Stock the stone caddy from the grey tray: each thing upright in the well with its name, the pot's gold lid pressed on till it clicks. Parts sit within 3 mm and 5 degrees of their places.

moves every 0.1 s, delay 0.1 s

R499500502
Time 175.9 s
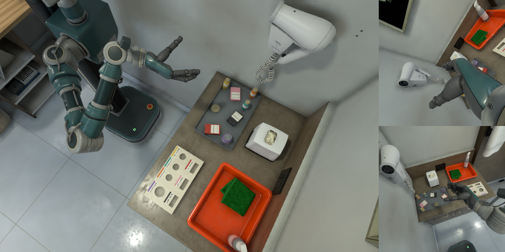C570 R501647365586501551547537420096t515488623i521606624m504606625r487607622l472604602e410685306

Rm500498500
Ri498500500m500481499r500489501l500498501
R500499501i496500500m500456485r500458494l502476507
Ri495500500m502446462r502437467l506446496
Rm502461457r503452448l507440467
Ri498500500m502484471l505464455
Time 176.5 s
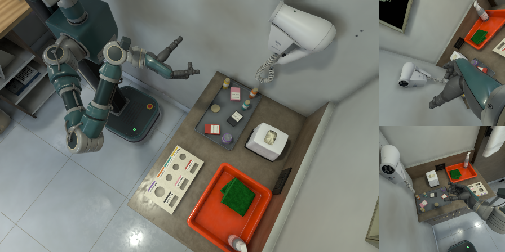C570 R501647365586501551547537420075t515488623i516605624m505551598r489548600l476560604e410685306

Rr501497481l501491466
Rm500499494r500500496l500501485
Rm500500495r500500498l500501496
Rr500501496l500501498 B503499500
Rr500500498 B511498500
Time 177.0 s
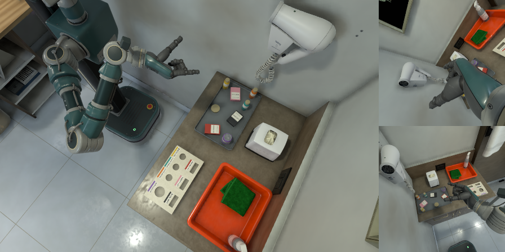C570 R501646365586501551547537420072t515488623i515606624m506543575r490540569l479539561e410685306

Rr500500498 B522496500
B533493500
B541491500
B547490500
B551490499
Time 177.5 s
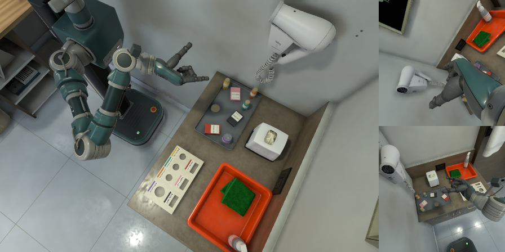C570 R512647355586501551547537420072t515488623i515606624m506543574r490540566l478539560e424685295

B552490499
B549490500
B544491500
B537493500
B528495499
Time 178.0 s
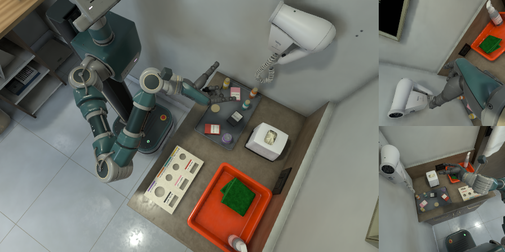C570 R532647338586501551547537420072t515488623i515606624m506543574r490540566l478539560e443685279

B517497500
hold
R498499503
hold
hold
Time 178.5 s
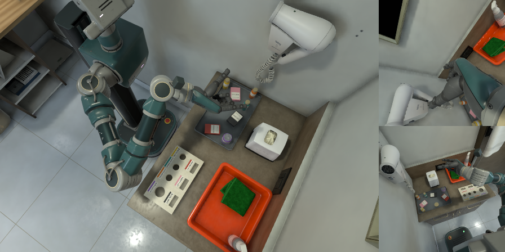C570 R536646335586501551547537420072t515488623i515606624m506543574r490540566l478539560e446685276

hold
hold
hold
hold
hold
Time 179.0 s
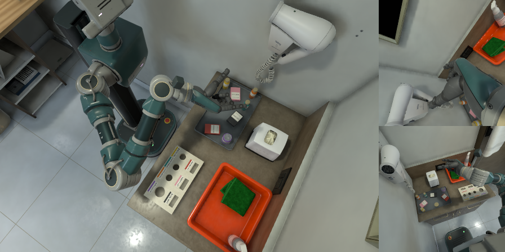C570 R537647334586501551547537420072t515488623i515606624m506543574r490540566l478539560e446685276

R500500504501499500500
R501501508503497501500
R502503513506495501500e500502500
R503504520510492501500e500502500
R502506526513489503500e502504501
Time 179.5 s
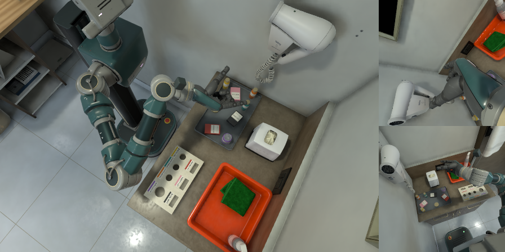C570 R537648341581497559553546429072t515488623i515606624m506543574r490540566l478539560e447685276

R502506531517487504500e504505502
R501506536521485505500e503503502
R499505541525483507500e505504503
R497503543529482509500e506507503
R494500544533481511500e507508504
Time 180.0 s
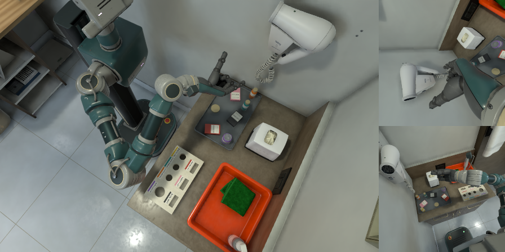C570 R537650358565479573560572467072t515488623i515606624m506543574r490540566l478539560e451688278

R492496545537480514500e507506504
R490493543541480517500e508508505
R490488539545480520500e509510506
R490484533548480523500e509510507
R493479527550480526500e510509508
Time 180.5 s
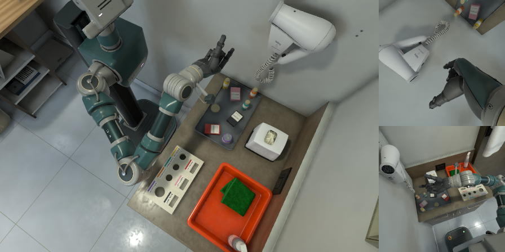C570 R532644378554444563532582547072t515488623i515606624m506543574r490540566l478539560e456691281

R497477518552480530500e510510508
R503477510554481533500e511511509
R510479501555482535500e511512510
R518483494556483536500
R527491487556485538500
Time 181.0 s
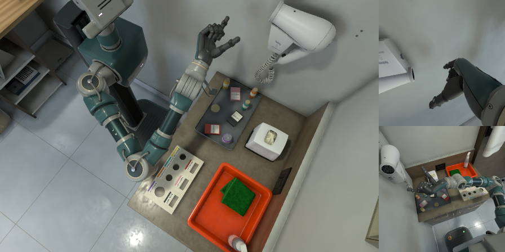C570 R537633379577440522476506597072t515488623i515606624m506543574r490540566l478539560e461694286

R534501482557486539500
R538512479557488540500e511516512
R541525477556491540500e510513512
R541535477554495539500e510511512
R540547478552499538500e510512513
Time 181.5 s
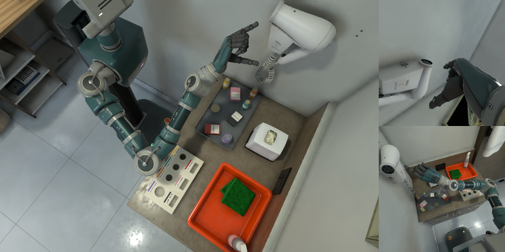C570 R558643367600495504494411545072t515488623i515606624m506543574r490540566l478539560e467701292

R536556478549503537500e509511512
R530561478545508535500e508510511
R522565479539511535500e507510511
R513566482534513534500e506510511
R505565484528514533500e505510510
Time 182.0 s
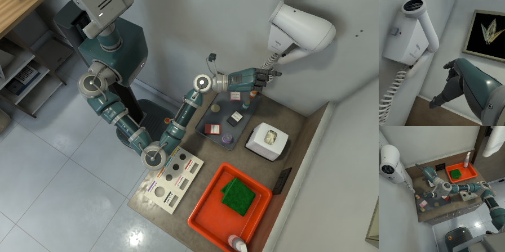C570 R571677355586551510551420469072t515488623i515606624m506543574r490540566l478539560e470707297

R497562488523514531500e504510509
R491557490519513530500e504509509
R486552493515511528500e503508508
R483545496511509526500
R481538498509507524500
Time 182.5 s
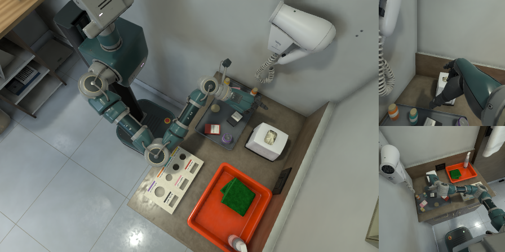C570 R565707350553583517570468436072t515488623i515606624m506543574r490540566l478539560e471712301

R481531499507505522500
R482525500505503519500
R484519501504502515500
R488513501503502511500
R491508502502501508500
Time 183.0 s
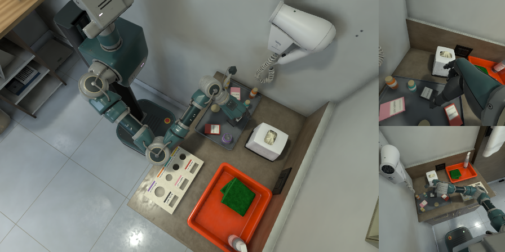C570 R556720350528593524571497430072t515488623i515606624m506543574r490540566l478539560e472715303

R495504502
hold
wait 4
R499499502
hold
hold
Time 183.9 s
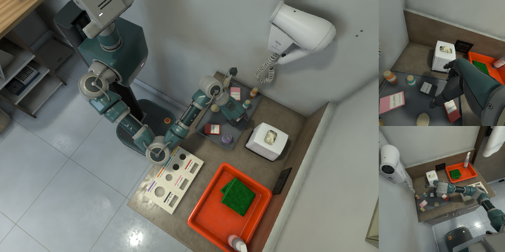C570 R554721350524594525571500430072t515488623i515606624m506543574r490540566l478539560e472715304

R500500502
hold
Rt500502500i500499500
R499503501t500507502i500493502
R498507501t500512501i500488501
R498516500t500515501i500485501
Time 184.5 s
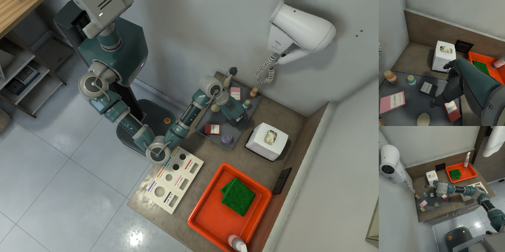C570 R554722350524594525571500430065t515492624i515601625m506543574r490540566l478539560e471716304

R497524499i500489500
R497531499t500503500i500495500
R498534500t500501500
R499531501t500508500i500492500m500500499r500500498l501500499
R501525503t500502500i500499500m500500501r500500499l501500500
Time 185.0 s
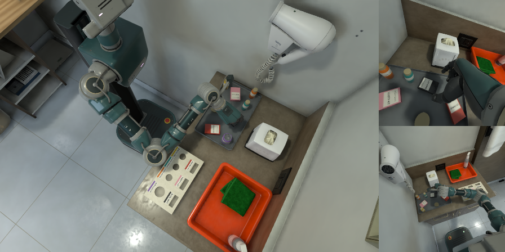C570 R554736349524594524571500430045t515505625i515587625m506543574r490540566l478539560e465724303

R502517504t500505500i500495500m500500499l500500499
R501512504t500498500i500504500m500500501r500500501l500499500
R501506503
R501503502
hold
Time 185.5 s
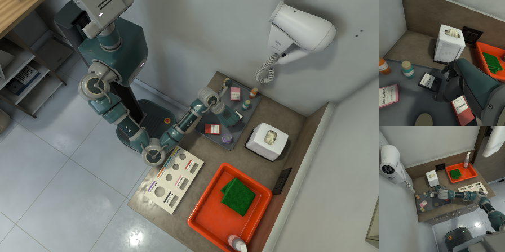C570 R554744350524594524571500430042t515508625i515586626m506543575r490540566l479539559e464727305

hold
hold
R503503502l500501500
R506507503499500500500
R509512505
R510516506499499500500t500501500i500498500
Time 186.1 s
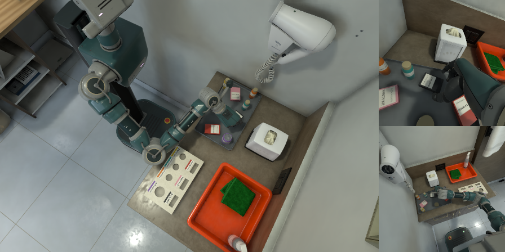C570 R557747351524594524571500430043t515507625i515587626m506543575r490540566l479539559e465727306

R509519507t500503500i500496500e503503506
R506518507499500500500i500496500e502503505
R504514505t500503500i500495500
R502510504i500495500
R501505502t500502500i500495500
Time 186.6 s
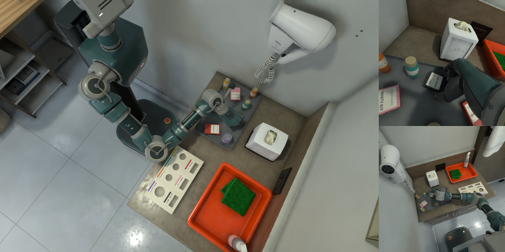C570 R560755353524594523571499430037t515510625i515581626m506543575r490540566l479539559e466729309

Rt500503500i500495500
Ri500495500
Rt500504500i500495500
Rt500499500i500499500
Rt500506499i500494499m500500499r500500499
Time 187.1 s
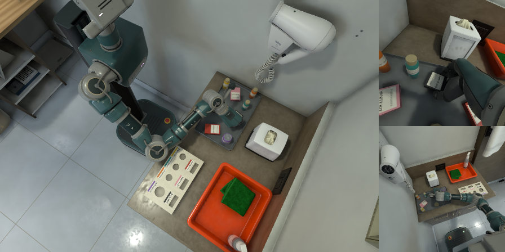C570 R560755353524594523571499430032t515512625i515575626m506543574r490540566l479539559e466730309

Rt501513498i501487497m500500497r500500497l500500497
Rt501518497i502483496l501500497
R500498501m500500497r500500497
R500496501t501518497i502482496m500500497r500500497l501501498
R500490501m500500497r500500497l500500498
R499485502m500500497r500500497l500500498
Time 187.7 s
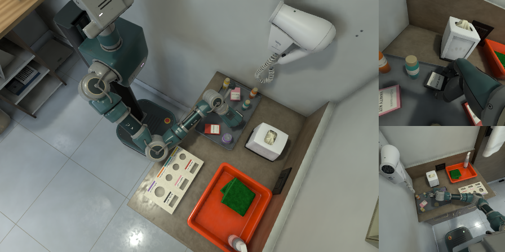C570 R560754353524594523571499430029t515515624i516573625m506544569r490540561l479540555e466729309

R500482502m500500497r500500497l500500498
R500482501
R500484501m500500497r500501498l500501498
R499487501
R499493501
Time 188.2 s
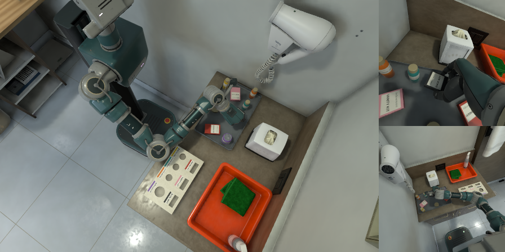C570 R560745354524594523571499430029t515515624i516573625m506544565r491540558l479541552e469726309

Rm500501498r499501499l500501499
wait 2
Rr500501499
R500500501500499500500
R500500501500496500500
R499501501500491500500
R499502501500486500500e492496488
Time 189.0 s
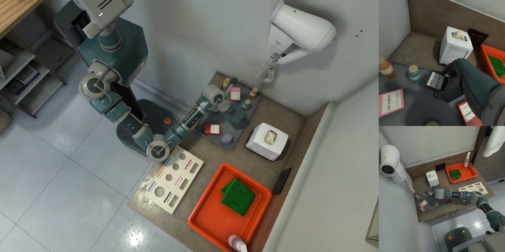C570 R560745354523594524574499433029t515515624i515573625m506545563r490542556l478542551e468726308

R499503501500482499500
R500503501500480499500
R500504502501480500500
R500503502501480500500
R499503502500480500500
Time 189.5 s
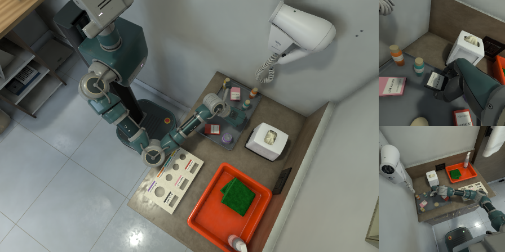C570 R560747354514594531592500460029t515515624i515573625m506545563r490542556l478542551e463724302

R499503501500480500500
R500503501500480500500
R500503501501480499500
R500503502501480499500
R500503502500480500500
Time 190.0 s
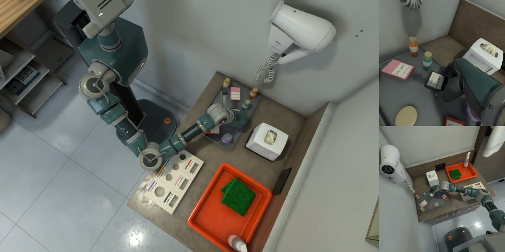C570 R560749354502594534600499496029t515515624i515573625m506545563r490542556l478542551e462721299

R500503502500480500500
R500504502500480500500
R500504502500480500500
R500503502500480500500
R500503502500480500500
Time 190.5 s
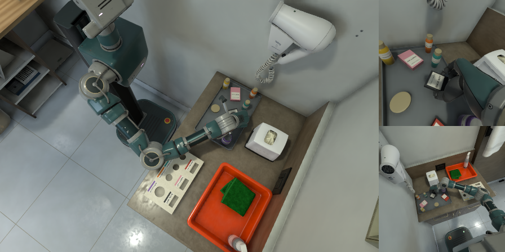C570 R559751355489594532595500531029t515515624i515573625m506545563r490542556l478542551e466719300

R500503502500480500500
R500504502500480500500
R500504502500480500500
R500504502500481500500
R500503501500486500500
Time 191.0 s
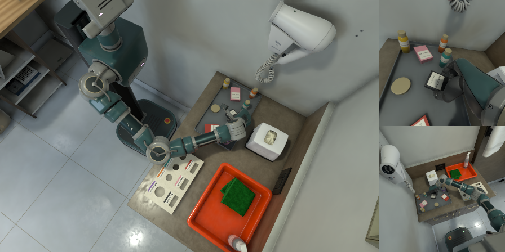C570 R559753355477594526576500565029t515515624i515573625m506545563r490542556l478542551e473717307

R500504501500492500500
R499504501
R499504501499499500500
R499503501
R500502502
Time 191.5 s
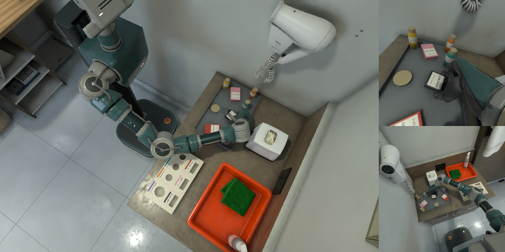C570 R559755355475594524570500571029t515515624i515573625m506545563r490542556l478542551e475716309

hold
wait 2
Rt500509499i501491498
R499499501t500499500i500499500
Ri500501500
Rt500499500i500502500
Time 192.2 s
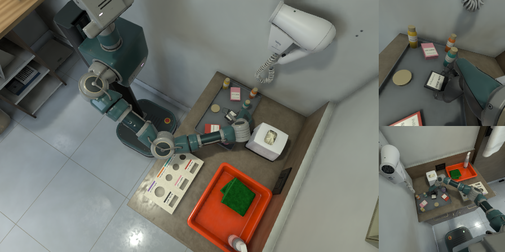C570 R559755355475594524570500571033t515512624i515575625m506545563r490542556l478542551e475716309

R500498501t500499500i500502500
R500497501t500498500i500502500
R501492500t500493500i500510500m500499504r500499504l500498502
R502487498t500494500m500500506l500499503
R502482495500498500500t500498500m500500506r500497504l501498506
R500480492500494500500m500500506r500499505
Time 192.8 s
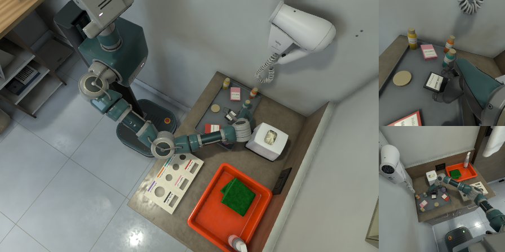C570 R560752354475594524570500571043t515506624i515585625m506544568r490541560l478540554e476714309

R495481490500489500500m500499505l500500503
R489483489500485500500t500499500i500501500r500501503l500500502e506485499
R484487488500482500500t500499500m500500502r500500502e505486498
R482489487500480500500r500500502
R481492488500480500500l500500501
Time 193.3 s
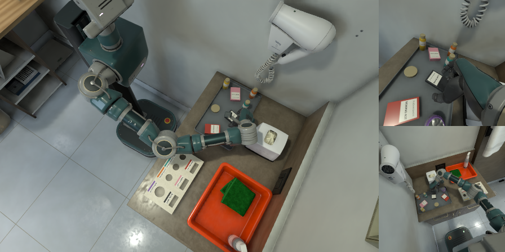C570 R555743347471594518551500586044t515507624i515587625m506543574r490540565l478539559e479707308

R481493488500480500500
R479495488500480500500
R479498489500480500500
R481504492499482500500
R484509495499486501500e501497500
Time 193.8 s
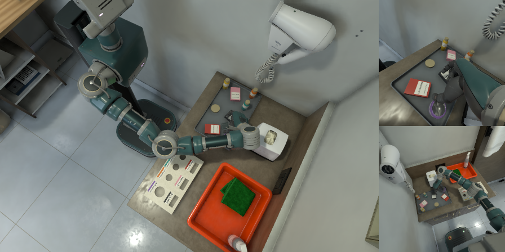C570 R545741340467594507518499598044t515506624i515587625m506544574r490540566l478539560e479706307

R489511498500491501500e500497499
R494510499500495500500e500497499
R497507501
R498503501
hold
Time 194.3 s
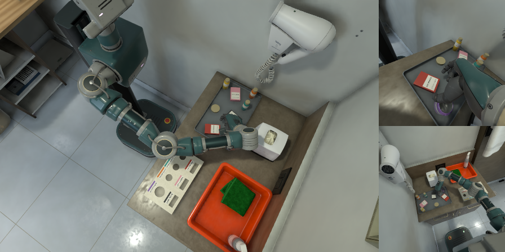C570 R541746339466594502506500600044t515506624i515587625m506544574r490540566l478539560e479705306

R499500501
hold
hold
R497502502
R495505502
R493509502
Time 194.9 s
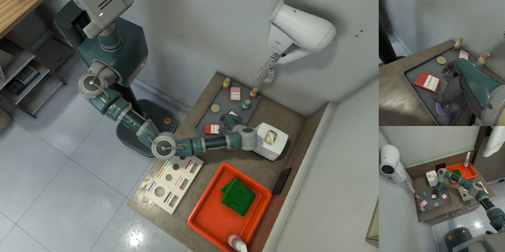C570 R540747339466594502506500600044t515506624i515587625m506544574r490540566l478539560e478706306

R492512503t500503500i500496500
R492514503500501500500t500505500i500494500
R493514502t500505500i500494500
R495511501t500504500i500495500
R496508501t500504500i500495500
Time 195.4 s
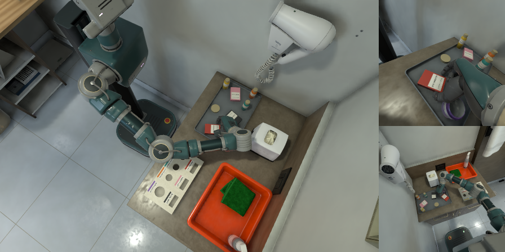C570 R537754339466594502507500600035t515512624i515580625m506544574r490540566l478539560e474711304

R498504501i500495500
Rt500504500i500495500
Rt500499500i500501500
Rt500506500i500495500m500500499r500500499l501500499
Rt501513498i501488498m500500497r500500497l501500497
Rt501518498i502483497
Rm500500497r500500497l501500497
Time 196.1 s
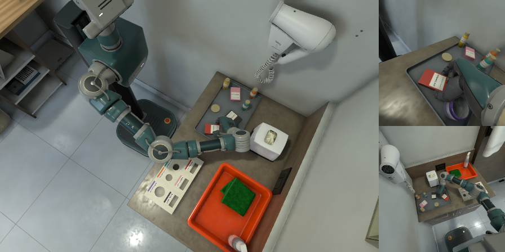C570 R536755339466594502507500600029t515516624i515575625m506544572r490540564l479539557e474711304

Rt501518497i502482496m500500497r500500497
R499498502m500500497r500500497l500500498
R499496502m500500497r500500497l500500498
R499490501
R500485501m500500497r500501497l500501498
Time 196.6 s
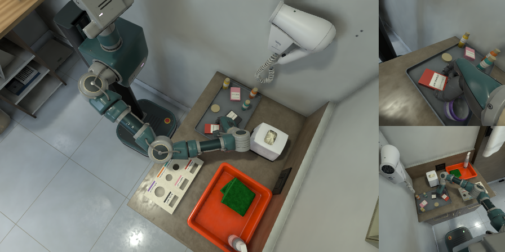C570 R536754340466594502507500600028t515516624i516575625m506544568r490540560l479539554e474711304

R500482501
R500481501m500500497l500501498
R499483501
R499488501m500501498r500501499l500501499
R499494501
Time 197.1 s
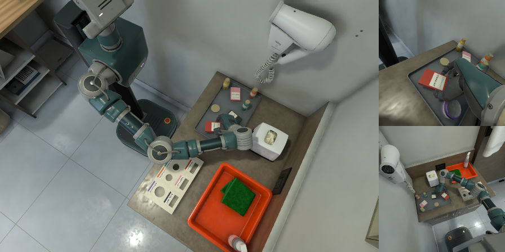C570 R536745339466594502507500600028t515516624i516575625m506544564r490541557l478541552e474708302

R500497501
Rr499501499
hold
R499500501
R497498497499501497500
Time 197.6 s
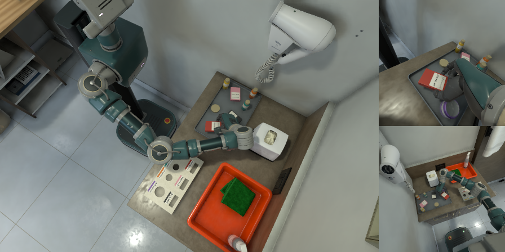C570 R536744339466594503507500600029t515516624i516575625m506545563r490542556l478542551e474707302

R493496493498502494500
R489492486497504489500e475500474
R485491482496506485500e465500467
R483489479495507482500
R483489479495507482500
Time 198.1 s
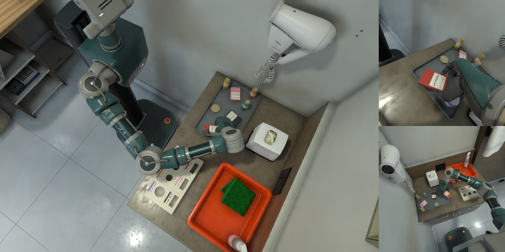C570 R532741331487599499515503599029t515516624i516575625m506545563r490542556l478542551e460708289

R484489479495507482500
R483490479495506482500
R483490479495506482500
R483490479495507482500
R484490480496507482500
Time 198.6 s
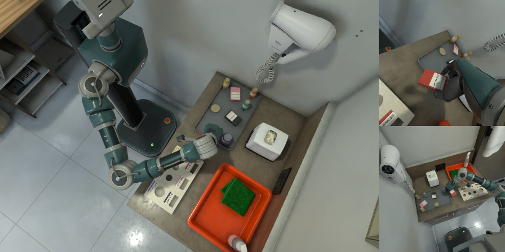C570 R524735318522597488530505595029t515516624i516575625m506545563r490542556l478542551e437708277

R484491480495507482500
R484492479495506482500
R484492479495506482500
R484493479495507482500
R484493479495507482500
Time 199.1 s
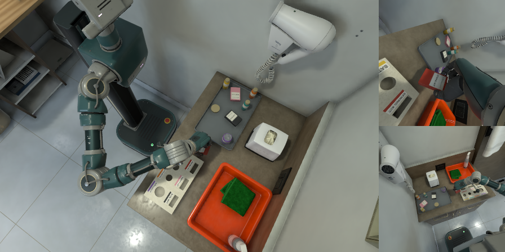C570 R517731307547585477541502591029t515516624i516575625m506545563r490542556l478542551e411706273

R484495479495507482500e448481500
R485496479495507482500
R485499479495507482500
R486503481495506482500
R490508487496505485500
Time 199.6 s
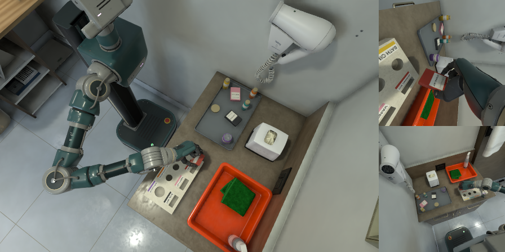C570 R510729295568564463552494585029t515516624i516575625m506545563r490542556l478542551e387695274

R494511494497504490500
R498511499499502495500
R499508501499500498500
R499505502
R500503502
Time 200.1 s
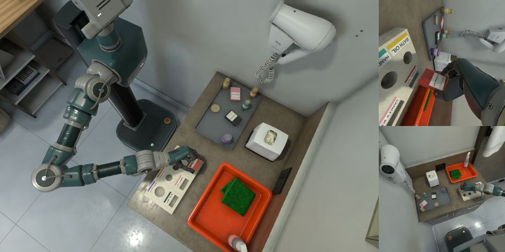C570 R509734292572556459554492584029t515516624i516575625m506545563r490542556l478542551e383694275

R500501502
hold
hold
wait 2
R499500501500501499500
R498501501499501498500
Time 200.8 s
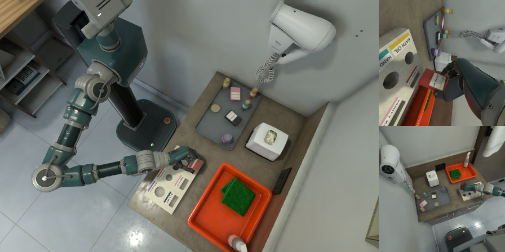C570 R509734292572556459554492584029t515516624i516575625m506545563r490542556l478542551e383694275

R498503501
R499504501
R500504500
R501504499500501500500
R501504498
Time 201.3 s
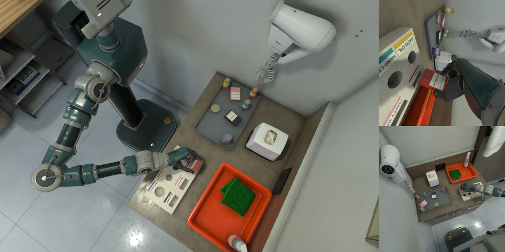C570 R508736291573554458554492584029t515516624i516575625m506545563r490542556l478542551e383695275

R501504497
R501503497
R501503498
R501503498
R501504497
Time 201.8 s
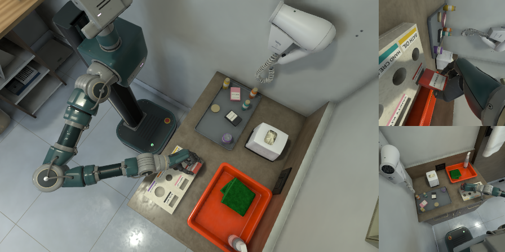C570 R509738289573554458555491583029t515516624i516575625m506545563r490542556l478542551e383695275

R501504498499500499500
R499504501497500498500
R497504504496500497500
R497504506494500496500
R497504507494500495500
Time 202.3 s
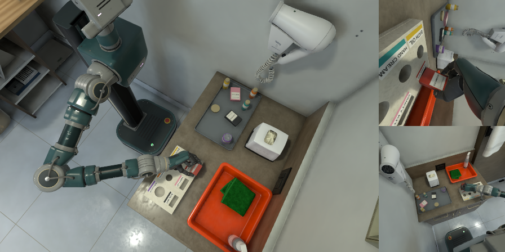C570 R509740288574550456555493584028t515517624i515575625m506545563r490542556l478542551e382698276

R496504507494500495500
R497504506494500496500
R498504505495500496500
R498504504495500496500e495509505
R497505504496500496500e494510506
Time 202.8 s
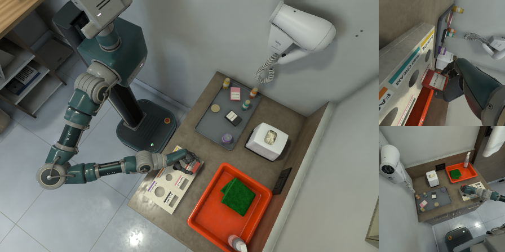C570 R508742291578538451554497584029t515516624i516575625m506545563r490542556l478542551e379705280

R497505505496500497500e494513508
R498504504496500498500
hold
hold
hold
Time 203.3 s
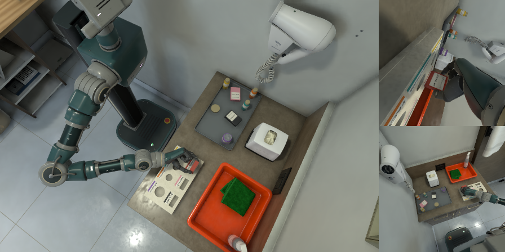C570 R507744292579534449554500584029t515516624i516575625m506545563r490542556l478542551e377710282

Rt501509499i500491499
Rt499500500i500499500
R500498501t500499500i500501500
Rt500499500i500501500
R500498501t500499500i500502500
R499497501t500498500i500502500
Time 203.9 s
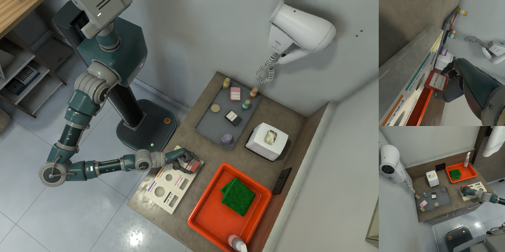C570 R507744292579534449554500584033t515514624i515578625m506545563r490542556l478542551e377709282

R498492503t500492500i500508500m500499504r500500503l500499501
R496487505t500493500m500498507r500499503l501498505
R497484511t500496500m500498507r500499507l500499504
R501483518501501501500i500502500m500500506
R509485529502501502500m500501504l500500502
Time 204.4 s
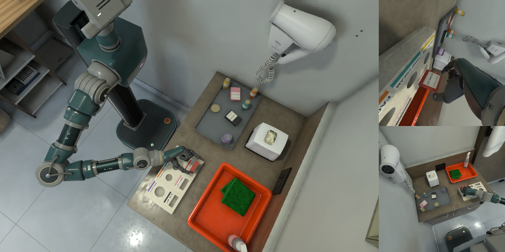C570 R506738294579534449554500584042t515507624i515585625m506542570r490541562l478540555e377707281

R515490538502502503500i500501500m500501503r500500502
R520494545502503504500r500500502
R523497548503503505500r500500502l500500502
R525498549504503506500
R526500549505504507500
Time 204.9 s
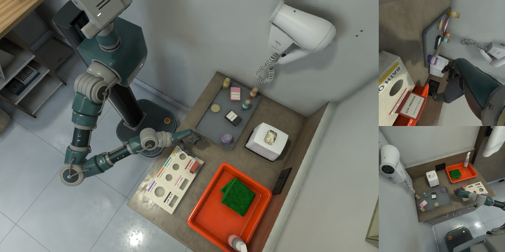C570 R515735315574542448558500582043t515507624i515586625m506543574r490541565l478540558e397731287

R526500549506505508500l501500501e566545532
R526501549507505509500
R526502549507505509500
R527503548507505509500l500499501
R527504548507505508500
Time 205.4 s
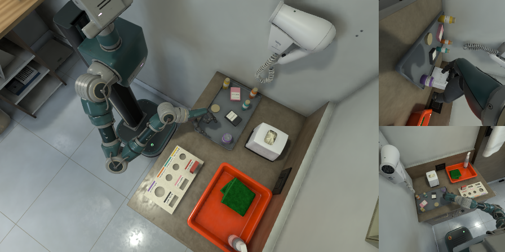C570 R529736340562558447564500576043t515507624i515586625m506543574r490541566l479540559e432748306

R527506547506504506500
R526508544505503505500e540501532
R525509539504503504500e535494522
R521511530503502503500e525495516
R516513520503501502500
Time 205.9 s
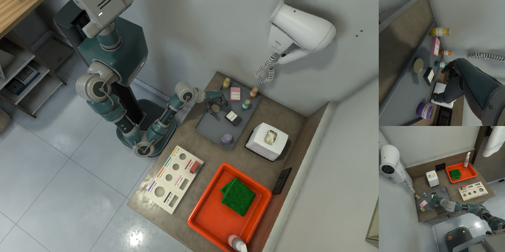C570 R542740362552569449570500572043t515507624i515586625m506543574r490541566l478539560e452748321

R510512509
R506510502501500501500
R503507499
R501504499
hold
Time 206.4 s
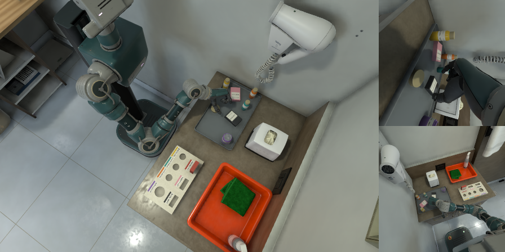C570 R547746365550571450570500571043t515507624i515586625m506543574r490541566l478539560e453749323

hold
hold
R502503500
R505507498499500499500
R509511496499499499500
R510514494t500502500i500497500
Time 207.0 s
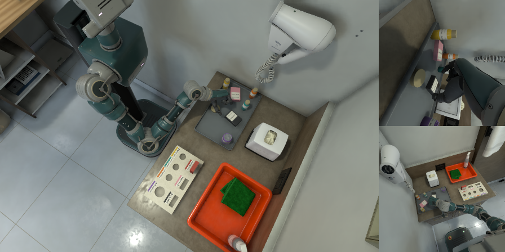C570 R549749364551570450570500572043t515507624i515586625m506543574r490541566l478539560e452749323

R510516492t500504500i500495500
R509516493i500495500
R506512495t500504500i500495500
R504508497t500504500i500495500
Ri500495500
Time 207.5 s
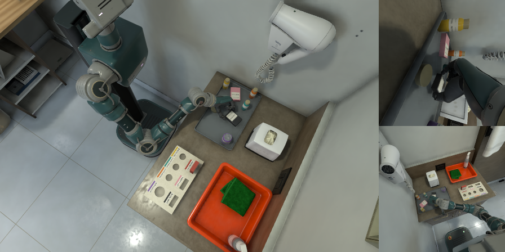C570 R553756360551570450570500572034t515512624i515579625m506543574r490541566l478539560e450750321

R500501501499500500500t500503500i500495500
R500500501t500504500i500495500
R500500501t500503500i500497500
Rt501510499i501491499m500500498r500500498l501501498
Rt501516498i501485497m500500497r500500497
Rt502517497i502483496m500500497r500500497l501501497
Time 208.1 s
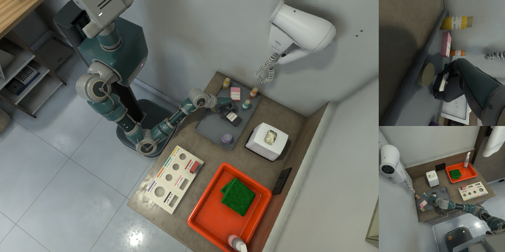C570 R553756360551570450570501572030t515515624i515575626m506544573r490541565l479539559e450749321

Rt501519497i502481496m500500497r500500497
R499498501i502482496m500500497r500500497l501500498
R499496501m500500497r500500497l500500498
R500491501m500500497r500500497l500500498
R500486501
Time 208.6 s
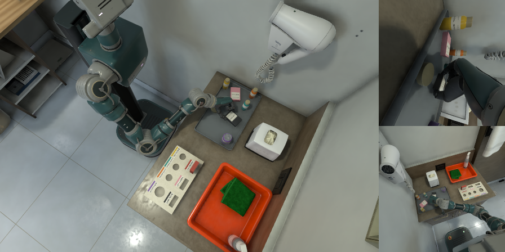C570 R553755360551570450570501572029t515515624i515574625m506544568r490541560l479540555e451749321

R500482501m500500497r500501497l500501498
R500481501
R500483502
R500487502m500501498r500501498l500501498
hold
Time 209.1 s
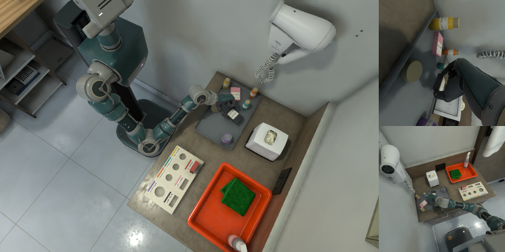C570 R553747360551570450569501572029t515515624i515574625m506544564r490541557l478541552e455747321

hold
hold
R499497497502502498500
R499493491505506496500
R499488483508510494500e491502494
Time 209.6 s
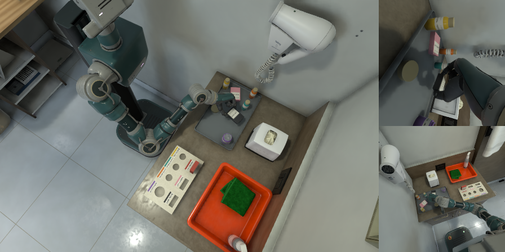C570 R553744358551570450572496569029t515515624i515574625m506545563r490542556l478542551e454747321

R499486477510512492500e491498486
R499483473511513491500e490499486
R499482472511514491500e489503494
R497484472511514492500
R495485472511514492500
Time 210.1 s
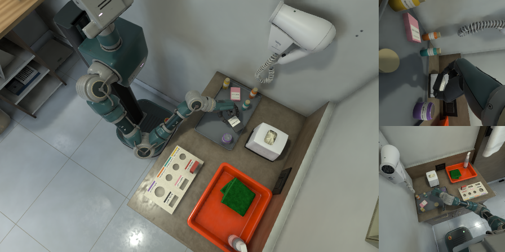C570 R553736345550572453584473548029t515515624i515574625m506545563r490542556l478542551e448748317

R493488471511515491500
R491489470510515491500
R489492470510515492500
R488492471510515492500
R486494472511515492500
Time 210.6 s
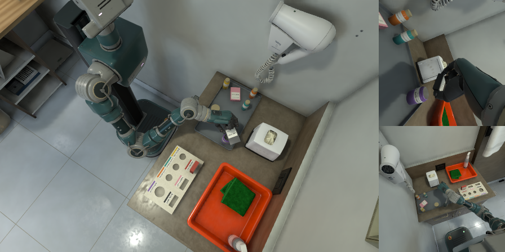C570 R547731327549574455586452514029t515515624i515574625m506545563r490542556l478542551e440753319

R485495472511515492500
R485496471510515492500
R485496471510515492500
R484497472510515492500
R483498473510515492500e489507510
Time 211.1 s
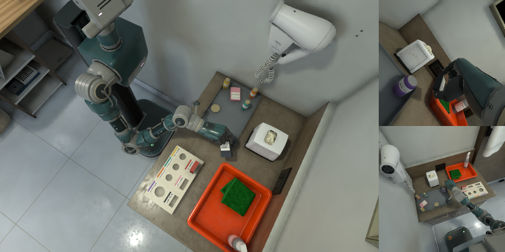C570 R540729313549576457579441485029t515515624i515574625m506545563r490542556l478542551e432758324

R483499473510516493500e490505505
R483499472511516493500e491502501
R483498472510516493500e492501499
R482499473510515493500e493502503
R482499473510515493500e496504508
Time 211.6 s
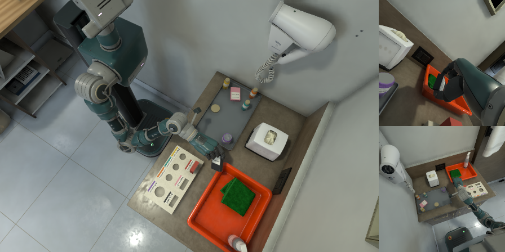C570 R531729298547578459562438453029t515515624i515574625m506545563r490542556l478542551e427759326

R482499474510516493500e496502502
R481499474510516493500e496499494
R481499473510516493500e498499497
R480498473510516493500e502501504
R480498475510516494500e503499501
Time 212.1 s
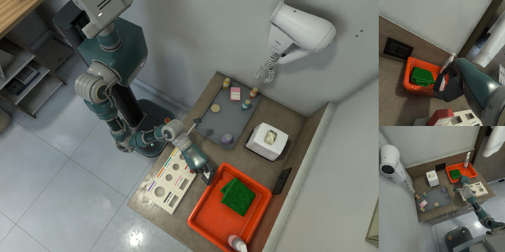C570 R520729282546580461534444425029t515515624i515574625m506545563r490542556l478542551e426760326

R480498476510516494500e502497494
R480497475510516494500e503497492
R479497475510516494500e506498498
R478497476510517494500e508498500
R477496477510517494500e506497495
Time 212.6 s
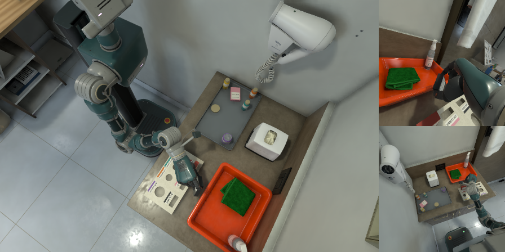C570 R511728270545582463508456411029t515515624i515574625m506545563r490542556l478542551e428759325

R476496478510516494500e504495488
R474495479509516494500e505495489
R473494481509517494500e509496495
R473494483509517494500e511496498
R473496485510517494500e511496498
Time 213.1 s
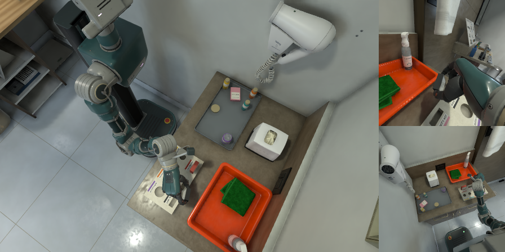C570 R497726259544583465476473407029t515515624i515574625m506545563r490542556l478542551e432757322

R473501485510517495500
R476507487509516495500
R484511491508514496500
R491514496506511497500
R497512499503507498500
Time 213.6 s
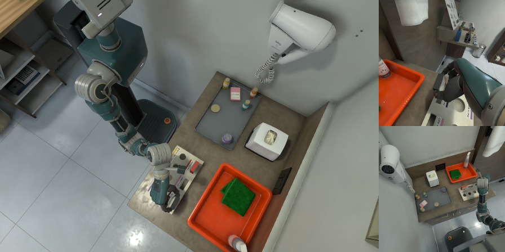C570 R487730253542585467451491413029t515515624i515574625m506545563r490542556l478542551e436756323

R499509501
R499505501
hold
hold
hold
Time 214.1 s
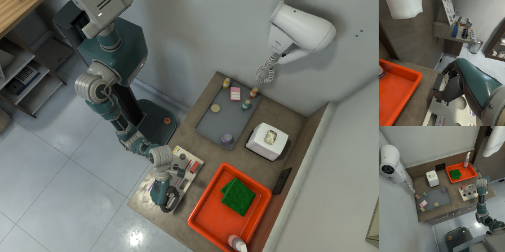C570 R487733253542585467449492414029t515515624i515574625m506545563r490542556l478542551e435757325

hold
R499500503
R497501504
R498502505
R500502505
R502503504
R503503503
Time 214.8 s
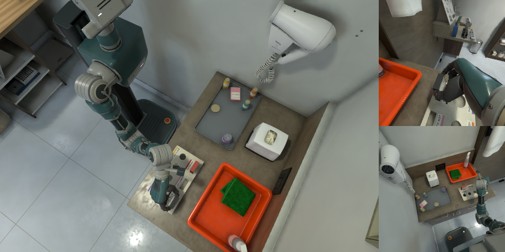C570 R487734255542585467449492414029t515515624i515574625m506545563r490542556l478542551e434758327

R504503502
R504503502
R504504502
R504504502
R504503501
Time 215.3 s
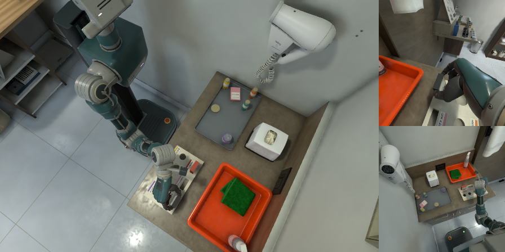C570 R489737255542585467449492414029t515515624i515574625m506545563r490542556l478542551e434759328

R502503501500500499500e497501499
R498503502499500496500e490503500
R495503503499500494500e485505502
R494503503499500493500e484505504
R494503502499500493500e484504504
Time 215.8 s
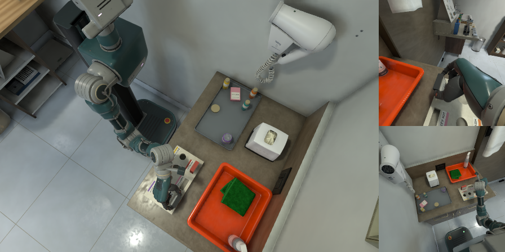C570 R488738255547581466448494415029t514516624i515574625m506545563r490542556l478542551e429760329

R494503503498500493500e483504505
R494503503498500494500e483504504
R495504502499500494500e484504503
R496504502499499494500e484503502
R496504502499500495500e483502503
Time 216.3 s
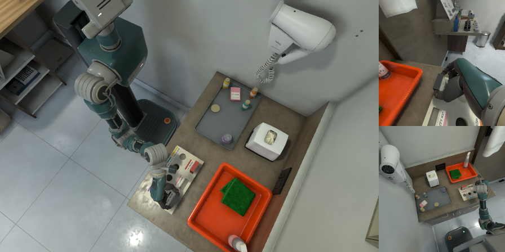C570 R486741256557574464448499414029t514515624i515574625m506545563r490542556l478542551e421762331

R495504502499500495500e483502503
R496503502499500496500e486502503
hold
hold
R500500501
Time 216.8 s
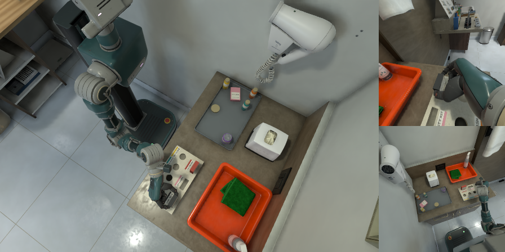C570 R485742256560571463448500415029t514515624i515574625m506545563r490542556l478542551e416763332

hold
Rt501511499i501490499
R500498501t500501500i500499500e495499494
Rt500499500i500501500e493498492
Rt500498500i500501500
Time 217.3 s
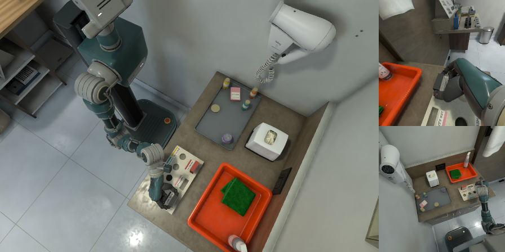C570 R485742256560571463448500415032t514514625i515576626m506545563r490542556l478542551e415762330

Rt500498500i500501500
R500498502t500498500i500502500
R499494502t500494500i500508500m500499504r500498502l500499501
R499487501i500509500m500499506r500498506l501498505
R502481503500499499500t501496500m500500506r500499505l500499504
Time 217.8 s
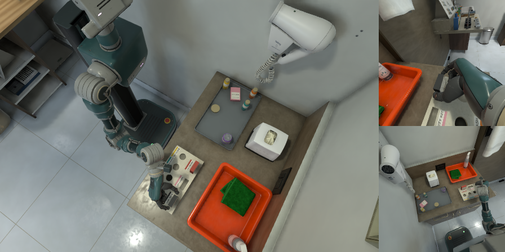C570 R485740256560571463448500415041t514508625i515584626m506544566r490540558l478541553e416762329

R508477508500498500500t501499500m500500506r500500503l501498504
R517477516500496500500t501505500i501495500m500500506r500500506l501499505
R527482526500493500500t500510500i500490500r500500505e521496494
R535489535500491500500t500504500i500496500m500500501r500500503l500500502e519498500
R538494540500488500500t500499500i500499500m500500501e513498499
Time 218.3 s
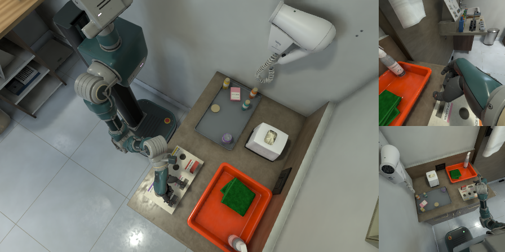C570 R496730266563571469456500410032t515514625i515579626m506544574r490540566l479539559e425760326

R537496543500485499500t500502500i500498500e505497494
R533498545500482499500e502499497
R530499547500481500500t500504500e504501504
R529499549500480500500t500505499i500494499m500500499e504500503
R528499550500479499500t500501500i500499500e501498494
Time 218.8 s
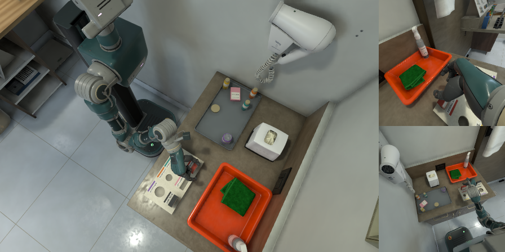C570 R513729290570571489485500401028t515517624i515576625m506543574r490540566l479539559e429759326

R526499550501479499500e502498494
R525500550501479500500t500499500e506499500
R525500552500479500500m500500501e508499504
R525500552500479499500e508495493
R524499552501479499500e510494491
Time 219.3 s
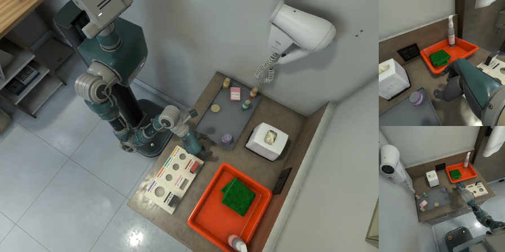C570 R527729317569570515522500402028t515517624i515576626m506543574r490540566l479539559e432758325

R522500551501479500500e513495496
R522499553500479500500e515492492
R522499553500480500500e516491492
R521499553500480500500e518489491
R520499554501479499500e520488491
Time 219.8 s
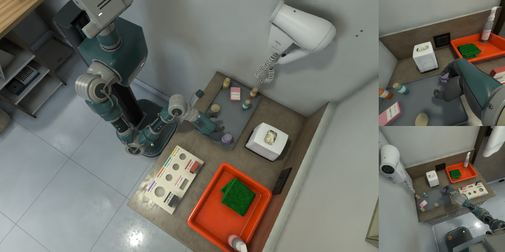C570 R538729345559571539555500416028t515517624i515576626m506543575r490540566l479539559e441754321

R518499555501479499500e521486490
R515499555501480500500e523485490
R511497556501481500500e525480488
R506498556501483500500e526477486
R501501554500485500500e522484496
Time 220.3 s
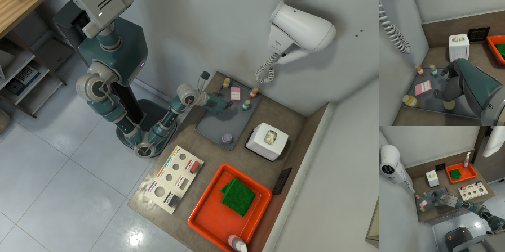C570 R544728374543570557580500440028t515517624i515576626m506543575r490540566l479539559e453745316

R499506548500488500500e515495508
R500510538501491499500e507502512
R502513526501494500500
R502513515500496500500
R502510508
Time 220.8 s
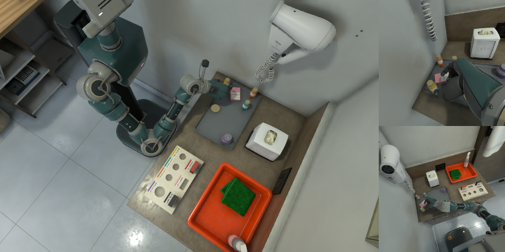C570 R545734391534570563588500452028t515517624i515576626m506543575r490540566l479539559e457745320

R501507504
R500503503
hold
R500500501
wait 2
R502503503
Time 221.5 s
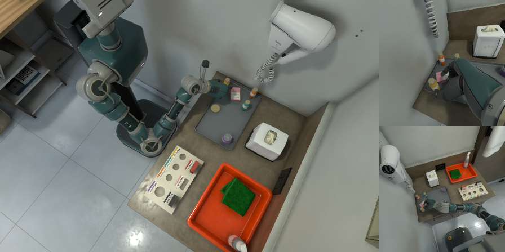C570 R545736392534570563588500453028t515517624i515576626m506543575r490540566l479539559e457745321

R505507506
R508512510
R509515512499500499500t500503500i500496500
R508516513t500505500i500494500
R506514512i500494500
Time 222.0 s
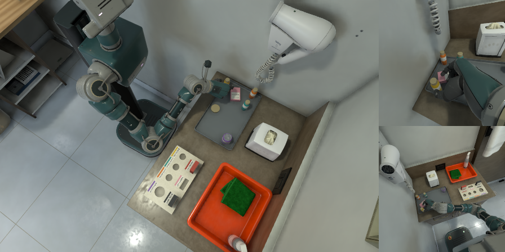C570 R549741396534570562588499453025t515518624i515574626m506543575r490540566l479539559e457747325

R504509509t500504500i500494500
R502506506t500504500i500494500
Rt500504500i500494500
R500501502t500504500i500494500
Rt500501500i500497499
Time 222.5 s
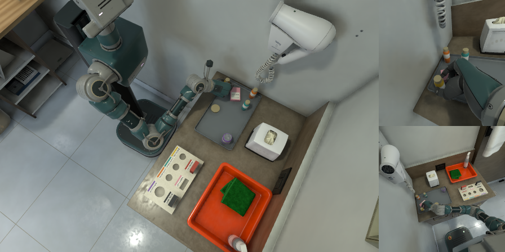C570 R550745399534570562588499453015t515524624i515566626m506543575r490540566l479539559e457748327

Rt500506499i501493498m500500499r500500499
Rt501512497i502488496m500500497r500500497l501500497
Rt501515496i502486496
Rm500500497r500500497
Rt501515497i502485496m500500497r500500497l501500497
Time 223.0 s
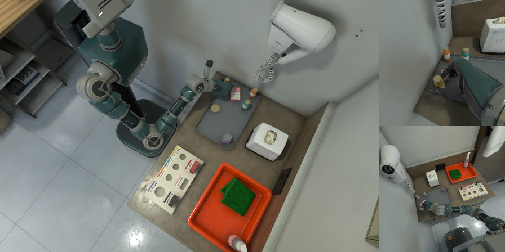C570 R551745399534570562588499453013t515525624i515564625m506544572r490540563l479539557e457748328

R499498501m500500497
R499496501m500500497r500500497l500500498
R500492501t501515496m500500497r500500497l500500498
R500487501e507494498
R499484501m500500497r499501498l500501498e509492498
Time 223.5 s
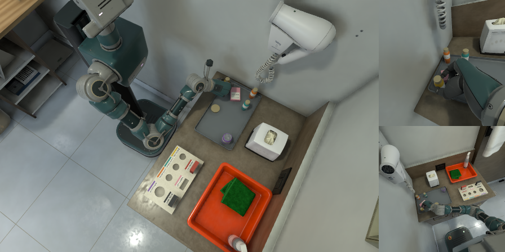C570 R550743399534570562588499453014t515525624i515564626m507544567r491540558l479539553e459747327

R499482501
R499485501m500500497l500501499
R500489501m500501498r500502499l500501499
R500494500
hold
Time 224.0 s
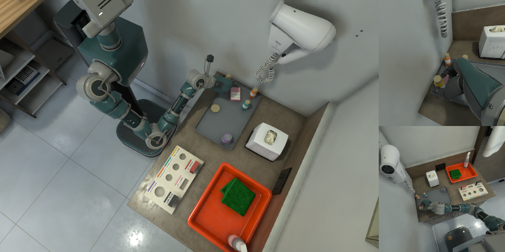C570 R550736399534570562588499453014t515525624i515564626m507545563r490542557l478541551e462744327

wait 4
R499501501
hold
hold
hold
R497499496
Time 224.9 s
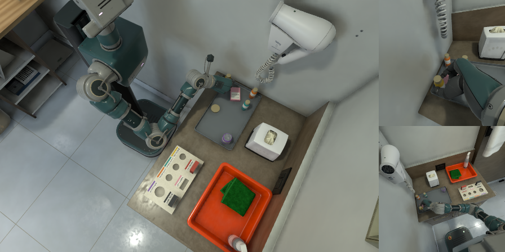C570 R550736399534570562588499453014t515525624i515564626m507545563r490542556l478541551e462744327

R494499490
R488498481
R482496473
R477495463e476499467
R474495456e470497461
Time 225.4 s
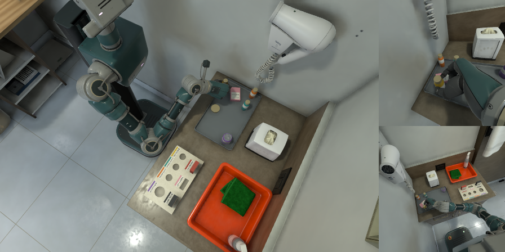C570 R544734387535570562588499452014t515525624i515564626m507545563r490542556l478541551e454745318

R472496453e465495460
R471496454e462493461
R472495454e459489462
R472495454e456485463
R472495454
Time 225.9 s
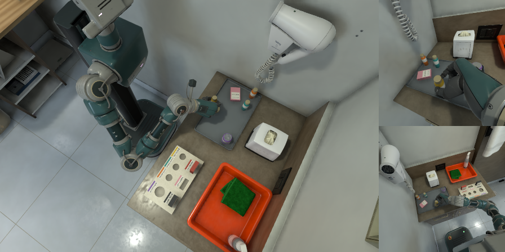C570 R529732362535570562588499452014t515525624i515564626m507545563r490542556l478541551e434741298

R472495454
R472495454
R472496454500499501500
R472496453
R472497453
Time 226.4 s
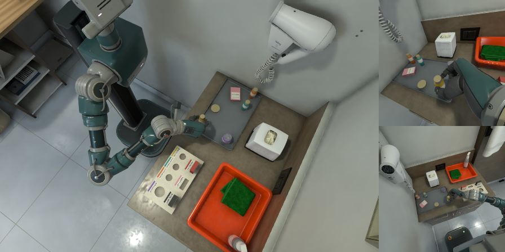C570 R514730337534570563588500453014t515525624i515564626m507545563r490542556l478541551e406726282

R472498454
R472499454
R474500456
R476501460
R480504466
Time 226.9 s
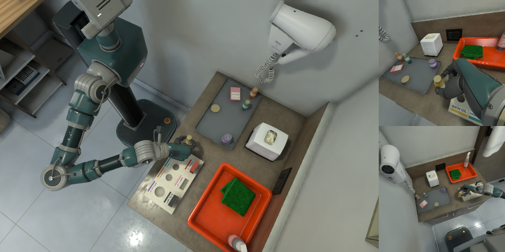C570 R500729313534570563588499453014t515525624i515564626m507545563r490542556l478541551e381698277

R484506473501500501500
R489509482
R493511489500500500500
R497510496
R499508501
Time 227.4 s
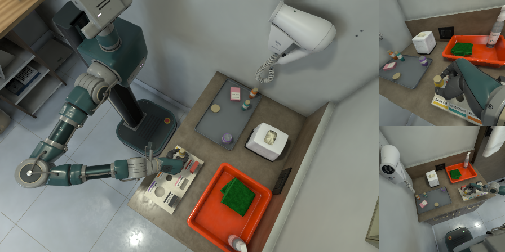C570 R495734303534570563588500453014t515525624i515564626m507545563r490542556l478541551e376684277

R500506502
R500504502
hold
hold
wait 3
R501498503
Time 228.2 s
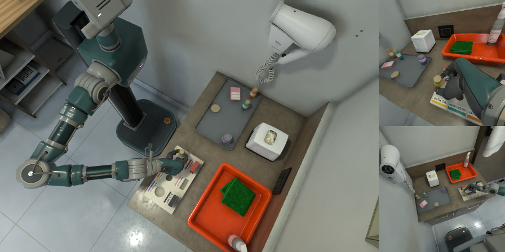C570 R495736303534570563588500453014t515525624i515564626m507545563r490542556l478541551e376685277

hold
R501498503
hold
hold
hold
R500501500
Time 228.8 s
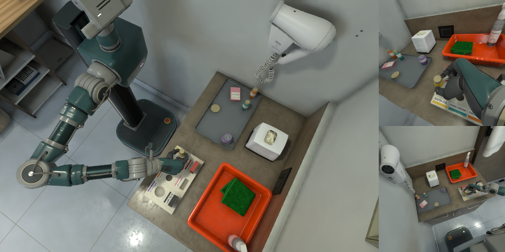C570 R495735303534570563588500453014t515525624i515564626m507545563r490542556l478541551e376685277

R500502498
R501503498
R501503499
R500504501
R500505502500500500500
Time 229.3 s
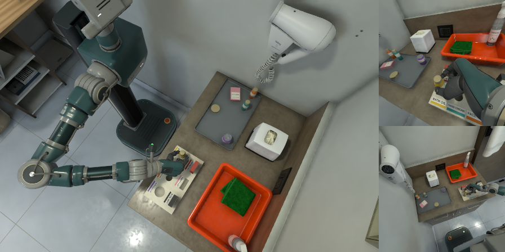C570 R495737302534570563588500453014t515525624i515564626m507545563r490542556l478541551e377687277

R500505502
R500505502
R500506502
R501506502
R500506501
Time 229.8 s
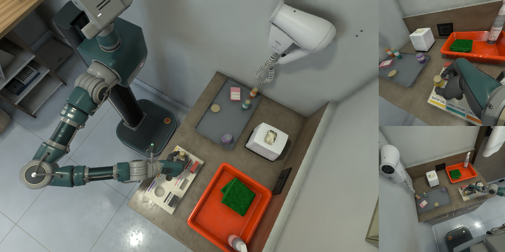C570 R495740302534570563588500453014t515525624i515564626m507545563r490542556l478541551e377689277

R500505501
R500505502
R500505503
R500504502
hold
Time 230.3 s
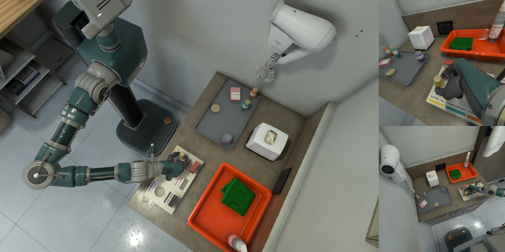C570 R495743302534570563588500453014t515525624i515564626m507545563r490542556l478541551e377691277

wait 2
Rt501510498i502490497l500501500
R500498502t500502500i500498500l500501500
Rt500499500i500501500l500499500
Rt500499500l500499500
R501498502t500498500i500502500
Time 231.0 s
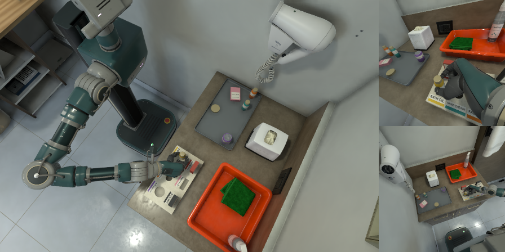C570 R495743302534570563588500453017t515524625i515565626m507545563r490542556l478541551e377691277

R501496502t501498500i500502500
R500491502t501494500i500508500m500500502r500499502l501500501
R500485502t500492499i500510499m500500504r500499504l501499505
R502475504t500495500m500500506l501499504
R506468506t500501500i500501500m500500506r500499506
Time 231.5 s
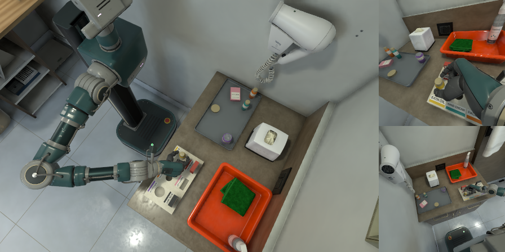C570 R495739302534570563588500453028t515517624i515575625m507545566r490541559l479540554e377687277

R515466514500501500500t500501500i500501500m500500505l500500502
R525470522m500499504r500499504e519541497
R534477528500502500500m500499503l500500502e536559498
R540483532500503500500r500500502l500500502
R542490535500505499500
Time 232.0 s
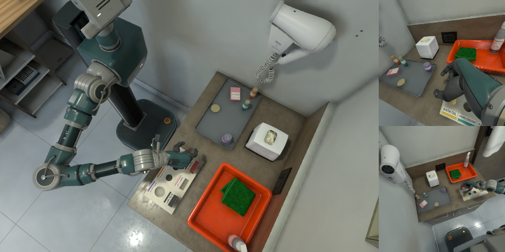C570 R507724311535569563587501451028t515517624i515576625m507544574r490540565l478539557e391708276

R542493537500505499500l500500502
R542495537500505499500l501500501
R542497536500506499500
R542499536501506499500
R542500536501507499500
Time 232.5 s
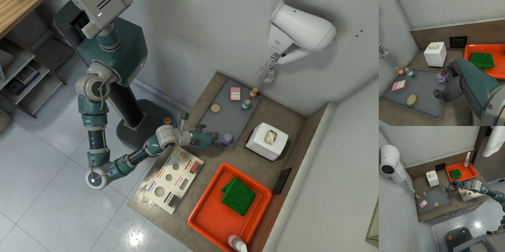C570 R529721330541569560582500443028t515517624i515576625m507544574r490540566l479539559e424727284

R542501536500507500500
R542502537500506500500
R542504536500505499500e548507529
R541508535500505499500e542505530
R538514532500504499500e534506530
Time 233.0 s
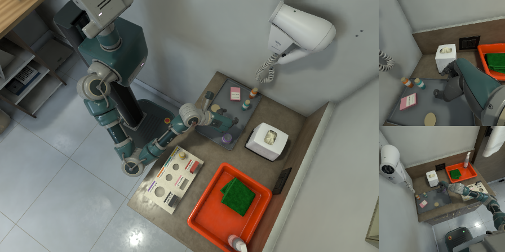C570 R552722348548568556576500435028t515517624i515577625m507544574r490540566l479539559e451733299

R534519529500503499500
R525522522500502500500
R516521515500502500500
R508517509
R505512506
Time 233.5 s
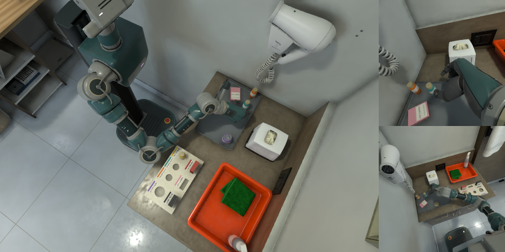C570 R566732359550568554573500432028t515517624i515577625m507544574r490540566l479539559e459737310

R503508504
R501505503
hold
hold
hold
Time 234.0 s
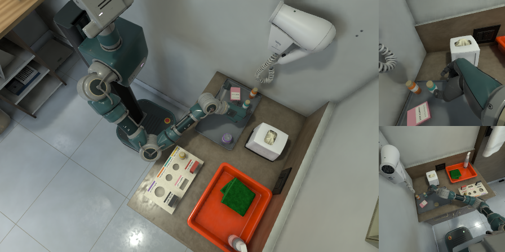C570 R567735361550568554573500432028t515517624i515577625m507544574r490540566l479539559e459738312

hold
hold
R499500500
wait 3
R502503505
R504507509
R507512513500501499500
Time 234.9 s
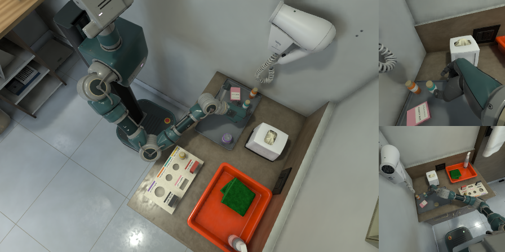C570 R568736361550568554573500432028t515517624i515577625m507544574r490540566l479539559e459738313

R509515514t500503500i500497500
R509516514t500505500i500495500e505503510
R508515512i500495500
R506511508t500504500i500495500
R504507506t500504500i500495500
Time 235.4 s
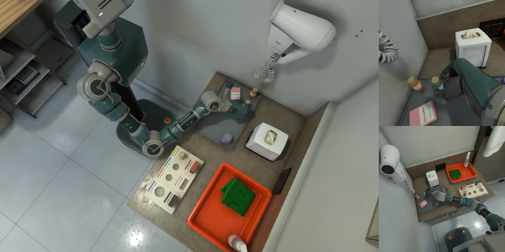C570 R572744367551567553572499431021t515522624i515572625m507544574r490540566l479539559e461740318

Ri500495500
R500501502t500504500i500495500
Rt500504500i500495500
Rt499500500i500499500
R500500501t500505498i501494498m500500499r500500499
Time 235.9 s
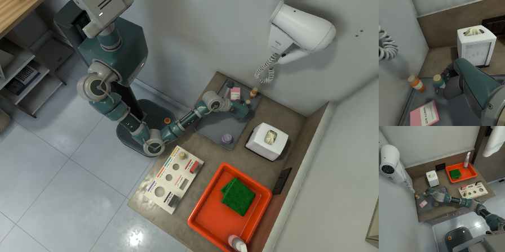C570 R573745368551567553572499431015t515525625i515566626m507544574r490540566l479539559e461741319

Rt501511497i502489496m500500497r500500497l500500497
Rt501515496i502487496
Rm500500497r500500497
R499498501m500500497r500500497l501501498
R499496501m500500497r500500497l501501498
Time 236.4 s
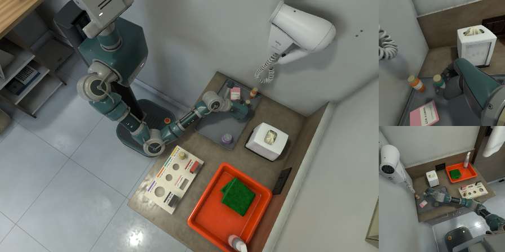C570 R573745368551567553572499431013t515526624i516565625m507544570r490540563l479540556e461741319

R500491501t502513497m500500497r500500497l500501498
R500487501
R500483501m500500497r500501497l500500498
R499482501
R499484501m500500497l500501498
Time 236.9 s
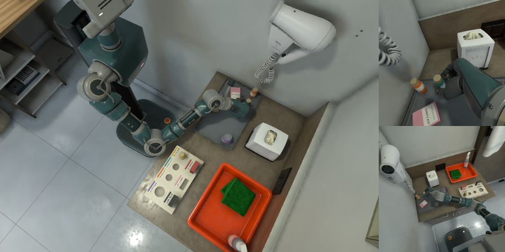C570 R573739368551567553572499431013t515526624i516565625m507544566r491541558l479541553e464738318

R500489502m500501498r499501498
R500494502
hold
Rr500502499l500500499
hold
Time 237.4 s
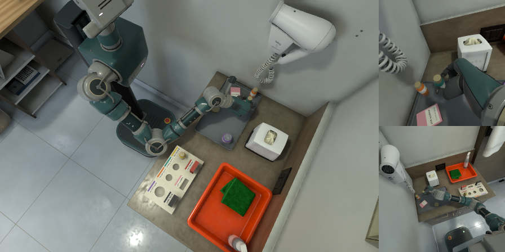C570 R573735368551567553572499431014t515526624i516565625m507545563r490543556l478542551e465737318

R499499501
R497496499
R494490496
R489480491e499492487
R485470486
R480461482
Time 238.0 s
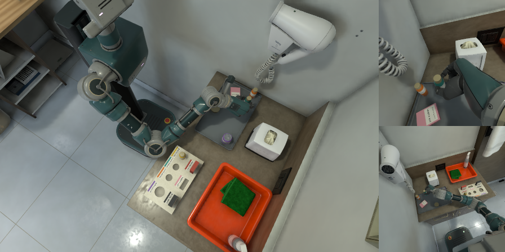C570 R569728364552567553572499431014t515526624i516565625m507545563r490543556l478542551e464735314

R476457479
R471458475
R467463472e487485471
R463470468
R460477466
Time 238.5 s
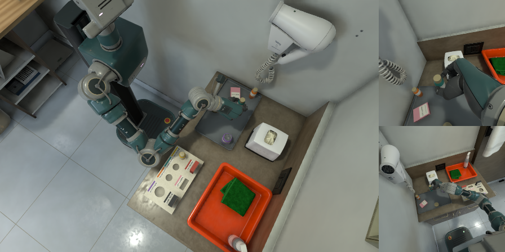C570 R554708350552567553572499431014t515526624i516565625m507545563r490543556l478542551e458728301

R459484464
R458489464
R457494463
R456497463499499501500e446494473
R457499462e440492475
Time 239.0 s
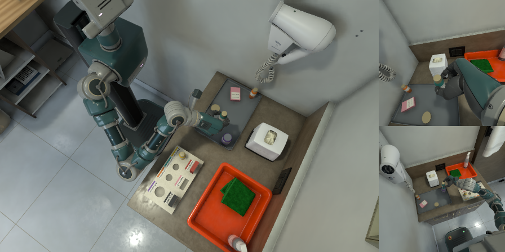C570 R529703329551567553573499431014t515526624i516565625m507545563r490543556l478542551e436727287

R457501462e436491480
R457504463e431490485
R458507464
R460510465
R462512467
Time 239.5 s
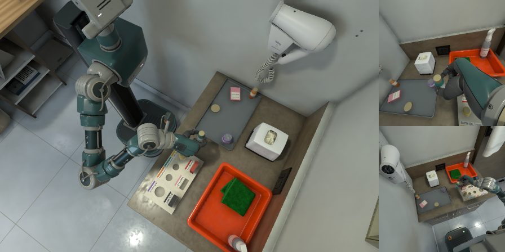C570 R510706310551567554573500431014t515526624i516565625m507545563r490543556l478542551e400721280

R464517470e442501516
R466524471500500501500e454520528
R469533472e461528534
R472537475
R477537481t503513497m500500499
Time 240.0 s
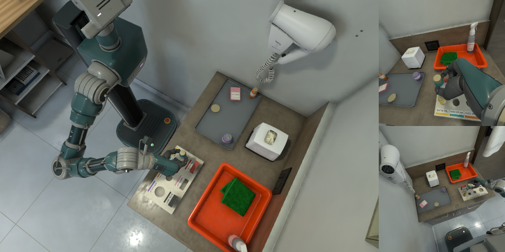C570 R492719295551567554573500431014t515526624i516565625m507545563r490543556l478542551e376727292

R483533486
R490528492
R494523496
R498517499500500500500
R499511500
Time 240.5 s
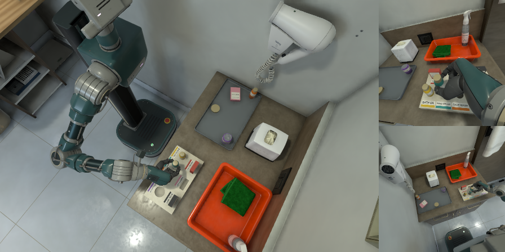C570 R487733290551567554573500431014t517526624i516565625m507545562r490543556l478542551e370733302

R500507501
R500504502
hold
Rt500513497
R500499501
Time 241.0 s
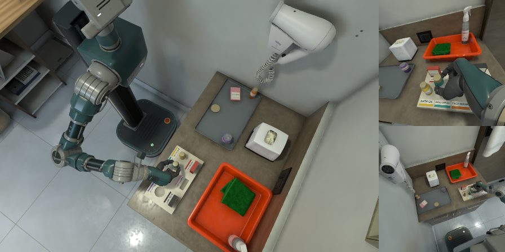C570 R487736290551567554573500431014t517526624i516565625m507545562r490543556l478542551e370734303

hold
hold
hold
R499500502499500499500
R498501502498500498500
R498503502498500498500
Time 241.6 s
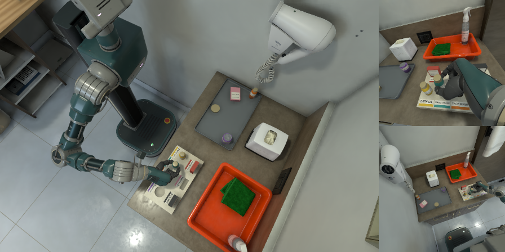C570 R487736290552567553573498431014t516526624i516565625m507545562r490543556l478542551e369735304

R499504502498500499500
R500505502499500499500
R500505502
R500505501
R500505501
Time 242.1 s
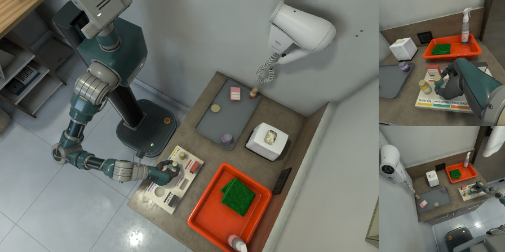C570 R487739290553567552573496431014t516526624i516565625m507545562r490543556l478542551e369736307

R500506501
R500506501
R500505501
R500505501
R500505501
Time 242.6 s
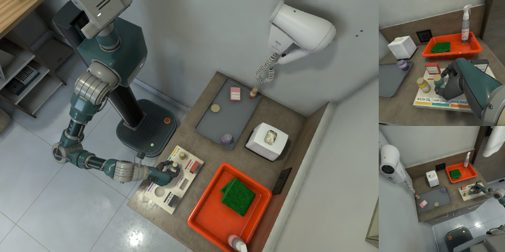C570 R487742290553567552573496431014t516526624i516565625m507545562r490543556l478542551e368737308

R500505501
R500505501
R499505501
R499504501
hold
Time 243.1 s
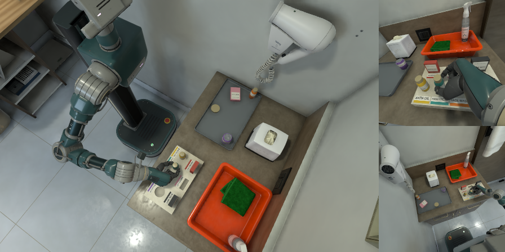C570 R486745290553567552573496431014t516526624i516565625m507545562r490543556l478542551e368738309

hold
R500499501t500511498i501490498
Rt500504499i500496499
Rt500499500i500500499
R501499501t500499500i500501500
R501498501t500498500i500502500
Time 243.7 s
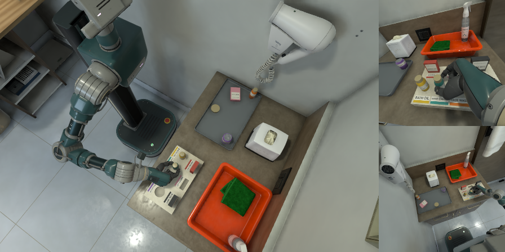C570 R486744290553567552573496431016t516525624i515566625m507545562r490543556l478542551e368738309

R500496501t500498500i500502500
R498491500t500495500i500505500m500500501r500499501l500500501
R496485498t499494500i500507500m500499506r500498504l500498504
R495478497t499496500i500506500m499500507l501497504
R497474498t499499500m499500506r500499506l500499504
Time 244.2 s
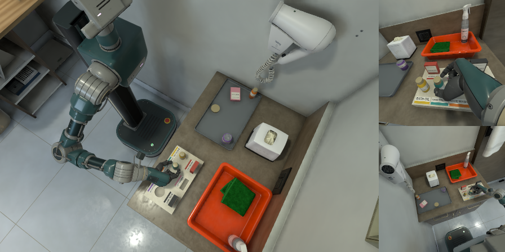C570 R486740289553567552573496431025t516519624i515573625m507544566r490542558l478540553e368736307

R506476506500499500500t500499500i500502500m500500506l501500502
R517481516t500499500r500500502l501500502
R529487527500498500500r500500502
R536492534i500501500m500500501r500500502l500500502
R540495538500498500500r500500502l500500502
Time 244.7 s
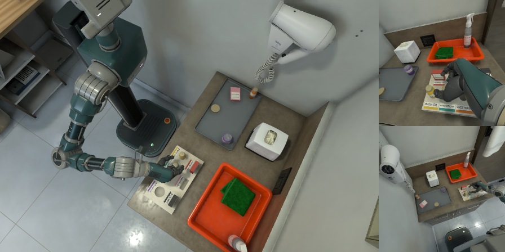C570 R493730296551567553574497433027t515518624i515576625m507544573r490541564l479539557e377734298

R541497539500498500500r500500502e547514490
R542498539500497500500l500500502e553519497
R542499539501497500500r500499501e555520502
R542499539501497500500
R541499539500496500500
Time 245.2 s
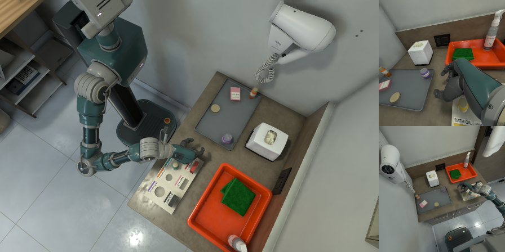C570 R515729316548567556577498436028t515517624i515576625m507544574r490540566l478539560e404742296

R541499539500495500500
R541499539501495500500
R542499539501496500500
R542499539500496500500
R542500539500496500500
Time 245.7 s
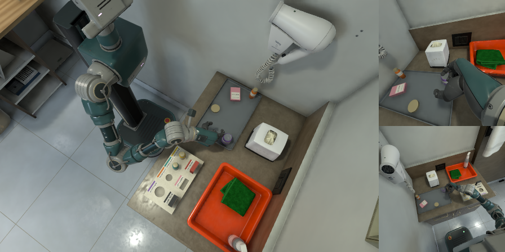C570 R537729336543567561582499443028t515517624i515576625m507544574r490540566l478539560e432747304

R542499539500496500500
R542499539501496500500
R542499539501497500500
R542499538500497500500e540482511
R541498538500497500500e539473500
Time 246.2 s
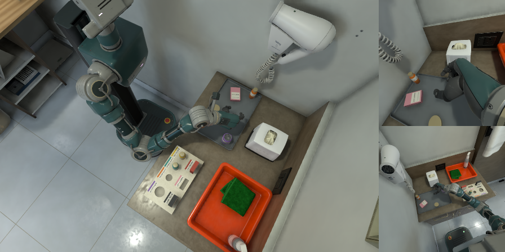C570 R559729357538567564586500449028t515517624i515576625m507544574r490540566l478539560e455743315

R540500535e536475506
R537504533501499500500
R529509528
R519513521
R510513513500500499500
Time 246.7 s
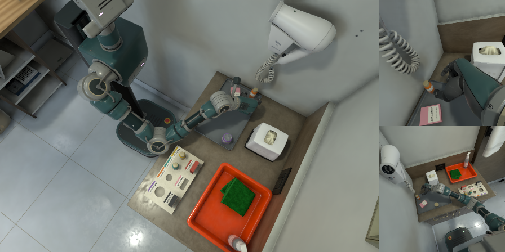C570 R577731373535567565588501452028t515517624i515576625m507544574r490540566l478539560e469735322

R505512508
R502508504500500500500
R500504503
R500501501
hold
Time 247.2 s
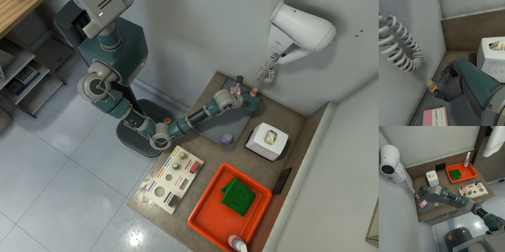C570 R580735376535567565588500453028t515517624i515576625m507544574r490540566l478539560e470736325

hold
hold
R501503505
R503507510
R506512515
R507515516t500503500i500498500
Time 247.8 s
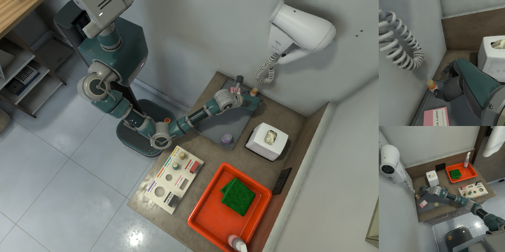C570 R581738379535567565588500453028t515517624i515576625m507544574r490540566l478539560e470737327

R507516516t500505500i500496500e505498506
R506515514i500496500e506494500
R504510510t500504500i500496500e505493497
R502507507500500499500t500503500i500496500m500500501e504495497
R501503504t500503500i500496500e503495496
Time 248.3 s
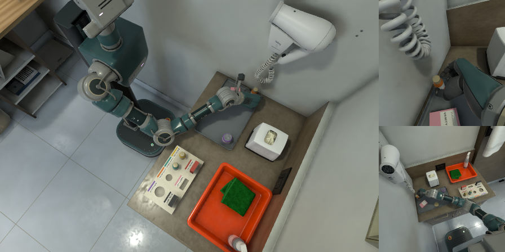C570 R584745385535567565588500453020t515523624i515571625m507544574r490540566l478539560e473735328

Rt500504500i500496500e503494495
Ri500496500
Rt500504500i500496500
R499500501t500501500i500499500
Rt500507498i501494498m500500498r500500498l501500499
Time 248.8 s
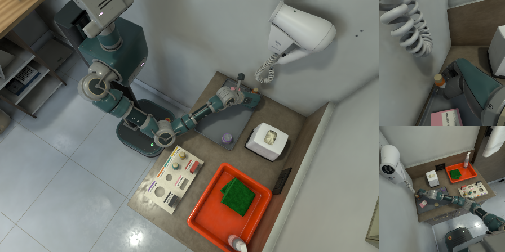C570 R585745385536567565588499452015t515526625i515567625m507544574r490540566l478539560e473734327

Rt501512497i502489497m500500497r500500497l501500497
Rt501514496i502487496m500500497r500500497
R499498501m500500497r500500497l501500497
R499496501m500500497r500500497
R499491501m500500497r500500497l500500498
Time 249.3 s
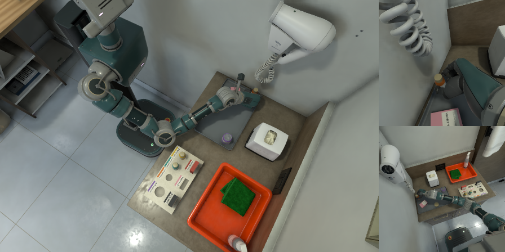C570 R585745386536567565588499452012t515528624i516566625m507544570r490540562l479539556e473734327

R500487501m500500497r500500497l500500498
R500483501
R500482500m500500497r500501497l500501498
R499485500
R499489501m500500497l500501498
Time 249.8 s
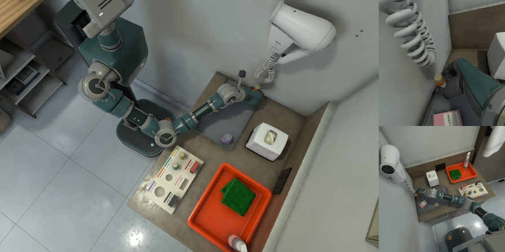C570 R585738385536567565588499452012t515528624i516566625m507544566r491540558l479540553e475731326

R499494501
Rm500501498r499501499l500501499
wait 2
Rr500502499
R499499500
R497499496
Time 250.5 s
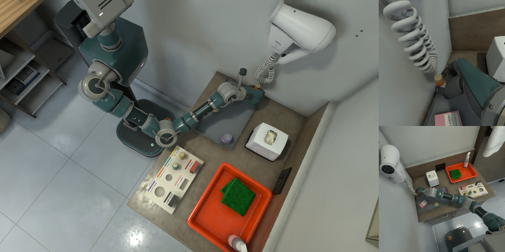C570 R585736385536567565588499452013t515528624i516566625m507545563r490543556l478542551e475731326

R494499491
R488498482
R483493475e487501476
R478482471500501500500e486497471
R475470472
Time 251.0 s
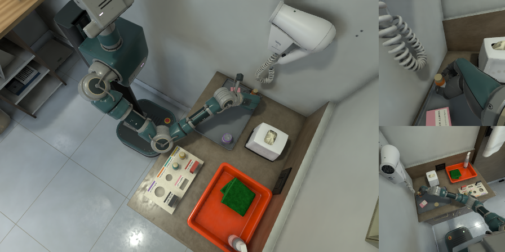C570 R578733375536567565588499452013t515528624i516566625m507545563r490543556l478542551e470731317

R473460475500501500500
R473456477499502500500
R471458476499503500500
R468462473500503501500
R464470469500504501500e480489471
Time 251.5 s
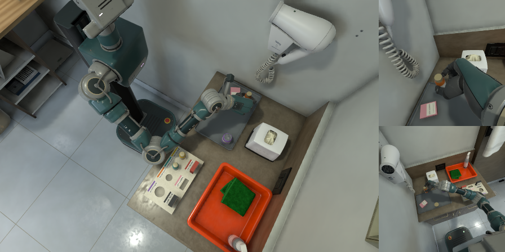C570 R563712361539567563585499448013t515528624i516566625m507545563r490543556l478542551e464726304

R461477466500504500500
R460483465500505500500
R459488464500505501500t502513497
R459491463500506501500
R458494462500506501500
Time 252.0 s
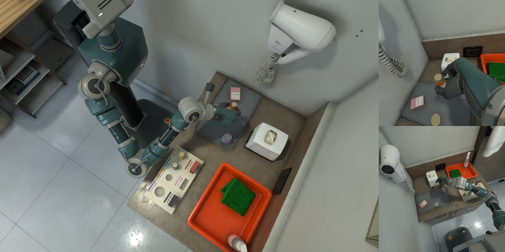C570 R543704342545567559580500440013t516528624i516566625m507545563r490543556l478542551e447724290

R458497463500507500500e451495476
R458499463499508500500
R458500462499508501500
R459501462500508501500
R459503462500508500500
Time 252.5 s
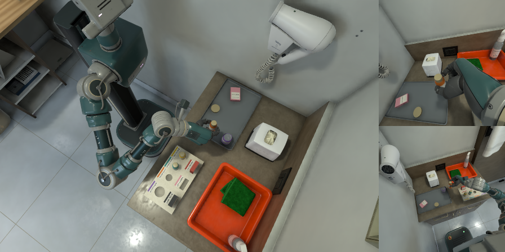C570 R522703321553567552570500429013t516528624i516566625m507545563r490543556l478542551e419721279

R459504463500508500500
R461506465500507501500
R464508467500506501500e427459499
R470509473500504500500e435458504
R476508479499503500500e455483511
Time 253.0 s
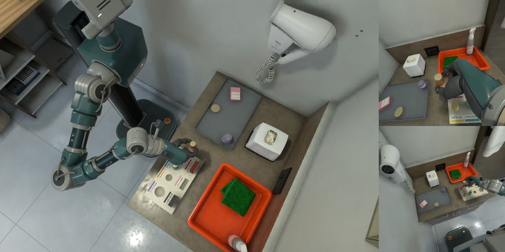C570 R501707301559566546561500421013t516528624i516566625m507545563r490543556l478542551e384705278

R480508482e473516518
R479511479500503501500
R473519474500504501500
R468527471500505500500
R469533472500504500500
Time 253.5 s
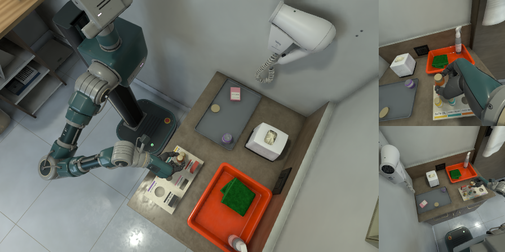C570 R489716289561567543557500418013t516528624i516566625m507545563r490543556l478542551e370720291

R473535475499504500500
R480532481499503500500
R486528487
R492523493500502501500
R496519497
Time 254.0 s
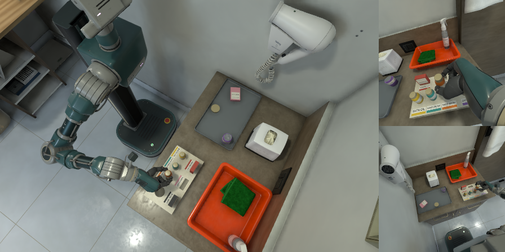C570 R479732280563567540553500415013t516528624i516566625m507545563r490543556l478542551e362730306

R499513500
R500509501
R500506501
hold
hold
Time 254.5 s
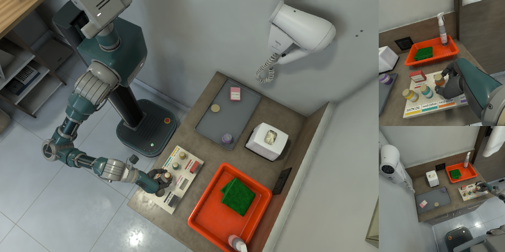C570 R479736279563567539553500415013t516528624i516566625m507545563r490543556l478542551e361731309

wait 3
R500501502499500499500
R500502502
R500503502499500499500
R500503501499500499500
R500504501
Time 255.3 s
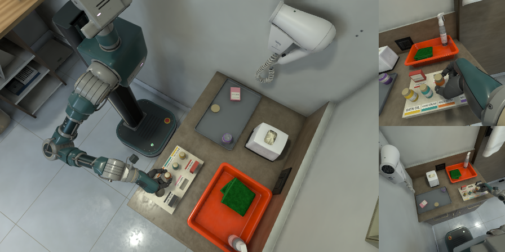C570 R479738279564567538553498415013t516528624i516566625m507545563r490543556l478542551e361732310

R500505501
R500505501
R500506501
R500506501
R500506501
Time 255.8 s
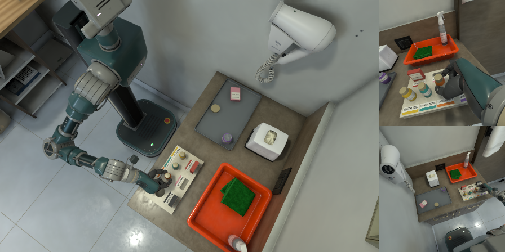C570 R479741279564567538553498415013t516528624i516566625m507545563r490543556l478542551e361733312

R500505501
R500505501
R500505501
R500506501
R500506501
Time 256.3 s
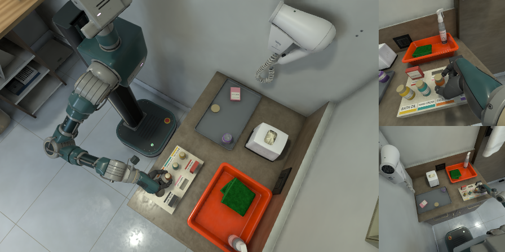C570 R479743279564567538553498415013t516528624i516566625m507545563r490543556l478542551e360734313

R500504501
R500502502
hold
hold
hold
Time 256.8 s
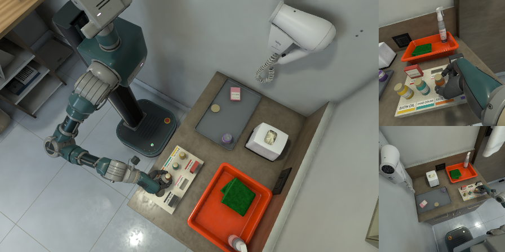C570 R479745279564567538553498415013t516528624i516566625m507545563r490543556l478542551e360734314

R500499501t501508498i500493498
Rt500501500i500499500
Rt500499500i500501500
R501499501t500498500i501501500
R501498501t500498500i500502500
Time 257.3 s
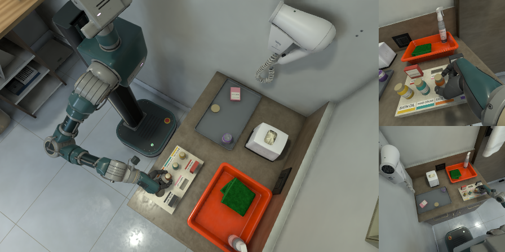C570 R479745279564567538553498415016t516526624i516568625m507545563r490543556l478542551e360734314

R501496501t500498500i500502500e498496496
R500490501t500493500i500506500m500499503r500498502l500499501
R500484501i500505500m500499506r500499504l501497503
R502475503i499504500m500500506r500497505l501498505
R506469505500501500500t499498500m500500506r500499506
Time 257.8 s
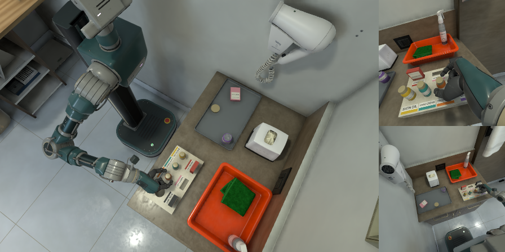C570 R479738280564567538552498415025t516519624i515574625m507544568r490541560l479539554e361732310

R515472512t500493500i500507500m500500505
R525481519500502500500t499491500i500509500m500499504r500501503l500500502
R536490527500504501500t500493500r500500502
R542495532500505501500r500500502l500500502
R546497535499505501500l500500502
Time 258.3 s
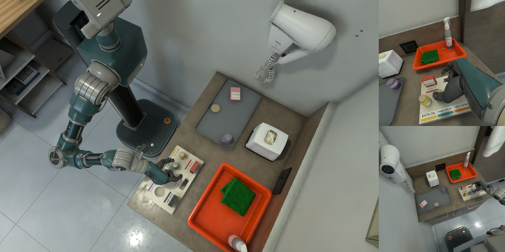C570 R493730290565568535548499412038t515510624i515583625m507543574r490540565l478539558e374733299

R546499535500506501500r500500501
R546499536500507501500
R546499536500508501500
R546500537500508502500
R545502537500507502500
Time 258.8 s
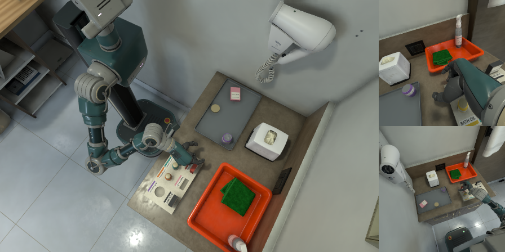C570 R518730308567569526536500407039t515510624i515584625m507543574r490540566l478539560e411746300

R543505535500505501500
R538510532499504501500
R529516524500503501500
R521519516500503500500
R513517508
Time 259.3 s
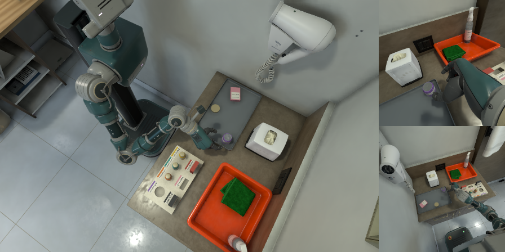C570 R537737322568571521529500404039t515510624i515584625m507543574r490540566l478539560e432752312

R507513505
R504508503500500500500
R502505502
hold
hold
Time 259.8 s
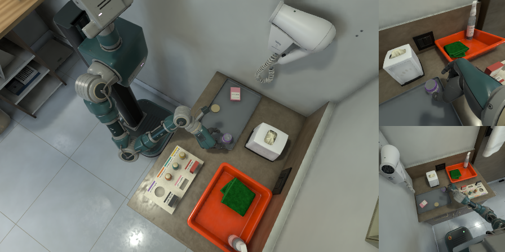C570 R538740322568571520529500404039t515510624i515584625m507543574r490540566l478539560e432753314

hold
R503503504e502499499
R507507506
R511511507
R514513507t500503500i500496500
R514515507499500500500t500505500i500494500
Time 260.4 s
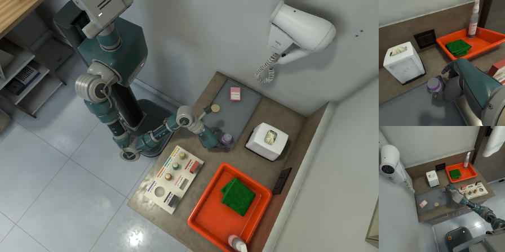C570 R543744325567571521529500404038t515510624i515583625m507543574r490540566l478539560e434753316

R512513506
R508510504t500504500i500495500
R505506503t500503500i500495500
R502503502t500503500
R501501502t500504500i500496500
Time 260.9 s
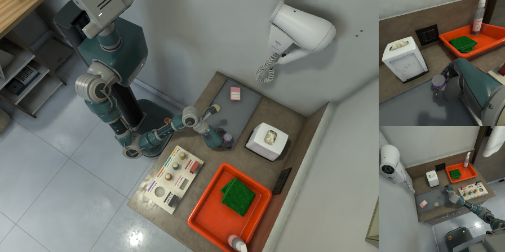C570 R547749326568571520529499404027t515516624i515574625m507543574r490540566l478539560e435754318

Rt500504500i500496500
Rt500502500i500498500
Rt500508499i501493499m500500499r500500498l501500499
Rt501514497i502487497m500500497r500500497l501500497
Rt501515497i502485497r500500497
Rt501516497i502484497m500500497r500500497l501500497
R499498501m500500497r500500497
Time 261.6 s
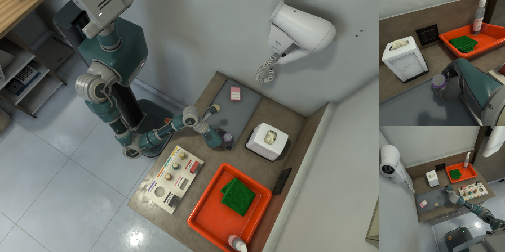C570 R547749326568571520529499404024t515519624i515572625m507543571r490540563l479539557e436754318

R499496501m500500497r500500497l500500498
R500491501m500500497r500500497l500500498
R500486501e507495496
R500483501m500500497r500501497l500501498e509494495
R499483501
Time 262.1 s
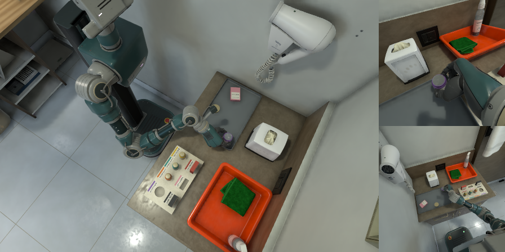C570 R547745326568571520529499404024t515519624i516572625m507543566r491540559l479539554e438753317

R500484501
R500488501m500501498r499501499l500501499
R500494501
hold
Rt502516497m500501499r500502499l500501499
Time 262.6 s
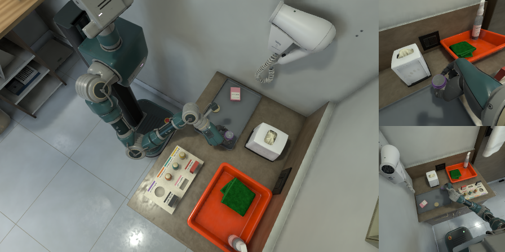C570 R547740326567571520529500404024t515519624i516572625m507544563r490542556l478541552e440752317

R499499501
hold
R497495499
R494490497
R489481493
R485474489
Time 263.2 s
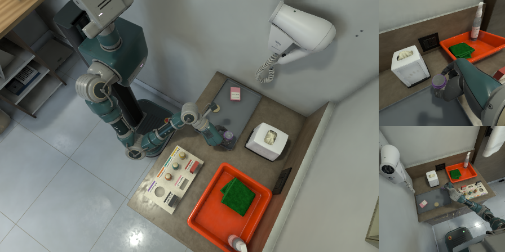C570 R545736324568571520529499404025t515519624i516572625m507545562r490543556l478542551e440751315

R480465485e501489483
R475461481500500501500e501486479
R469463477e495487477
R465469473501500501500e486490478
R461476470e476492478
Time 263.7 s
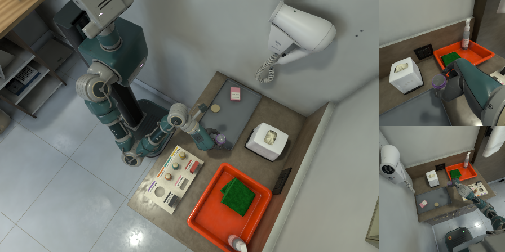C570 R531718313567571520529501404025t515519624i516572625m507545562r490543556l478542551e438745305

R459483469e468494479
R458489468
R458492468
R457496468501500501500
R457499467
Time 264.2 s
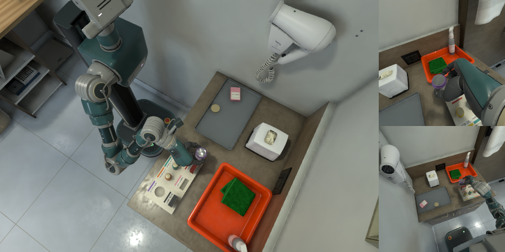C570 R509713295567571522529502404025t515519624i516572625m507545562r490543556l478542551e418743297

R457501467
R457503467
R458507468500500501500
R459511468
R460517469
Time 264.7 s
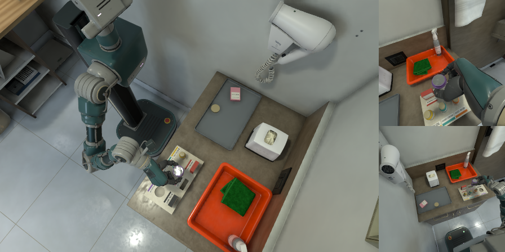C570 R487716278566571523529503404025t515519624i516572625m507545562r490543556l478542551e394744301

R462522470
R467528475501501501500
R473532480
R481531486
R487528490
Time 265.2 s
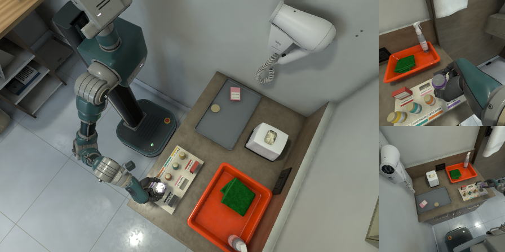C570 R471731265566571523529505404025t515519624i516572625m507545562r490543556l478542551e381750316

R492522495
R496518498
R499513500t503516497
R500509501
R500505502
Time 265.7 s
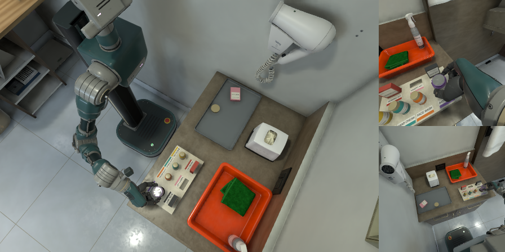C570 R469740263566572523528505404025t516519624i516572625m507545562r490543556l478542551e379752322

hold
R500500501
hold
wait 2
R500499502499500499500
R500501503498500498500
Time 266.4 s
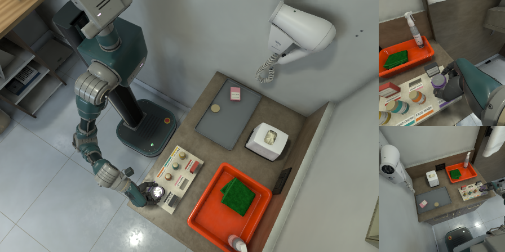C570 R469740263566571523528504404025t517519624i516572625m507545562r490543556l478542551e379753323

R500502503498500498500
R500502503498500498500
R500503502
R500505502
R500506501
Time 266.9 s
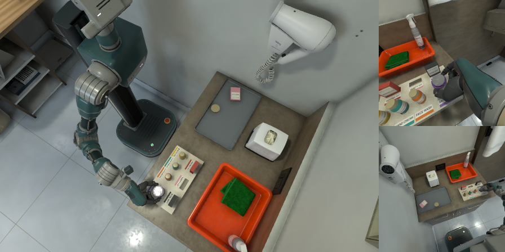C570 R469742264568570521528501404025t517519624i516572625m507545562r490543556l478542551e379754327

R500506501
R500505501t500516497i501484496
R500505501
R499505501
R499505501
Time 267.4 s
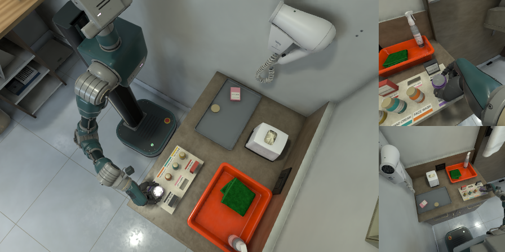C570 R469746264568570521528501404025t516519624i514572625m507545562r490543556l478542551e378754329

R500505501
R500506501
R500505501
R500504501
hold
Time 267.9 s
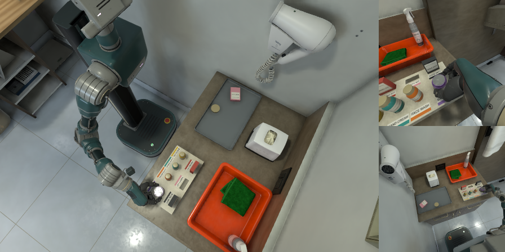C570 R469749264568570521528501404025t516519624i514572625m507545562r490543556l478542551e378755331

hold
Rt501514498i503486497
Rt500506499i501494499
Rt500499500i499500500
R500499501i499501500
R500498501t500499500i499502500
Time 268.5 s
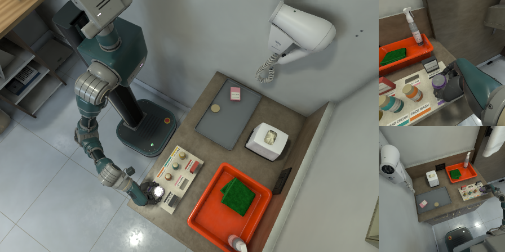C570 R469749264568570521528501404027t515517624i514573625m507545562r490543556l478542551e378755331

R500496501t500499500i500502500
R498491501t500496500i500504500
R495485500t500492500i501509500m500499505r500498504l500498504
R495478502500499500500t500495500m500498507l500499503
R499474506500498500500t500501500i501502500m500499508r500498506l501498505
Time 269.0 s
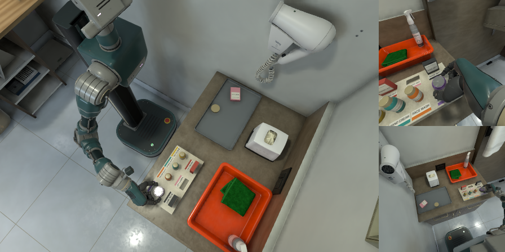C570 R468744264568570521528501404036t515511624i514581625m507544565r490542558l478541553e377754328

R509474516500497500500t500497500i500504500m499500506l501500503
R521477526500496500500t500496500i500504500m499500504r500500504l500500503
R531482535500494500500i500504500m500500503r500500502l500500502
R536486539500492500500r500500502
R538490541500491500500r500500502l500500501
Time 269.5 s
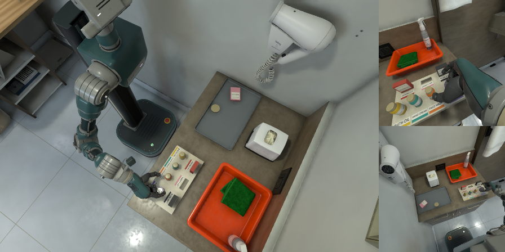C570 R479732278566570527537501407043t515507624i515586625m506543574r490541564l478540558e383753320

R539493542500489499500l500500501
R539495543500488499500
R538496543500486500500
R538497543500484500500l501499501
R538498542500483500500
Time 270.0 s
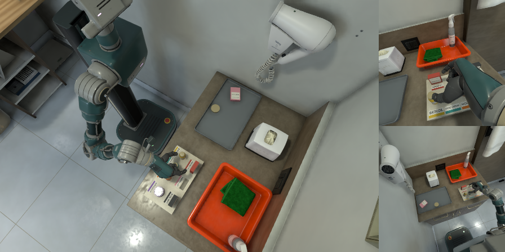C570 R499730300558571541557501418043t515507624i515586625m506543574r490541566l478539559e396753313

R538499542500482499500
R539499543500481499500
R539499543500480500500
R539499543500479500500e544498498
R539500543501480499500
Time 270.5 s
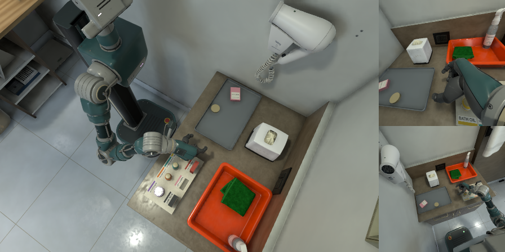C570 R516729320543571556579501439043t515507624i515586625m506543574r490541566l479539560e417753309

R540501544501480499500
R540501543500482499500
R539502543500483500500
R539504543500485500500
R540505543501486499500
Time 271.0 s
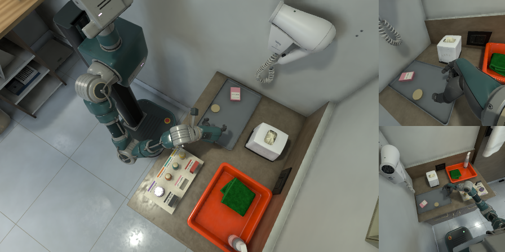C570 R538731345520571567596501471043t515507624i515586625m506543574r490541566l479539560e440750312

R540508543501488499500e537491513
R539512542500490499500e532484502
R536517540500492499500e527479493
R532521536501493499500e523479491
R523522529501495499500e517485495
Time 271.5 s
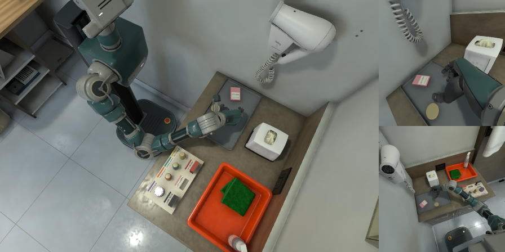C570 R555737364508571570599500488043t515507624i515586625m506543574r490541566l479539560e456741313

R515521521500497499500e511494503
R507517515500498500500
R503513510
R501508506
R500504503
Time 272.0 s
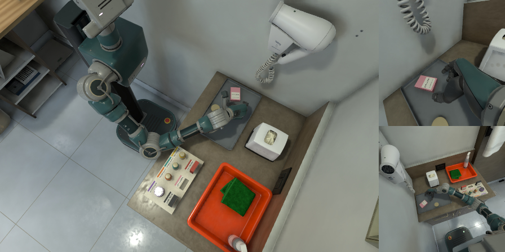C570 R561746372505571570600501493043t515507624i515586625m506543574r490541566l479539560e459740315

hold
hold
R501502505500500499500
R503506509500499499500
R503510514
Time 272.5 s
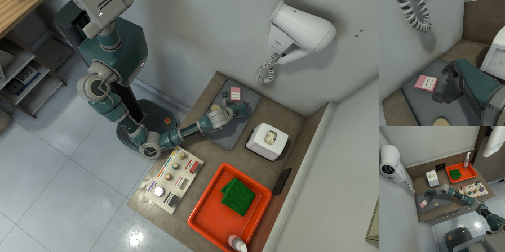C570 R562748374505571570600500493043t515507624i515586625m506543574r490541566l479539560e459741316

R503513516t500502500i500497500
R502515516t500505500i500495500
R501515514500499499500i500495500
R500512511t500504500i500495500
R500509508500500500500t500504500i500495500
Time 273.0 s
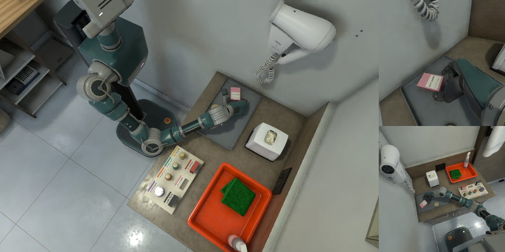C570 R563755381505571571600499495035t515512624i515580625m506543574r490541566l479539560e459743321

Ri500495500
Rt500504500i500495500
R499500501t500504500i500495500
Rt500503500
Rt500510499i501490498m500500498r500500498l500501498
Rt501516498i502484497m500500497r500500497l501500497
R500500501t501517497i502484496m500500497r500500497l501500497
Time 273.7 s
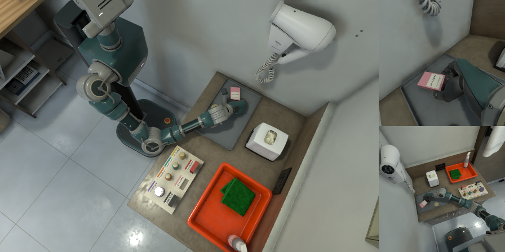C570 R563756382505571571600499494029t515515624i515575625m506543572r490541564l479539558e459744322

Rt501519497i502483497m500500497r500500497l501500497
R500498501m500500497r500500497
R500496501m500500497r500500497l500500498
R500491501i502482496m500500497r500500497l500500498
R499486501
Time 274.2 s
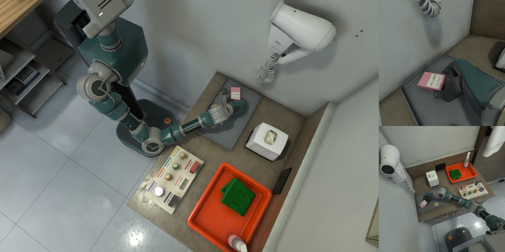C570 R563755381505571571600499494028t515516624i515575625m506544568r490540560l479539554e460743322

R499481501m500500497r500501497l500501498
R500481501
R500483501
R500488501m500501498r499501499l500501499
R499494501
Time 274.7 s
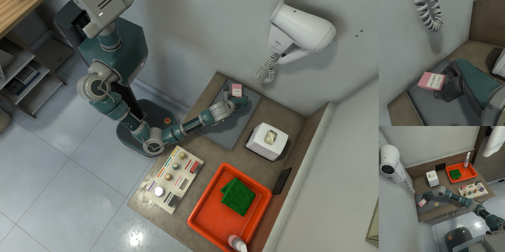C570 R563746381505571571600499494029t515516624i515574625m507544564r490541557l479541552e462741320

hold
hold
hold
R500494501
R500487501
R500475501
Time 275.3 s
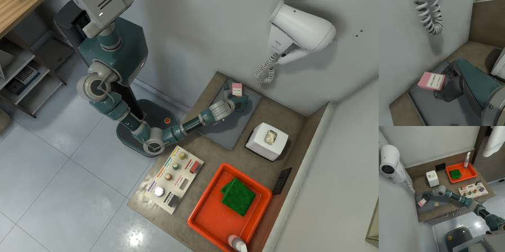C570 R563743381505571571600499494029t515516624i515574625m507545563r490542556l478541551e463740320

R499466500499500499500
R495458495499500496500e508481482
R490454488498499492500e501479471
R484454478496498487500e492485470
R480456472495498483500e484495476
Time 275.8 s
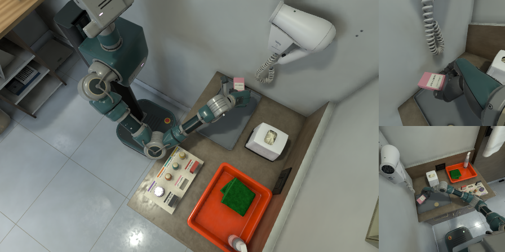C570 R560723376512572568599488495029t515516624i515574625m507545563r490542556l478541551e464732310

R477461467493498482500e478499475
R474467463492497482500
R472474459490497483500
R471480457489497483500
R470485456488497484500
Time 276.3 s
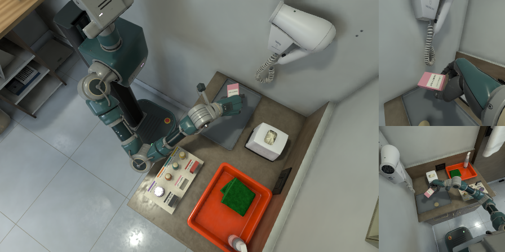C570 R547706355533575558590457504029t515516624i515574625m507545563r490542556l478541551e449731295

R470490456487496485500
R470493455486496487500
R470495455485496488500
R470497455484496489500
R470500455484496490500
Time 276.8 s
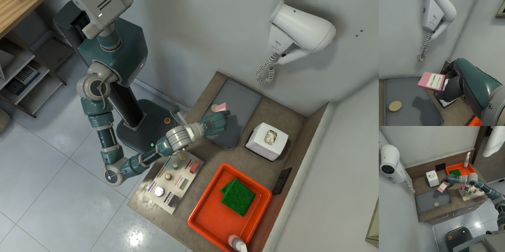C570 R532703330548578540577440523029t515516624i515574625m507545563r490542556l478541551e425725282

R470501455483496491500
R470502455482495492500
R471504455481495494500
R471507455481495496500
R472510455480495497500
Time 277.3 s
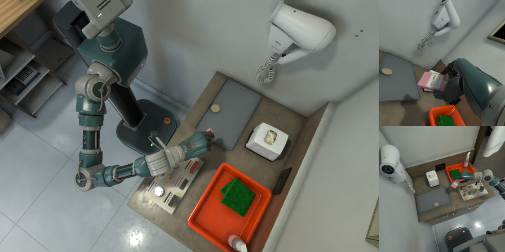C570 R517705304557580519566442547029t515516624i515574625m507545563r490542556l478541551e402718278

R472513456480494498500
R473519458480494500500
R475525460480494502500
R478530465481494504500
R481533470481494505500
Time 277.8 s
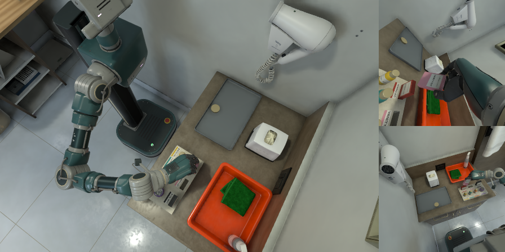C570 R503716282556583497560463571029t515516624i515574625m507545563r490542556l478541551e390713279

R485532478482493506500
R489529485483493507500
R494523492486495507500
R497519497489497506500
R499514500494498504500
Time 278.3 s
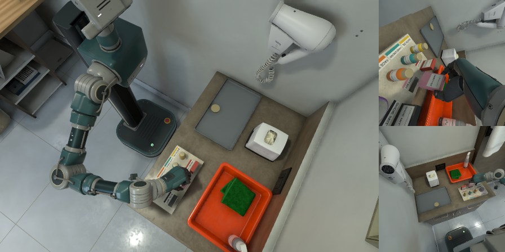C570 R498730273548585479555490583029t515516624i515574625m507545563r490542556l478541551e388712279

R499509501
R500505501
R500503502
hold
hold
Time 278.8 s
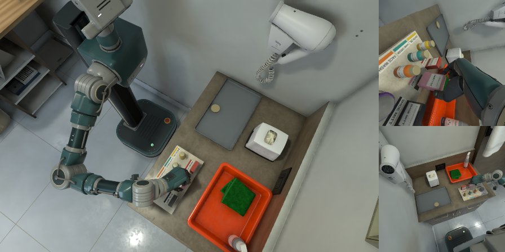C570 R498733273547586478554492584029t515516624i515574625m507545563r490542556l478541551e388712279

R499499501
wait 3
R500500501
R501501501499500499500
R501502501
R501503500
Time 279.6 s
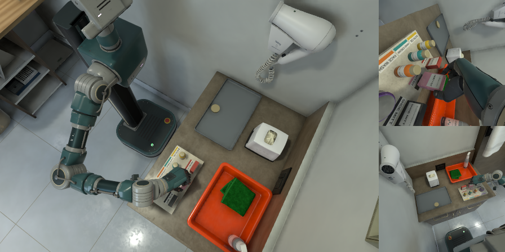C570 R498734273548585477554492584029t515516624i515574625m507545563r490542556l478541551e388713279

R501503498
R501503497
R501503497
R501503498
R501503498
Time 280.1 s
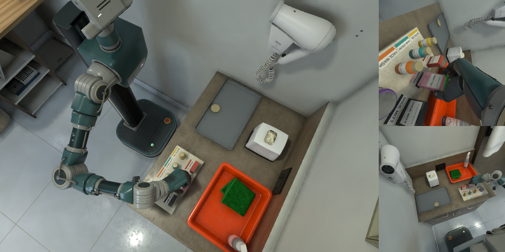C570 R499736271548585477554492584029t515516624i515574625m507545563r490542556l478541551e389714279

R501504497
R500504498499500499500
R499503501497500498500
R497503504495500497500
R496503506494500496500
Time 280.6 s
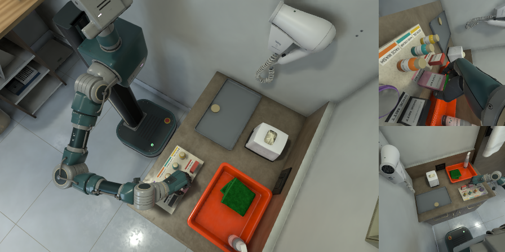C570 R499738270550583475554493584029t515516624i515574625m507545563r490542556l478541551e387715280

R496504506494500495500
R496503506494499495500
R497503506495499496500
R497504505495500497500
R497505505496500497500e490499504
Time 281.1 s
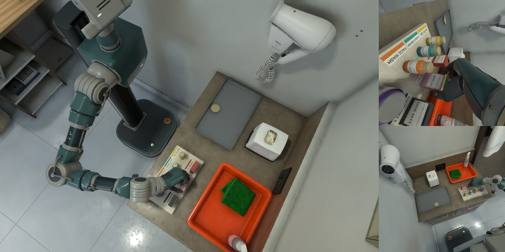C570 R497740272556576467553498585029t515516624i515574625m507545563r490542556l478541551e381714282

R497505505496500496500
R497504505496500496500
R498504505496500497500
hold
hold
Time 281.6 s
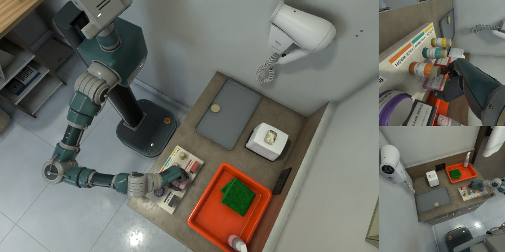C570 R496742274560571463553500585029t515516624i515574625m507545563r490542556l478541551e377715284

hold
R500499501t501511498i501490498
R499498501t500502500i500498500
Rt500499500i500501500
Rt500499500i500501500
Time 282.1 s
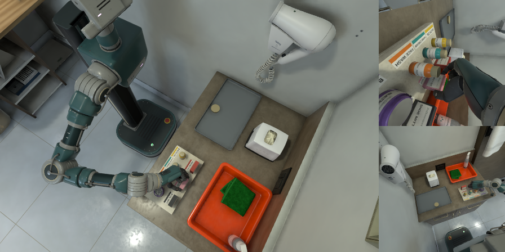C570 R496742273560571463553500585031t515514624i515576625m507545563r490542556l478541551e377715284

R500498502t500498500i500501500
R500496502t500498500i500502500
R500491501t500493500i500508500m500499503r500499502l500499502
R501485502i500509500m500500506r500499504l501497503
R503482510t500496500m500500506l501499505
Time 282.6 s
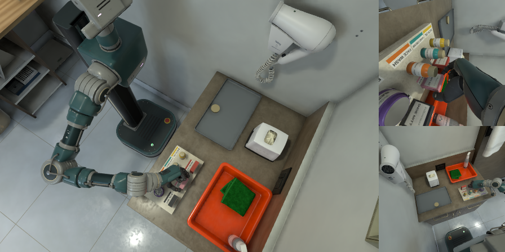C570 R496738274560571463553500585041t515508624i515584625m507544566r490541558l478540553e378713283

R505483520t500501500i500501500m500500506r500499506l500500503
R508488533i500499500m500499505l500500502
R512492545501499501500t500502500r500500504l500500502
R514495552m500500502r500500502
R515498555501499501500l501500502
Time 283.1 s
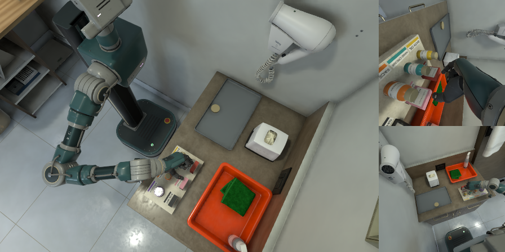C570 R501733291559572463553500585040t515509624i515585625m506543574r490540565l478539558e383713281

R515501557501499501500r500500501
R516501557501499501500
R515502556501499501500l500500501e541535511
R515503556502498502500e544535515
R515504556502498502500
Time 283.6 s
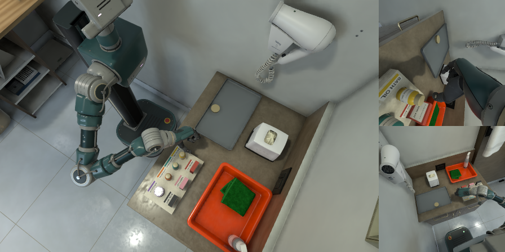C570 R510734323557575466550500586040t515509624i515585625m506544574r490540566l479539559e404730285

R516504556502498502500
R515504556501499502500
R515505556501499502500
R516506555501499502500
R517507554501499502500e542519535
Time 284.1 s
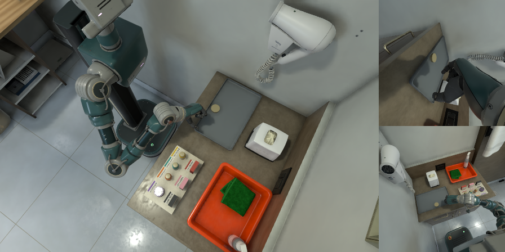C570 R518737349555577469549500587040t515509624i515585625m506544574r490540566l479539559e429743298

R517509552501499501500e536517537
R516510549501499501500
R514512539
R512512529501499500500
R509513516
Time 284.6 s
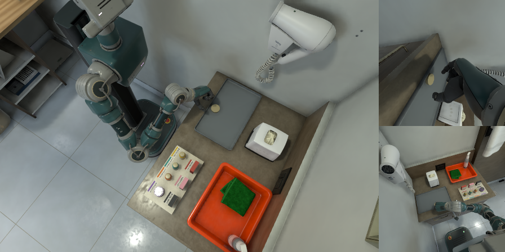C570 R526743371554579470548500588040t515509624i515585625m506544574r490540566l479539559e444749314

R506512506
R503508500
R501504500
hold
R500501501
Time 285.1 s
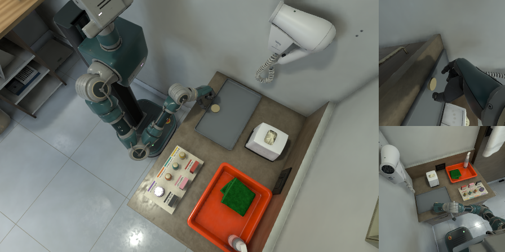C570 R528747372555579471547500588040t515509624i515585625m506544574r490540566l479539559e443750315

R500500501
hold
R500500501
R503502501
R506506500
R510510499
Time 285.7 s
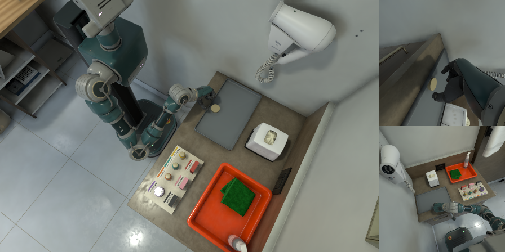C570 R529748372555579471547500588040t515509624i515585625m506544574r490540566l479539559e443750315

R512514498t500502500i500498500
R512516497t500504500i500495500
R510516497t500504500
R507513497t500504500i500495500
R504509498t500503500i500495500
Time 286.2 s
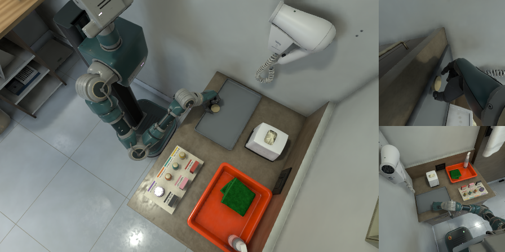C570 R535755370554579471547500588033t515513624i515579625m506544574r490540566l479539559e442750315

Rt500503500i500495500
R500501501t500504500i500495500
Rt500504500i500494500
Rt500504500i500494500
R500500501t501506499i501494499
Rt502517497i502484496m500500498r500500497l500500498
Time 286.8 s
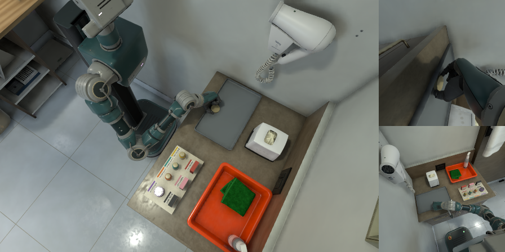C570 R536756369555579471547500588027t514516625i515573626m507544574r490540566l479539559e441750315

Rt502521496i503480495m500500497l501500497
Rt501513498i501489497m500500497r500500497
R500499501m500500497r500500497l501501497
R500496501m500500497r500500497
R500491501m500500497r500500497l500500498
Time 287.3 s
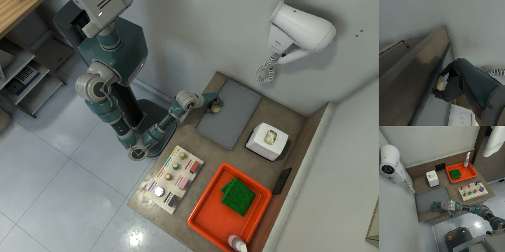C570 R536756369554579471547500588025t515517624i515572625m507544570r490540562l479540555e441750315

R500486501t502515497i502486497m500500497r500501497l500500498
R499482501499500500500t502518496i503483496m500500497l500500498
R499480502t502521495i503480495m500500497r500501498l500501498
R500483501t501524495i503477494m500500497r500501498l500501498
R500488501t502526494i503474493m500501498
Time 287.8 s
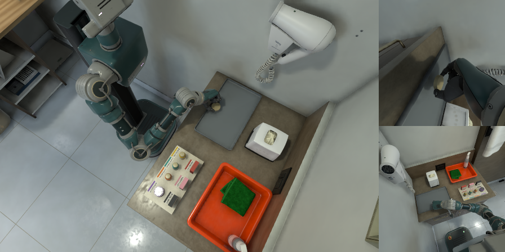C570 R536748369555578470547500588024t515518624i516572625m507544564r490541558l478541552e446748314

Rt502524494i503476493m500501498r500501499l500501499
Rt501515497i501485496r500501499
Rt501511498i501489497m500501499
Ri501489498r499501499
R499499501
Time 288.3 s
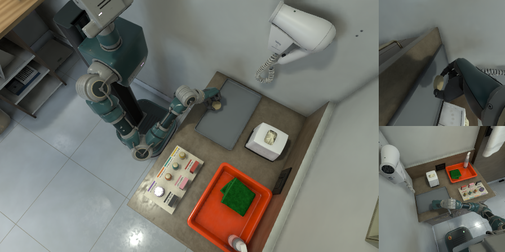C570 R536746369555578470547500588026t515518624i515572625m507545562r490542556l478542551e447747314

R498496498t500512498
R495491494
R491484487500499500500
R487476481e496492485
R483469474500499500500e495488479
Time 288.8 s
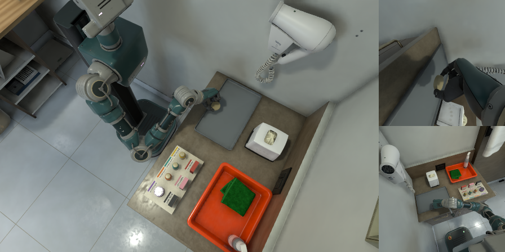C570 R533741365555578471547500588026t515518624i515572625m507545562r490543556l478542551e446745310

R479466469500498500500t501513498i502486497e492485474
R476469463499498500500t501516497i502483496
R474474459499498500500t501519496i502481495
R472480457499497501500t501522495i502478494
R470485456500497501500t502525494i503476493
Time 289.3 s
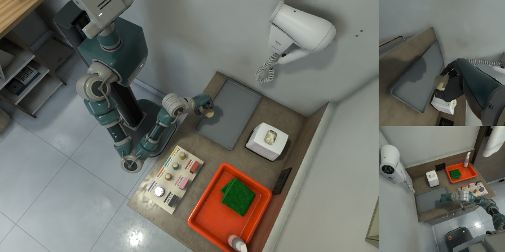C570 R520725344556578473543500590026t515518624i515572625m507545562r490543556l478542551e436736294

R470490455500497501500t503528493i504474492e449485474
R470493454500496500500e445485479
R470496454499495500500e442483482
R470498454499496501500e442480486
R470499454500496501500e443480492
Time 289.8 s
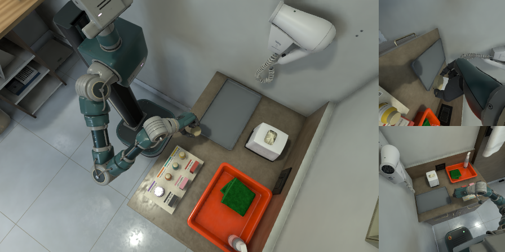C570 R505722322558578477537500593025t515519624i517571625m507545562r490543556l478542551e407728283

R470500454500495501500e447481497
R470501453499495500500e453485502
R471501453499496500500e461490506
R471503454499497501500e469496508
R470504454500497501500
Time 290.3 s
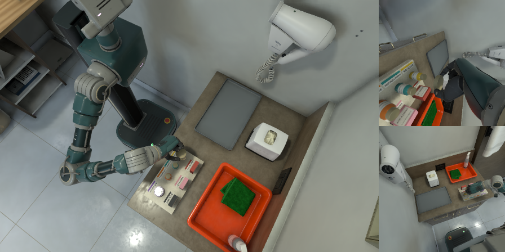C570 R490722297560578481530500596025t515519624i517571625m507545562r490543556l478542551e385721284

R470506453500497501500
R470509454499498501500
R472513457499498501500
R475517462
R480520470500499501500
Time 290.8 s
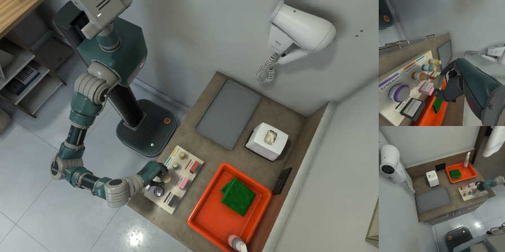C570 R475726274561578484525500597025t515519624i517571625m507545562r490543556l478542551e378723289

R486522478500499501500
R492522488
R496519495t504520496i501481495
R498514500499500501500t503511498i499489497
R499509501
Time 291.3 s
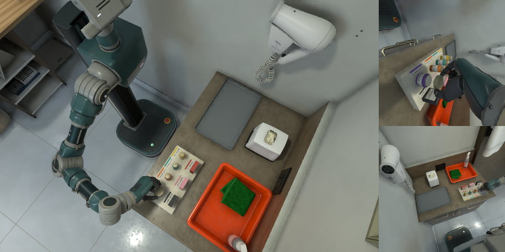C570 R470736265561578485523500597025t516518624i516572625m507545562r490543556l478542551e377727292

R499506502t500512498i501489498
hold
R500501501
R500499501
hold
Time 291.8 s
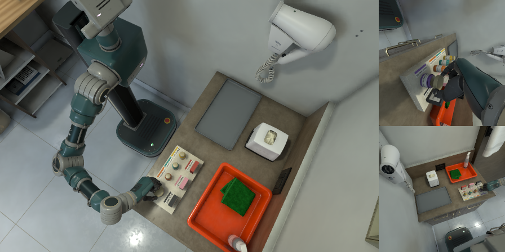C570 R469739265560578485523501597026t517518624i515572625m507545562r490543556l478542551e377727292

hold
hold
R500500502499500500500t499512498
R500501503498500499500
R499502503497500499500
R499503503
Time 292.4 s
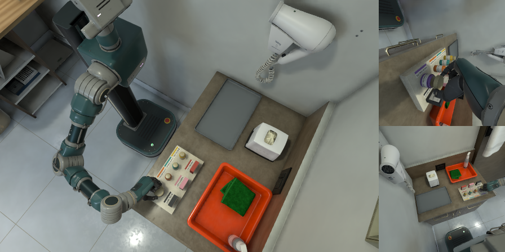C570 R469739266561578483523503597026t516518624i515572625m507545562r490543556l478542551e376728293

R500504502498500500500
R500505502
R500505502
R499505501
R499505501
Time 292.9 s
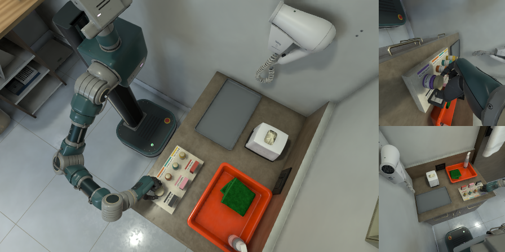C570 R469742266561577482523504597026t515518624i515572625m507545562r490543556l478542551e376729294

R499505501
hold
R500502501t502514498i502485497
Rt504517497i503482495
Rt504520496i503479494
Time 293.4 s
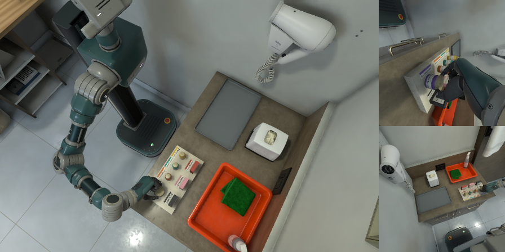C570 R469743266561577482523504597025t513518624i515572625m507545562r490543556l478542551e376730295

R500502501t505525495i503476493
R500504501t505528493i503474492
R500505502
R500507502t505528493
R501509501t506528493
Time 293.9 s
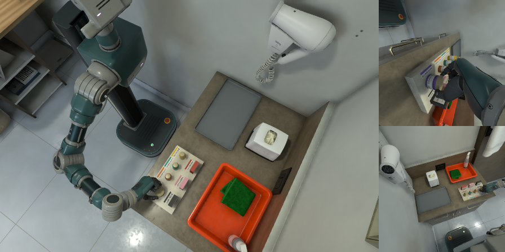C570 R469744266561577482524504597025t512518624i515571625m507545562r490543556l478542551e376730295

R501510501
R501512501
hold
hold
hold
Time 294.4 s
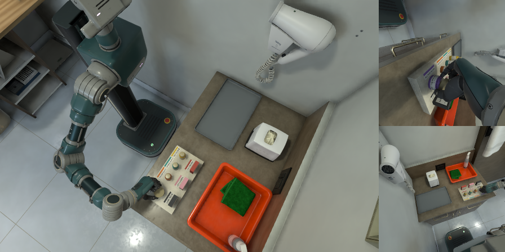C570 R469746266561577482523504597024t514519624i515570625m507545562r490543556l478542551e376731296

hold
R502502501
R502500501
hold
R501501501500500500500
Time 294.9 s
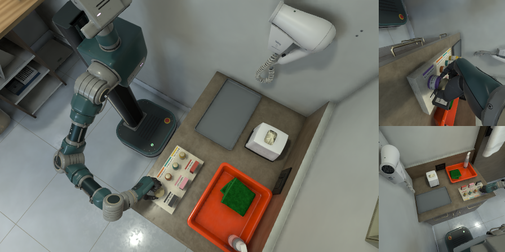C570 R469746266561577482523504597024t515519624i515570625m507545562r490543556l478542551e376731296

hold
hold
Rt505532490i504473490
R501504501t504535489i504470489
R501506501t504535488i504469488
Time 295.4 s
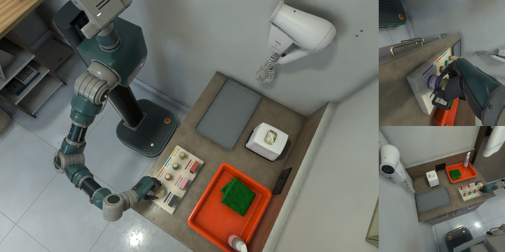C570 R469746266561577482523504597023t516519624i514569624m507545562r490543556l478542551e376731296

R501509501
R501511501
R501512501t506535489i491471488
R503512502t511534489i488474488
R504512501t508533490i491476490
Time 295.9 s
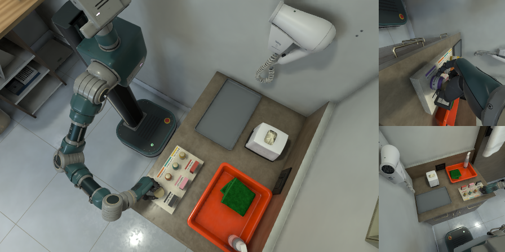C570 R467748266561577482523504597020t505520623i522565624m507545562r490543556l478542551e375731297

R507512500i497473488
R507513500
hold
R502500500500500500500i489480491 B500500500
hold
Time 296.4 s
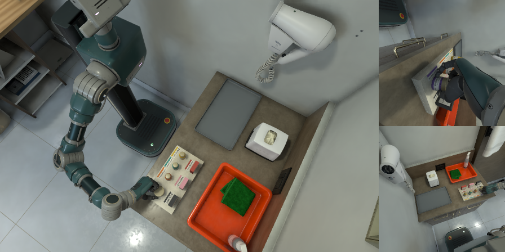C570 R467748266561577481524504597017t505521623i528562623m507545562r490543556l478542551e375732297

Ri492478490
Rt505526491i501475490
R504500502t500511496i499495499m500499501
Rt499506498i497500501m500499502r500500501l501500501
Rt499501500i498505502m500499503r500499502l501499502
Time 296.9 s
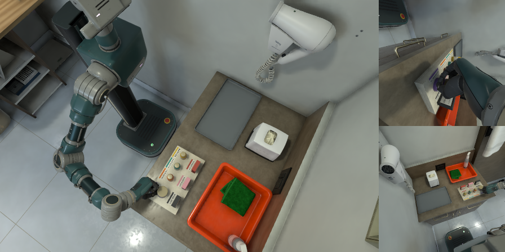C570 R467748265561577481524505597000t517537621i518547619m507545563r490543556l478542551e375732297

Rt498492504i497515507m500499511r500497510l501497509
R503503501i497512506
R503505501t499495502i498511506l500499505
R504507501i498509505
R505508500i499507504
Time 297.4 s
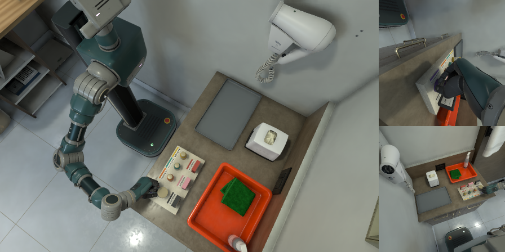C570 R467750266561577482524504597003t515529624i517552623m507544574r490540566l478539559e374732298

Ri499503503
R504503499i500500502
Ri500499501
R501501500500500500500t501510498i501494498
Rt502524492i503481490m500500497r500501498l501501498
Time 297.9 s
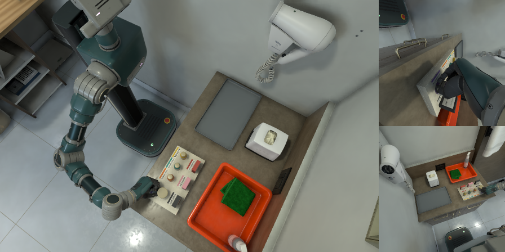C570 R467750266562577482523504597001t515531624i517551625m507544574r490540566l478539559e374733298

Rt502522493i503482491r501500497l501500497
Rt500514495i502488494m500500497l501500497
Rt500514495i502488494m500500497r500500497l500500498
Rt500516495i503487494m500500497l500501498
R500498502t498499501i499504502m500500504r500500504l500500503
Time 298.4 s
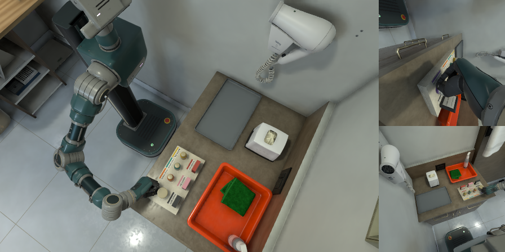C570 R467750266561577482523504597000t517537623i517547623m507544569r490540562l479540556e374733298

R497497503t498502501
R495494505t498503501
R494490505l500500501
R495486504t500505500i500499500
R498489502t501510497i502490497r500500499
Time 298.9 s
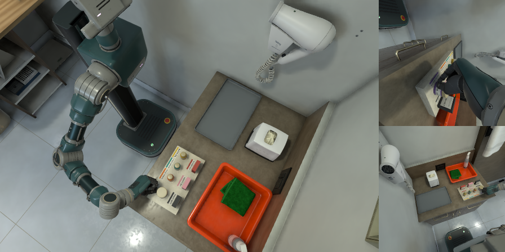C570 R464747267562577482523504597000t515539625i516552626m507544574r490540566l479539559e372732299

Rt503523490i505476489m500500497r500500497l500500498
R500499501t504535481i507465479
Rt504533482i507467480m500500497r500500497l501500497
R500499501t504524488i506476487m500500497r500500497l501501497
R499494502t504515493i504485493m500500497r500500497
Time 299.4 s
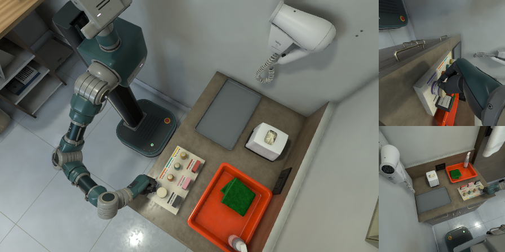C570 R464746267562577482523504597000t512542624i517549625m507544570r491540562l479540556e372732299

R499487502t503506497i502493497m500500497r500500497l500500498
R501483502t502500499i502499500m500500497r500500497l500500498
R505482500t501501499m500500497l500500498
R510485497r499501499l500501499
R515491493i500498499m500500501r499502500l500501500
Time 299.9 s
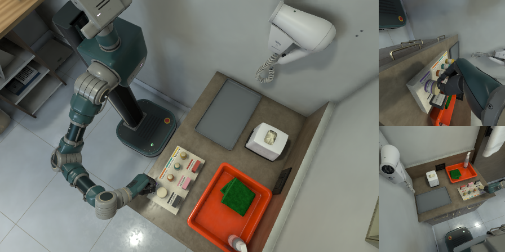C570 R466738267562577482523504597000t514540623i519551626m507544565r490540558l479540553e374729295

R516498492r499502501l500500501
R514502494m500500502
R509504496r500500501l500499501
R504504499r500500501
R501503501m500500501
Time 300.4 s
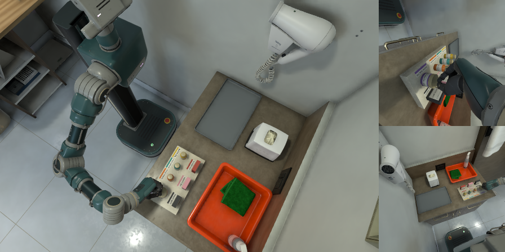C570 R472739263561577482523504597000t514540623i518551625m507544567r490541560l478540554e378727291

Rl501500501
R500500501
Ri500497499
hold
Rt501503499
R500500502
R500502502
R500504501
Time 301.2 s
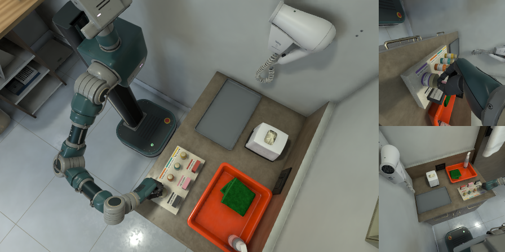C570 R472740264562577482523504597000t514540623i518551625m507544568r490542560l479540555e378727291

R499505501
R499507501
R500508501
R500508500
hold
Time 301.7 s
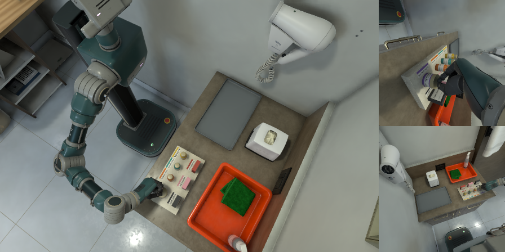C570 R472741264562576482523504597000t514539623i518550625m507544568r490542560l479540555e378728292

hold
R500503500
R500499500i501499500
R500491500t500501499i500501500m500500501r500499501l500500501
R500483501t500497500i500506501m500500504r500500502l500499502
R500471502t500488501i498514501m500500506r500500502l500499504
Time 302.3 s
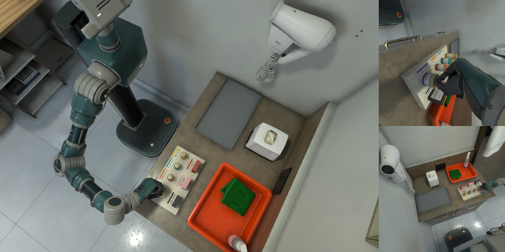C570 R472739263562577482523504597000t514539623i518552626m507544569r490541561l479540555e378726291

R499465503t500494501i498508500r500500502
R493464504t500492501i498508500r500500502
R484468506t500498500i499503499r500500502
R474471509t500493500i499507500r500500502
R469475510t500489500i499511500
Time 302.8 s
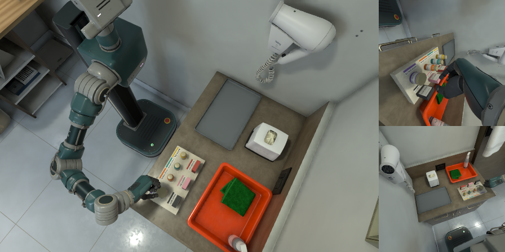C570 R468722265562577482523505597010t514529624i516564626m507544574r490541565l478539559e377722288

R471481510t501485500i500515500r500499501
R477486508t501484500i500516500e491501506
R486491506e491497504
R492495504e492495502
hold
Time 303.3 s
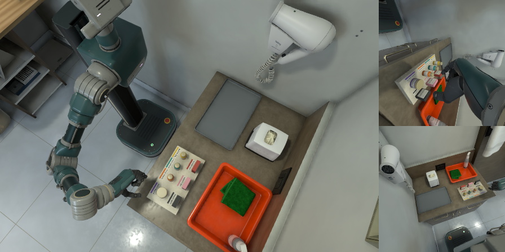C570 R456714269562576482523504597040t515509624i515585626m507544574r490540566l478539559e373722291

R499499501
Rt500501500i500499499
hold
hold
hold
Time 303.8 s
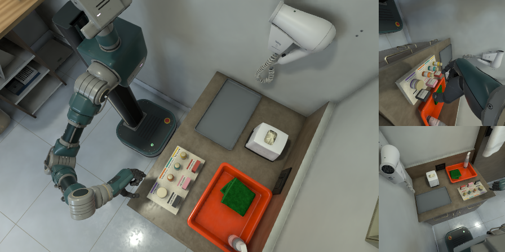C570 R456714268562577482523504597040t515509624i515584625m507544574r490540566l478539559e372722291

hold
hold
hold
hold
hold
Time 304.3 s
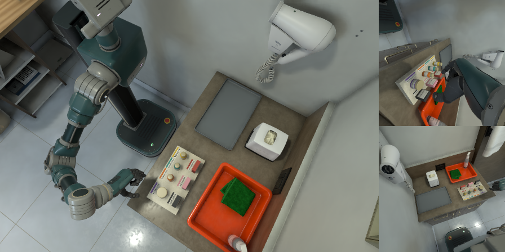C570 R456714268562577482523504597040t515510624i515584625m507544574r490540566l478539559e372722291

done
